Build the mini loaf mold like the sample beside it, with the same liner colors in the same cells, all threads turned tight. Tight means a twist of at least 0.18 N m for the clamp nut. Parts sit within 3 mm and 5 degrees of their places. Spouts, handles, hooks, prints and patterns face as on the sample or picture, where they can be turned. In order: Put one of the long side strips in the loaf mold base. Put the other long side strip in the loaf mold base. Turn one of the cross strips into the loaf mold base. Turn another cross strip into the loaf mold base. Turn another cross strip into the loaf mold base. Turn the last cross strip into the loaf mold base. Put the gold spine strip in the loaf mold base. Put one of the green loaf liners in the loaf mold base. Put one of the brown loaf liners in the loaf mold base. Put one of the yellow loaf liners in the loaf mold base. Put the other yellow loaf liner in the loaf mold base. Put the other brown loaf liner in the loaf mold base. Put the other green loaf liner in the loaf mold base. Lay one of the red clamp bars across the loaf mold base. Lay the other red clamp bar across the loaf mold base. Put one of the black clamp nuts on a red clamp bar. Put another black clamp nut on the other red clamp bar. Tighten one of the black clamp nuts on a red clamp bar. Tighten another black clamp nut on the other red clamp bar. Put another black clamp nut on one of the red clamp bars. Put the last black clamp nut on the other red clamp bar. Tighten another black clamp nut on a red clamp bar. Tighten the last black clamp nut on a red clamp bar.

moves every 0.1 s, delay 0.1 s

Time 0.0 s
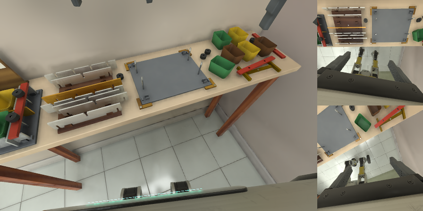C556 R566537323499600500599501510110e610487266 L478526320500600500599500511110e418483282 E494556

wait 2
R502500500
R504499499500501500500
R506499498501502500500
R508499498501503500500e503499493
R510498498501504500500e502498491
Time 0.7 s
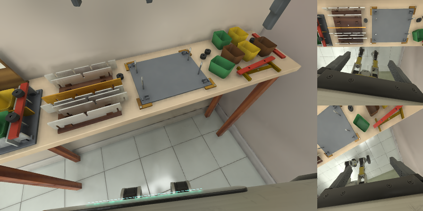C556 R568537322499600501600501508110e611488265 L478526320500600500599500511110e418483282 E494556

R511498497501504500500e504500490
R513499495501505500500e506503489
R516499495501506501500e506502487
R517499494501506501500e506503486
R517499493501506501500e507505485
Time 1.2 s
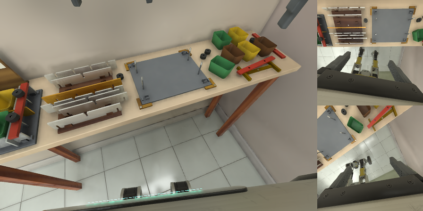C556 R575536320498600503600502499110e613488259 L478526320500600500599500511110e418483282 E494556

R517500492501506502500e508507485
R517501492501507502500e508507484
R517503491500507503500e508509484
R516505491500506503500e508511484
R515506491500506504500e509513484
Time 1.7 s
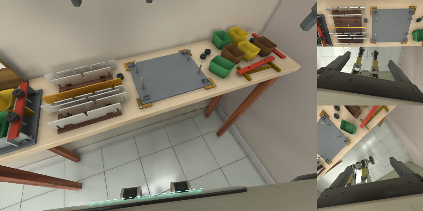C556 R584537316494600505599507487110e618492250 L478526320500600500599500511110e418483282 E494556

R513507490500506504500e509514485
R511508490500506505500e508516486
R508510491500505505500e508519488
R505512492500504505500
R502512493499503506500e507520493
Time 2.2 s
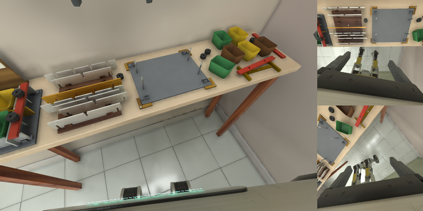C556 R590542311486599506596515477110e622501242 L478526320500600500599500511110e418483282 E494556

R499513495499502506500e506520496
R496513496499500506500e505520499
R493513497499499506500e505522501
R490512498499499505500e504522504
R488512499499498505500e503520506
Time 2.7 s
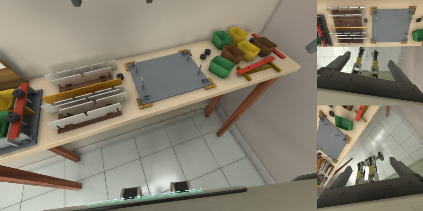C556 R588549309474597505593526475110e626513240 L478526320500600500599500511110e418483282 E494556

R486511500499497504500e502518509
R484509501499495504500e501515512
R482508502499495503500e501514514
R481506502499494502500e500512515
R481504502500494501500e500509516
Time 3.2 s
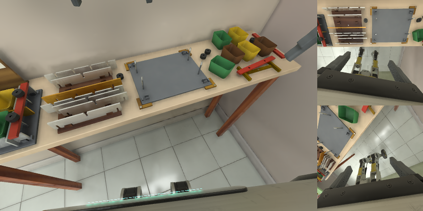C556 R579554309468595501593532482110e627522245 L478526320500600500599500511110e418483282 E494556

R482503502500494500500e498507516
R483502502500493499500e497505517
R484501502500493498500e496504518
R485500502501494497500e497498516 Le499499499
R486500502501494496500e496494514 Le500500498
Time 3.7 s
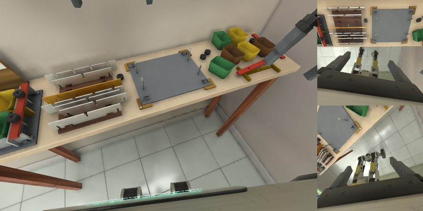C556 R570556310470595497595530494110e625526254 L478526320500600500599500511110e418483282 E494556

R487498501501494495500e495492515
R487496501501493494500e494489516
R490497501501494494500e495488513
R494498500501496494500e496488509
R496497500502497494500e496489508
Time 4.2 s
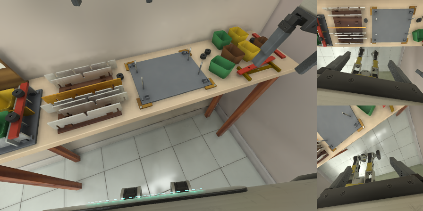C556 R564554310479598496598521504110e623522262 L478526320500600500599500511110e418482282 E494556

R497496501502497494500e495490509
R498497501501497494500e496489507
R499497500501498495500
R500497500501499495500e497489503
R501497500501499495500
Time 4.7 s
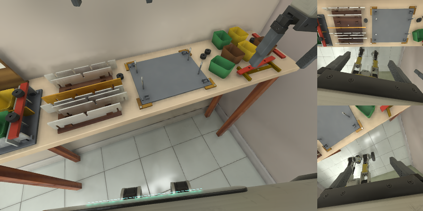C556 R563552311490600498599510509110e621516265 L478526320500600500599500511110e418482282 E494556

R501497500501499496500
R501498500501499496500e498492501
R502498500501499496500
R501497500
R501498500501500498500
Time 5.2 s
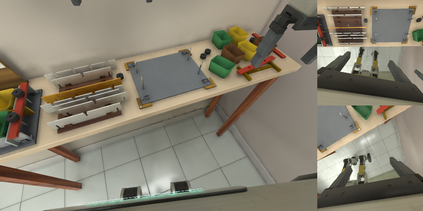C556 R564551311499600499599502511110e620511266 L478525320500600500599500511110e418482282 E494556

Re499495499
hold
hold
hold
B500500498
B500500492
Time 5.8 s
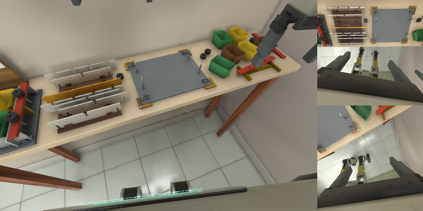C556 R564551311500600500599500511110e620510266 L478525320500600500599500511110e418482282 E494556

B500500483
B500500472
R501500499 L501500500 B500500462
B500500453
R501500500 L501500500 B500500445
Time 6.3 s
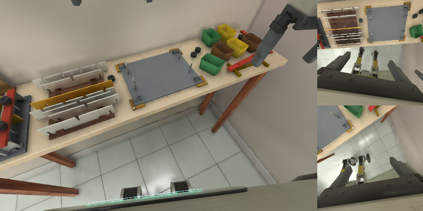C556 R564550310500600500599500511110e620510266 L478525320500600500599500511110e418482282 E494556

B500500437
B500500431
L501500500 B500500427
R500500499 B500500423
B500500421
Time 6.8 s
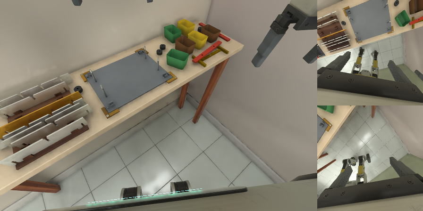C556 R564551311500600500599500511110e620510266 L479525320500600500599500511110e418482282 E494556

B500500420
B500500421
B500500423
B500500427
B500500432
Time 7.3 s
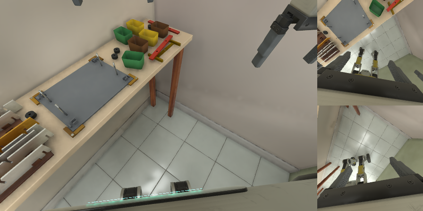C556 R564551310500600500599500511110e620510266 L479525320500600500599500511110e418482282 E494556

B500500438
B500500445
B500500453
L499500500 B500500462
B500500472
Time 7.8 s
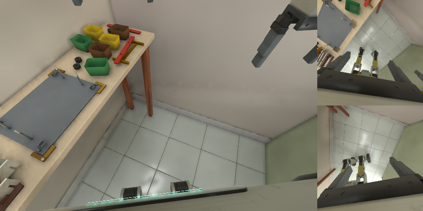C556 R564551310500600500599500511110e620510266 L479525320500600500599500511110e418482282 E494556

R499500501 L499500500 B500500482
L499500500
B506500499
L499500500 B519500501
B533500500
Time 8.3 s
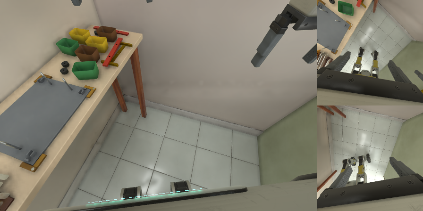C556 R564550311500600500599500511110e620510267 L478525320500600500599500511110e418482282 E494556

B545500500
B554500500
B560500500
B561500500
B559500500
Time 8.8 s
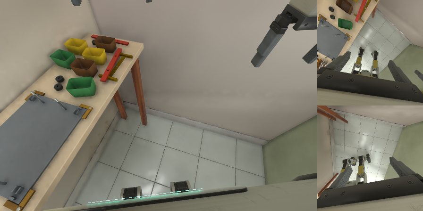C556 R564550311500600500599500511110e620510266 L478525320500600500599500511110e418482282 E494556

B552500500
B543500500
B531500500
B517500500
B505500502
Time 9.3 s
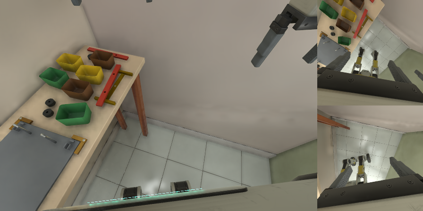C557 R564551310500600500599500511110e620510266 L478526320500600500599500511110e418482281 E494556

R500499498 B499500508
B498500516
B500500525
R499500501 B501500534
L499500500 B501500542
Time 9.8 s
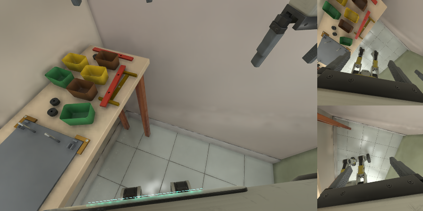C556 R564551311500600500599500511110e620510266 L478525320500600500599500511110e418482282 E494556

B500500549
B500500556
B500500563
R499500501 L499500500 B500500569
B500500573
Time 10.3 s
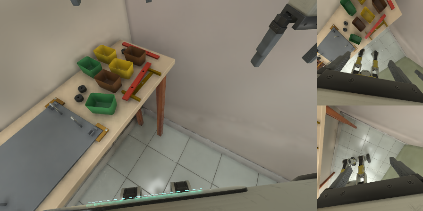C556 R564550311500600500599500511110e620510266 L478525320500600500599500511110e417482282 E494556

B500500576
B500500579
B500500581
B500500582
B500500581
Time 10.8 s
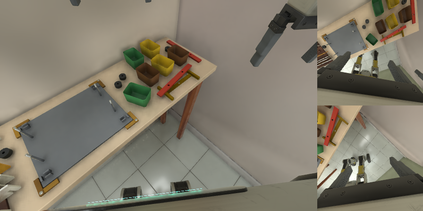C556 R564550311500600500599500511110e619509267 L478525320500600500599500511110e417482282 E494556

B500500580
B500500578
B500500575
B500500571
B500500565
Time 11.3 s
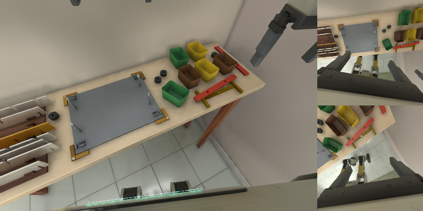C556 R564550311500600500599500511110e619509267 L478525320500600500599500511110e417482282 E494556

B500500559
B500500553
B500500546
R501500499 L501500500 B500500538
B500500529
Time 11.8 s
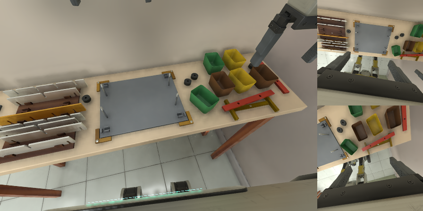C556 R564550311500600500599500511110e620509267 L478525320500600500599500511110e417482282 E494556

B500500521
B500500512
R501500500 L501500500
hold
hold
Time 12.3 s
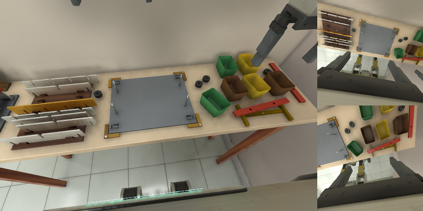C556 R564550311500600500599500511110e620510266 L478525320500600500599500511110e418482282 E494556

hold
hold
E503496
E515480
E528463
E533456
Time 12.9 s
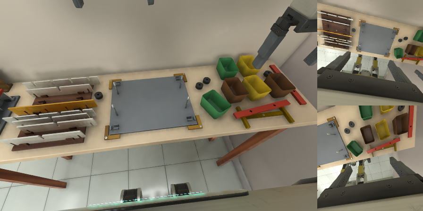C555 R566551309500600500600500509110e620510264 L480526320500600500600500509110e419483283 E495555

E524468
hold
hold
hold
hold
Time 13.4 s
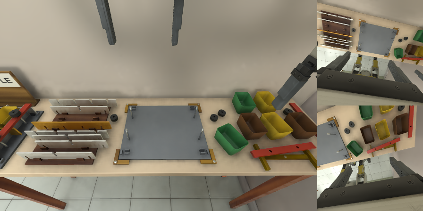C546 R574554299500600500600500497110e623513247 L490529319500600500600500497110e425486290 E501546

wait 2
L490508504500493499460
L479517509500486499460
L467527514500478498460
L459534518501471498460
L454538519501468498460e463516492
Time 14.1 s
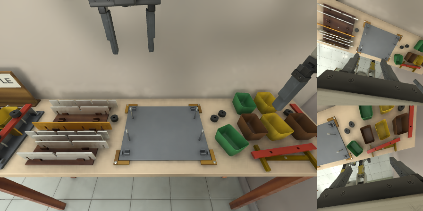C546 R574554299500600500600500497110e623513247 L482536322502600500599498517063e418489289 E502546

L453539520501468498487e466515490
L453538521501468498500
L452538520502467498500
L452539520502467499500
L452539521502467499500
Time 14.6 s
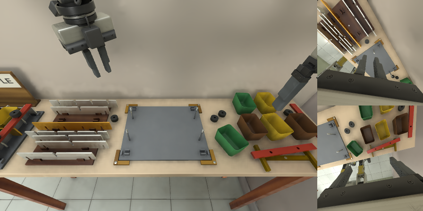C546 R574554299500600500600500497110e623514247 L457557333505600505571493570022e399499284 E502546

L452539521502467499500e482517492
L453539520503468499500e486514493
L456539519503470500500e488519496
L461538517502474500500e489526499
L473533511501483500500e493520500
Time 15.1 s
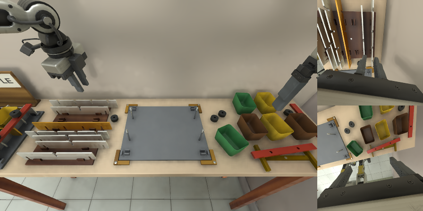C546 R574554299500600500600500497110e623513247 L431578345502599511518489598022e390509281 E502546

L487525506501491500500
L496514502
hold
hold
hold
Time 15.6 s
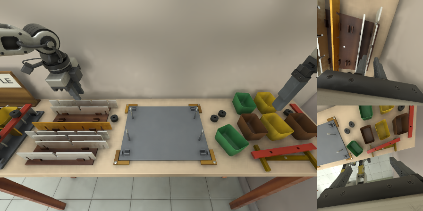C546 R574554299500600500600500497110e623513247 L424590348500599512500488599022e388515282 E502546

hold
hold
L500513500
L500525500
L499526500
L500518501
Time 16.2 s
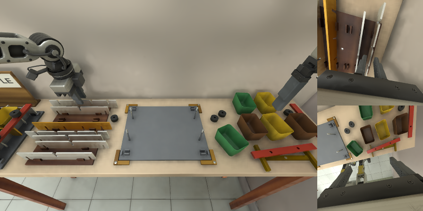C546 R574554299500600500600500497110e623513247 L424597348500599512501488599022e388517283 E502546

L500510500
hold
L500500500
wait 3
L500500500500499500479
hold
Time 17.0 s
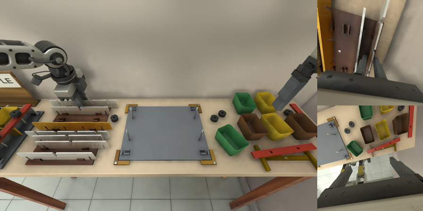C546 R574554299500600500600500497110e623513247 L424600348500599512500488599022e389520284 E502546

hold
hold
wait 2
L500487501
L501472501
L505456500
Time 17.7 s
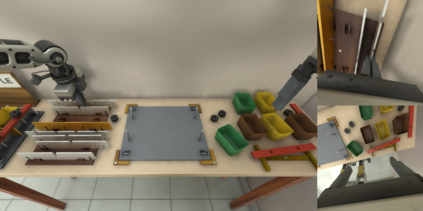C546 R574554299500600500600500497110e623513247 L424599347500599511500489599004e389519283 E502546

L513450497e502478495
L533463495499500500500e513478506
L554484493497500500500
L564496495497501500500
L565500497497500500500
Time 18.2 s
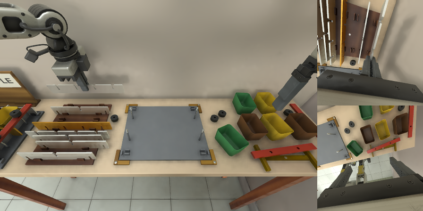C546 R574554299500600500600500497110e623513247 L437580346500599510500490599004e394509285 E502546

L564500498497500500500
L564500498497500500500e546496524
L564500498497500500500e549497521
L564500498497500500500
L564500498498500499500
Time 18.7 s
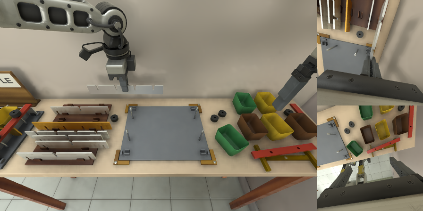C546 R574554299500600500600500497110e623513247 L473579344499600504500496600004e418507299 E502546

L562503498498500499500
L550517499498500500500
L534532501
L517535501
L504527501500500499500
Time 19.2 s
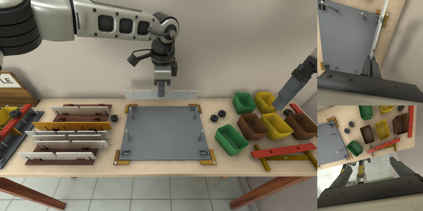C546 R574554299500600500600500497110e623513247 L501587344499600500500500600004e443515305 E502546

L499515501
hold
hold
hold
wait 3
L500501500
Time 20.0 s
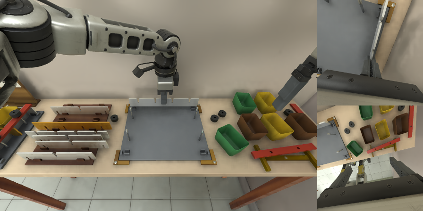C546 R574554299500600500600500497110e623513247 L503594344500600500500500600004e445519306 E502546

L500503500
L500508500
L500511500
L500511500
L500508500
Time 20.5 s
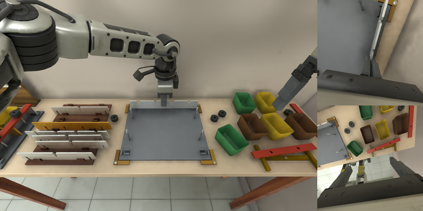C546 R574554299500600500600500497110e623513247 L503598344500600500500500600004e445521306 E502546

hold
hold
hold
L500500500500500500514
hold
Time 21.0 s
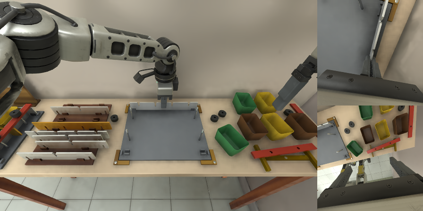C546 R574554299500600500600500497110e623513247 L503600344500600500500500600005e445522306 E502546

hold
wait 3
L499486500
L497472499e494480497
L482463495
L465464489
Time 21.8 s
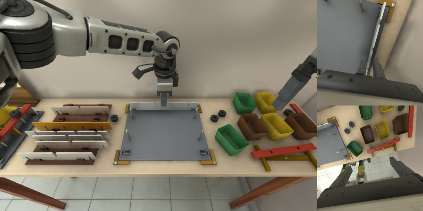C546 R574554299500600500600500497110e623513247 L502594344500600500500500600018e444518306 E502546

L449477485
L440492482
L436500481
L435501481e443494475
L435500481
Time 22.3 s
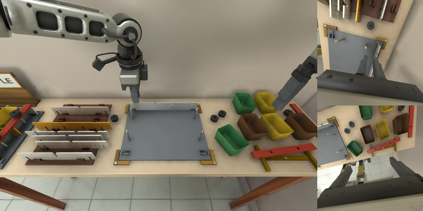C546 R574554299500600500600500497110e623514247 L475584336500600501500499600018e416509299 E502546

L435500481
L435501481
L435501481
L436500481
L436500481
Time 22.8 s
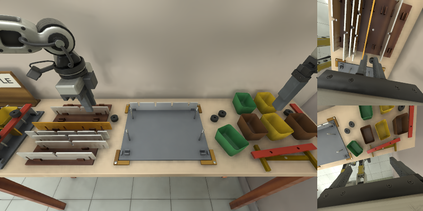C546 R574554299500600500600500497110e623513247 L440584326500600500500500600018e388511279 E502546

L435501481
L435501481
L438503482
L443506484
L459513489
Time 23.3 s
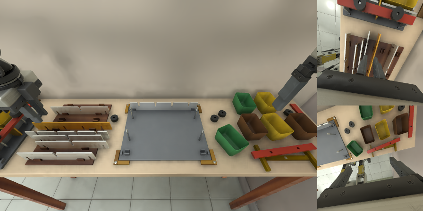C546 R574554299500600500600500497110e623513247 L406584316501600500500500600018e371522253 E502546

L477517494
L490512498
hold
hold
hold
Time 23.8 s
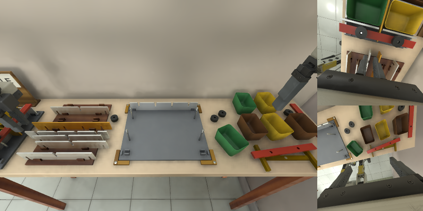C546 R574554299500600500600500497110e623513247 L394590312500600500500500600018e369528245 E502546

hold
L500513500
L500526500
L499526500
L499519500
L500510500
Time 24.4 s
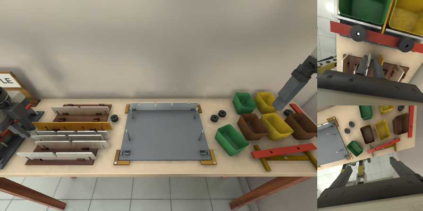C546 R574554299500600500600500497110e623513247 L393599312500600500500500600018e369528246 E502546

hold
hold
L500500500500500500483
hold
hold
hold
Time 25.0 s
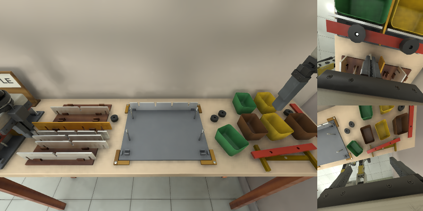C546 R574554299500600500600500497110e623513247 L393600312500600500500500600004e369528247 E502546

hold
hold
L500486500
L501470500
L504454500
L511448498
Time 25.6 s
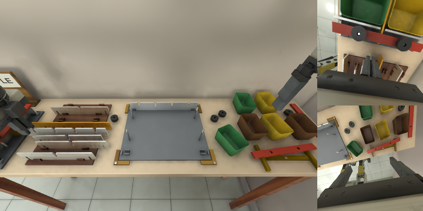C546 R574554299500600500600500497110e623513247 L394594312499600500500500600004e369528245 E502546

L531461494
L552481491
L563494489
L566499488
L566501488
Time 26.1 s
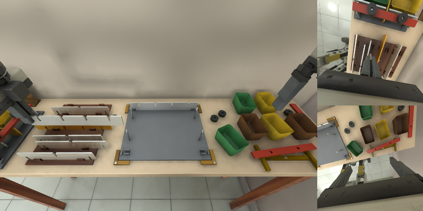C546 R574554299500600500600500497110e623513247 L413578309499600500500500600004e370523251 E502546

L566501488
L566501489
L566500489
L566501489e542481549
L564504489e548483546
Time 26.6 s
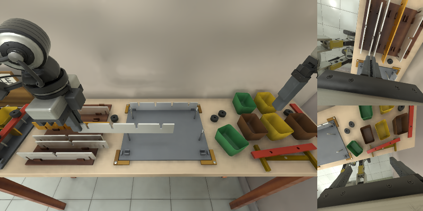C546 R574554299500600500600500497110e623513247 L449578302498600500500500600004e383514275 E502546

L553517491
L538532493
L520535497
L507529500
L501516500
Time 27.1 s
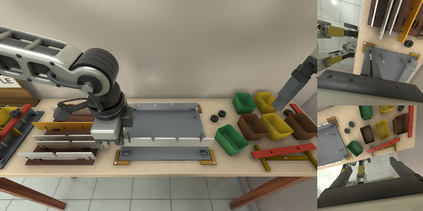C546 R574554298500600500600500497110e623513247 L472589298499600500500500600004e404513294 E502546

L500505500
hold
hold
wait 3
L500502500
L500504501500500499500
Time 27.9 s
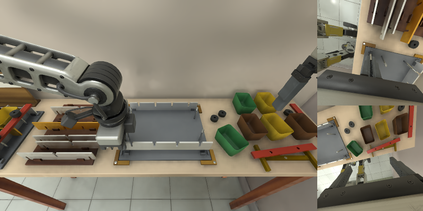C546 R574554299500600500600500497110e623513247 L472593298499600500500500600004e404516295 E502546

L500510501
L500515500
L500515499
L500511500e504503502
L500505501
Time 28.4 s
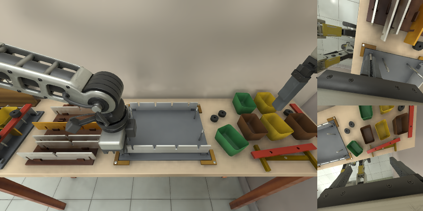C546 R574554299500600500600500497110e623513247 L472599298500600500500500600004e405519296 E502546

hold
hold
L500501500501500500514
hold
hold
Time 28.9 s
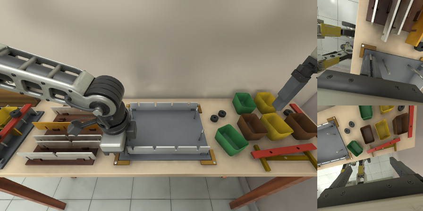C546 R574554299500600500600500497110e623513247 L472600298500600501500499600017e405519296 E502546

hold
hold
hold
hold
L500487500
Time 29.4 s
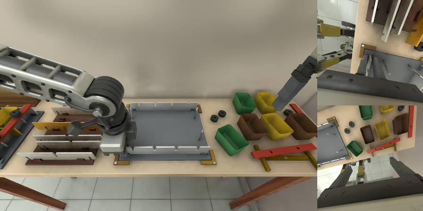C546 R574554299500600500600500497110e623513247 L472600298500600501500499600018e405519296 E502546

L498474500
L486465499
L471463497
L455475496
L443491495
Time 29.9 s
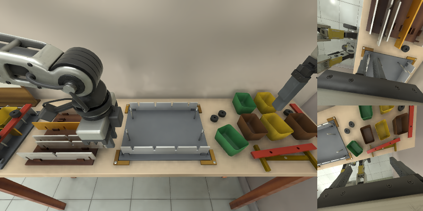C546 R574554299500600500600500497110e623513247 L464585297500600501500499600018e397513289 E502546

L438499495
L438501495
L441504495
L447508495
L463513497
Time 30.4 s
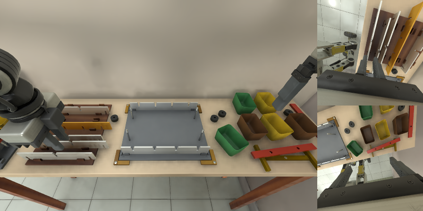C546 R574554299500600500600500497110e623514247 L432585295501600501500499600018e372522258 E502546

L480516499
L492512500
hold
hold
hold
hold
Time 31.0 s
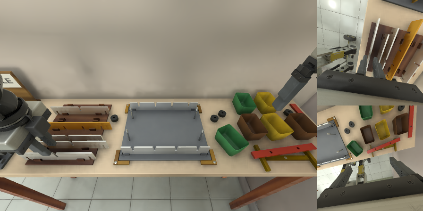C546 R574554299500600500600500497110e623513247 L424590294500600501500499600018e369528247 E502546

hold
L500513500
L500525500499500500500
L500525500
L500518500
L500510500
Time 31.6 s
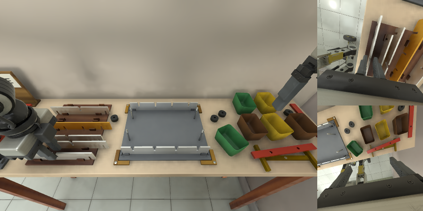C546 R574554299500600500600500497110e623513247 L424598294500600500500500600018e369529249 E502546

hold
hold
hold
L500500500500500500483
hold
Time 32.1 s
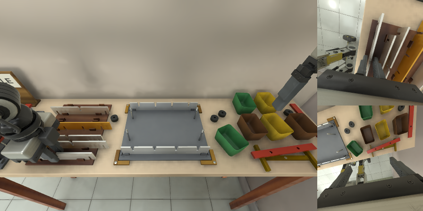C546 R574554299500600500600500497110e623513247 L424600294500600500500500600016e369529250 E502546

hold
hold
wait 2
L500486500
L501470501
L507456502500503500500e501489501
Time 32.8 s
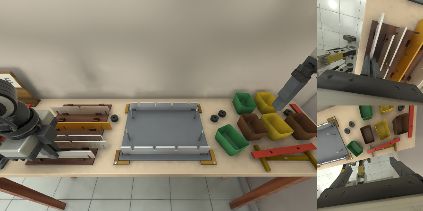C546 R574554299500600500600500497110e623513247 L424596294500600500500500600004e369529249 E502546

L517451504500508500500e505482515
L537466510500516500500e514473539
L555486515500524500500e529467561
L564497518500528500500
L566500518500529500500
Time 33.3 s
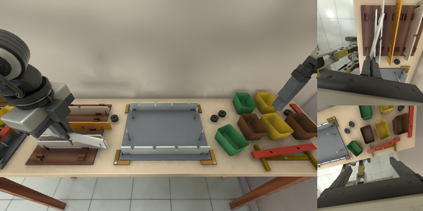C546 R574554298500600500600500497110e623513247 L442579299499600500528500596004e376517264 E502546

L567501517500529499500
L567501517500529499500e557490550
L567501518500529499500e559493542
L567501518500529499500e561498535
L566501518500529499500
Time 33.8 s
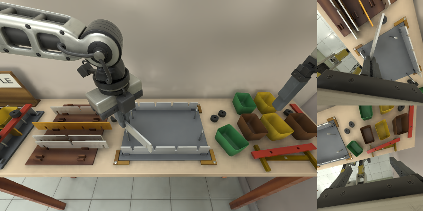C546 R574554299500600500600500497110e623513247 L478579308499600500573501568004e406509294 E502546

L566501518500529499500
L567501518501529499500
L566502518501529499500
L563505518500528499500
L556510516500525499500
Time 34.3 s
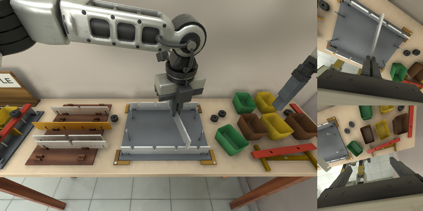C546 R574554299500600500600500497110e623513247 L513580317499600500598501520004e440513305 E502546

L537518511501516499500
L517523506501507499500
L504516503
L500506502
L500501500
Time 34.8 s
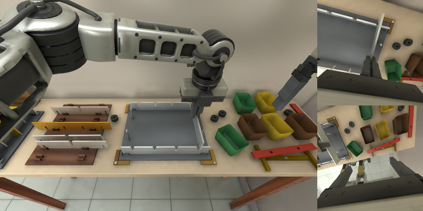C546 R574554298500600500600500497110e623513247 L527588321500600500600500500004e457521305 E502546

hold
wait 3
L500501500
L500504500
L500512500
L500520500
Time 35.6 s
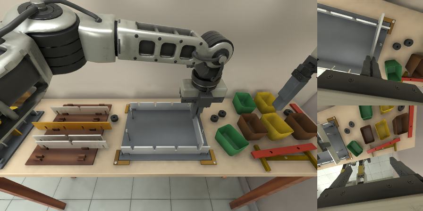C546 R574554299500600500600500497110e623513247 L527589321500600500600500501004e457522305 E502546

L500521500
L500519500
L500514500
L500511500
hold
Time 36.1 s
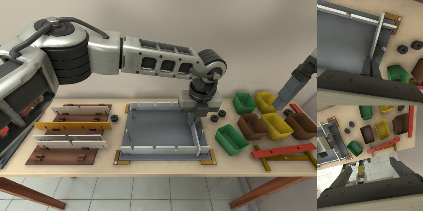C546 R574554299500600500600500497110e623513247 L527599321500600500600500501004e458527305 E502546

hold
L500501500500501500513
hold
hold
hold
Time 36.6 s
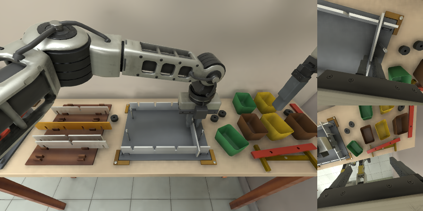C546 R574554299500600500600500497110e623513247 L527600321500600500600500500017e458528305 E502546

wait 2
L500487500e500490500
L498474500500498500500e497482500
L486464502500493500500
L471463505500488500500
L454474509500481500500
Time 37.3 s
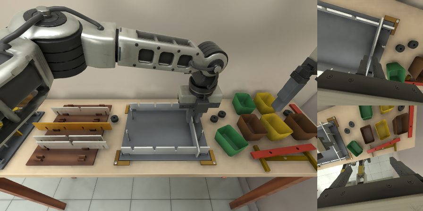C546 R574555298500600500600500497110e623514247 L524591321500600500600500504017e455522305 E502546

L443491510500475500500
L438499511500473500500
L437500511500473500500
L438500510499473500500e449494487
L438500510499473501500
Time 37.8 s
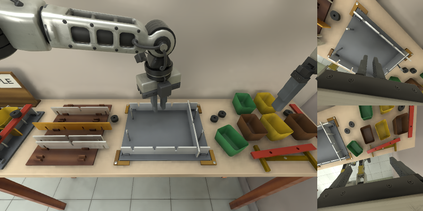C546 R574555299500600500600500497110e623514247 L495584327501600501588499547017e427516304 E502546

L439500511500473501500
L438500511500473500500
L438500511500473500500
L438500511500473501500e464500476
L439500511499473501500e469499476
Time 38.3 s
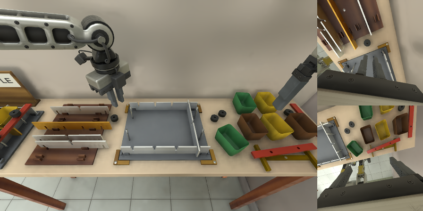C546 R574554299500600500600500497110e623513247 L461584333501600501554499584017e402515293 E502546

L439501511500473500500
L441503510500474500500
L447507509500477501500
L464513506500484501500
L481516503500492500500
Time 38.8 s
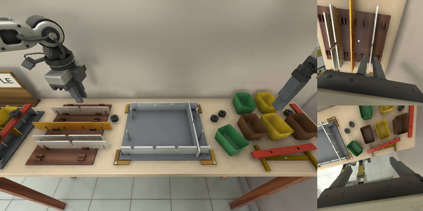C546 R574554299500600500600500497110e624514247 L429585338500600500508500600017e387518281 E502546

L493511502500497500500
L498504501
hold
hold
hold
L501513500
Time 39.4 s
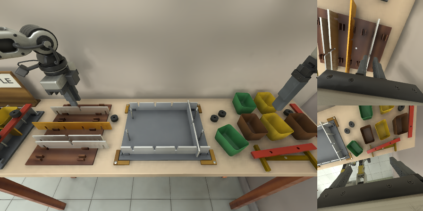C546 R574554299500600500600500497110e623513247 L424590339500600500500500600017e385520280 E502546

L501525500
L500526500
L500519500
L500510500
hold
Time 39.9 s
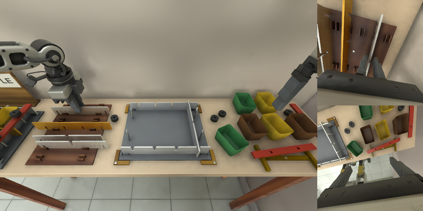C546 R574554299500600500600500497110e623513247 L424600339500600500500500600017e386524281 E502546

hold
hold
L500499500500500500483
hold
hold
hold
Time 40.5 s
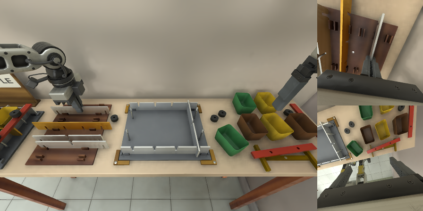C546 R574554299500600500600500497110e623513247 L424600339500600500500500600004e386524281 E502546

hold
hold
L500486500
L501471500e500486498
L507456499500503500500
L516451497500508500500
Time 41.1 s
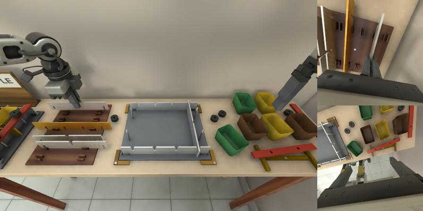C546 R574554299500600500600500497110e623514247 L424592339500600500500500600004e386521280 E502546

L535465493500518500500
L554485488500528500500
L563497486499533501500
L565500486499534500500e532492526
L565501487500533499500
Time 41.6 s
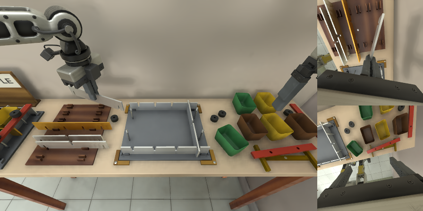C546 R574554299500600500600500497110e623513247 L449580334499600500544500590004e393515286 E502546

L564500487500533499500
L565500486500534500500
L565500487500533500500
L565500487500533499500e550499519
L564500487500533499500
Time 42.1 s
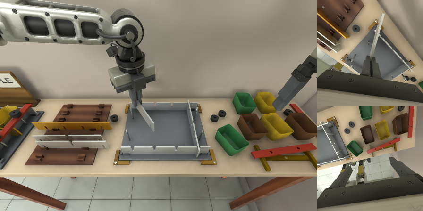C546 R574554299500600500600500497110e623513247 L484580326499600500589501546004e415513300 E502546

L560504487500531500500
L553510488500528500500
L535517493500518499500
L515521497500508499500
L503514500
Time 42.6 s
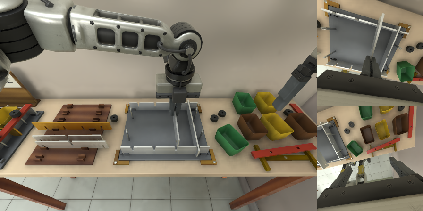C546 R574554299500600500600500497110e623513247 L510585321500600500600500501004e441517306 E502546

L500505500
hold
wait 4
L499501501
L499504502
L499512501
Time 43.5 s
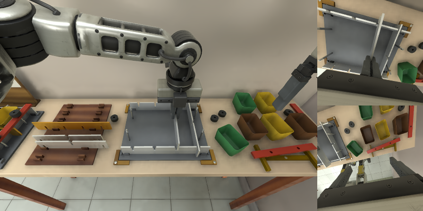C546 R574554299500600500600500497110e623513247 L511588321500600500600500500004e442519306 E502546

L500519500
L500521500
L500519500
L500515500
L500510500
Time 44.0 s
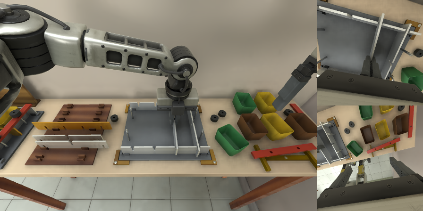C546 R574554299500600500600500497110e623513247 L510597321500600500600500500004e442524307 E502546

L500505500
hold
hold
L500501500500500500513
hold
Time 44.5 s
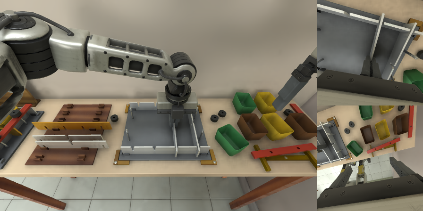C546 R574554299500600500600500497110e623513247 L511600321500600500600500500004e443525307 E502546

hold
hold
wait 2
L500486500
L497472499500499500500
L484463496501491500500e481473496
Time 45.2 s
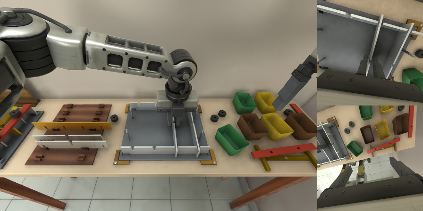C546 R574554298500600500600500497110e623513247 L510596321500600500600500501017e442524307 E502546

L468463493500482500500
L451476489500473500500
L440492486500466500500
L436500485499464500500
L436500486499464500500
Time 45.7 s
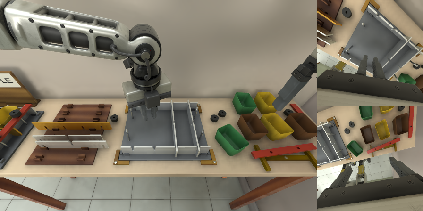C546 R574554299500600500600500497110e623513247 L487584316500600501590499544017e422513302 E502546

L436501486499463501500e442496468
L436501485500463501500e445499462
L436500485500463500500e446504455
L436501486499464500500e449510450
L438504486499465500500e457513448
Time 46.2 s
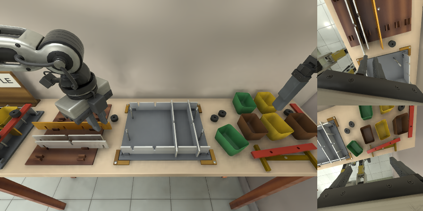C546 R574554299500600500600500497110e623514247 L453583308501600501542499591017e390513283 E502546

L443507487500468501500e464518449
L460513491500478501500
L478518495499488501500
L491513499499495501500
hold
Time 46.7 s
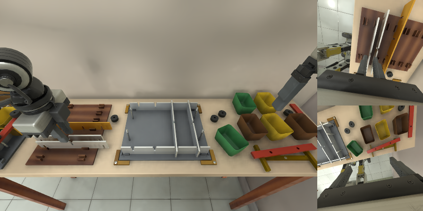C546 R574554299500600500600500497110e623514247 L432590303500600500501500600017e374521262 E502546

hold
hold
hold
L500513501500499500496
L500525501
L499526500
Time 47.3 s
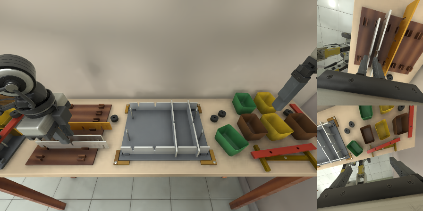C546 R574554299500600500600500497110e623514247 L431594303500600500500500600013e374522262 E502546

L500519500
L500510500
hold
hold
hold
L500499500501500500487
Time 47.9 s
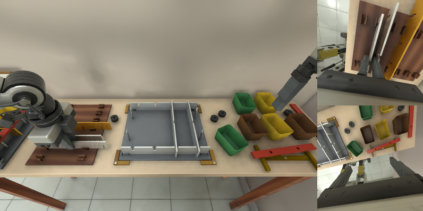C546 R574554299500600500600500497110e623514247 L431601303500600500500500600013e375525264 E502546

hold
L500500500500500500500
hold
hold
hold
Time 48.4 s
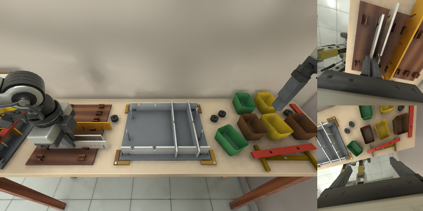C546 R574554299500600500600500497110e623514247 L431600303500600500500500600004e375525264 E502546

L500486501
L501470501500501500500
L508455503501505500500e502483499
L517450504500512500500
L533466509500523500500
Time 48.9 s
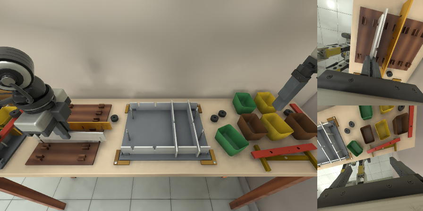C546 R574554299500600500600500497110e624513247 L433586304500600501505499600004e375521263 E502546

L547487513500533500500
L554498515499538500500
L555500515500539500500
L555500515500539500500e544490541
L554500515500538500500
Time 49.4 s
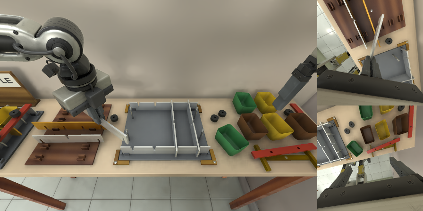C546 R574554299500600500600500497110e623513247 L459580311499600500564500577004e391512283 E502546

L554500516500538499500
L554501516500539499500
L552505515501538499500
L548510513501534500500
L532517509500522500500
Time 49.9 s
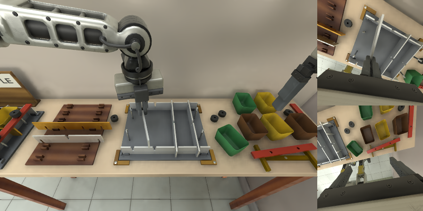C546 R574554299500600500600500497110e623513247 L488581319500600500599500515004e417512300 E502546

L514521505500510500500e515510506
L502515503501503499500e504505502
L500505501
L499500500500500500500
hold
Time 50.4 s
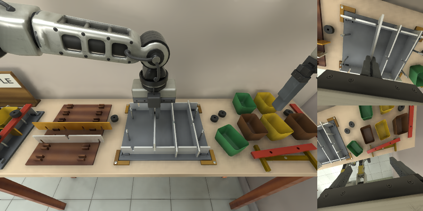C546 R574554299500600500600500497110e623513247 L495588321500600501600500500004e427517304 E502546

hold
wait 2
L500501501
L499504502
L499512502
L500519501
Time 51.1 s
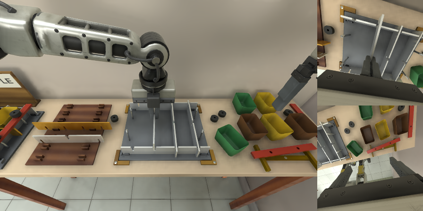C546 R574554299500600500600500497110e623514247 L494589322500600500600500500004e426517304 E502546

L500521500
L500519499
L500515499
L500511500
hold
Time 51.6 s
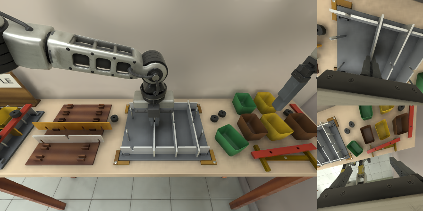C546 R574554299500600500600500497110e623514247 L494599321500600500600500500004e427522305 E502546

L500501500
hold
hold
L500501500500500500513
hold
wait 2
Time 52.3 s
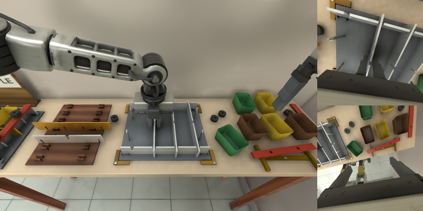C546 R574554299500600500600500497110e623513247 L494600321500600500600500500017e428523305 E502546

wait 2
L500487500
L498473500500498500500
L486464498500490500500
L471463494500481500500
L457475491500473500500e459481482
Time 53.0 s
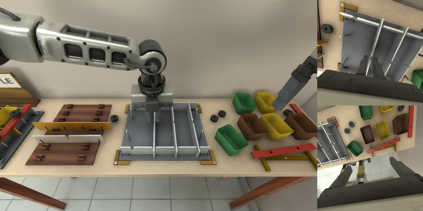C546 R574554299500600500600500497110e623514247 L492591321500600500600500507017e424518304 E502546

L449491490500467500500e454489478
L446499490500464500500e452495474
L445500490500463500500
L445500489499464500500
L445501489499464500500
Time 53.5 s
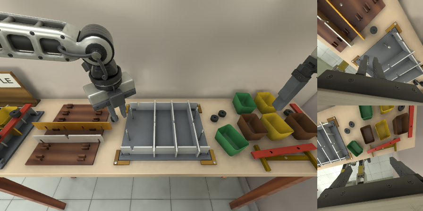C546 R574554299500600500600500497110e623513247 L465584316500600501578499562017e399513291 E502546

L446501490500464500500
L446501490500464501500
L448503490499465501500e470509458
L452506491499469500500
L467512493500478500500
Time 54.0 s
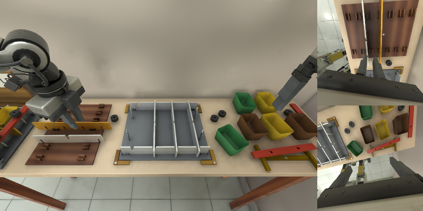C546 R574554299500600500600500497110e623513247 L436584310500600500522500598017e378518269 E502546

L482516496500488501500
L493512499500495501500
hold
hold
hold
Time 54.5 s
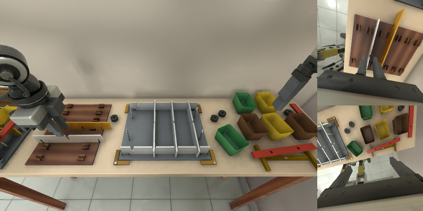C546 R574554299500600500600500497110e623513247 L426590308500600500499500600017e373522260 E502546

hold
hold
L500513500
L500525500
L500526500
L500519500
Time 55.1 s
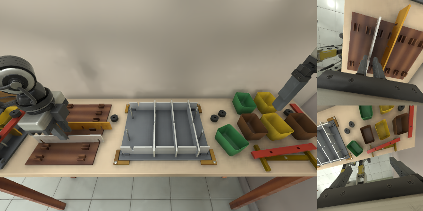C546 R574554299500600500600500497110e623513247 L426597309500600500499500600017e374523262 E502546

L500510499
hold
hold
hold
L500500500500500500483
hold
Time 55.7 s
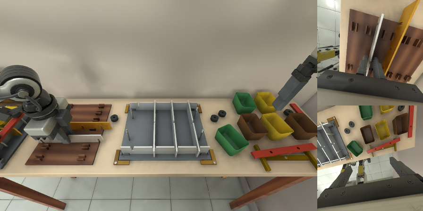C546 R574554299500600500600500497110e623513247 L426600308500600500499500600017e374525263 E502546

hold
hold
hold
hold
L500486500
L501470501500501500500
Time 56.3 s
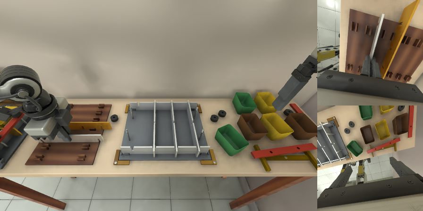C546 R574554299500600500600500497110e623513247 L426600308500600500499500600004e374525263 E502546

L507456502500506500500e501486499
L515451503500512500500e506480507
L528465507500523500500
L539486510499533500500
L544498511499538500500
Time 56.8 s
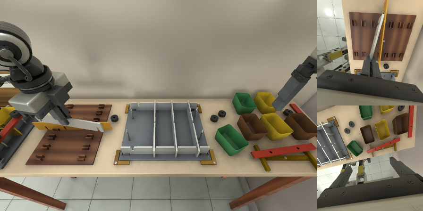C546 R574554299500600500600500497110e623513247 L435580311500600501525500597004e376517265 E502546

L544500511500539500500
L544500510501538500500e531491534
L544500510500538500500e533491532
L544500511500538500500
L544501511500538499500
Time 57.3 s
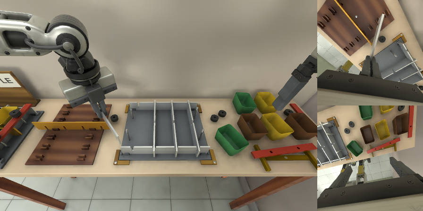C546 R574554299500600500600500497110e623513247 L459580316499600500583501555004e393512285 E502546

L543504511500537499500
L539509510500534500500
L527517506500523500500
L513521503500512499500
L503514501e505504503
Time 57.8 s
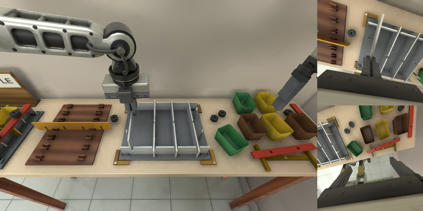C546 R574554299500600500600500497110e623513247 L478585321499600500600501502004e411515298 E502546

L500505500
hold
hold
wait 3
L500501501501500500500
L500504502
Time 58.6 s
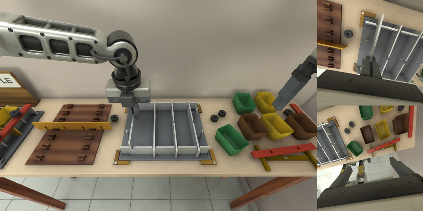C546 R574554299500600500600500497110e623513247 L478588321500600500600500500004e412516299 E502546

L500512502
L500519501
L500521500
L500518500
L500515500
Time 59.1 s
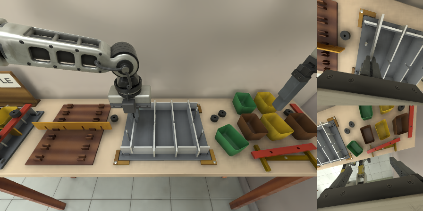C546 R574554299500600500600500497110e623513247 L478595322500600501600500500004e413519300 E502546

L500511500
L500506501
hold
hold
L500500500
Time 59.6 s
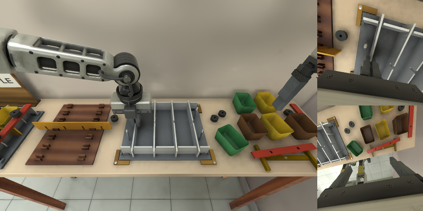C546 R574554299500600500600500497110e623513247 L478600321500600501600500500004e413522301 E502546

hold
hold
hold
L500500500500500500513
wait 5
L500488501
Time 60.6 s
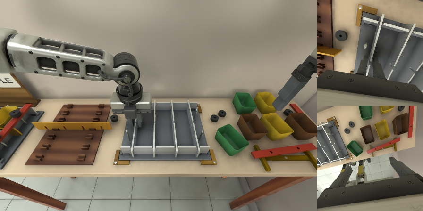C546 R574554299500600500600500497110e623513247 L478600321500600501600500500017e413522301 E502546

L498475501500499500500
L488465500500490500500
L476463500500480500500
L465475500500472500500
L459490499500467500500
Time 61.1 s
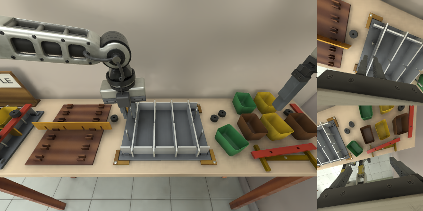C546 R574554299500600500600500497110e623513247 L473586322500600501599500515017e407516297 E502546

L457498499499465500500e469497477
L457499500499464500500
L457500500500464500500
L457501500500465501500
L457500500500465501500
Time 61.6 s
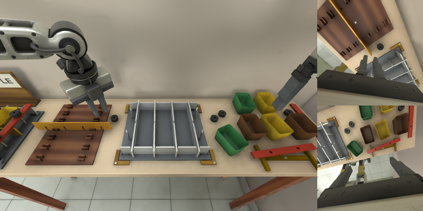C546 R574554299500600500600500497110e623514247 L450584322500600500569499572017e390515284 E502546

L458500500500465500500
L459504499500466500500
L462508500500469500500e485505478
L473513500500478500500
L485515500500487500500
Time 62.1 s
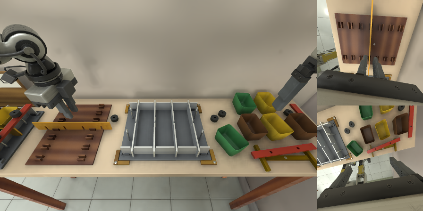C546 R574554299500600500600500497110e623514247 L428586321500600500512500599017e379519270 E502546

L494511500
L498504501
hold
hold
hold
L501513499
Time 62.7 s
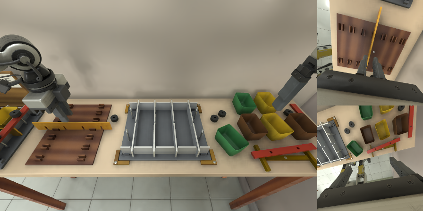C546 R574554299500600500600500497110e623513247 L424590322500600500501500600017e377520268 E502546

L501525499500499500500
L500526499
L500518500
L500509500
L500503500
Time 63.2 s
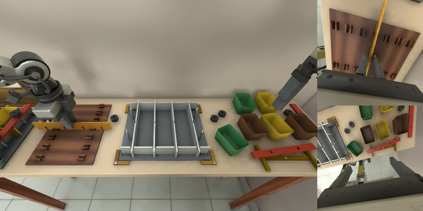C546 R574554299500600500600500497110e623513247 L424600321500600500500500600017e378523270 E502546

hold
hold
L500500500500500500483
hold
hold
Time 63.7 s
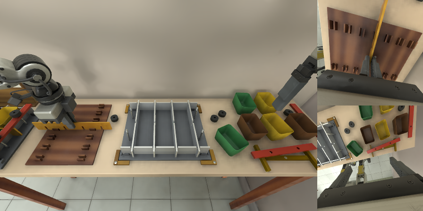C546 R574554299500600500600500497110e623513247 L424600321500600500500500600004e378524270 E502546

hold
hold
hold
L500485501
L502469501
L509455501
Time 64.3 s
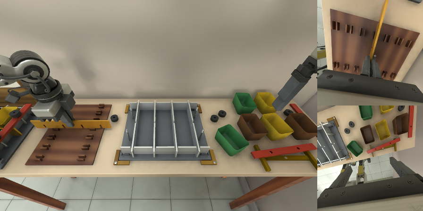C546 R574554298500600500600500497110e623513247 L424596321500600500500500600004e378523269 E502546

L519450499e506479504
L540466500
L559487500
L568499500
L569500500
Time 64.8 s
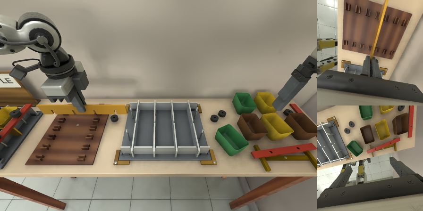C546 R574554299500600500600500497110e623513247 L444580321500600500500500600004e385514277 E502546

L568500501e550489539
L568500501e554490535
L569500501e555494530
L568501500e558498526
L565504500
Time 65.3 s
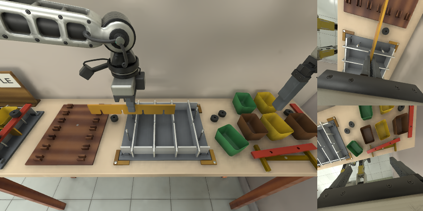C546 R574554299500600500600500497110e623513247 L481580321499600500500500600004e412509297 E502546

L559508501
L538517501
L517522501
L504515501
L500505501
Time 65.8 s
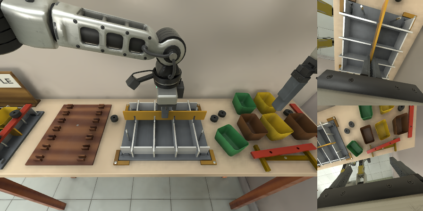C546 R574554299500600500600500497110e623513247 L503588321500600500500500600004e435513305 E502546

hold
L499500500
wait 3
L499501500
L499503499
L500512499
L500519499
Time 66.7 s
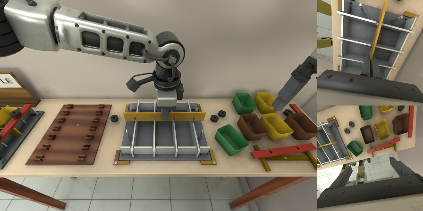C546 R574554299500600500600500497110e623514247 L503589321500600500500500600004e435514305 E502546

L500521500
L500519500
L500515500
L500510500
L500505500
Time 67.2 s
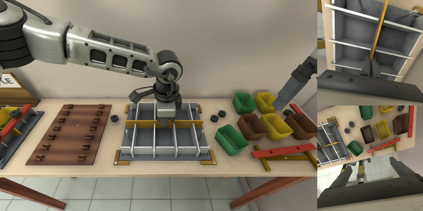C546 R574554299500600500600500497110e623514247 L503599321500600500500500600004e436520306 E502546

hold
hold
L500501500500500500513
hold
hold
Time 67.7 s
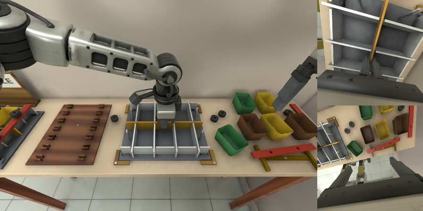C546 R574554299500600500600500497110e623514247 L503600321500600500500500600017e436521306 E502546

hold
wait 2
R496505503500505500460 L500486500
R492510506500511499460 L497471500500502500500
R487516509500517499460 L483461497500509500500
R482521512500522499460 L466461493500518500500e464475488
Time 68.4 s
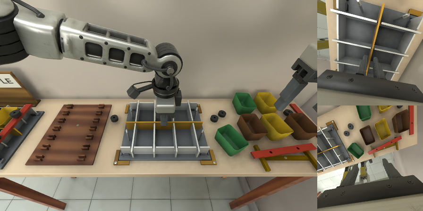C546 R572557300501600500599499486056e623513249 L501592321500600500503500600017e435518305 E502546

R479524514499526499462 L450472489500526500500
R479525515499528499500 L439487487500532501500
R478526515500529499500e484491527 L434494487499535501500
R478527515500529499500e482492528 L433495486499535501500
R478527515499529499500e481496529 L434495485499535500500
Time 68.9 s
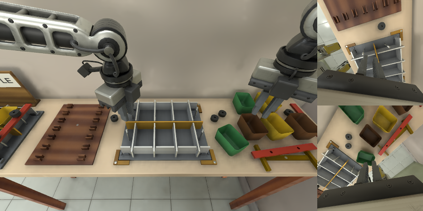C546 R561571308503600498580497440012e616509262 L472581315500600501554499584017e407511295 E502546

R479528515499528499500e480500529 L434495486499536501500
R481529514500525499500e481503526 L433496486500536501500
R484529511500521500500 L434495486500535501500
R490524506500514500500 L436495486499534501500
R495518503500507500500 L440496488499532501500
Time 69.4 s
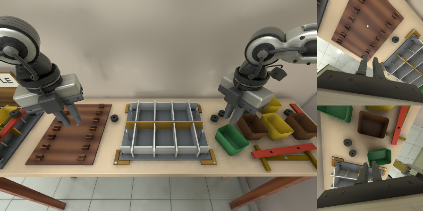C546 R551586315503600495545494411012e606509277 L436578307500600501594499534017e379517269 E502546

R498510501 L452497490500525501500
L467498493500517501500
L483499497500509501500
hold
hold
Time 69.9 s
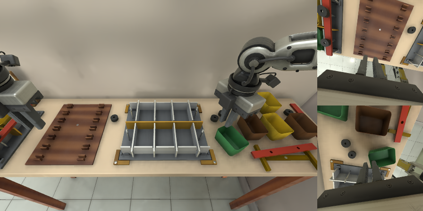C546 R550590316502600495542494409012e604511279 L418576303500600501600500500017e370525249 E502546

hold
hold
R500508500
R501516500500501500500
R501516499
R500511499
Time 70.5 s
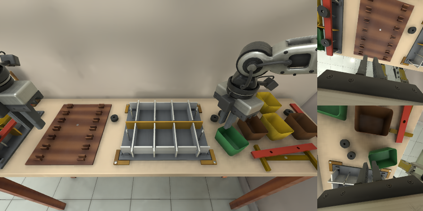C546 R550593316502600495541494409012e604512280 L418577303500600501600500500017e370525249 E502546

R499506500
hold
R500500500
hold
R500500500500500500488
R500500500
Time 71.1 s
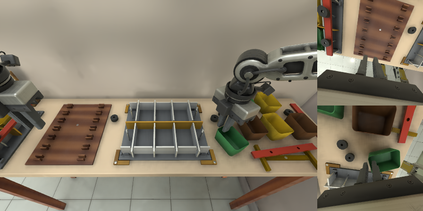C546 R550596315502600495541494409012e604514281 L418577303500600501600500500017e370525249 E502546

hold
hold
hold
hold
R500487500
R500472500e501486494
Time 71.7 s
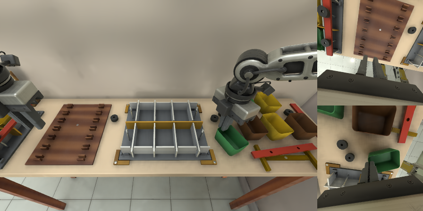C546 R550596315502600495541494409002e604514281 L418577303500600501600500500017e370525249 E502546

R497457501e500480492
R492450504500502500500e496479495
R474462512500505500500e479481511
R454480520499509500500
R443493524499511500500
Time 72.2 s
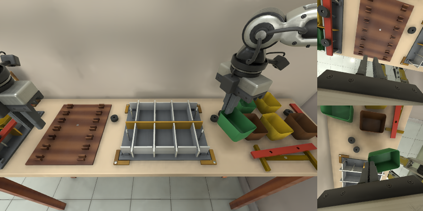C546 R545576318502600495538495408002e601505280 L418577303500600501600500500017e369525250 E502546

R441498525500511500500
R441501525501511500500
R441501525501511501500e443503523
R441501525501511501500
R442502525501511500500
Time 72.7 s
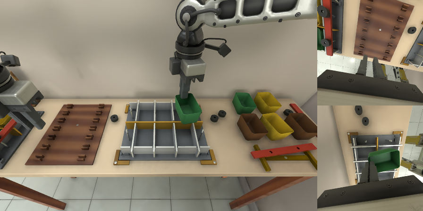C546 R513574331501600494518493402002e572504296 L418577303500600501600500500017e370525249 E502546

R445507524501511500500
R451512522501510500500
R469518514501506500500
R487521507
R498515503501501501500
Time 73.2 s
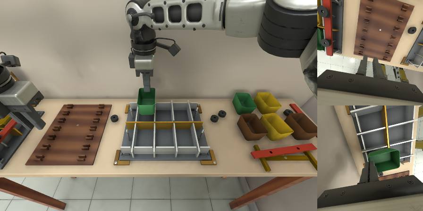C546 R487579342501600494501494400002e543513301 L418577303500600501600500500017e370525249 E502546

hold
hold
hold
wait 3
R500501499
R500503498
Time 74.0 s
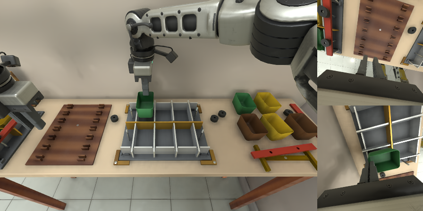C546 R486582343500600495500495400002e542515301 L418577303500600501600500500017e370525249 E502546

R500511499
R500520499499500500500
R500522499
R500519500
R500514500
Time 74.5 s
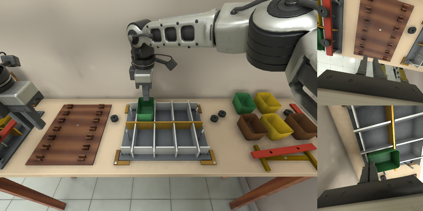C546 R486589342500600494500494400002e542519302 L418577303500600500600500500017e370525249 E502546

R500510500
R500506500
hold
hold
hold
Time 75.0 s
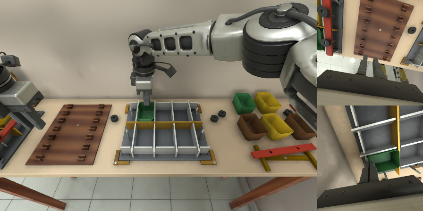C546 R486594342500600494500494400002e542522302 L418577303500600501600500500017e370525249 E502546

R500500500500500500511
hold
hold
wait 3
R500486500
R505474499
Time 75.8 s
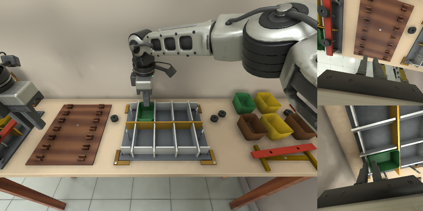C546 R486594342500600494500494400013e542522302 L418577303500600501600500500017e370525249 E502546

R529474496e531474498
R554481493500499500500
R567489491500499500500
R568497490500499500500
R567500489
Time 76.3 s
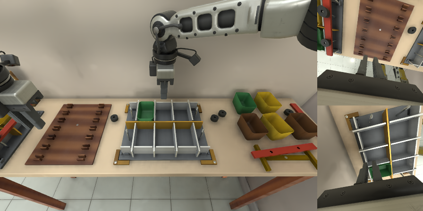C546 R506583339500600495501495400013e561510300 L418576303500600500600500500017e369525249 E502546

R567501490499499499500
R568501490499499499500e551495477
R567500490500499500500
R567500490500499500500
R567501490
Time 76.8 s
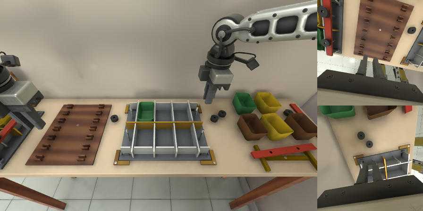C546 R542583334500600495503495400013e592508288 L418577303500600501600500500017e370525249 E502546

R564503491499499499500
R559506491
R541512494500499500500e522515480
R523517497
R509513499
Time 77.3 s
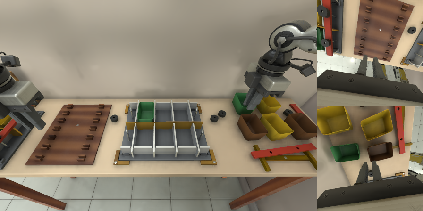C546 R573586329499600494505494400013e611513273 L418577303500600501600500500017e369525250 E502546

R502504500500500499500
hold
hold
hold
R500508501
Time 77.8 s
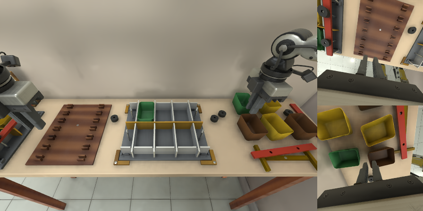C546 R576590329500600494505494400013e612515272 L418577303500600501600500500017e370525249 E502546

R500516501
R500517501
R500512500
R500506500
hold
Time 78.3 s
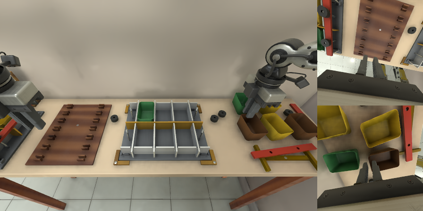C546 R576596329500600494505494400013e611518274 L418577303500600501600500500017e370525249 E502546

hold
hold
R500500500500500500487
hold
hold
hold
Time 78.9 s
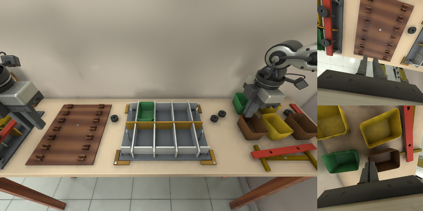C546 R576596329500600494505494400002e611518274 L418577303500600501600500500017e370525249 E502546

hold
hold
R500486500
R499470500
R495454501
R487448502
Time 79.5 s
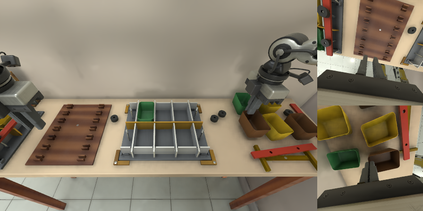C546 R576590329500600495505495400002e612516273 L418577303500600500600500500017e370525249 E502546

R466462506e482479513
R446483510500501500500e470483527
R435496512e462489534
R433500512500502500500e458494534
R434500512e455497531
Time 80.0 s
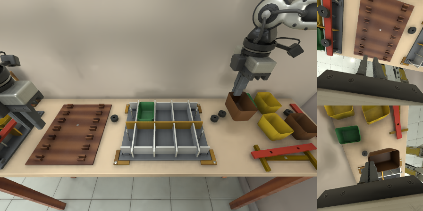C546 R555574333501600494504494400002e600507282 L418577303500600501600500500017e370525249 E502546

R434500511500501501500e452499528
R434500511500501501500e449500525
R435501512e446503522
R437505511500501500500
R444510510
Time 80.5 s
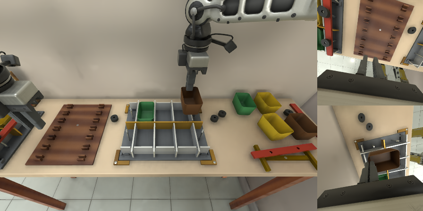C546 R519574339500600494502494400002e573507297 L418577303500600501600500500017e370525250 E502546

R464517506501501501500
R485522503
R498515502
R500505501
hold
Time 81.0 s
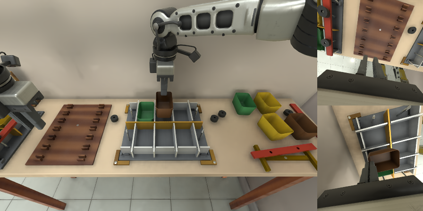C546 R502582342500600494500494400002e557513301 L418577303500600500600500500017e369525249 E502546

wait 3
R500500500
hold
hold
R500501499
R501504499
R501512499
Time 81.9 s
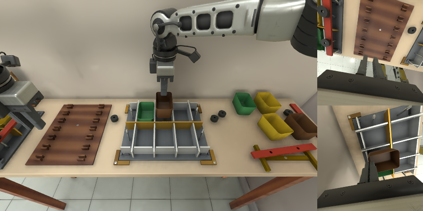C546 R502582342500600494500494400002e558513301 L418577303500600501600500500017e370525249 E502546

R500519499499500500500
R500521500
R500519501
R500515500
R500511499
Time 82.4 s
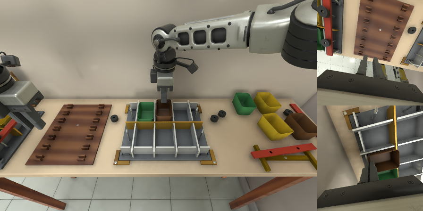C546 R502592342500600493500493400002e557518302 L418577303500600501600500500017e370525249 E502546

R500506500
hold
hold
hold
R500500500500500500511
hold
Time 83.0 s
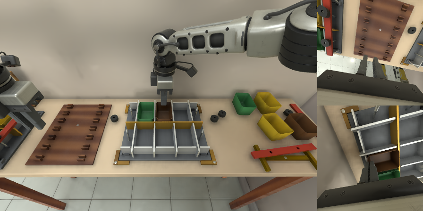C546 R502594342500600493500493400002e557520303 L418577303500600501600500500017e370525249 E502546

hold
hold
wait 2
R501486500
R506473499
R530473496500498500500e529478492
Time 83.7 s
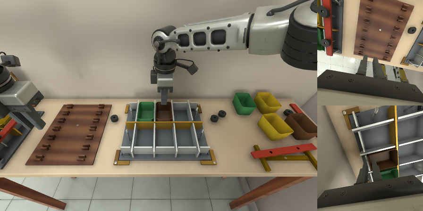C546 R503590342500600494500494400013e557518302 L418577303500600500600500500017e370525249 E502546

R556482492500497500500
R569491491500496500500
R570498490500496500500
R568500490500496499500
R568500491500496499500e548499473
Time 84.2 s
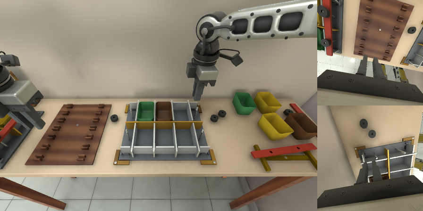C546 R534583338500600494506494400013e582510295 L418577303500600500600500500017e370525249 E502546

R569500491500496500500e545500470
R568501490499496500500e541502468
R568500490499496499500
R568501491500496499500
R566502492500497500500
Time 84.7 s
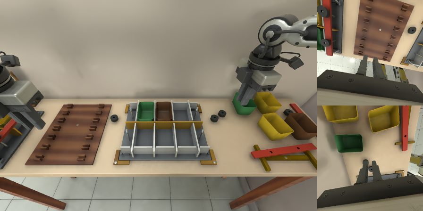C546 R571583332501600494514494401013e606511278 L418577303500600500600500500017e370525249 E502546

R561506491499497500500
R543513494
R523518496500499499500
R509512499
hold
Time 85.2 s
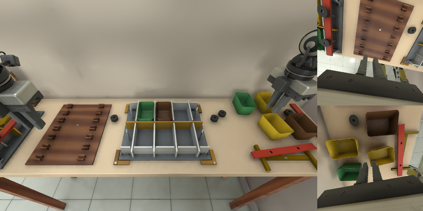C546 R594589329501600494518494402013e616517266 L418577303500600501600500500017e370525249 E502546

hold
hold
hold
R499508500
R499516500
R500517500
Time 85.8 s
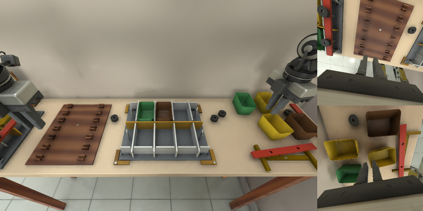C546 R594592329501600494518494402013e617518266 L418577303500600501600500500017e370525250 E502546

R500512500
R500506500
hold
hold
hold
R500500500500500500487
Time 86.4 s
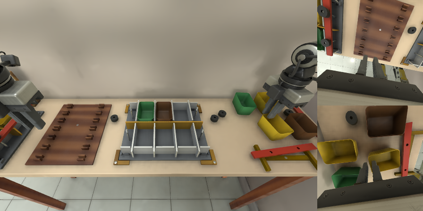C546 R594596329501600494518494402013e616520267 L418577303500600501600500500017e370525249 E502546

hold
hold
hold
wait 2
R500486500
R499469500
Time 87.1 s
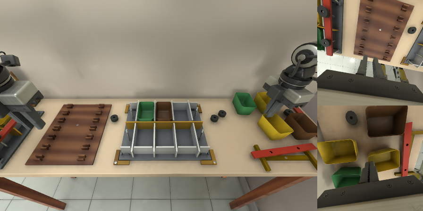C546 R594596329501600494518494402002e616520267 L418577303500600501600500500017e370525249 E502546

R494453501
R486448503500501500500
R464463507500503500500e487481513
R444484510499504500500e478483526
R434496511499504500500e471487533
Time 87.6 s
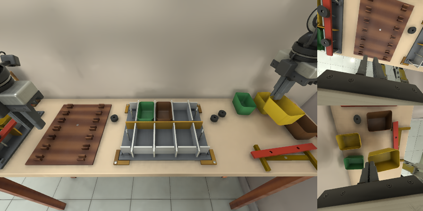C546 R586575331501600495516495401002e614513268 L418577303500600501600500500017e369525250 E502546

R432500512500504500500
R432501512500505500500
R432500512500505501500
R433500511501504501500e457494529
R434501511501504500500
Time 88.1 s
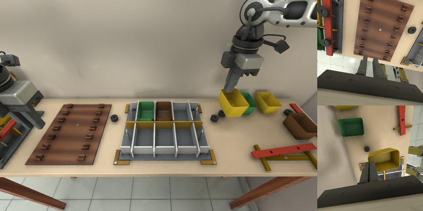C546 R550574337501600494507493400002e595508286 L418577303500600500600500500017e370525249 E502546

R436504511500504500500
R442510510500504501500
R463517507
R484521503
R496515501
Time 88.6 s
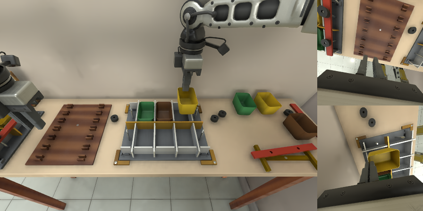C546 R519578342501600494501494400002e572510298 L418577303500600501600500500017e370525249 E502546

hold
hold
R501500500
R501500500500501500500
hold
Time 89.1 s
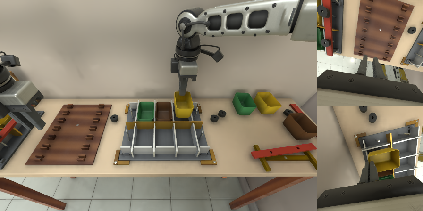C546 R518582342500600494501494400002e571512299 L418577303500600501600500500017e370525249 E502546

hold
R501501499
R501504499
R500512499
R500520500
R500522500
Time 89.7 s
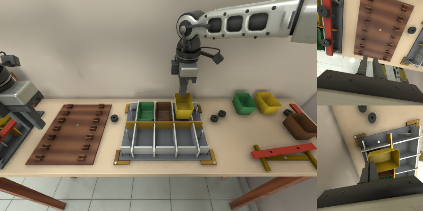C546 R518584342500600494500494400002e571513299 L418577303500600501600500500017e370525249 E502546

R500519500
R500514500
R500511500
hold
hold
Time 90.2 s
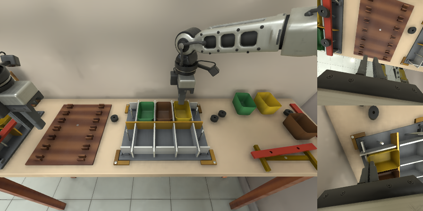C546 R518594342500600494500494400002e571518300 L418577303500600501600500500017e370525249 E502546

hold
R500500500500500500511
hold
hold
hold
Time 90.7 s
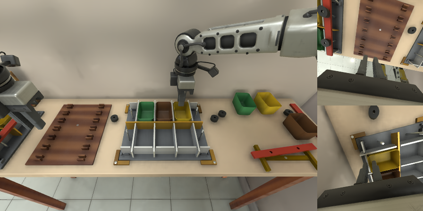C546 R518594342500600494500494400013e571518300 L418577303500600501600500500017e370525249 E502546

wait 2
R501488500e500490498
R506476500
R528473499501500500500
R551480498502499500500
R564490497502499500500
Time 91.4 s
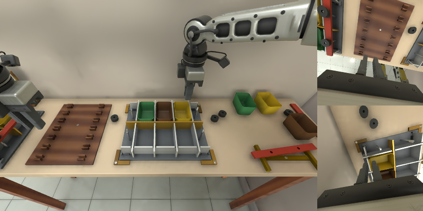C546 R527585342500600495500495400013e575513298 L418577303500600500600500500017e370525249 E502546

R565497497502499500500
R565499497502499500500e542500474
R565500497502499499500e538500472
R565500497503499499500e535503471
R565501497e532505470
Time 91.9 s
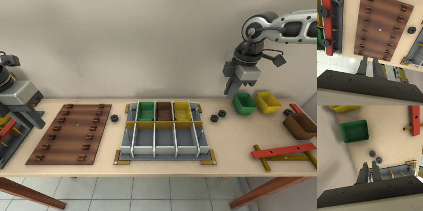C546 R562583340500600500502500400013e600512284 L418577303500600501600500500017e370525249 E502546

R565500497502499500500
R565501497502499500500
R563503497502499500500
R557506498502499500500
R539512498
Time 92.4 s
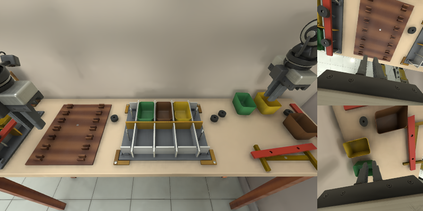C546 R597584339499600504504504400013e615516269 L418577303500600501600500500017e370525249 E502546

R521517499501500499500
R508512500
hold
hold
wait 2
R500500500
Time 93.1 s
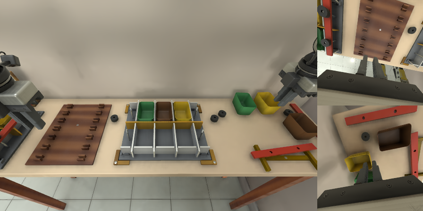C546 R605589338500600506504505400013e617520265 L418577303500600501600500500017e370525249 E502546

R500501500
R500508500
R499515500e498501504
R499516500
R500512500
hold
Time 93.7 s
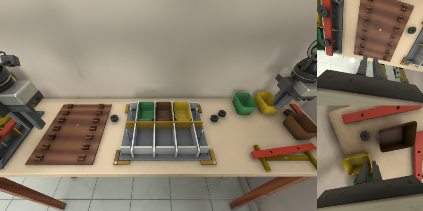C546 R605594338500600506504506400013e617520266 L418577303500600500600500500017e370525249 E502546

hold
R500500500
hold
R500500500500500500487
hold
hold
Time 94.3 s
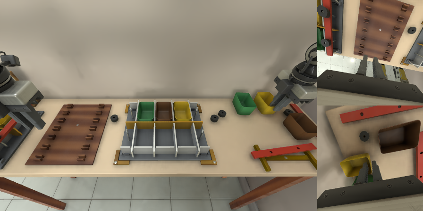C546 R605596338500600506504506400012e617521267 L418577303500600501600500500017e370525249 E502546

hold
hold
hold
R500485500
R499469500
R494453498
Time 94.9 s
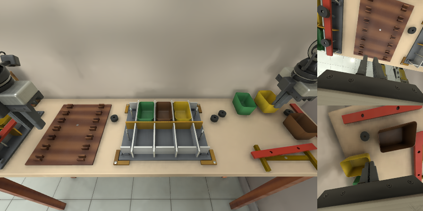C546 R605591338500600506504506400002e617520266 L418577303500600500600500500017e370525249 E502546

R485447495
R464463488
R444485482e497488500
R434497479e494488505
R432500479500501501500e490488511
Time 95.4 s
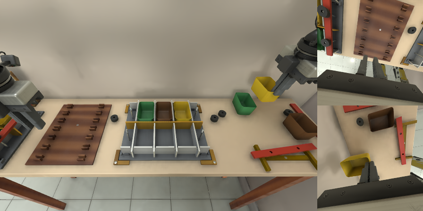C546 R587574332501600506504506400002e617513263 L418577303500600500600500500017e370525249 E502546

R433501478
R433501478
R433501478499501501500
R433500478e470484528
R433500478e464482529
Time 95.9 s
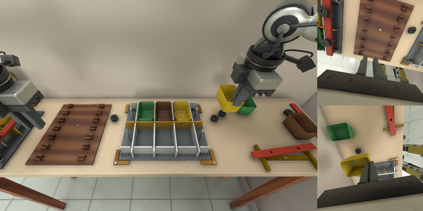C546 R550574320500600505502505400002e609507273 L418577303500600500600500500017e370525250 E502546

R433500478500501501500
R433501478
R433500479
R433500479e442489523
R433501479500501501500
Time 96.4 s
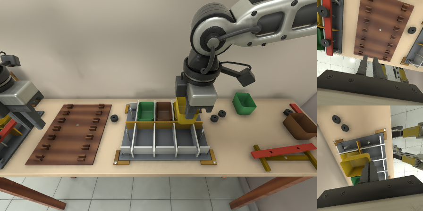C546 R514574308500600505502505400002e585499289 L418577303500600500600500500017e370525249 E502546

R436503479
R443508481
R462517488 L500500500
R482522494
R496516499
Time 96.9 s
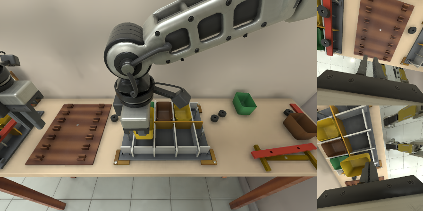C546 R487579299500600505501505400002e555498296 L418577303500600501600500500017e370525250 E502546

hold
hold
hold
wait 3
R500502500
R501505501500501499500
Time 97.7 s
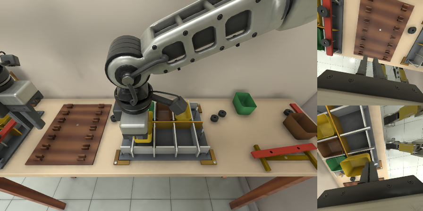C546 R486582299500600505501505400002e554500297 L418577303500600501600500500017e370525249 E502546

R501512500
R500519500500500500500
R500521500e494507503
R500519500
R500515500
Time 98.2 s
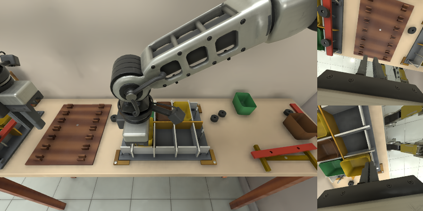C546 R487590299501600505500505400002e552504298 L418577303500600501600500500017e370525249 E502546

R500511500
R500506500
hold
hold
R500500499500500500511
hold
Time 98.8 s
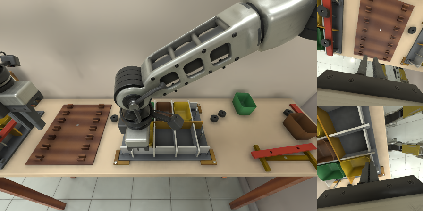C546 R486594299500600506500506400002e550506299 L418577303500600501600500500017e370525249 E502546

hold
hold
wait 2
R501486501
R506474501
R529474502
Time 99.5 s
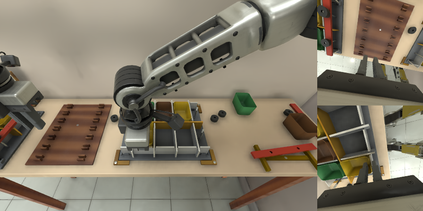C546 R487592299500600506500506400013e551505299 L418577303500600500600500500017e370525249 E502546

R553482504
R566491506
R567497505e565497479
R567500505e563500473
R568500505500499499500e562505467
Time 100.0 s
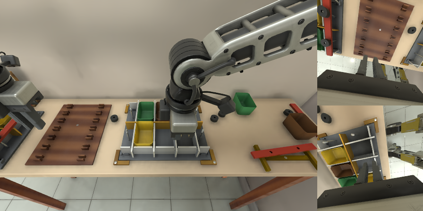C546 R513583301500600506500506400013e579499291 L418577303500600500600500500017e369525249 E502546

R568501506e560510462
R567501505e557516457
R567500505e554527453
R568500506500499499500e548535450
R569501506e539534448
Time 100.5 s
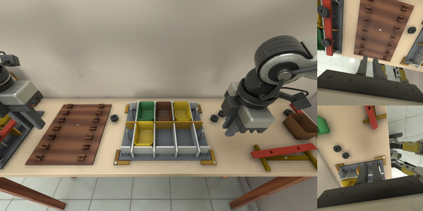C546 R549583304499600506501506400013e611507270 L418577303500600501600500500017e370525249 E502546

R569501506
R569501506
R569501505
R568500506
R568500506
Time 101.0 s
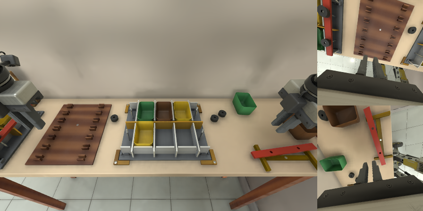C546 R586583307499600506502506400013e626523243 L418577303500600500600500500017e370525249 E502546

R566503505499499499500
R561507505
R544513504
R525517502
R511512501
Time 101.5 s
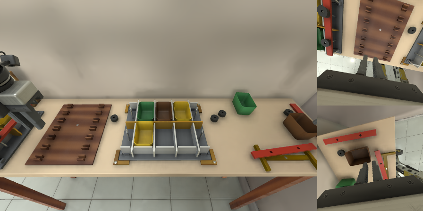C546 R617586309499600505503505400013e627529235 L418577303500600501600500500017e369525249 E502546

hold
hold
hold
hold
R499509500
R498516501
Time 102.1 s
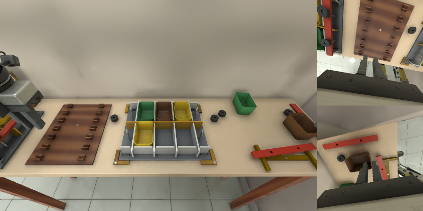C546 R620589309500600505503505400013e627529235 L418577303500600501600500500017e370525249 E502546

R499516501500499500500
R500512500
hold
R500502500
hold
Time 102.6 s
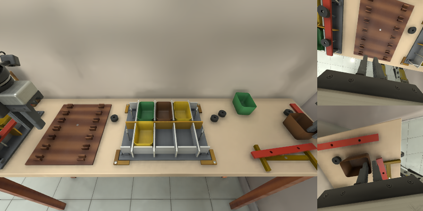C546 R619596310500600505504505400013e627529236 L418577303500600501600500500017e370525249 E502546

hold
R500500500500500500487
hold
hold
hold
hold
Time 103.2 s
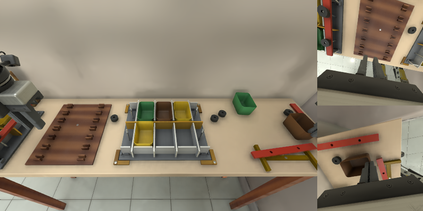C546 R619596310500600505504505400002e627529236 L418577303500600501600500500017e370525249 E502546

hold
R500486500
R499470500
R496455500
R488449499
R467462497500501500500
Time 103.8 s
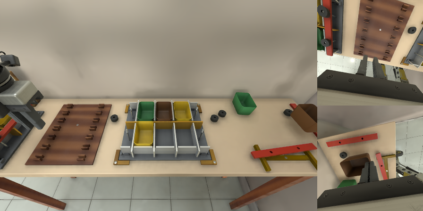C546 R618581310500600506504506400002e627529235 L418577303500600501600500500017e370525249 E502546

R446482496
R435495495
R433499494e496485520
R433501494500501501500e493481527
R433501494e490479533
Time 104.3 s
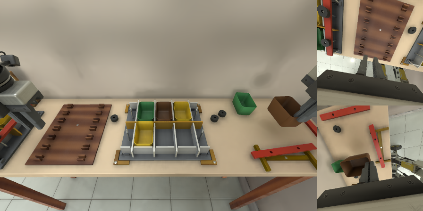C546 R588574307501600506503506400002e626524241 L418577303500600501600500500017e370525249 E502546

R433501494e485477539
R433500494
R432500494
R432501494500501501500
R432501495e457476549
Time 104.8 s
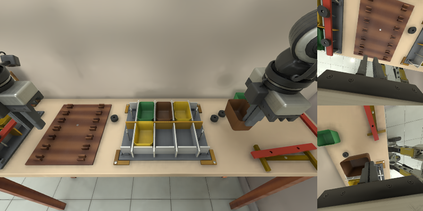C546 R552574303501600506502506400002e616512264 L418577303500600500600500500017e370525249 E502546

R432501495
R432500494
R432501494
R435505495500501502500e440493531
R442510495e443497524
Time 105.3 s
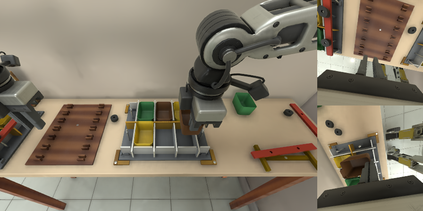C546 R516574300501600506501506400002e588502288 L418577303500600501600500500017e370525249 E502546

R462517497
R482522499
R494516501
hold
hold
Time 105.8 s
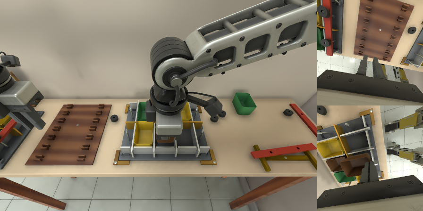C546 R502582299500600506500506400002e571504296 L418577303500600501600500500017e370525249 E502546

hold
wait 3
R501502500
R501505501
R500512500
R500519500
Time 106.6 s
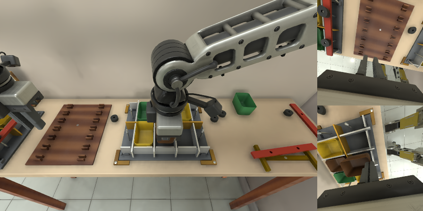C546 R502584299500600506500506400002e571505297 L418577303500600501600500500017e370525249 E502546

R500521500
R500519500
R500514500
R500511500
R500506500
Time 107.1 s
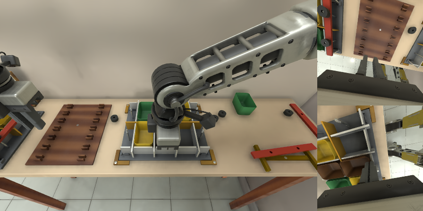C546 R502593299500600506500506400002e569510299 L418577303500600501600500500017e370525249 E502546

hold
hold
R500500500500500500511
hold
hold
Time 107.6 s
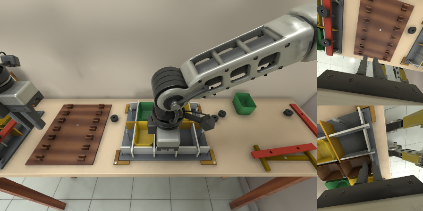C546 R502594299500600506500506400013e569511299 L418577303500600501600500500017e370525249 E502546

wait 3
R500487500
R505475503
R525474512500501500500
R547481522e547491480
R558490528499501500500
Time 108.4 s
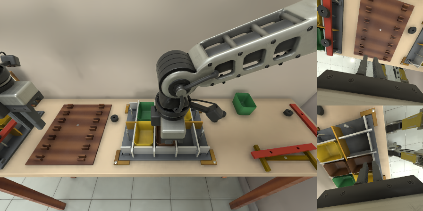C546 R507586302500600506500506400013e575507296 L418577303500600501600500500017e370525249 E502546

R559496529500501499500
R559500529500502499500
R559500529
R560501528500501500500e532508474
R559501528500501499500
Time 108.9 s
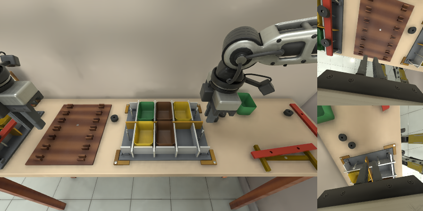C546 R539583317500600505497505400013e601510282 L418577303500600501600500500017e370525249 E502546

R559500529500501499500
R559500529500502499500
R557503527
R551506524
R536513517
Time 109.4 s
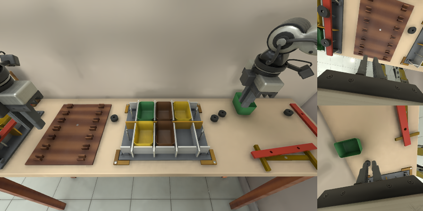C546 R571584332500600505494505400013e612515272 L418576303500600501600500500017e370525249 E502546

R519517510501501500500e500505502
R507512504
hold
hold
hold
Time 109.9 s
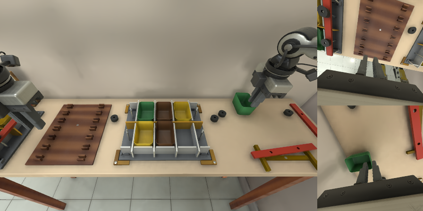C546 R581590337500600506494506400013e613518271 L418577303500600501600500500017e370525249 E502546

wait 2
R499508501
R499516501
R499517500
R500512500
hold
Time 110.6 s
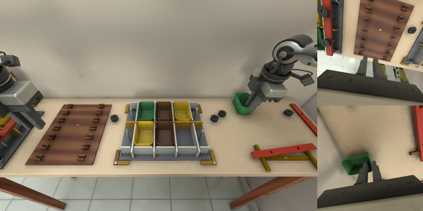C546 R581595337500600506493506400013e612519273 L418577303500600500600500500017e370525249 E502546

R500502500
hold
hold
R500500500500500500487
hold
hold
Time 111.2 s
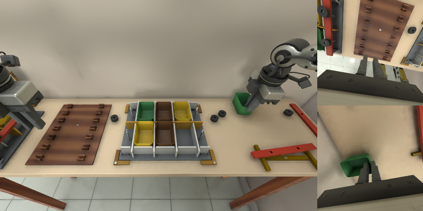C546 R581596338500600506493506400002e612520273 L418577303500600501600500500017e370525249 E502546

hold
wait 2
R500486500
R499470499
R496455498
R490449494
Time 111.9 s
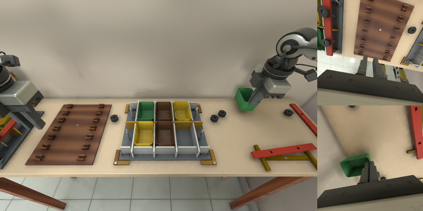C546 R580588337500600506493506400002e613518272 L418577303500600501600500500017e370525249 E502546

R472462483499499500500e498480495
R454482472499498500500
R445495467500498500500
R444499466500498500500
R443500466
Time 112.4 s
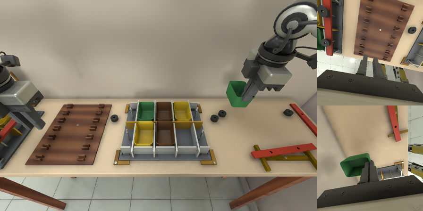C546 R560574325501600506496506400002e611510271 L418577303500600500600500500017e370525249 E502546

R443500466500499501500e478487519
R443501466500498501500e473485521
R443501466e467485524
R446505467499498501500e463489525
R453510471
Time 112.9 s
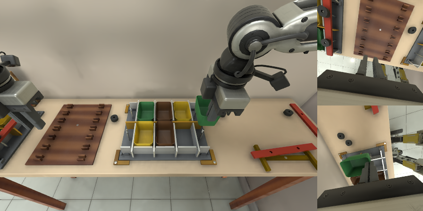C546 R530574306501600506499506400002e598503281 L418577303500600500600500500017e370525249 E502546

R469517481500499501500
R486521492
R496515498
hold
hold
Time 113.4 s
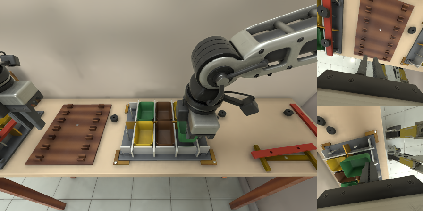C546 R518582299500600506500506400002e586503290 L418577303500600500600500500017e369525249 E502546

hold
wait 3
R500509500
R501517500
R501519500
R500517500
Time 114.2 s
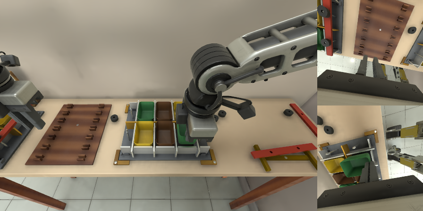C546 R518586299500600506500506400002e586505291 L418577303500600501600500500017e370525249 E502546

R500515500
R500513500
R500510500
R500507500
R500504500
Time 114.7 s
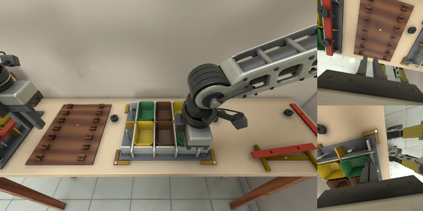C546 R518593299500600506500506400002e585509293 L418577303500600501600500500017e370525249 E502546

hold
hold
R500500500500500500511
hold
hold
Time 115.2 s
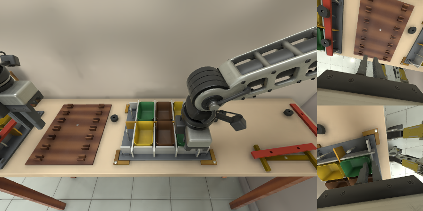C546 R518594299500600506500506400013e584510293 L418577303500600501600500500017e370525249 E502546

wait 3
R501487500e500490496
R506474500
R529474500499498500500
R554481500498497499500
R566490500498497500500
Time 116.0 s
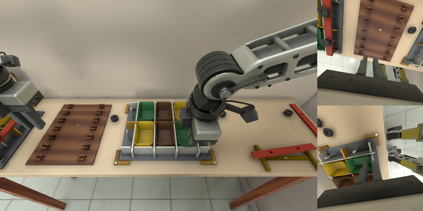C546 R524586300500600506501506400013e591506288 L418577303500600501600500500017e370525249 E502546

R567497499499496500500e555513447
R568500499499496499500
R568500500498496499500
R569501500498497499500
R569502499498497499500
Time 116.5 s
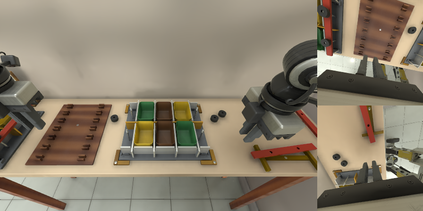C546 R560583299499600503508503400013e619514259 L418577303500600500600500500017e370525249 E502546

R567503500498497498500
R561506500498497498500
R544513500
R525518499499499499500
R511513500500499499500
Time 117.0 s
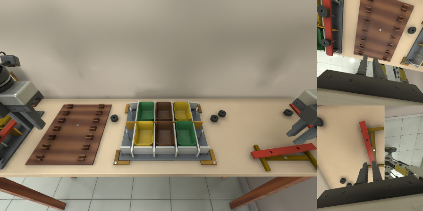C546 R591586299499600500513500401013e627528236 L418577303500600501600500500017e369525249 E502546

hold
hold
hold
hold
R500512500500500500518
R500523500
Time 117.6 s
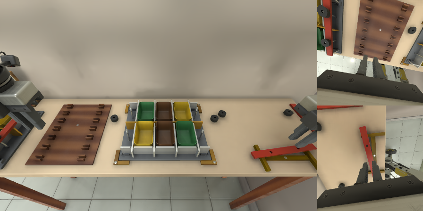C546 R594590299500600500514500401013e627529235 L418577303500600501600500500017e370525249 E502546

R501526500
R501522500
R500518500
R500513500
R500507500
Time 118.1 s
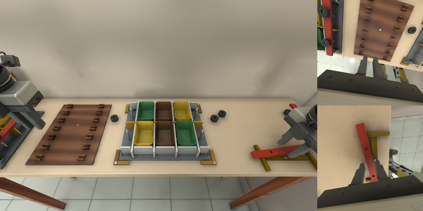C546 R594601299500600500514500401031e627529237 L418577303500600501600500500017e370525249 E502546

R500502500
hold
hold
R500500500500500500469
hold
hold
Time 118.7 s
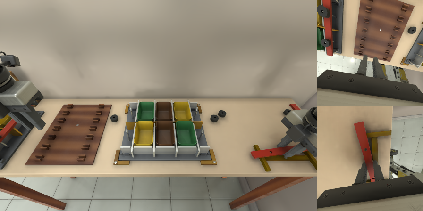C546 R594603299500600500514500401019e627529237 L418577303500600501600500500017e370525249 E502546

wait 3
R500486500
R498471500
R490458502500497500500
R480454504500493500500
R461468507500486500500
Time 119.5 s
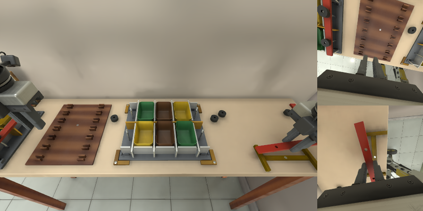C546 R592592299500600500515500401019e627529236 L418577303500600501600500500017e369525249 E502546

R444488510499481500500
R435499512499478500500
R434501512500478500500
R434501511501478501500
R434500512500478501500
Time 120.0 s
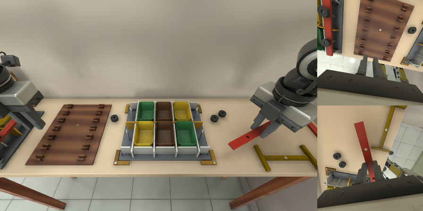C546 R564584304501600500548499412019e620518260 L418577303500600500600500500017e370525249 E502546

R434500512500478501500
R434500513500478501500e451491548
R434500512500478501500e446493543
R434500512500477501500e445497537
R434500512501477501500
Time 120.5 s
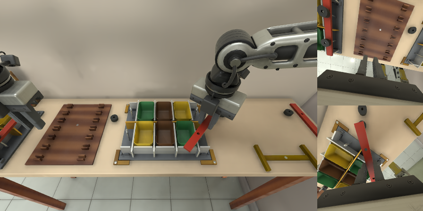C546 R528584310501600500579499439019e595513288 L418577303500600500600500500017e370525249 E502546

R435500513501478501500
R435500513500478501500
R435501513500478501500
R437501512501479501500
R442502511501480500500
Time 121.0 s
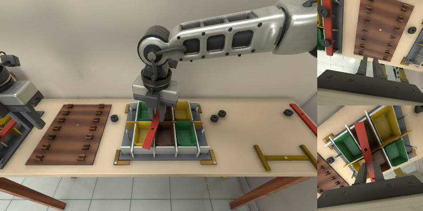C546 R493584317501600499597499477019e562516301 L418577303500600501600500500017e370525249 E502546

R457506509501485500500
R474510507501491501500
R490508505
hold
R500500501500500500500
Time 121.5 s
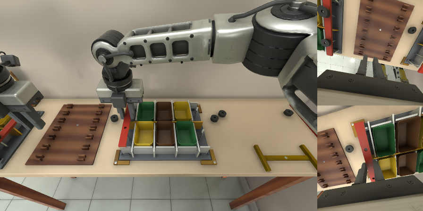C546 R473588320500600500600500500019e542521302 L418577303500600500600500500017e370525249 E502546

R500500501
hold
hold
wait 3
R501500500
R501501501
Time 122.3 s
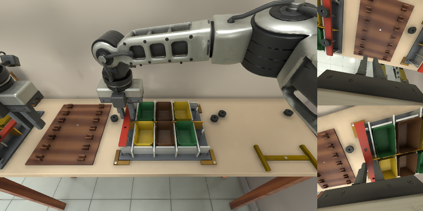C546 R473588320500600500600500500019e542521302 L418577303500600501600500500017e370525249 E502546

R501503501
R501505501
R500505500
R500505500
R500505500
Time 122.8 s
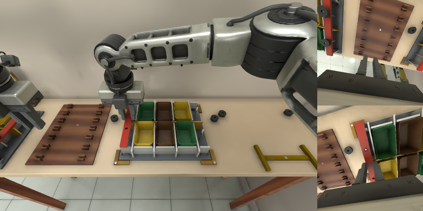C546 R473590321500600500600500500019e542522302 L418577303500600501600500500017e370525249 E502546

R500506500
R500506500
R500505500
R500505500
R500506500
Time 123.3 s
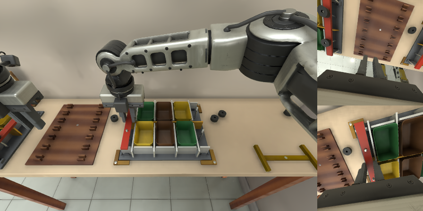C546 R473593321500600500600500500019e542524302 L418577303500600501600500500017e370525249 E502546

R500505500
hold
hold
R500501500500500500510
R500501500500500500504
hold
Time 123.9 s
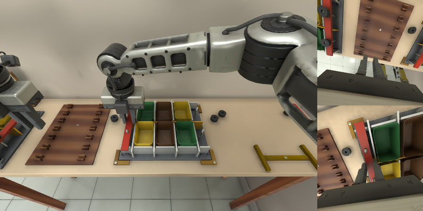C546 R473594321500600500600500500029e542525302 L418577303500600501600500500017e370525249 E502546

hold
hold
hold
R501487500e501488499
R506474500500503500500e507481499
R528473501500516500500
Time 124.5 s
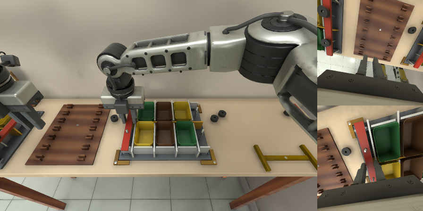C546 R474593321500600500600500500023e542523302 L418577303500600500600500500017e370525249 E502546

R553480502500530500500
R566489503500537500500
R568497502499538500500
R568500502499538500500
R568501502500538500500e558492480
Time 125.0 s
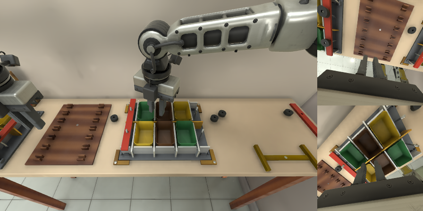C546 R500583322500600500587500451023e568515300 L418577303500600501600500500017e370525249 E502546

R569501503500538499500
R568500502499538499500
R567500502499537499500
R567500503500537499500
R568500503500538500500e540503464
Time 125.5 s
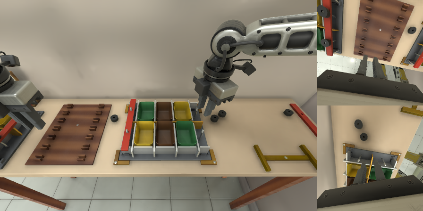C546 R537583323500600500533500406023e597513286 L418577303500600501600500500017e370525249 E502546

R568501502500538500500e535503463
R567500502500537499500
R567500502500537499500
R567500503500537499500
R567500503500537499500
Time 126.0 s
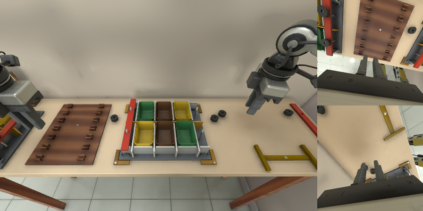C546 R573583324500600500463500407023e616516266 L418577303500600500600500500017e370525249 E502546

R567500502500537500500e512507478
R567500502500538500500e509504481
R567500502500538499500
R567500503500537499500
R565503503500535499500
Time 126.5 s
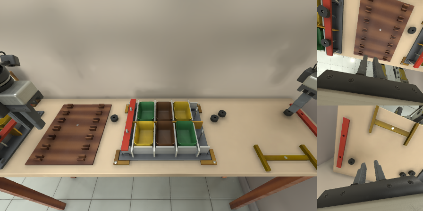C546 R610583325500600500411500454023e622520255 L418577303500600501600500500017e370525249 E502546

R559506503500533499500
R541512502500523499500
R522517502500512499500
R508512501500505499500
R502504501
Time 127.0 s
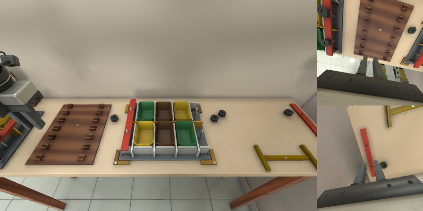C546 R636588326500600499400500502023e622523256 L418577303500600501600500500017e370525249 E502546

hold
hold
hold
hold
R499515501500499500508
R499529501
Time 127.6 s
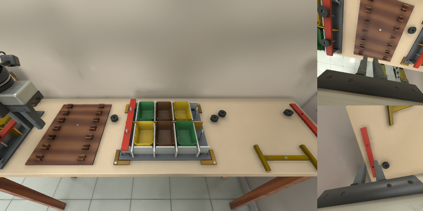C546 R637590327501600500400501504027e622523257 L418577303500600501600500500017e370525249 E502546

R500533501e497506506
R500528500
R500521500
R500516500
R500508500
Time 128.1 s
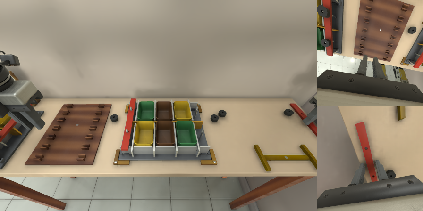C546 R637605327500600499400500503031e621527260 L418576303500600501600500500017e370525249 E502546

R500502500
hold
hold
R500500500500500501469
hold
hold
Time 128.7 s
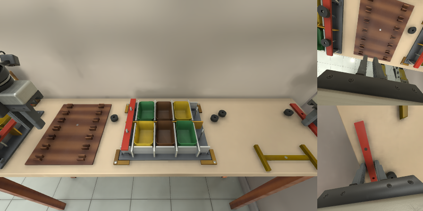C546 R637606327500600500400500503019e621528260 L418576303500600501600500500017e370525249 E502546

hold
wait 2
R500486500
R499471500
R496455500
R489448500
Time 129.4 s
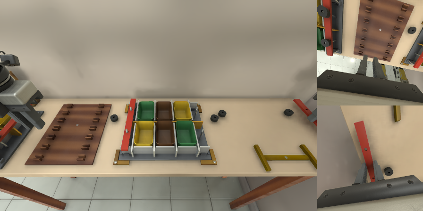C546 R636598327500600500400500503019e621526259 L418576303500600500600500500017e370525249 E502546

R468461499
R447481497500499500500e502490492
R436494496
R434499496
R433501497
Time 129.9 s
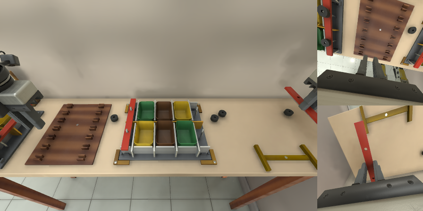C546 R613583325500600500400500502019e623520254 L418576303500600500600500500017e370525249 E502546

R433501497500499501500
R433500496
R433500496e485488526
R433500497e481486530
R433500497500499501500e477489533
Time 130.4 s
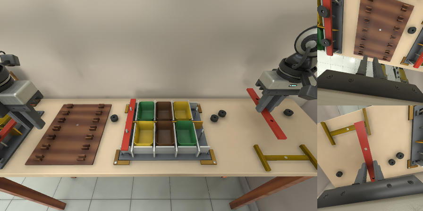C546 R577584324500600500400500501019e618517263 L418577303500600501600500500017e370525249 E502546

R433501496e473490534
R434501496e468490535
R437500496e464491534
R442501497500499500500
R457506498
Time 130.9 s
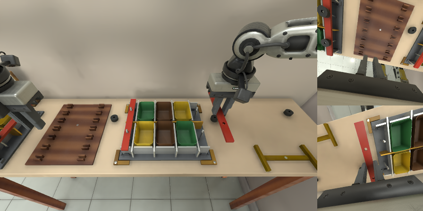C546 R542584321500600500400500500019e602511281 L418577303500600500600500500017e370525249 E502546

R473510498
R489508499500500501500
hold
hold
R500499500
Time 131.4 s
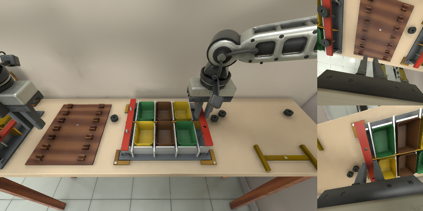C546 R532587321500600500400500500019e593511289 L418577303500600501600500500017e370525249 E502546

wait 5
R500501500
R500503500
R500505500
R500505500
R500505499
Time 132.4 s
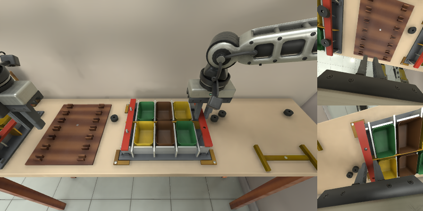C546 R531589321500600500400500499019e593512289 L418577303500600501600500500017e370525249 E502546

R500505499
R500506500
R500506500
R500505500
R500505500
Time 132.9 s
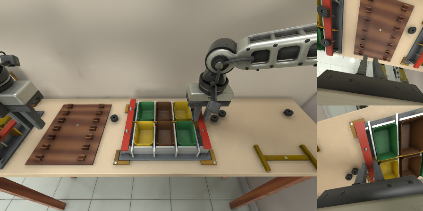C546 R532592321500600500400500500019e593513290 L418577303500600500600500500017e370525249 E502546

R500505500
R500505500
R500505500
hold
hold
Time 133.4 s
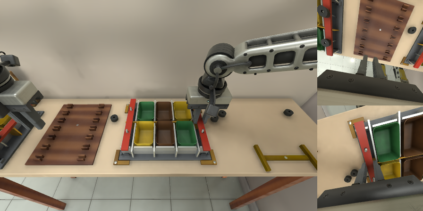C546 R532594321500600500400500499019e592515290 L418577303500600501600500500017e370525249 E502546

R500501500500500500510
R500501500500500500504
hold
hold
hold
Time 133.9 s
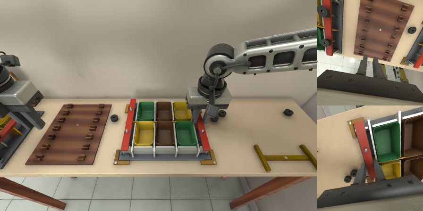C546 R531594321500600500400500499023e592515290 L418577303500600501600500500017e370525249 E502546

hold
R500489500500501500500
R502479502500503500500
R512475507500514500500
R522478513500527500500e512488488
R527486516500533500500e511492489
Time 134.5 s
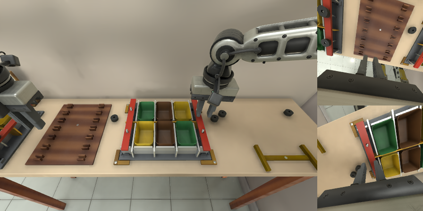C546 R535586323500600500401500514023e594512288 L418577303500600501600500500017e370525249 E502546

R527496516500533500500e509498492
R526503515500531500500
R523508514500528500500
R516513510500520499500
R509515505500511499500
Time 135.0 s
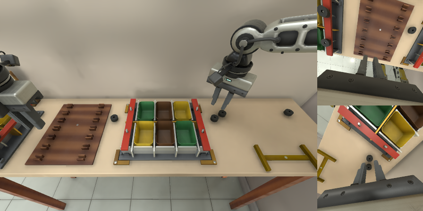C546 R548586331500600500425500566023e600511284 L418576303500600501600500500017e369525249 E502546

R504510502500504500500
R502504501500501500500
hold
R499500500
hold
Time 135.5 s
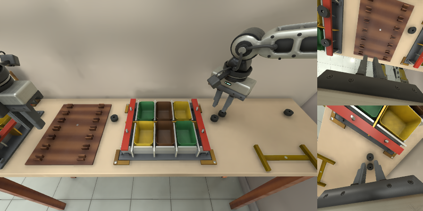C546 R550589332500600500429500571023e600513284 L418576303500600501600500500017e370525249 E502546

hold
hold
R500513500500500500516
R500526500
R501530500
R501525500
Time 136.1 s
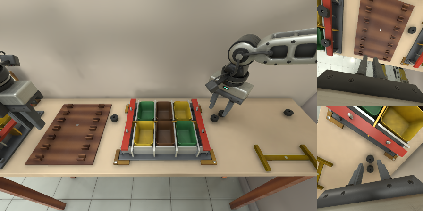C546 R550595332500600500429500570039e599515285 L418576303500600501600500500017e370525249 E502546

R500519500
R499514500
R500508500
hold
hold
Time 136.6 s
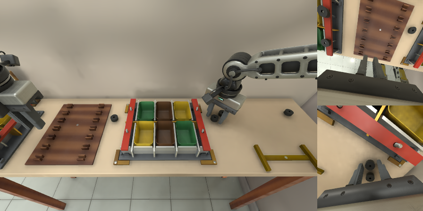C546 R550604332500600500429500570039e598520287 L418576303500600501600500500017e370525249 E502546

R500500500
R500500500500500500461
hold
hold
hold
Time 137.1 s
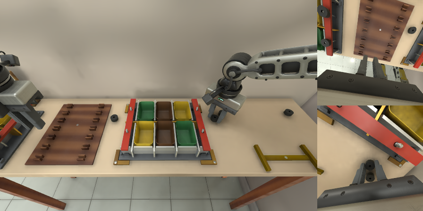C546 R550605332500600500429500570027e598520287 L418576303500600501600500500017e370525249 E502546

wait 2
R500486500
R499470500e502483495
R497453500e503477492
R491445500500501500500e499474493
R470458501500503500500
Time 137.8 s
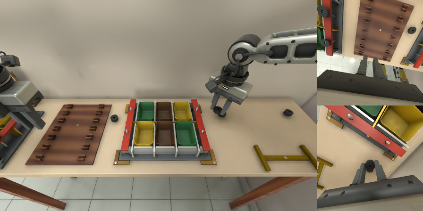C546 R549590332500600501429500571027e599514285 L418577303500600501600500500017e370525249 E502546

R447478501499504500500
R435493500499505500500
R432499500500505500500
R432501500501505501500
R432500500501506501500
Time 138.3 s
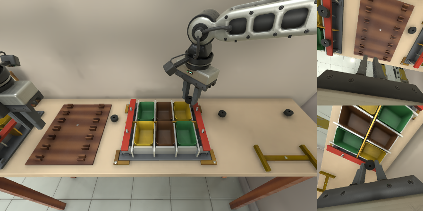C546 R519581332501600500435501576027e581507294 L418577303500600501600500500017e370525249 E502546

R433500500500506500500e441501513
R433500500500505500500
R435501500500505501500
R440503500500505501500
R457509501501504500500
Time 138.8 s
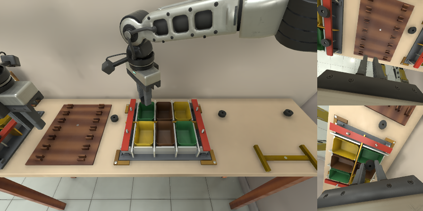C546 R483581332500600499444501583027e549510300 L418577303500600501600500500017e370525249 E502546

R475514501
R491511501
R498504500500500501500
hold
hold
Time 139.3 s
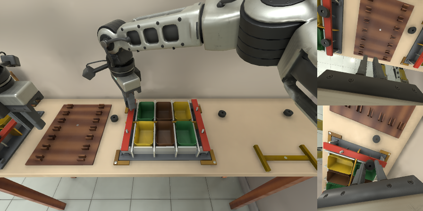C546 R473586332500600500446500584027e536515300 L418577303500600501600500500017e370525249 E502546

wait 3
R501502501
R501504501
R501507500
R500510500
R500510500
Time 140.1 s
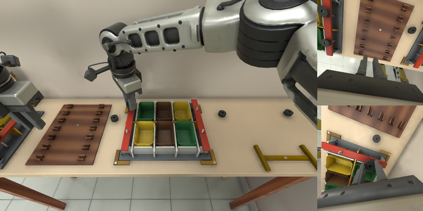C546 R474588332500600500446500584027e536516300 L418577303500600501600500500017e370525249 E502546

R500508500
hold
R500501500
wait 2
R500500500500500500510
hold
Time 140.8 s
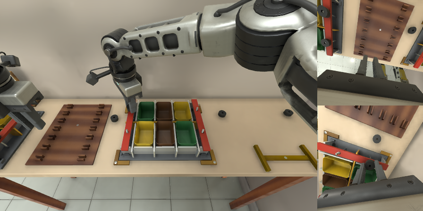C546 R474590332500600500446500584027e536518300 L418577303500600501600500500017e370525249 E502546

hold
R500500500
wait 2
R502489500500499500500
R507480500500494500500
R526483500500477500500
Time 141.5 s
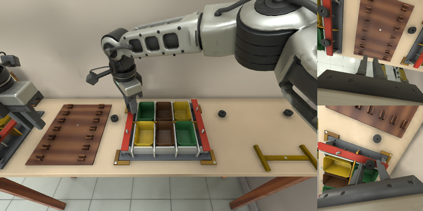C546 R474589332500600500445500584037e537517300 L418577303500600500600500500017e370525249 E502546

R546491499500461500500
R552496499500456500500
R548499497500458500500
R545500496500460499500
R546500496500460499500
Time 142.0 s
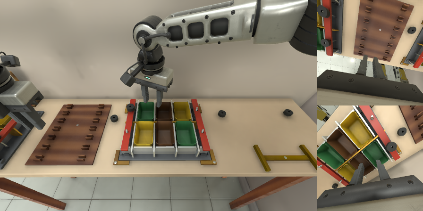C546 R495584331499600501406499535037e559512301 L418577303500600501600500500017e370525249 E502546

R546500498499460499500
R546500499499460500500
R545500501500460500500
R545501502500460500500e535502485
R546501504500460499500
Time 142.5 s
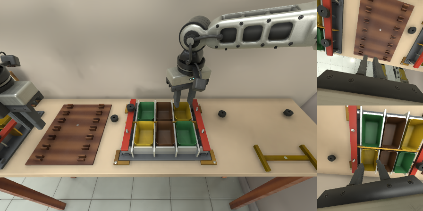C546 R520583331500600501408500462037e582514296 L418577303500600501600500500017e370525249 E502546

R546500506500460499500
R546499508499460500500
R545500509499460500500
R544503510500461499500
R541507510500463499500
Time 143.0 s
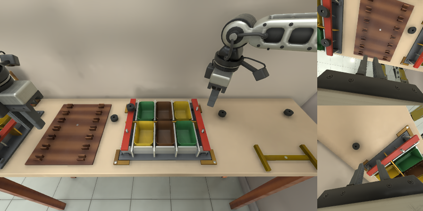C546 R545583334500600500458500409037e598517286 L418576303500600501600500500017e370525249 E502546

R531513508500473500500
R519517504500483500500
R508512502500492500500
R502504501
hold
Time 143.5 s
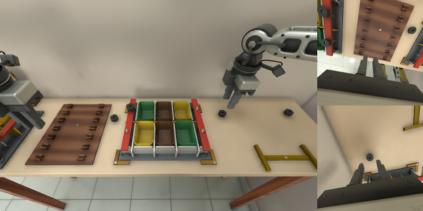C546 R559589337500600500500500400037e604521282 L418576303500600501600500500017e370525249 E502546

hold
hold
R499513500500500499503
R498526500e497508504
R499530500e497510504
R500526500e498507502
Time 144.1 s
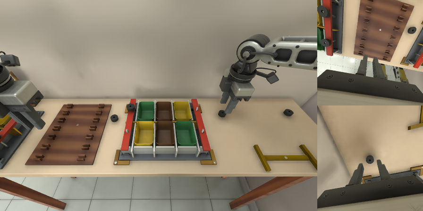C546 R559597337501600500500500400040e603524283 L418577303500600501600500500017e370525249 E502546

R500520500e499507502 Le501498500
R500514500
R500507500
R500503499
hold
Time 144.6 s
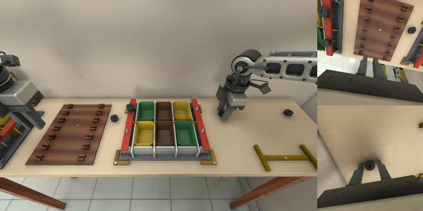C546 R559605337501600500500500400040e602527285 L418577303500600501600500500017e370525249 E502546

hold
R500500500500500500460
hold
hold
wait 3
R500491500 L503500502500492500519
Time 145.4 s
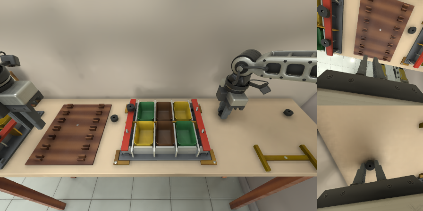C546 R559605337501600500500500400025e602527285 L418577303500600501600500500017e370525249 E502546

R500480501 L507501504500482500500
R500469501 L512501506500472500500
R500462499500499500500 L514501508500466500500
R495458495500494500500 L516502509500462500500
R490461490500487500500 L516502508500461500500
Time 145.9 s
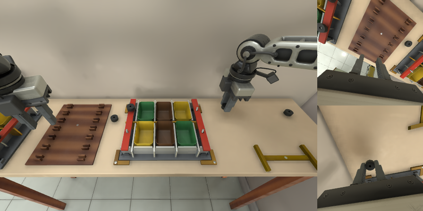C546 R559592337500600500501500400025e604522283 L422577306499600500593500537036e371523255 E502546

R484475484500480500500 L516502508500460500500
R480490479499475500500e500492498 L516502508501460499500e508491516
R478498477499472500500 L516502509501460499500
R477500476500471500500 L516502509500460500500
R476500476500471500500 L516502508500461500500
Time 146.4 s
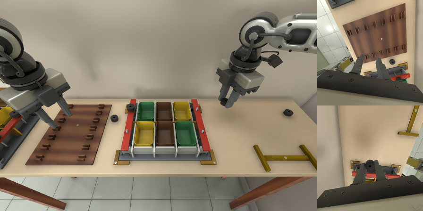C546 R550581328501600500538500408025e604517282 L431578310500600500543500590036e376519264 E502546

R477500476499472500500 L516502508500461500500
R477500477499472500500 L516502508500460500500e511493516
R478500477500472500500 L516502508501460500500e512491515
R479503479500474500500 L516501509501460500500
R482506482500478501500 L516501508500460500500
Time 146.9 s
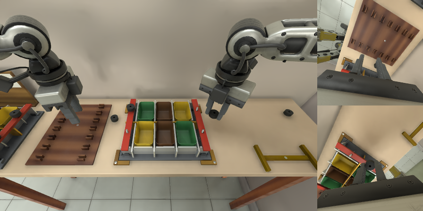C546 R537581315501600501581499441025e602517284 L440580315499600500470500596036e382515273 E502546

R488510487500485501500e493501505 L516502508500460499500
R493512493500492500500 L517502509501461500500
R497507497500496500500 L516502509500461500500
L516502509500460500500e514493513
R500500500 L516502508501460500500e516492513
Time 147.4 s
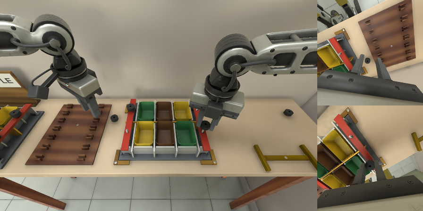C546 R531585309501600501593500463025e599517286 L449580319500600500414500550036e389513282 E502546

L516502508501460500500
L516502508500460500500
L516502508500460500500
L516502508500461500500
L516502508500461500500e516494510
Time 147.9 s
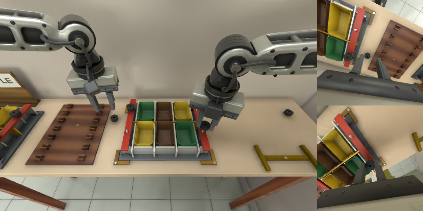C546 R531586309500600501593500463025e599518286 L457582324499600500402499478036e397511288 E502546

L516502509501460500500
L516502509501460500500
L516502508500460499500
L516502508500461500500
L516502508500462500500
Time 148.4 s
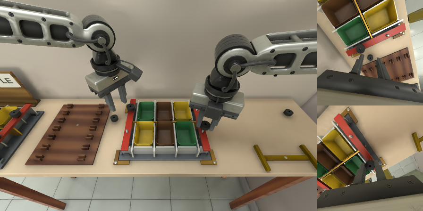C546 R531586309500600501593500463025e599517286 L466583329500600500443500418036e406508294 E502546

L515502508500464500500
L511501506500471500500e514495505
L507501504501480500500
L504500502501490500500
hold
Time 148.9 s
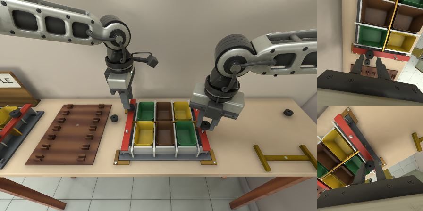C546 R531586309500600501593500463025e599518286 L473584332500600500498500400036e414507297 E502546

hold
hold
hold
R500502500 L500508500
R500504499 L501516501
R500507499 L501517501
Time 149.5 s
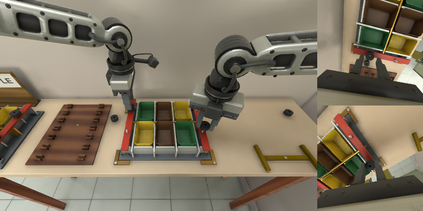C546 R531586309500600501593500463025e599518286 L474586332500600500500500400036e414507298 E502546

R500510500 L500512500
R500509500 L500506500
R500507500
R500504500
hold
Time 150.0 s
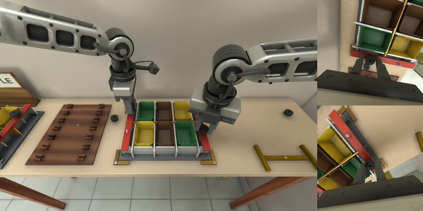C546 R531590309500600501593500463025e599520287 L474590333500600500500500400036e415510299 E502546

hold
R500501500500522500500 L500500500499522500464
R500501500500544500500 L500500500499544500500
R500501500500552500500e500497500 L500501500500552500500
R500501500500553500500 L500501500500553500500
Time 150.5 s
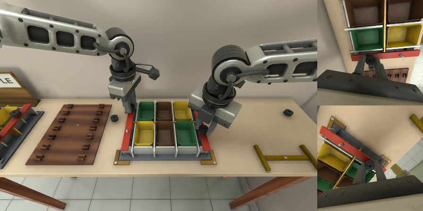C546 R531590309501600501570500429025e598520287 L474590332500600500460500408027e415511299 E502546

R500501500500553500500 L500501500500554500500
R500501499500552500500 L500501500500554499500e498504500
R500501499500552500500 L500501501500553499500
R500501499500553500500e499496500 L500501501500553500500
R500501499500553500500 L500501501500553500500
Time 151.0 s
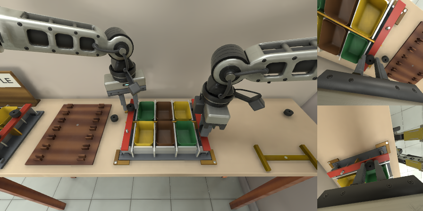C546 R531590309501600500480500402025e598519287 L474590332500600500401500484027e413514299 E502546

R500501499500552500500 L500501501500554499500
R500501499500552500500 L500501501500554499500
R500501499500553500500e499497500 L501501501500553500500
R500501499500553500500 L501501501500553500500
R500501499500553500500 L501501501500554499500
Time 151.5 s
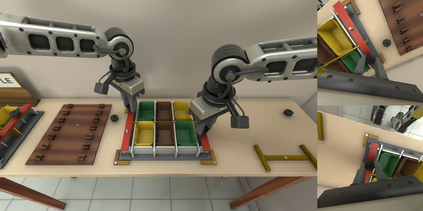C546 R531590309500600499407500463025e598518287 L474590332499600500433500574026e412517299 E502546

R500501499500553500500 L501501500500554499500e499502500
R500501499500552500500 L501501500500553499500
R500501499500552500500e498496500 L501501500500553500500
R499501499500553500500 L501501500500553500500
R499501499500553500500 L501501500500554500500
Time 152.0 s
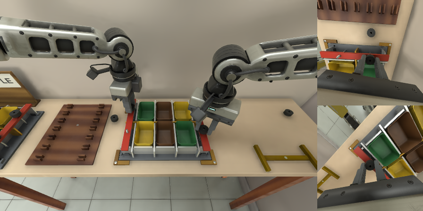C546 R532590309500600499418500557025e598517287 L474590332499600500526500596026e412519299 E502546

R499501499500552500500 L501501500499554499500
R499501499500552500500e499496500 L501501500499553499500e500502500
R499501499500549500500 L501501500500553500500
R499501499500531500500 L501501500500554500500
R499501499500511500500 L501501500500554500500
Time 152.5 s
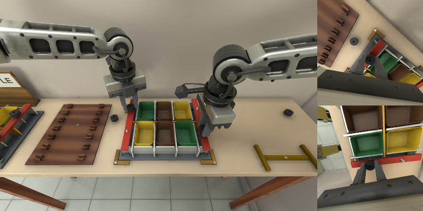C546 R532590309500600500495500600025e598515287 L474590333500600500595500530026e411521300 E502546

L501501500500553500500
L500501500500553500500e500500500
L500501500500554500500
L500501500499550500500
L500501500499531500500
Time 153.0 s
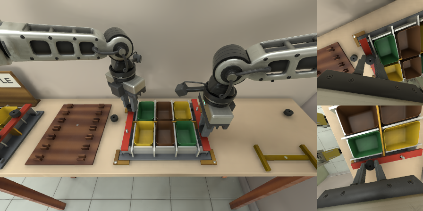C546 R531590309500600500500500600025e597515287 L474590333500600500577500436026e411522300 E502546

L500501500500511500500
hold
hold
R500500500500500500500
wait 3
R499500500500476500510 L500501500500477500510
R499500499500453500500 L500501500500455500509
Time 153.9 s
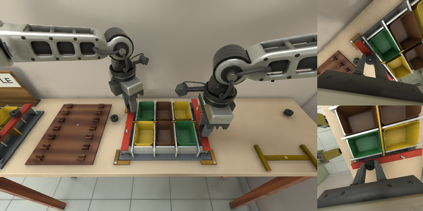C546 R532590309500600500500500600025e598515287 L474590333500600500564500423026e411523300 E502546

R500500500500446500500 L500500500500446500500
R500500500500445500500e501501500 L500499500500445500500
R500500500500445500500 L500499500500445500500
R500499500500445500500 L500500500500445500500e502493500
R500500500500445500500 L500500500500445500500
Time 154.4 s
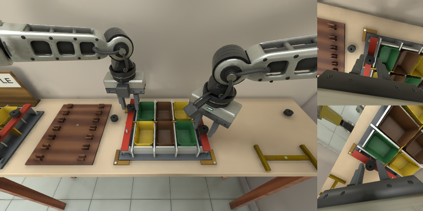C546 R531590309500600499418500558035e598517287 L474590332500600500600500507035e411522300 E502546

R500500500500445500500 L500500500501445500500
R500500500500445500500e500500500 L500501500500445500500
R500500500500445500500 L500500500500445500500
R500500500500445500500 L500499500500445500500
R500500500500445500500 L500500500500445500500
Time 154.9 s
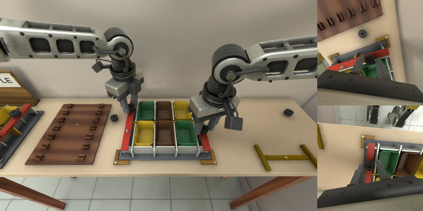C546 R531590309501600499408500460035e598518287 L474590332500600500545500589035e411520299 E502546

R500500500500445500500e500501500 L500500500500445500500e501494500
R500500500500445500500 L500500500500446500500
R500500500500444500500 L500500500500446500500
R501500500499444500500 L500500500500445500500
R500500501500445500500e499498500 L500500500500445500500
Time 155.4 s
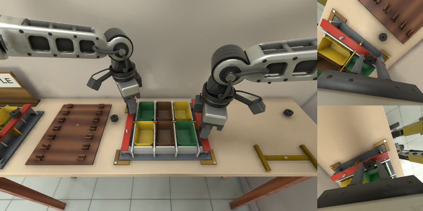C546 R531590309501600500488500401035e598519287 L474590332500600500448500585035e412518299 E502546

R500500500500445500500 L500500500500445500500e503493500
R500500500500445500500 L500500500500445501500
R500500500500445500500 L500500500500445500500
R500500500500445500500 L500500500500445500500
R500500500500445500500 L500500500500445500500
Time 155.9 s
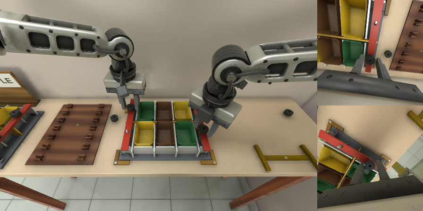C546 R531590309501600501579500439035e598520287 L474590332500600500400500499035e413515299 E502546

R500501500500445500500 L500500500500445500500e504493500
R500500500500445500500 L500500500500445500500
R499500500500445500500e500500500 L500500500500445500500
R500500500500445500500 L500500500500445500500
R500500500500445499500 L500500500500445500500
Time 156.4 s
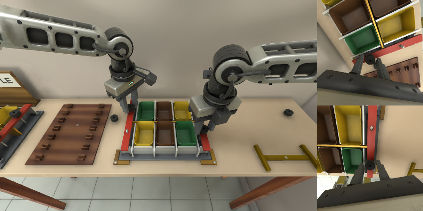C546 R531590309500600501593500536035e599521287 L474590332500600500450500414035e414512299 E502546

R500500500500448499500 L500500499500449500500
R500500500500467500500e499498500 L500500500500468500500
hold
hold
R500500500500500500500 L500500500
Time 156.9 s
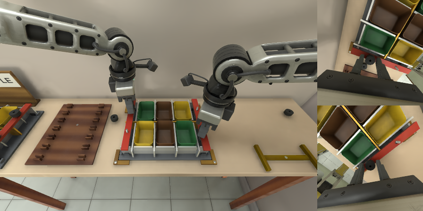C546 R531590309500600501548500588035e599521287 L474590333500600500517500401035e415510299 E502546

hold
R500500500500504500465 L500500500500504500465
R500500500500523500500 L500500500500523500500
R500500500500544500500 L500500500500543500500e499504501
R500500500500553500500 L500500500500552500500
R500500500500552500500 L500500500500552500500
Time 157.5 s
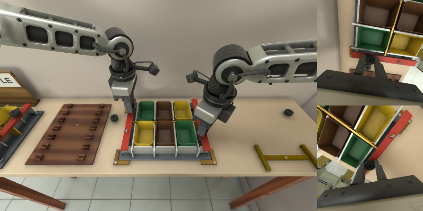C546 R531590309500600501574500567027e599521287 L474590332500600500484500401026e414511299 E502546

R500500500500540500500 L500500500500540500500
R500500500500527500500e500498500 L500500500500526500500
R500500500500520500500 L500500500500520500500
R500500500500518500500 L500500500500518500500
R500500500500518500500 L500500500500518500500
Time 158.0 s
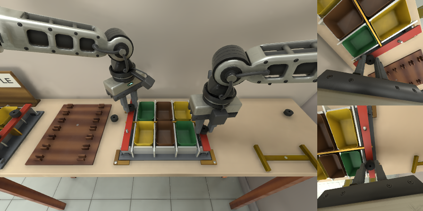C546 R531590309500600501600500506027e599521287 L474590332500600500426500433025e413514299 E502546

R500500500500521500500 L500500500500521500500
R500500500500533500500e499497500 L500500500500533500500
R500500500500544500500 L500500500500544500500e500501500
R500500500500538500500 L500500500500538500500
R500500500500526500500 L500500501500526500500
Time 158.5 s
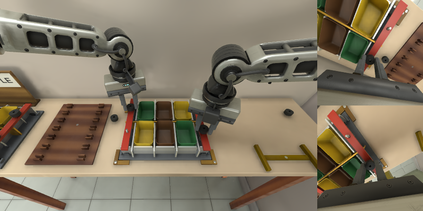C546 R531590309501600500589500454027e598520287 L474590332500600500402500481025e413515299 E502546

R500500500500520500500 L500500501500520500500
R500500500500519500500 L500500501500518500500
R500500500500518500500 L500500500500518500500
R500500500500520500500 L500500500500520500500
R500500500500533500500 L500500500500533500500
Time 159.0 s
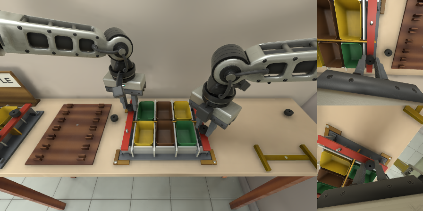C546 R531590309501600500562500422027e598520287 L474590332500600500403500522025e412516299 E502546

R500500500500545500500e499496500 L500500501500545500500
R500500500500539500500 L501500501500538500500
R500500500500526500500 L501500500500526500500
R500500500500519500500 L501500500500520500500
R500500500500518500500 L501500500500518500500
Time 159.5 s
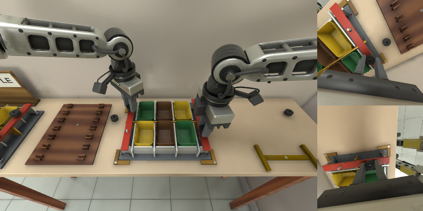C546 R531590309501600500505500400027e598519287 L474590332500600500433500574025e412518299 E502546

R500500500500518500500 L501500500500518500500
R500500500500521500500 L501500500500521500500
R500500499500534500500 L501500500500533500500e500499500
R500500499500545500500 L501500500500544500500
R500500499500538500500 L501500500500538500500
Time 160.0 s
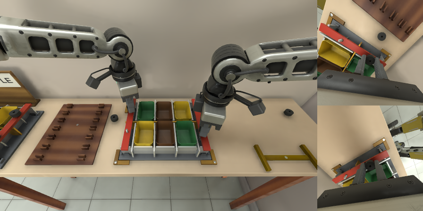C546 R531590309501600499462500407027e598519287 L474590332500600500471500596025e412519299 E502546

R500500499500526500500 L501500500500526500500
R500500499500519500500e499497500 L501500500500520500500
R500500499500518500500 L501500500500518500500
R500500499500518500500 L501500500500518500500
R500500499500521499500 L501500500500521500500
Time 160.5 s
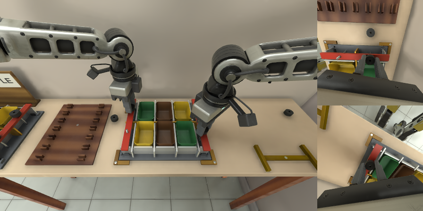C546 R531590309500600499421500439027e598519287 L474590332500600499523501597025e412520299 E502546

R500500499500533500500 L501500500500533500500
R500500499500544500500e499496500 L501500500500544500500e501500500
R500500499500538500500 L501500500500538500500
R500500499500526500500 L501500500500526499500
R500500499500520500500 L501500500500520499500
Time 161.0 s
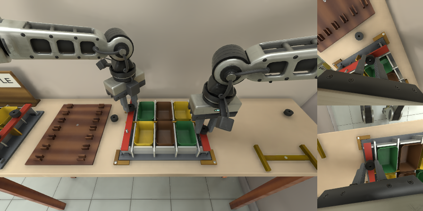C546 R531590309500600500400500494027e598518287 L474590333499600500574501567025e412520300 E502546

R500500499499519500500 L501500500500518500500
R500500499499518500500 L501500500500518500500
R500500499500518500500 L501500500500518500500
R500500499500518500500 L501500500500518500500
R500500499500518500500 L500500500500518500500
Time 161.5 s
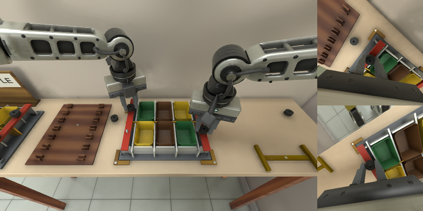C546 R531590309500600500405500530027e598518287 L474590333499600500593501537025e411521300 E502546

R500500499500518500500 L500500500500518500500
R500500499500518500500 L500500500500518500500
R500500499500518500500e499496500 L500500500500518500500
R500500499500520500500 L500500500500521500500
R500500499500533500500 L500501500500533500500
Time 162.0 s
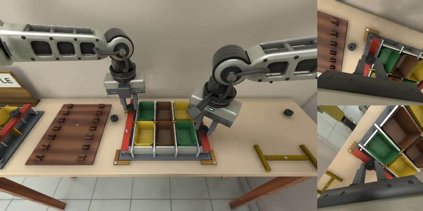C546 R531590309500600500420500561027e598517287 L474590333499600500600501504025e411522300 E502546

R499500499500547500500 L500501500500547500500e500501500
R499500499500554500500 L500501500500553500500
R499500499500551501500e500496499 L500501500499551500500
R499500499500532501500 L500501500499532500500
L500501500500512500500
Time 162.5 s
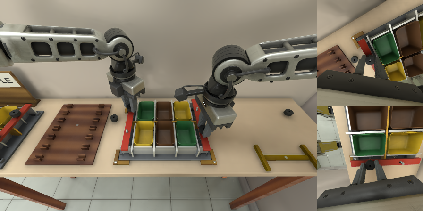C546 R531590309500600500489500599027e598516287 L474590333500600500572500430025e411523300 E502546

R499500500500502500500
hold
hold
R499500500500476500510 L500501500500477500510
R499500499499453500508 L500501500500454500500
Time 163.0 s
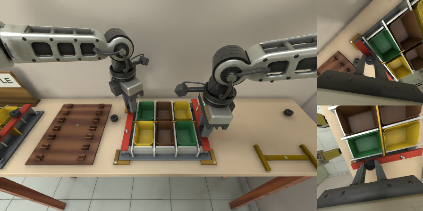C546 R531590309500600500501500600027e597515287 L474590333499600500564500423025e411523300 E502546

R500500500499445500500 L500500500500445500500e501496500
R501500500500445501500 L500499500500444500500
R501500500500445501500e501500499 L500499500501445500500
R500500500500445500500 L500500500501445500500
R499500500500444500500 L500500500500445500500
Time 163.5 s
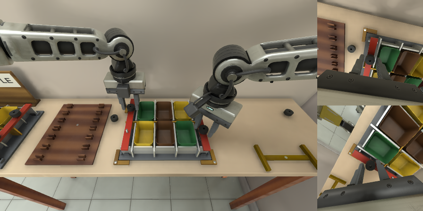C546 R531590309499600499418500558035e598517287 L474590332500600500600500507035e411522300 E502546

R500501500500444500500 L500500500500445500500e501496500
R501500501500445500500 L500500500500445500500
R500500500500445500500 L500500500500445500500
R500500500500445500500e500500500 L500501500500445500500e501495500
R500500500500445500500 L500500500500445500500
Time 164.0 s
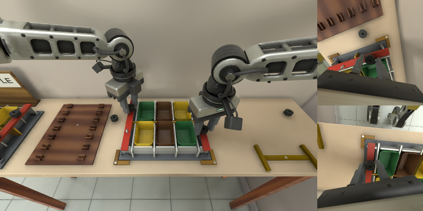C546 R531590309501600499409500459035e598519287 L474590333500600500545501589035e411521300 E502546

R500500500500445500500 L500499499501445500500
R500500500500444500500 L500500500501445500500
R501500500500445500500e501500499 L500500500500445500500
R500500500500445501500 L500500500500445500500e502495500
R500500500500445500500 L500500500500445500500
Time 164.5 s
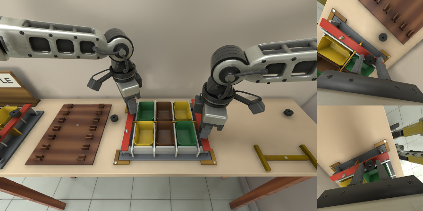C546 R531590309501600500488500401035e598519287 L474590332500600500447500585035e412519299 E502546

R500500500500445500500 L500500500500445500500
R500500500500444500500 L500500500500445500500e503494500
R500500500500444500500 L501500500500446500500
R500500500500445500500e500501500 L500500500500446500500
R500500500499445500500 L500500500500445500500
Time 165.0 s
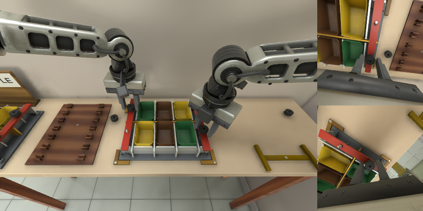C546 R531590309500600501580500440035e599520287 L474590332500600500400500499035e413516299 E502546

R500500500500445500500 L500500500500445500500
R500500500500445500500e499499500 L500500500500445500500
R499500500500445500500 L500500500500445500500
R499500500500444500500 L500500500500445500500e504490499
R500500500500444500500 L500500500500445501500
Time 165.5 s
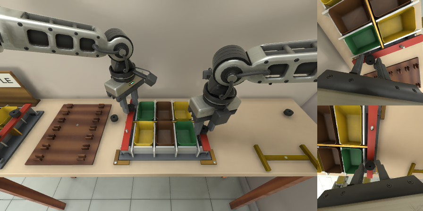C546 R531590309500600501593500537035e599521287 L474590332500600500450500414035e414513299 E502546

R501500500500449500500 L500500500500449501500
R500500500500468500500 L500500500500468500500
L499500500500488500500
R500500500500498500500
L500500500
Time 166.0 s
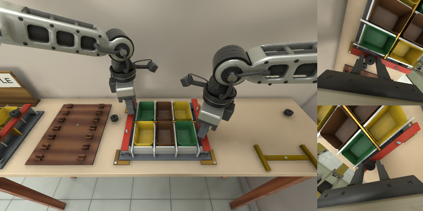C546 R531590309499600500547500588035e599522287 L474591332500600500517500402035e415510299 E502546

hold
R500500500500504500465 L500500500500504500465
R500500500500523500500 L500500500500523500500
R500500500500544500500e497496501 L500500500500543499500
R500500500500554500500 L500500500500553499500
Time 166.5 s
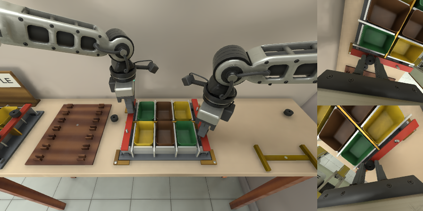C546 R531590309499600500558500581027e599522287 L474591332499600500503500400027e415511299 E502546

R500500500500555500500 L500500500500555500500
R500500500500555500500 L500500500500555501500
R500500500500555500500e497496501 L500500500500555500500
R500500500500556500500 L500500500500555500500
R500500500500556500500 L500500500500555500500
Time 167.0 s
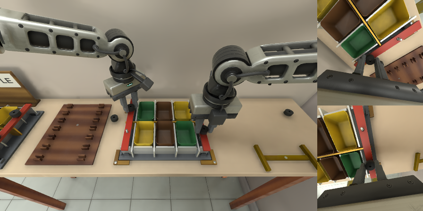C546 R531590309500600501600500493027e599520287 L474591332500600500417500444027e413515299 E502546

R500501500500555500500 L500500500500555500500e499502500
R500501500500555500500 L500500500500555500500
R500501500500556500500 L500500500500556500500
R500501500500556500500e500497500 L500500500499556500500
R500501500500555500500 L500500500500555500500
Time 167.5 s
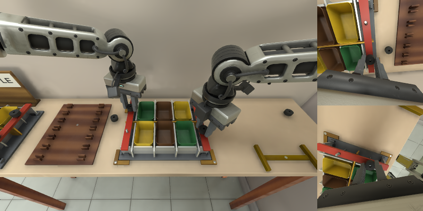C546 R531590309501600500544500410027e598520287 L474591332500600500410500543027e412517299 E502546

R500501500500555500500 L500500500500555500500
R500501500500556500500e500499500 L500500500500555500500
R500501500500556500500 L500500500500555500500
R500501500500555500500 L500500500500555500500e500501500
R500501500500555500500e499497500 L500500500500555500500
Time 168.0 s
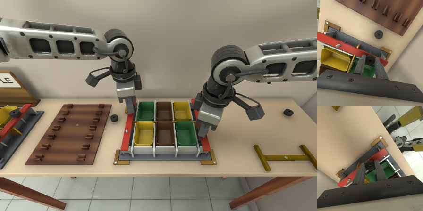C546 R531591309501600500445500416027e598519287 L474591332500600500490500599026e411520300 E502546

R500501500500556500500 L500500500500555500500
R500501500500556500500 L500500500500555500500
R500501500500555500500 L500500500500555500500
R500501500500555500500e499496500 L500500500500555500500
R500501500500556500500 L500500500499555500500
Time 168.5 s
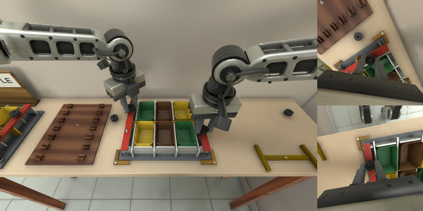C546 R531590309500600499400500504027e598518287 L474591332500600500580500560026e411521299 E502546

R500501500500556500500 L500500500500555500500
R500501500500555500500 L500500500500555500500
R500501500500555500500e499497500 L500500500500555500500e501500500
R500501500500556500500 L500500500500555500500
R500501500500552500500 L500500500500552500500
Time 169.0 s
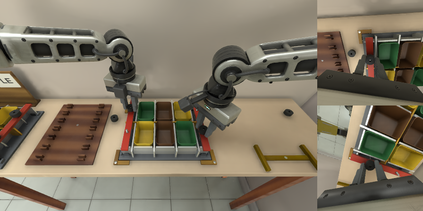C546 R531591309499600500452500588027e598517287 L474591332500600500593500462025e411523300 E502546

R500501500500532500500 L500500500500533500500
R500501500500512500500
hold
L500500500500500500500
R500501500500495500510 L500500500500497500510
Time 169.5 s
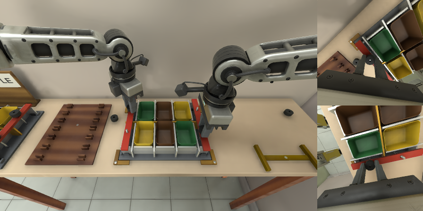C546 R531591309499600500501500600027e598516287 L474591332500600500564500423025e410524300 E502546

R500501500500476500508 L500500500500479500500
R500501500500456500500e500499500 L500500500500459500500
R500500500500447500500 L500500500500450500500
R500499500500445500500 L500500500500448500500e501496500
R500500500500444500500 L500500500500448500500
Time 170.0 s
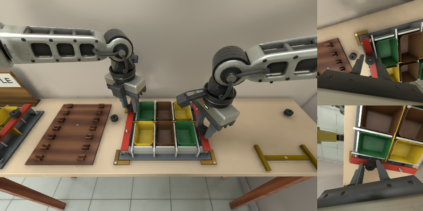C546 R531591309499600500449500586035e598517287 L474591332500600500593500463035e411523300 E502546

R500500500500444500500 L501500500500448500500
R500500500500445500500 L500501500500448500500e501496500
R500500500500445500500 L500500500500448500500
R500500500500445500500 L500499500500448500500
R500500500500445500500e500500500 L500500500500448500500
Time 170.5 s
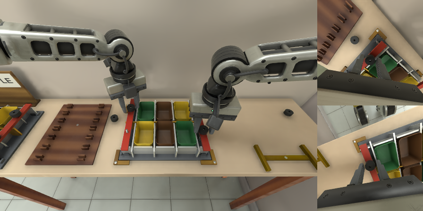C546 R531591309500600499400500500035e598519287 L474591332500600500583500556035e411521300 E502546

R500500500500445500500 L500500500500448500500
R500500500500444500500 L500500500500448500500e502494500
R500500500500444500500 L500500500500448500500
R501500500500445500500 L500500500500448500500
R500500500499445500500e500499500 L500500500500448500500
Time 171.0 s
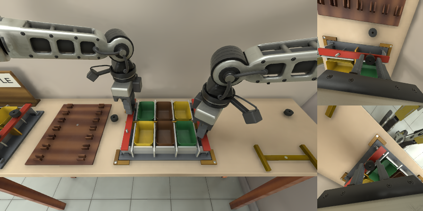C546 R531591309501600500449500414035e598519287 L474591332500600500500500600035e412519300 E502546

R500500500499445500500 L500500500500448500500
R500500500500445500500 L500500500500449500500
R500500500500445500500 L500500500500449500500
R500500500500444500500e501500500 L500500500500448500500e502492499
R500500500500444500500 L500500500500448500500
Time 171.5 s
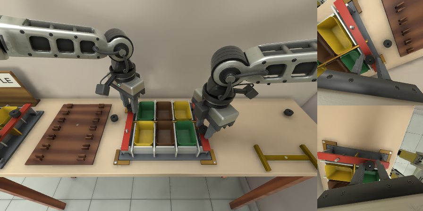C546 R531591309501600500548500412035e598520287 L474591333500600500418500557035e412518299 E502546

R500500500500445500500 L500500500500448501500
R500500500499445500500 L500501499500448501500
R500500500499445500500e500500500 L500500500500448500500
R500500500500445500500 L500499500500452500500
R499500500500445500500 L500500500500470500500
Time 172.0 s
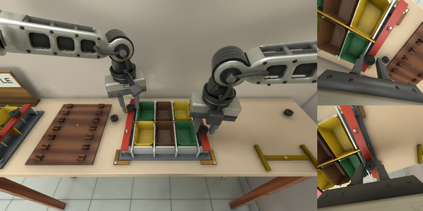C546 R531591309500600500600500496035e599521287 L474591332500600500407500464035e413515299 E502546

R500500500500444500500 L500501500500489500500
R500500500500444500500e499499500
R500500500500449500500
R500500500500468500500
R500500500500488500500
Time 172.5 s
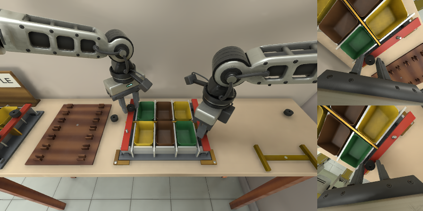C546 R531591309500600501556500583035e599521287 L474591332500600500420500440035e413515299 E502546

hold
hold
R500500500500523500465 L500500500500521500465
R500500500500546500500 L500500500500543500500
R500500500500555500500e500497500 L500500500500552500500
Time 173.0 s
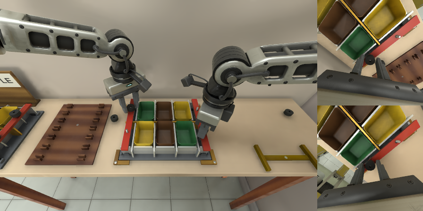C546 R531591309500600501558500582035e599521287 L474591332500600500413500450027e413515299 E502546

R500500500500555500500 L500500500500552500500
R500500500500556500500 L500500500500552500500
R500500500500556500500 L500500500500552500500e499502500
R500500500500555500500 L500500500500552500500
R500500500500555500500e499495500 L500500500500552500500
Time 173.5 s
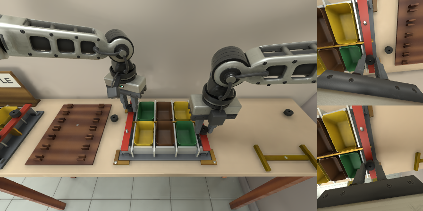C546 R531591309500600501600500492027e599521287 L474591332500600500410500543026e412518299 E502546

R500500500500555500500 L500500500500552500500
R500500500500556500500 L500500500500552500500
R500500500500556500500 L500500500500552500500e499502500
R500500500500555500500 L500500500499552500500
R500500500500555500500 L500500500499553500500
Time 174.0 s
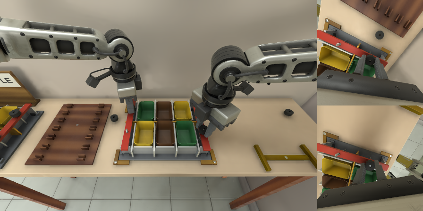C546 R531591309501600500544500410027e598520287 L474591332500600500485500599026e412520299 E502546

R500500500500555500500e499497500 L500500500500553500500
R500500500500555500500 L500500500500553500500
R500500500500553500500 L500500500500550500500
R500500500500541500500 L500500500500538500500e500500500
R500500500500527500500 L500500500500526500500
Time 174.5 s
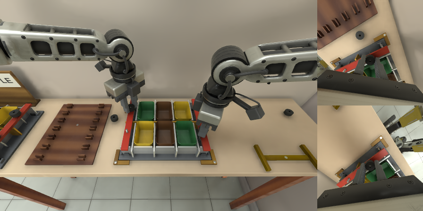C546 R531591309500600499447500415027e598519287 L474591332500600500572500570027e411522300 E502546

R500500500500521500500 L501500500499520500500
R500500500500519500500 L500500500499518500500
R500500500500519500500 L500500500500518500500
R500500500500519500500e499496500 L500500500501518500500
R500500500500519500500 L500500500500517500500
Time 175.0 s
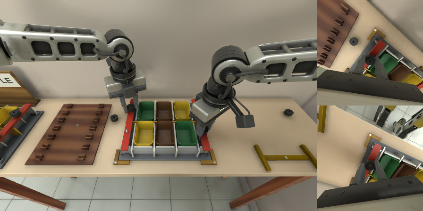C546 R531591309500600499418500443028e598519287 L474591332500600500593500536027e411522300 E502546

R500500500500519499500 L500500500500517500500
R500500500500519500500 L500500500500517500500
R500500500500518500500 L500500500500517500500
R500500499500518500500 L500500500500518500500
R500501500500518500500 L500500500500518500500
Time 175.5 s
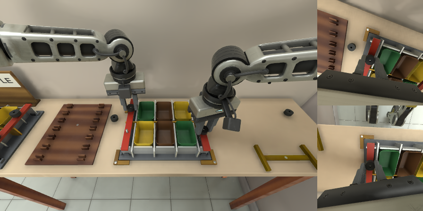C546 R531591309500600499403500476026e598519287 L474591332500600500600500505026e411523300 E502546

R500500500500498500500 L500500500500498500500
hold
hold
hold
hold
R500500500500518500500
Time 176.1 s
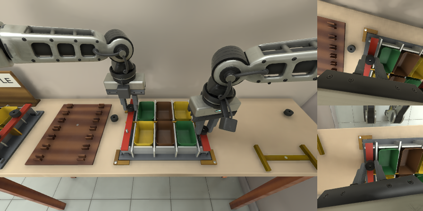C546 R531591309500600499402500481025e598519287 L474591333500600500600500500025e411523300 E502546

R500500500500538500500
R500500500500547500500e499497500
R500500500500485500500 L500500500500500500500
hold
hold
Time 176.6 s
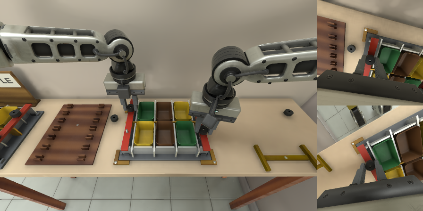C546 R531591309500600499400500509026e598519287 L474591333500600500600500500025e411523300 E502546

hold
hold
R500500500500509500500 L500500500500510500500
R500500500500517500500 L500500500500518500500
R500500500500513500500 L500500500500515500500
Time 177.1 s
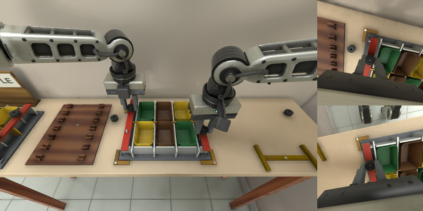C546 R531591309500600499400500498026e598519287 L474591333500600500600500495026e411523300 E502546

R500500500500505500500
hold
hold
hold
R500500500500510500500
R500500500500517500500
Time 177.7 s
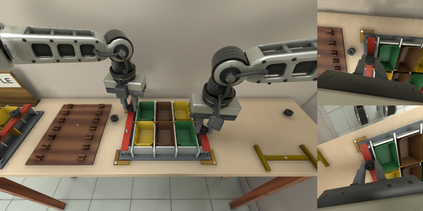C546 R531591309500600499400500509025e598519287 L474591333500600500599500483026e411523300 E502546

R500500500500514500500
hold
hold
hold
hold
R500500500500501500510 L500500500500501500511
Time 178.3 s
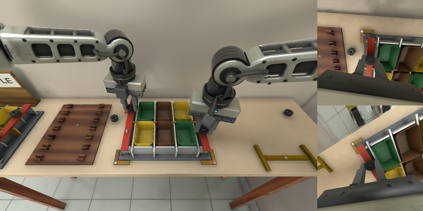C546 R531591309500600499403500525026e598519287 L474591333500600500599500483026e411523300 E502546

hold
hold
hold
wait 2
R501489500500499500500 L500493500500499500500
R506479502500495500500 L499486500500496500500
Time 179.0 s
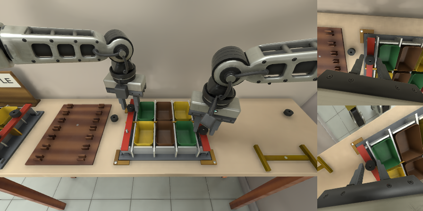C546 R531591309500600499403500526036e598519287 L474591333500600500598500482037e411523300 E502546

R527480509500481500500 L495485499500486500500
R547488516500466500500 L491489499500475500500
R555496518500460500500 L490492500500471500500
R553499517500461500500e524505473 L490494500500471500500
R551500517500462499500 L490496499500472500500
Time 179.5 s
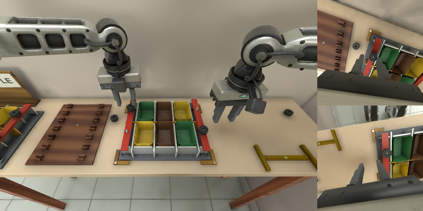C546 R548583315500600499401500484036e609519277 L470585332500600500599500514037e408520298 E502546

R551500517500462499500 L490498499500472500500
R551500517500462500500 L490499499500472500500e493495495
R551500517500462500500 L490499500499471500500
R550500517500462500500 L490500500499471500500
R550500517500462500500 L490501500500472500500
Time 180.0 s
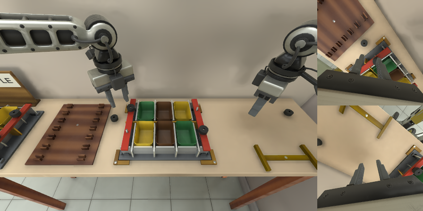C546 R576583324500600499435499424036e618522265 L465583332500600500578500563037e404518295 E502546

R550501517500461500500 L490501499500472500500
R551500516501461499500e502500496 L490501499500472500500
R550500517501462499500 L490503500500472500500
R550500517500462500500 L490504500500472500500
R548503516500463500500 L492507499500475500500
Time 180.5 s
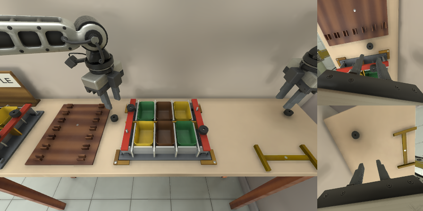C546 R604583333500600500500500400036e619523262 L460584332500600500535500594037e400519293 E502546

R544507515500466500500 L493508499500478500500e496499497
R531513511500475499500 L494510499500484500500
R518517506500486499500 L497510500500490500500
R507512503500494499500 L499508500
hold
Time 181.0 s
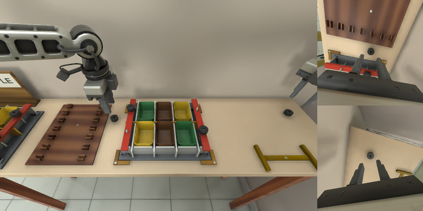C546 R623588339500600500549500413036e616526268 L456589331500600500500500600037e398520291 E502546

hold
hold
hold
R500514499500500500503 L500506501500500500503
R500527499 L500512502
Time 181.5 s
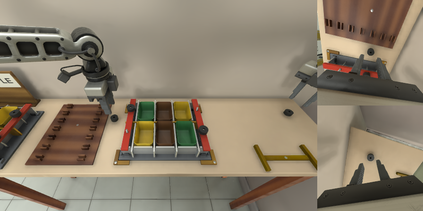C546 R624589340501600500550499414036e616527268 L456590332500600500500500600037e398520291 E502546

R500530499 L500519502
R499525500 L501523501
R499519499 L500523500
R500515500 L500520500
R500508500 L500516500
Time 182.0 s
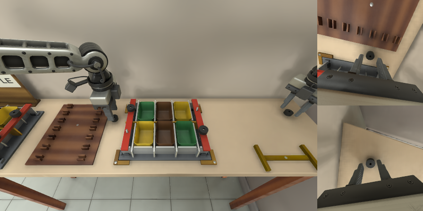C546 R623603339500600500550499414039e616532269 L456599332500600500500500600040e399525293 E502546

L500511500
L500506500
hold
hold
hold
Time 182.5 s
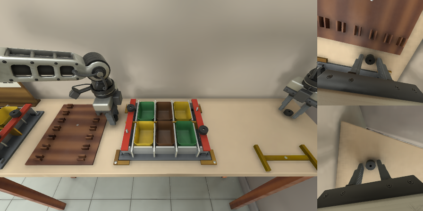C546 R623605339501600500550499414039e615532270 L456605332500600500500500600040e400527294 E502546

R501500500500500501461 L500500500500500500461
hold
hold
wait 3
R499486500 L500490500
R499470500500499500500 L500479500
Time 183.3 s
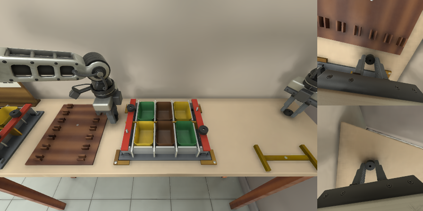C546 R624605339500600500550500414027e615532270 L456605332500600500500500600026e400527294 E502546

R497452500501498500500 L500467500
R491445500500495500500e502478495 L500461499500498500500
R469458498500484500500 L503459495500492500500e498478495
R446479496499472500500 L507463489500484501500
R435493494499465500500 L511476485500477501500
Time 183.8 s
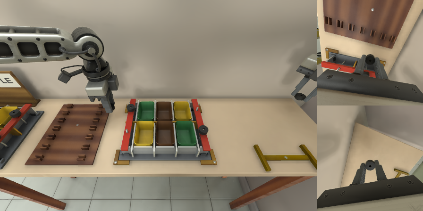C546 R617582339500600501560501420027e617524266 L457587331500600500494500600026e398519291 E502546

R432498495500463500500 L514490483500473500500
R431500495500463501500 L514498482499471499500
R431501495499464501500e487494518 L514500481500470499500
R431501495499464501500 L514501481500470500500
R431500495500464500500 L514500481500470500500
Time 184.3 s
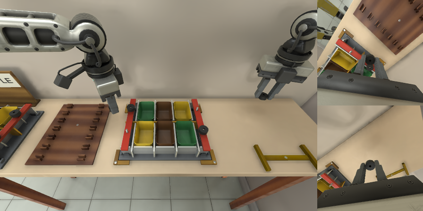C546 R581581336500600500597500475027e614522272 L464581322500600500447500585026e399514291 E502546

R432501494500464500500 L514500482500470500500
R432500495500464501500 L513501482500471500500e508492503
R434501495499465501500 L512503483499473500500
R439502495500467500500 L511506485499476499500
R456509497500477500500e473501519 L508510489500483500500
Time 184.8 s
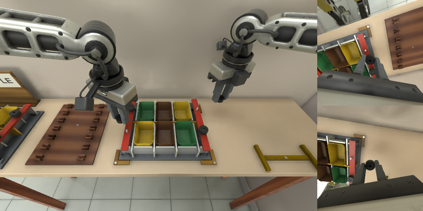C546 R544581333501600500591500542027e599520287 L471581312500600500411500546026e403511293 E502546

R475514498500487501500e485503510 L505511493500490500500
R490511499500494501500 L503507497500495500500
hold
hold
hold
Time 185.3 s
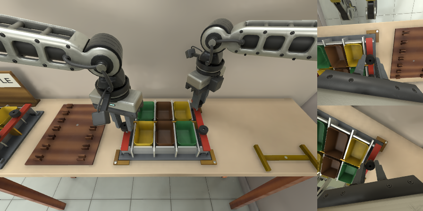C546 R531585332500600500577500563027e591521293 L473585309500600500404500529026e405512294 E502546

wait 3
R501502501 L500502501
R501504501 L500504502
R501508500 L501507502
R501510500 L501510501
R500509500 L500510500
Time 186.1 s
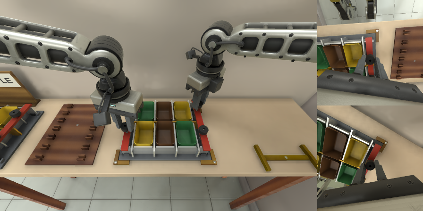C546 R531587332501600500578500563027e591522293 L474587309500600500404500529026e405513295 E502546

R500507500 L500507500
R500504500 L500503500
L500501500
hold
hold
R500501500500523500500 L500501500500522500500
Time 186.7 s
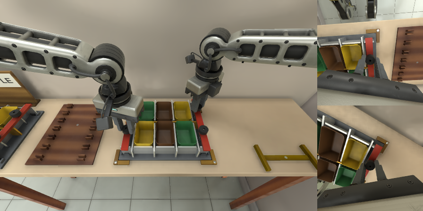C546 R531590332500600500578500563027e591524293 L474590309500600500404500529026e406515296 E502546

R500501500500545500500 L500501500500544500500e500501500
R500501500500553500500 L500501500500553500500
R500501500500554500500 L500501500500554500500
R500501500500554500500e499495500 L500501500500555500500
R500501500500554500500 L500501500500555500500
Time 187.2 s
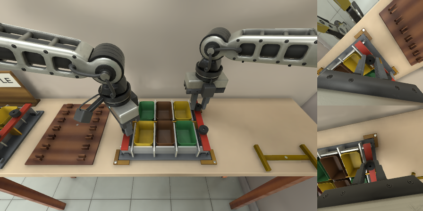C546 R531590332500600500600500495027e591523293 L474590309500600500447500585025e405516296 E502546

R500501500500554500500 L500501500500554500500e499501500
R500501500500554500500 L500501500500554500500
R500501500500554500500 L500501500500554500500
R500501500500554500500 L500501500500554500500
R500501500500554500500e499496500 L500501500500554500500e500501500
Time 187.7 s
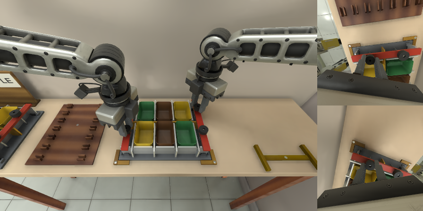C546 R531590332500600500549500413027e591522293 L474590310500600500544500590025e405517296 E502546

R500501500500554500500 L500501500500554500500
R500501501500554500500 L500501500500554500500
R500501501500554500500 L500501500500554500500
R500501501500554500500e499495500 L500501500500554500500e500500500
R500501501500554500500 L500501500500554500500
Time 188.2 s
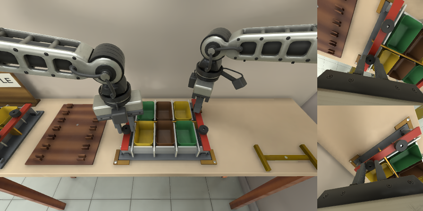C546 R531590332500600500452500412027e590520293 L474590310500600500599500510025e405519296 E502546

R500501501500554500500 L500501500500554500500
R500501501500554500500 L500501500500554500500
R500501501500554500500 L500501500500554500500
R500501501500554500500e498494500 L500501500500551500500e500500500
R500501501500555500500 L500501500500532500500
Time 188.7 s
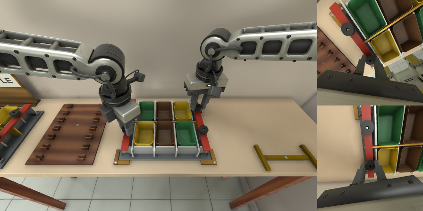C546 R531590332500600500400500494027e590519293 L474590310500600500562500421025e404520296 E502546

R500501501500555499500
R500501501500554499500
R500501501500554500500 L500501500500500500500
R500501501500554500500
R500501501500554500500e497493500
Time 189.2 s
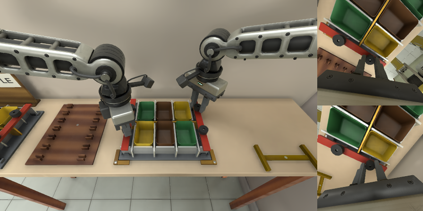C546 R531590332500600500442500581027e589516293 L474590310500600500537500407025e405520296 E502546

R500501501500554500500
R500501501500550499500
R500501501500532499500
hold
hold
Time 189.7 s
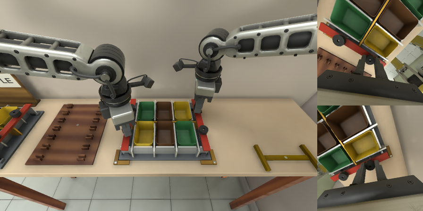C546 R531590332501600500525500597027e587513293 L474590310500600500537500407025e405520296 E502546

hold
R500500500500500500500
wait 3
R500501501500477500510 L500501500500477500510
R500501501500454500508 L500501500500454500500
R500500500500445501500 L500500500500446500500
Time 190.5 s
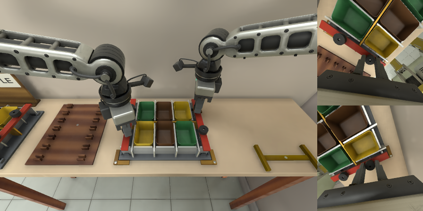C546 R531590332501600500514500599037e587514293 L474590309500600500549500413036e405520296 E502546

R500499500500445501500 L500499500500445500500e501496500
R501500500500445500500 L500499500500445500500
R500500500500445500500 L500499501500445500500
R500500500500445500500 L500500500500445500500
R500500500500445500500e501502500 L500500500500444500500e501496499
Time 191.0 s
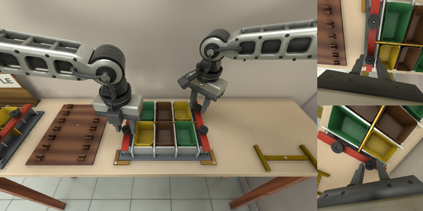C546 R531590332500600500423500563035e589517293 L474590309500600500600500496035e405519296 E502546

R500500500500445500500 L500500500500444500500
R500500500500445500500 L500499500500445500500
R500500500500445500500 L500500500500445500500
R500500500500445500500 L500500500501445500500e501496500
R500500500500445500500 L500500500501445500500
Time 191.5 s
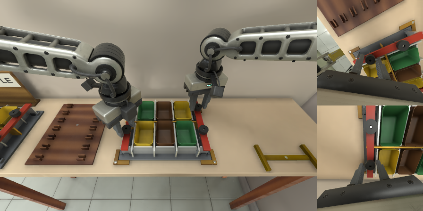C546 R531590332500600500406500466035e590519293 L474590309500600499554501584035e405518296 E502546

R500501500500445500500 L500500500500445500500
R500500500500445500500 L500501500500445500500e501497500
R500500500500445500500 L500500500500445500500
R500500499500445500500e500501500 L500500500500445500500
R500500500499445500500 L500500500500445500500
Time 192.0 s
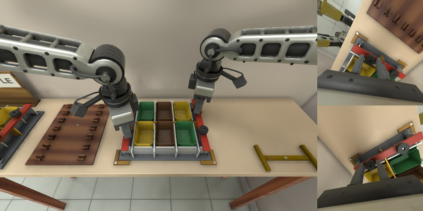C546 R531590332500600500480500402035e591522293 L474590309500600500456500590035e405516296 E502546

R499500500499445500500 L500500500500445500500e500494499
R500501500500445500500 L500500500500445500500
R500500500500445500500 L500500500500445500500
R500500500500445500500 L500500500500445500500
R500500500500445500500e500500500 L500500500500445500500e502495500
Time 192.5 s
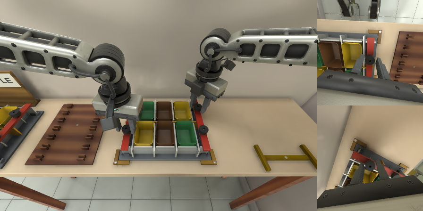C546 R531590332500600500574500433035e591523293 L473590309500600500400500508035e406514295 E502546

R500500500500445500500 L500500500500445500500
R500500500499445500500 L500500500500445500500
R500500500499445500500 L500500500500445500500
R500500500500445500500 L500500500500444500500e504495500
R500500500500449500500 L500500500500448501500
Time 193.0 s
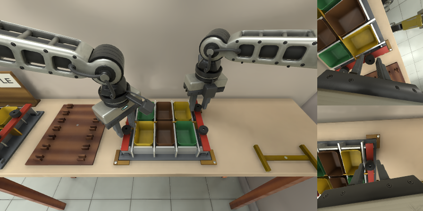C546 R531590332500600499596500529035e591524293 L473590309500600500442500419035e406513295 E502546

R500500500500468500500 L500500500500468500500
R500500500500488500500 L500500500500489500500
L500500500500498500500
hold
hold
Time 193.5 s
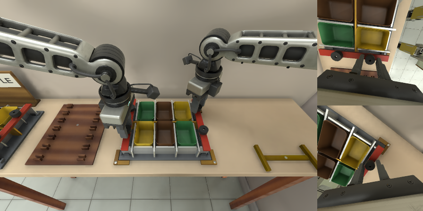C546 R531590332501600500570500571035e591525293 L474590309500600500488500401035e407511295 E502546

R500500500500523500465e499495500 L500500500500523500465
R500500500500546500500 L500500500500546500500
R500500501500554500500 L500500500500555500500
R500500501500555500500 L500500500500555500500e499502500
R500500501501556500500 L500500500500555500500
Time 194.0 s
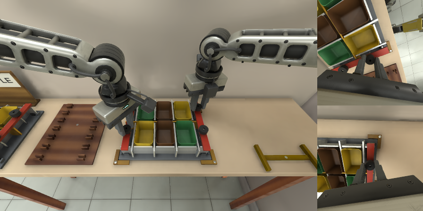C546 R531590332500600499599500515026e591523293 L474590309500600500431500428026e406513295 E502546

R500500501501555500500 L500500500500556500500
R500500501500555500500e499495500 L500500500500556500500
R500500501500555500500 L500500500500555500500
R500500501500555500500 L500500500500555500500e499501500
R500500501500555500500 L500500500500555500500
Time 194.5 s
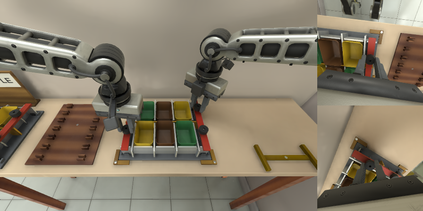C546 R531590332500600499564500423026e591522293 L474590310500600500403500522025e406515296 E502546

R500500501500555500500 L500500500500555500500
R500500501500555499500 L500500500500556500500
R500500501500555500500 L500500500500556500500e500501500
R500500500500556500500 L500500500500555500500
R500500500500556500500e499495500 L500500500500555500500
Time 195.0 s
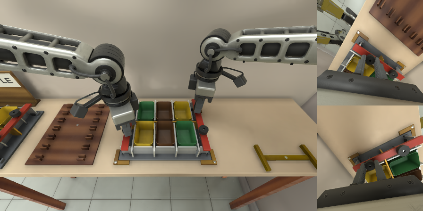C546 R531590332499600500467500406026e590521293 L474590309500600500470500595025e405516296 E502546

R500500500500555500500 L500500500500555500500
R500500500500555500500 L500500500500555500500
R500500500500555500500 L500500500500555500500e500501500
R500500500500555500500e498494500 L500500500500556500500
R500500500500555500500 L500501500500556500500
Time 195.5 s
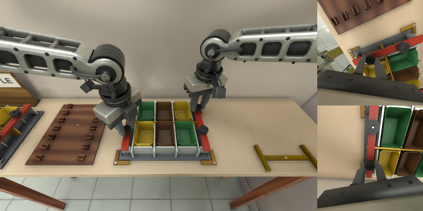C546 R531590332500600500402500480026e590520293 L474590309500600500566500575025e405518296 E502546

R500500500500555500500 L500501500500555500500
R500500500500555500500 L500501500500555500500
R500500500500555500500 L500501500500555500500e500500500
R500500500500555500500e496494501 L500501500500555500500
R500500500500555500500 L500501500500555500500
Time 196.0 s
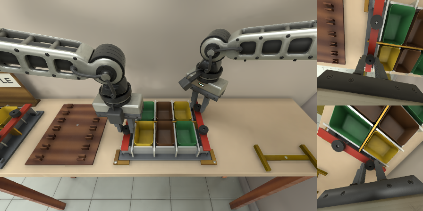C546 R531590332500600501433500574026e589517293 L474590310500600500598500482025e405519296 E502546

R500500500500555500500 L500501500500556500500
R500500500500555500500 L500501500500556500500
R500500500500551500500 L500501500500551500500
R500500500500532500500e497494500 L500501500500532500500e500499500
R500500501500512500500 L500501500500512500500
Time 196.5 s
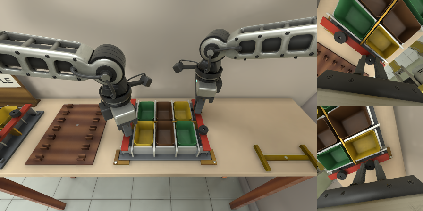C546 R531590332500600500522500598026e588515293 L474590309500600500541500409025e404520296 E502546

hold
hold
R500500501500477500510 L500501500500477500510
R500500501500454500509 L500501500500454500500
R500500500500446500500 L500501500500445500500
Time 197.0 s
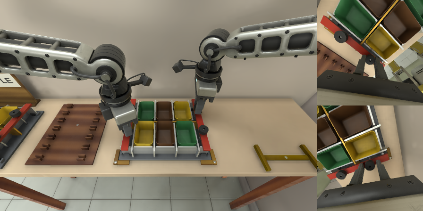C546 R531590332500600500504500600036e588514293 L474590309500600500556500417025e405520296 E502546

R500500500500445500500 L500501500500444500500e501496500
R500501499500445500500 L500500500500444500500
R500500500500445500500 L500499500500444500500
R500500500500445500500 L500500500500444500500
R500500500500445500500 L500500500500445500500e501498500
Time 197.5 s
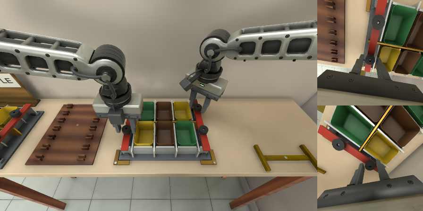C546 R531590332500600500417500555035e589517293 L474590309500600500600500506035e405519296 E502546

R500500500500445500500 L500500500501445500500
R500500500500445500500e500501500 L500500500501445500500
R500500500500445500500 L500500500500445500500e499495499
R500500500500445500500 L500500500500444500500
R500500500500445500500 L500500500500444500500
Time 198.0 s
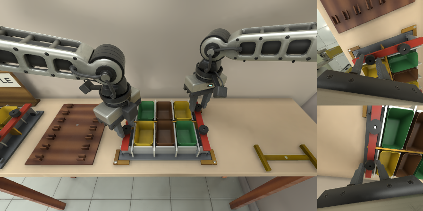C546 R531590332500600500410500457035e590519293 L474590309500600500546500589035e405517296 E502546

R500500500500445500500 L500500500500445500500
R500500500500445500500 L500500500500445500500e501497500
R500500500500445500500 L500500500500445500500
R500500500500445500500 L500500500501445500500
R500500500500445500500e500501500 L500500500500445500500e502496500
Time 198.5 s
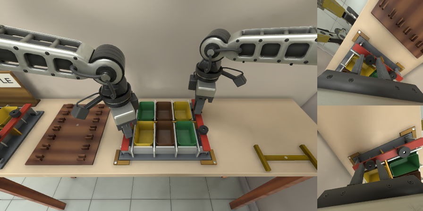C546 R531590332500600500491500400035e590521293 L474590309500600500447500585035e405516296 E502546

R500500500500445500500 L500500500500445500500
R500500500500445500500 L500500500500445500500
R500500500499445500500 L500500500500445500500
R500500500499445500500 L500500500500444500500e502496500
R500501500500445500500 L500500500500444500500
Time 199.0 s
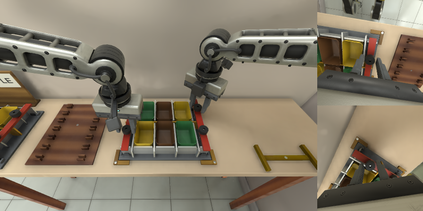C546 R531590332500600499581499441035e591523293 L473591309500600500400500498035e406515296 E502546

R500500500500445500500 L500500500500445500500
R500500500500445500500e500499500 L500500500500445500500e503496500
R500500500500445500500 L500500500500445500500
R500500500500445500500 L500500500500445500500
R500500500500448500500 L500500500500448500500
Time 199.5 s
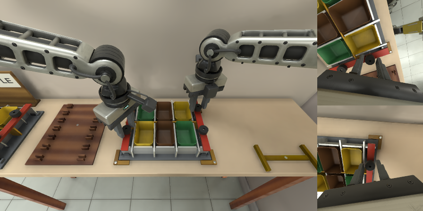C546 R531591332500600500592500539035e591524293 L474591309500600500451500413035e406513295 E502546

R500500500500468500500 L500500500500467500500
R500500500500489500500
R500500500500498500500
hold
hold
R500500500500523500465 L500500500500523500465e501498500
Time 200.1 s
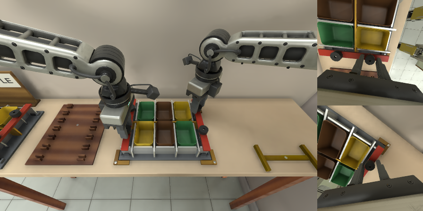C546 R531590332500600500570500571035e591525293 L474591309500600500488500401035e406513295 E502546

R500500500500546500500 L500500500500546500500
R500500500500555500500e499495500 L500500500500554500500
R500500500500555500500 L500500500500555500500
R500500500500555500500 L500500500500556500500
R500500500500555500500 L500500500500555500500e500501500
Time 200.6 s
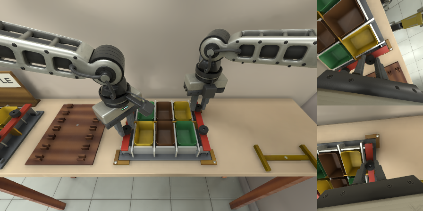C546 R531590332500600500600500505025e591523293 L474591309500600500424500435027e406514295 E502546

R500500500500555500500 L500500500500555500500
R500500500500555500500 L500500500500555500500
R500500500500555500500e499495500 L500500500500555500500
R500500500500555500500 L500500500500556500500
R500500500500555500500 L500500500500556500500
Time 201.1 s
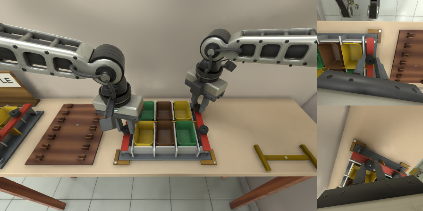C546 R531590332500600500556500417025e591522293 L474590310500600500405500532027e406515296 E502546

R500500500500556500500 L500500500500555500500e500500500
R500500500500556500500 L499500500500555500500
R500500500500555500500 L499500500500555500500
R500500500500555500500e499495500 L499500500500555500500
R500500501500555500500 L499500500500555500500
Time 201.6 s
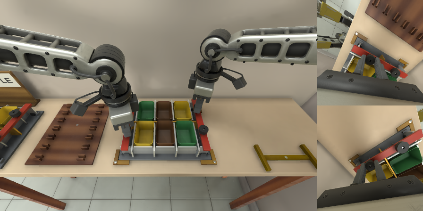C546 R531590332500600500457500410025e591521293 L474590309500600500479500598027e405517296 E502546

R500500501500555500500 L499500500500555500500
R500500501500555500500 L499500500500556500500e501500500
R500500501500555500500 L499500500500556500500
R500500501500555500500e498494500 L499500500500555500500
R500500501500555500500 L499500500500555500500
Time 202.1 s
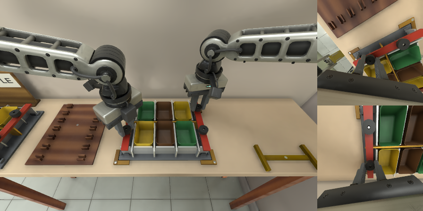C546 R531591332500600500400500490025e590519293 L474591309500600500573500568027e405518296 E502546

R500500501500556500500 L500500500500555500500
R500500501500556500500 L500500500500555500500e500500500
R500500501500555500500 L500500500500555500500
R500500501500555500500 L500500500500556500500
R500500501500555500500e497493500 L500500500500556500500
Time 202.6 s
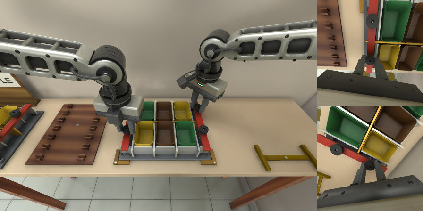C546 R531591332500600500441500580025e589517293 L474591309500600500596500472027e405519296 E502546

R500501500500555500500 L500500500500555500500
R500501500500552500500 L500500500500551500500e500499500
R500500500500532500500 L500500500500533500500
R500500500500512500500
hold
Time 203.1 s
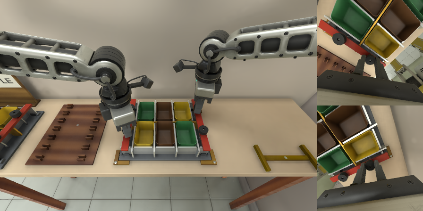C546 R531591332500600500525500597025e588514293 L474591309500600500538500408027e405520296 E502546

hold
R500500500500476500510 L500500500500477500510
R500500500500453500500 L500500500500454500508
R500500500500445500500 L500500500500445500500
R500501500500444500500 L500500500500445500500e501496500
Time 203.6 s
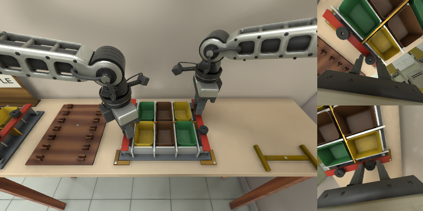C546 R531591332500600500494500600035e588516293 L474591309500600500565500424036e405520296 E502546

R500501500500444500500 L500500500500445500500
R500500500500444500500 L500500500500445500500
R500500500500444500500 L500500500500445500500
R500500500500444500500e501501500 L500500501500445500500e500497499
R500500500500444500500 L500500500500445500500
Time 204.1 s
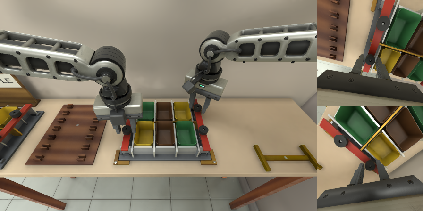C546 R531591332500600500410500545035e590519293 L473591309499600500599501517035e405519296 E502546

R500500500500444500500 L500500500500445500500
R500500500500445500500 L500500500500445500500e501497500
R500500500500445500500 L500500500500445500500
R500500500500444500500 L500500500501445500500
R500500500500444500500 L500500500501444500500e499496499
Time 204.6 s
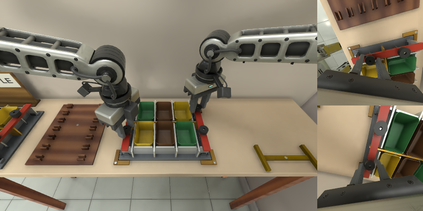C546 R531591332500600500416500445035e590520293 L473591309500600499536501593035e405518296 E502546

R500500500500444500500 L500500500500444500500
R500500500500444500500e500501500 L501500500500445500500
R500500500500444500500 L500500500500445500500
R500500500500444500500 L500500500500445500500
R500500500499444500500 L500500500500445500500e502495500
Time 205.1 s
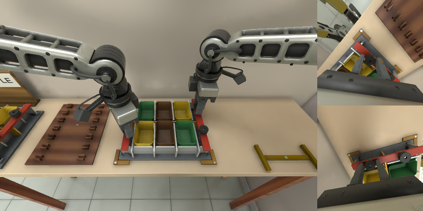C546 R531591332500600500506500400035e590521293 L474591309500600500438500579035e405516296 E502546

R500500501499445500500 L500500500500445500500
R500500500500445500500 L500500500501445500500
R500500500500448500500 L500500500500445500500
R500500500500467500500 L500500500500445500500e502496500
R500500500500488500500 L500500500500445500500
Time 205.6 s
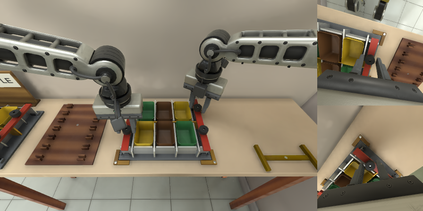C546 R531591332500600499588500453035e591524293 L474591309500600500401500488035e406515296 E502546

L500500500500445500500
L500500500500445500500
L500500500500445500500e503495500
L500500500500449500500
L500500500500468500500
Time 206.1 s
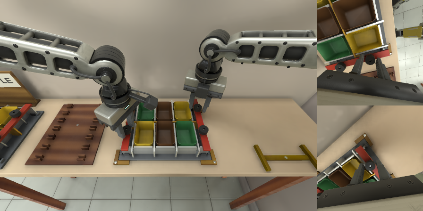C546 R531591332500600499593500462035e591524293 L474591309500600500460500409035e407513296 E502546

L500500500500488500500
hold
hold
R500500500500523500465e499495500 L500500500500523500465
R500500500500546500500 L500500500500546500500
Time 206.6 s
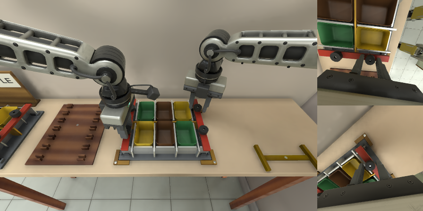C546 R531591332500600499593500462035e591524293 L474591309500600500488500401035e407512296 E502546

R500500500500555500500 L500500500500555500500
R500500500500556500500 L500500500500555500500e499502500
R500500500500556500500 L500500500500555500500
R500500500500556500500 L500500500500555500500
R500500500500556500500e499495500 L500500500500555500500
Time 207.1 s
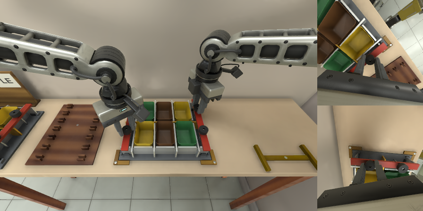C546 R531591332500600499522500402027e591522293 L474591309500600500412500452027e406514296 E502546

R500500500500556500500 L500500500500555500500
R500500501500556500500 L500500500500556500500e500502500
R500500501500556500500 L500500500500556500500
R500500501500556500500 L500500500500555500500
R500500501500556500500 L500500500500555500500e500501500
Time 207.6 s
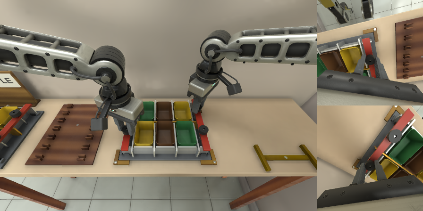C546 R531591332499600500427500432027e590521293 L474591310500600500414500551027e406516296 E502546

R500500501500556500500e497495501 L500500500500555500500
R500500501500553500500 L500500500500553500500
R500500501500541500500 L500500500500540500500
R500500500500527499500 L500500500500526500500
R500500500500520500500 L500500500500520500500
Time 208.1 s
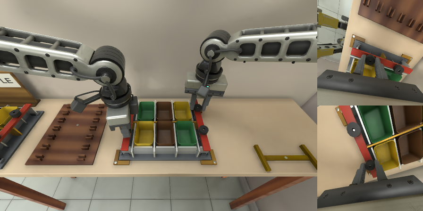C546 R531591332500600500402500520027e590519293 L474591309500600500491500600027e405517296 E502546

R500500500500519500500 L500500500500518500500
R500500499500519500500 L500500500500518500500
R499500499500521500500 L500500500500521500500
R499500499500534500500e498494500 L500500500500533500500e501499500
R499501500500546500500 L500500500500544500500
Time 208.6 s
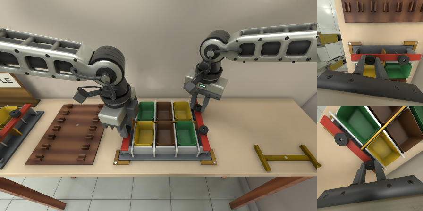C546 R531591332500600501416500554025e590518293 L474591309500600500528500596027e405518296 E502546

R500500500500484500500 L500500500500484500500
L500500500500464500500
hold
hold
hold
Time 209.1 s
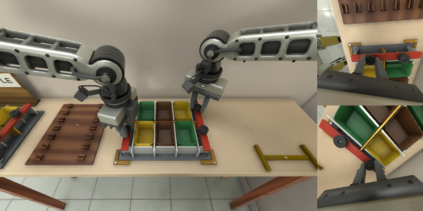C546 R531591332500600501417500555025e589518293 L474591309500600500528500596027e405518296 E502546

L500500500500523500500
L500500500500546500500
L500500500500555500500
L500500500500553500500
R500500501500500500500 L500500500500540500500e500499500
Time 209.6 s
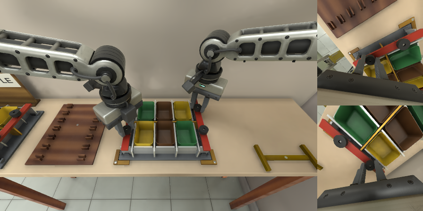C546 R531591332500600501416500555025e589518293 L474591309500600500574500568027e405519296 E502546

L500500500500526500500
L500500500500520500500
L500500500500518500500
L500500500500518500500
L500500500500521500500
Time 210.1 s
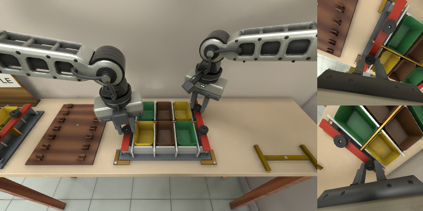C546 R531591332500600500416500555025e589518293 L474591309500600500598500520027e405520296 E502546

L500500500500533500500
L500500500500544500500e500499500
L500500500500539500500
R500500500 L500500500500496500500
hold
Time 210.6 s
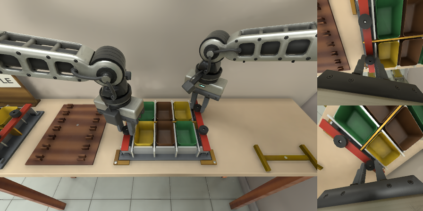C546 R531591332500600500416500555025e589518293 L474591309500600500592500461028e405520296 E502546

hold
hold
hold
R500500500500510500500 L500500500500509500500
R500500500500518500500 L500500500500518500500
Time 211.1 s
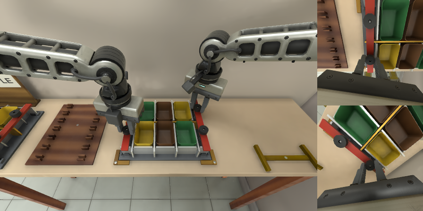C546 R531591332500600501417500556025e589518293 L474591309500600500597500475027e405520296 E502546

R500500500500514500500 L500500500500514500500
L500500500500506500500
hold
hold
hold
L500500500500522500500
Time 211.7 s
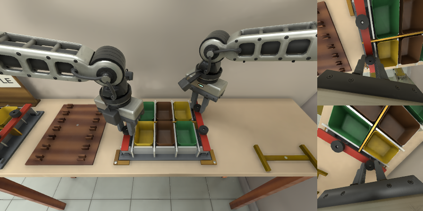C546 R531591332500600500426500567025e589518293 L474591309500600500592500461027e404521296 E502546

L500500500500545500500
L500500500500553500500
L500500500500549500500e500499500
L500500500500532500500
R500500500500500500500 L500500500500491500500
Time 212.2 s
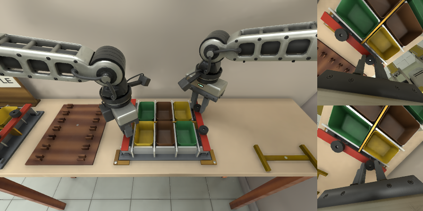C546 R531591332500600500426500568025e589518293 L474591309500600500546500411027e404521296 E502546

hold
hold
hold
hold
L500500500500509500500
L500500500500517500500
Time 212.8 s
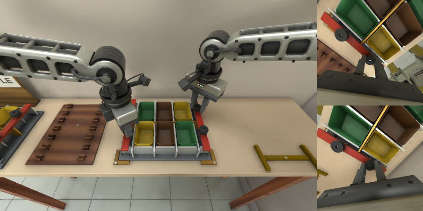C546 R531591332500600500426500568025e589518293 L474591309500600500553500415025e404521296 E502546

L500500500500515500500
hold
hold
hold
hold
R500500500500500500511 L500500500500501500510
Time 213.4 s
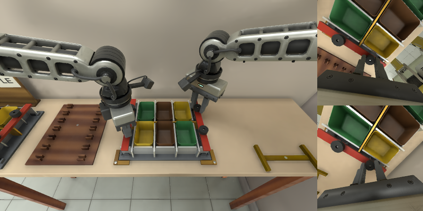C546 R531591332500600500426500568025e589518293 L474591309500600500538500408026e404522296 E502546

hold
hold
hold
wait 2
R500500500500500500464
hold
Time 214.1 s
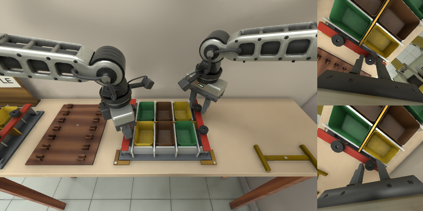C546 R531591332500600500426500568036e589518293 L474591309500600500538500407036e404522296 E502546

hold
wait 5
R500500500500511500500
R500500500500529500500
R500500500500533500500
R500500500500519500500
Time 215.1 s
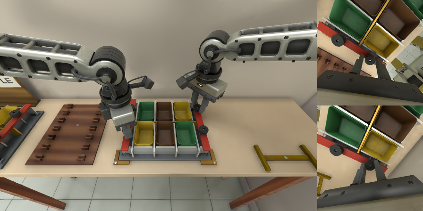C546 R531591332501600500440500580026e589518293 L474591309500600500538500407036e404522296 E502546

R500500500
hold
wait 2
R500500500500501500510
hold
hold
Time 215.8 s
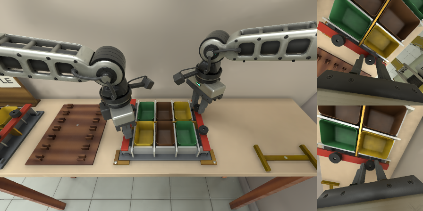C546 R531591332501600500454500589030e589517293 L474591309500600500538500407036e404522296 E502546

hold
hold
hold
R500500500500500500463
hold
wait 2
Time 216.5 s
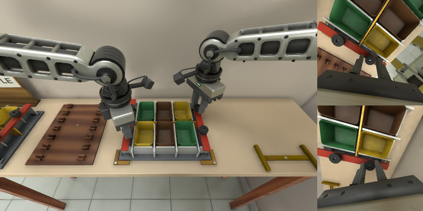C546 R531591332501600500454500589027e589517293 L474591309500600500538500407036e404522296 E502546

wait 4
R500500500500506500500
R500500500500518500500
R500500500500521500500
R500500500500512500500
hold
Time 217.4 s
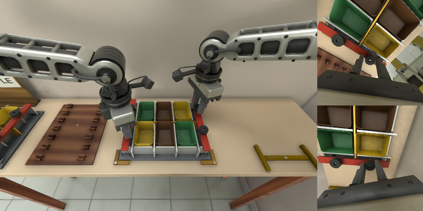C546 R531591332501600500471500596028e589517293 L474591309500600500538500407036e404522296 E502546

hold
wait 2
R500500500500500500510
R500500500500500500509
hold
hold
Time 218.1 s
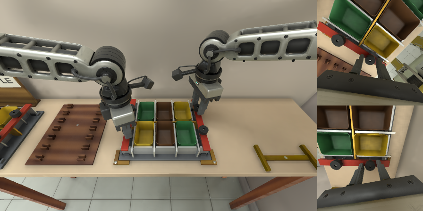C546 R531591332501600500474500597036e589517293 L474591309500600500538500407036e404522296 E502546

hold
hold
R500500500500500500464
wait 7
R500500500500511500500
R500500500500529500500
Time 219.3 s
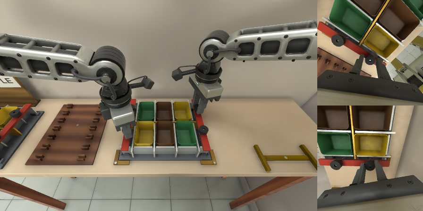C546 R531591332501600500476500597027e589517293 L474591309500600500538500407036e404522296 E502546

R500500500500532500500
R500500500500517500500
R500500500500505500500
R500500500500501500500
hold
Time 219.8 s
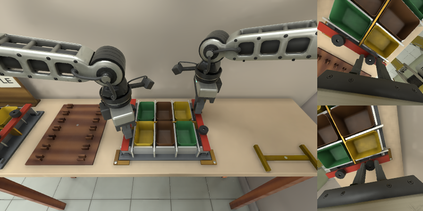C546 R531591332501600500509500600025e589517293 L474591309500600500538500407036e404522296 E502546

hold
R500500500500500500511
hold
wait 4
R500500500500479500500e499498500
R500500500500457500500
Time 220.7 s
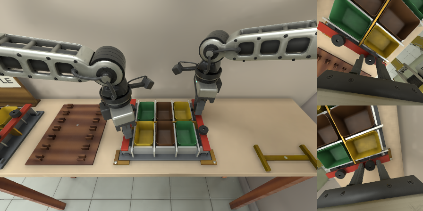C546 R531591332501600500509500600036e589517293 L474591309500600500538500407036e404522296 E502546

R500499500500449500500
R501499500500448500500
R500499500500448500500
R500500500500448500500
R500500500500448500500
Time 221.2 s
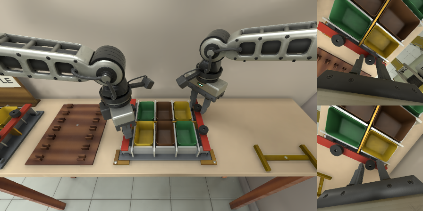C546 R531591332500600500428500569036e589518293 L474591309500600500538500407036e404521296 E502546

R500500500500452500500e500500500
R500500500500470500500
hold
hold
R500500500500500500500
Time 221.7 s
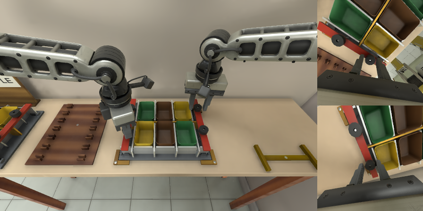C546 R531591332500600501401500511036e590519293 L474591309500600500538500407036e404521296 E502546

hold
R500500500500503500464
R500500500500519500500
R500500500500537500500
R500500500500546500500
R500500500500483500500
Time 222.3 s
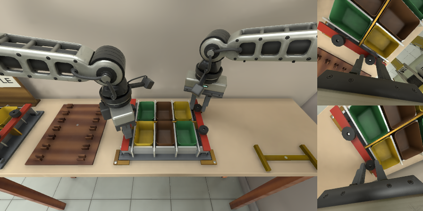C546 R531591332500600500407500537028e590518293 L474591309500600500538500407036e404521296 E502546

hold
hold
hold
hold
R500500500500510500500
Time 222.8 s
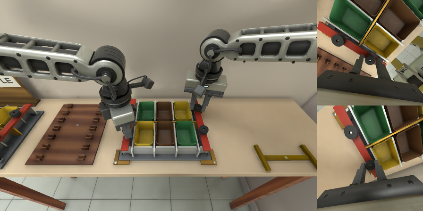C546 R531591332500600500403500523026e590519293 L474591309500600500538500407036e404521296 E502546

R500500500500518500500
R500500500500514500500
R500500500500506500500
hold
hold
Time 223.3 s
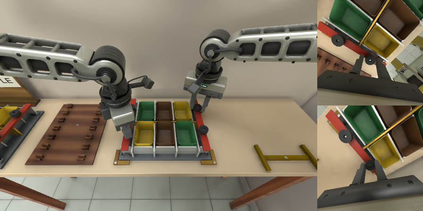C546 R531591332500600500408500539027e590519293 L474591309500600500538500407036e404521296 E502546

hold
R500500500500501500510
R500500500500501500509
hold
hold
hold
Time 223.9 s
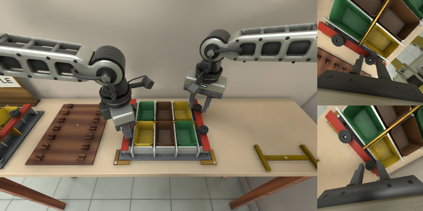C546 R531591332500600500408500540036e590519293 L474591309500600500538500407036e404521296 E502546

hold
R500489500 L500490500
R503477498 L497480500500498500500
R517471487e518483485 L484472499500491500500
R532472475 L471469498500482500500
R541477468 L460474497500475500500
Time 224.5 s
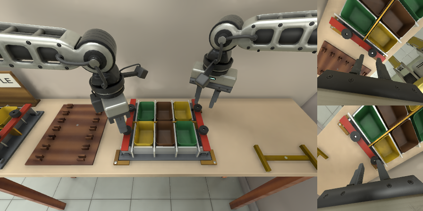C546 R536581328500600501408500540036e593515289 L469582309500600500546500411036e401518293 E502546

R544483466 L454481498500471500500
R543486467 L454486498500472500500
R540488469 L459488498500475501500
R531491476 L469491498499481501500
R521495484 L480494499499487500500
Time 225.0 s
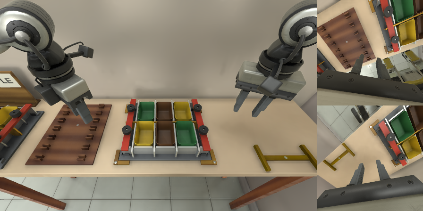C546 R558572311500600501408499540036e614514268 L446573308500600500583500444036e383517276 E502546

R511498492 L490497500500493500500
Le500497498
hold
hold
hold
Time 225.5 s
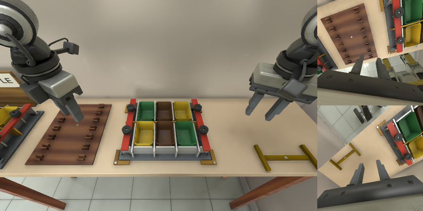C546 R562571308500600501408500540036e618516262 L442571308500600500587500451036e380517271 E502546

hold
R500500500
hold
hold
hold
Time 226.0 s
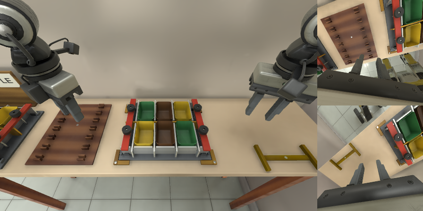C546 R562571308500600500408500540036e618515262 L443571308500600500587500451036e380517272 E502546

hold
hold
hold
hold
hold
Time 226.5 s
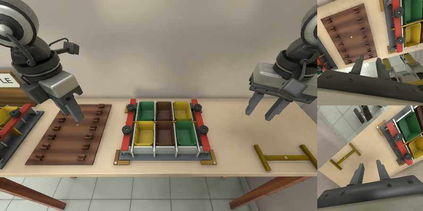C546 R562571308500600500408500540036e618515262 L443571308500600500587500451036e380517272 E502546

done
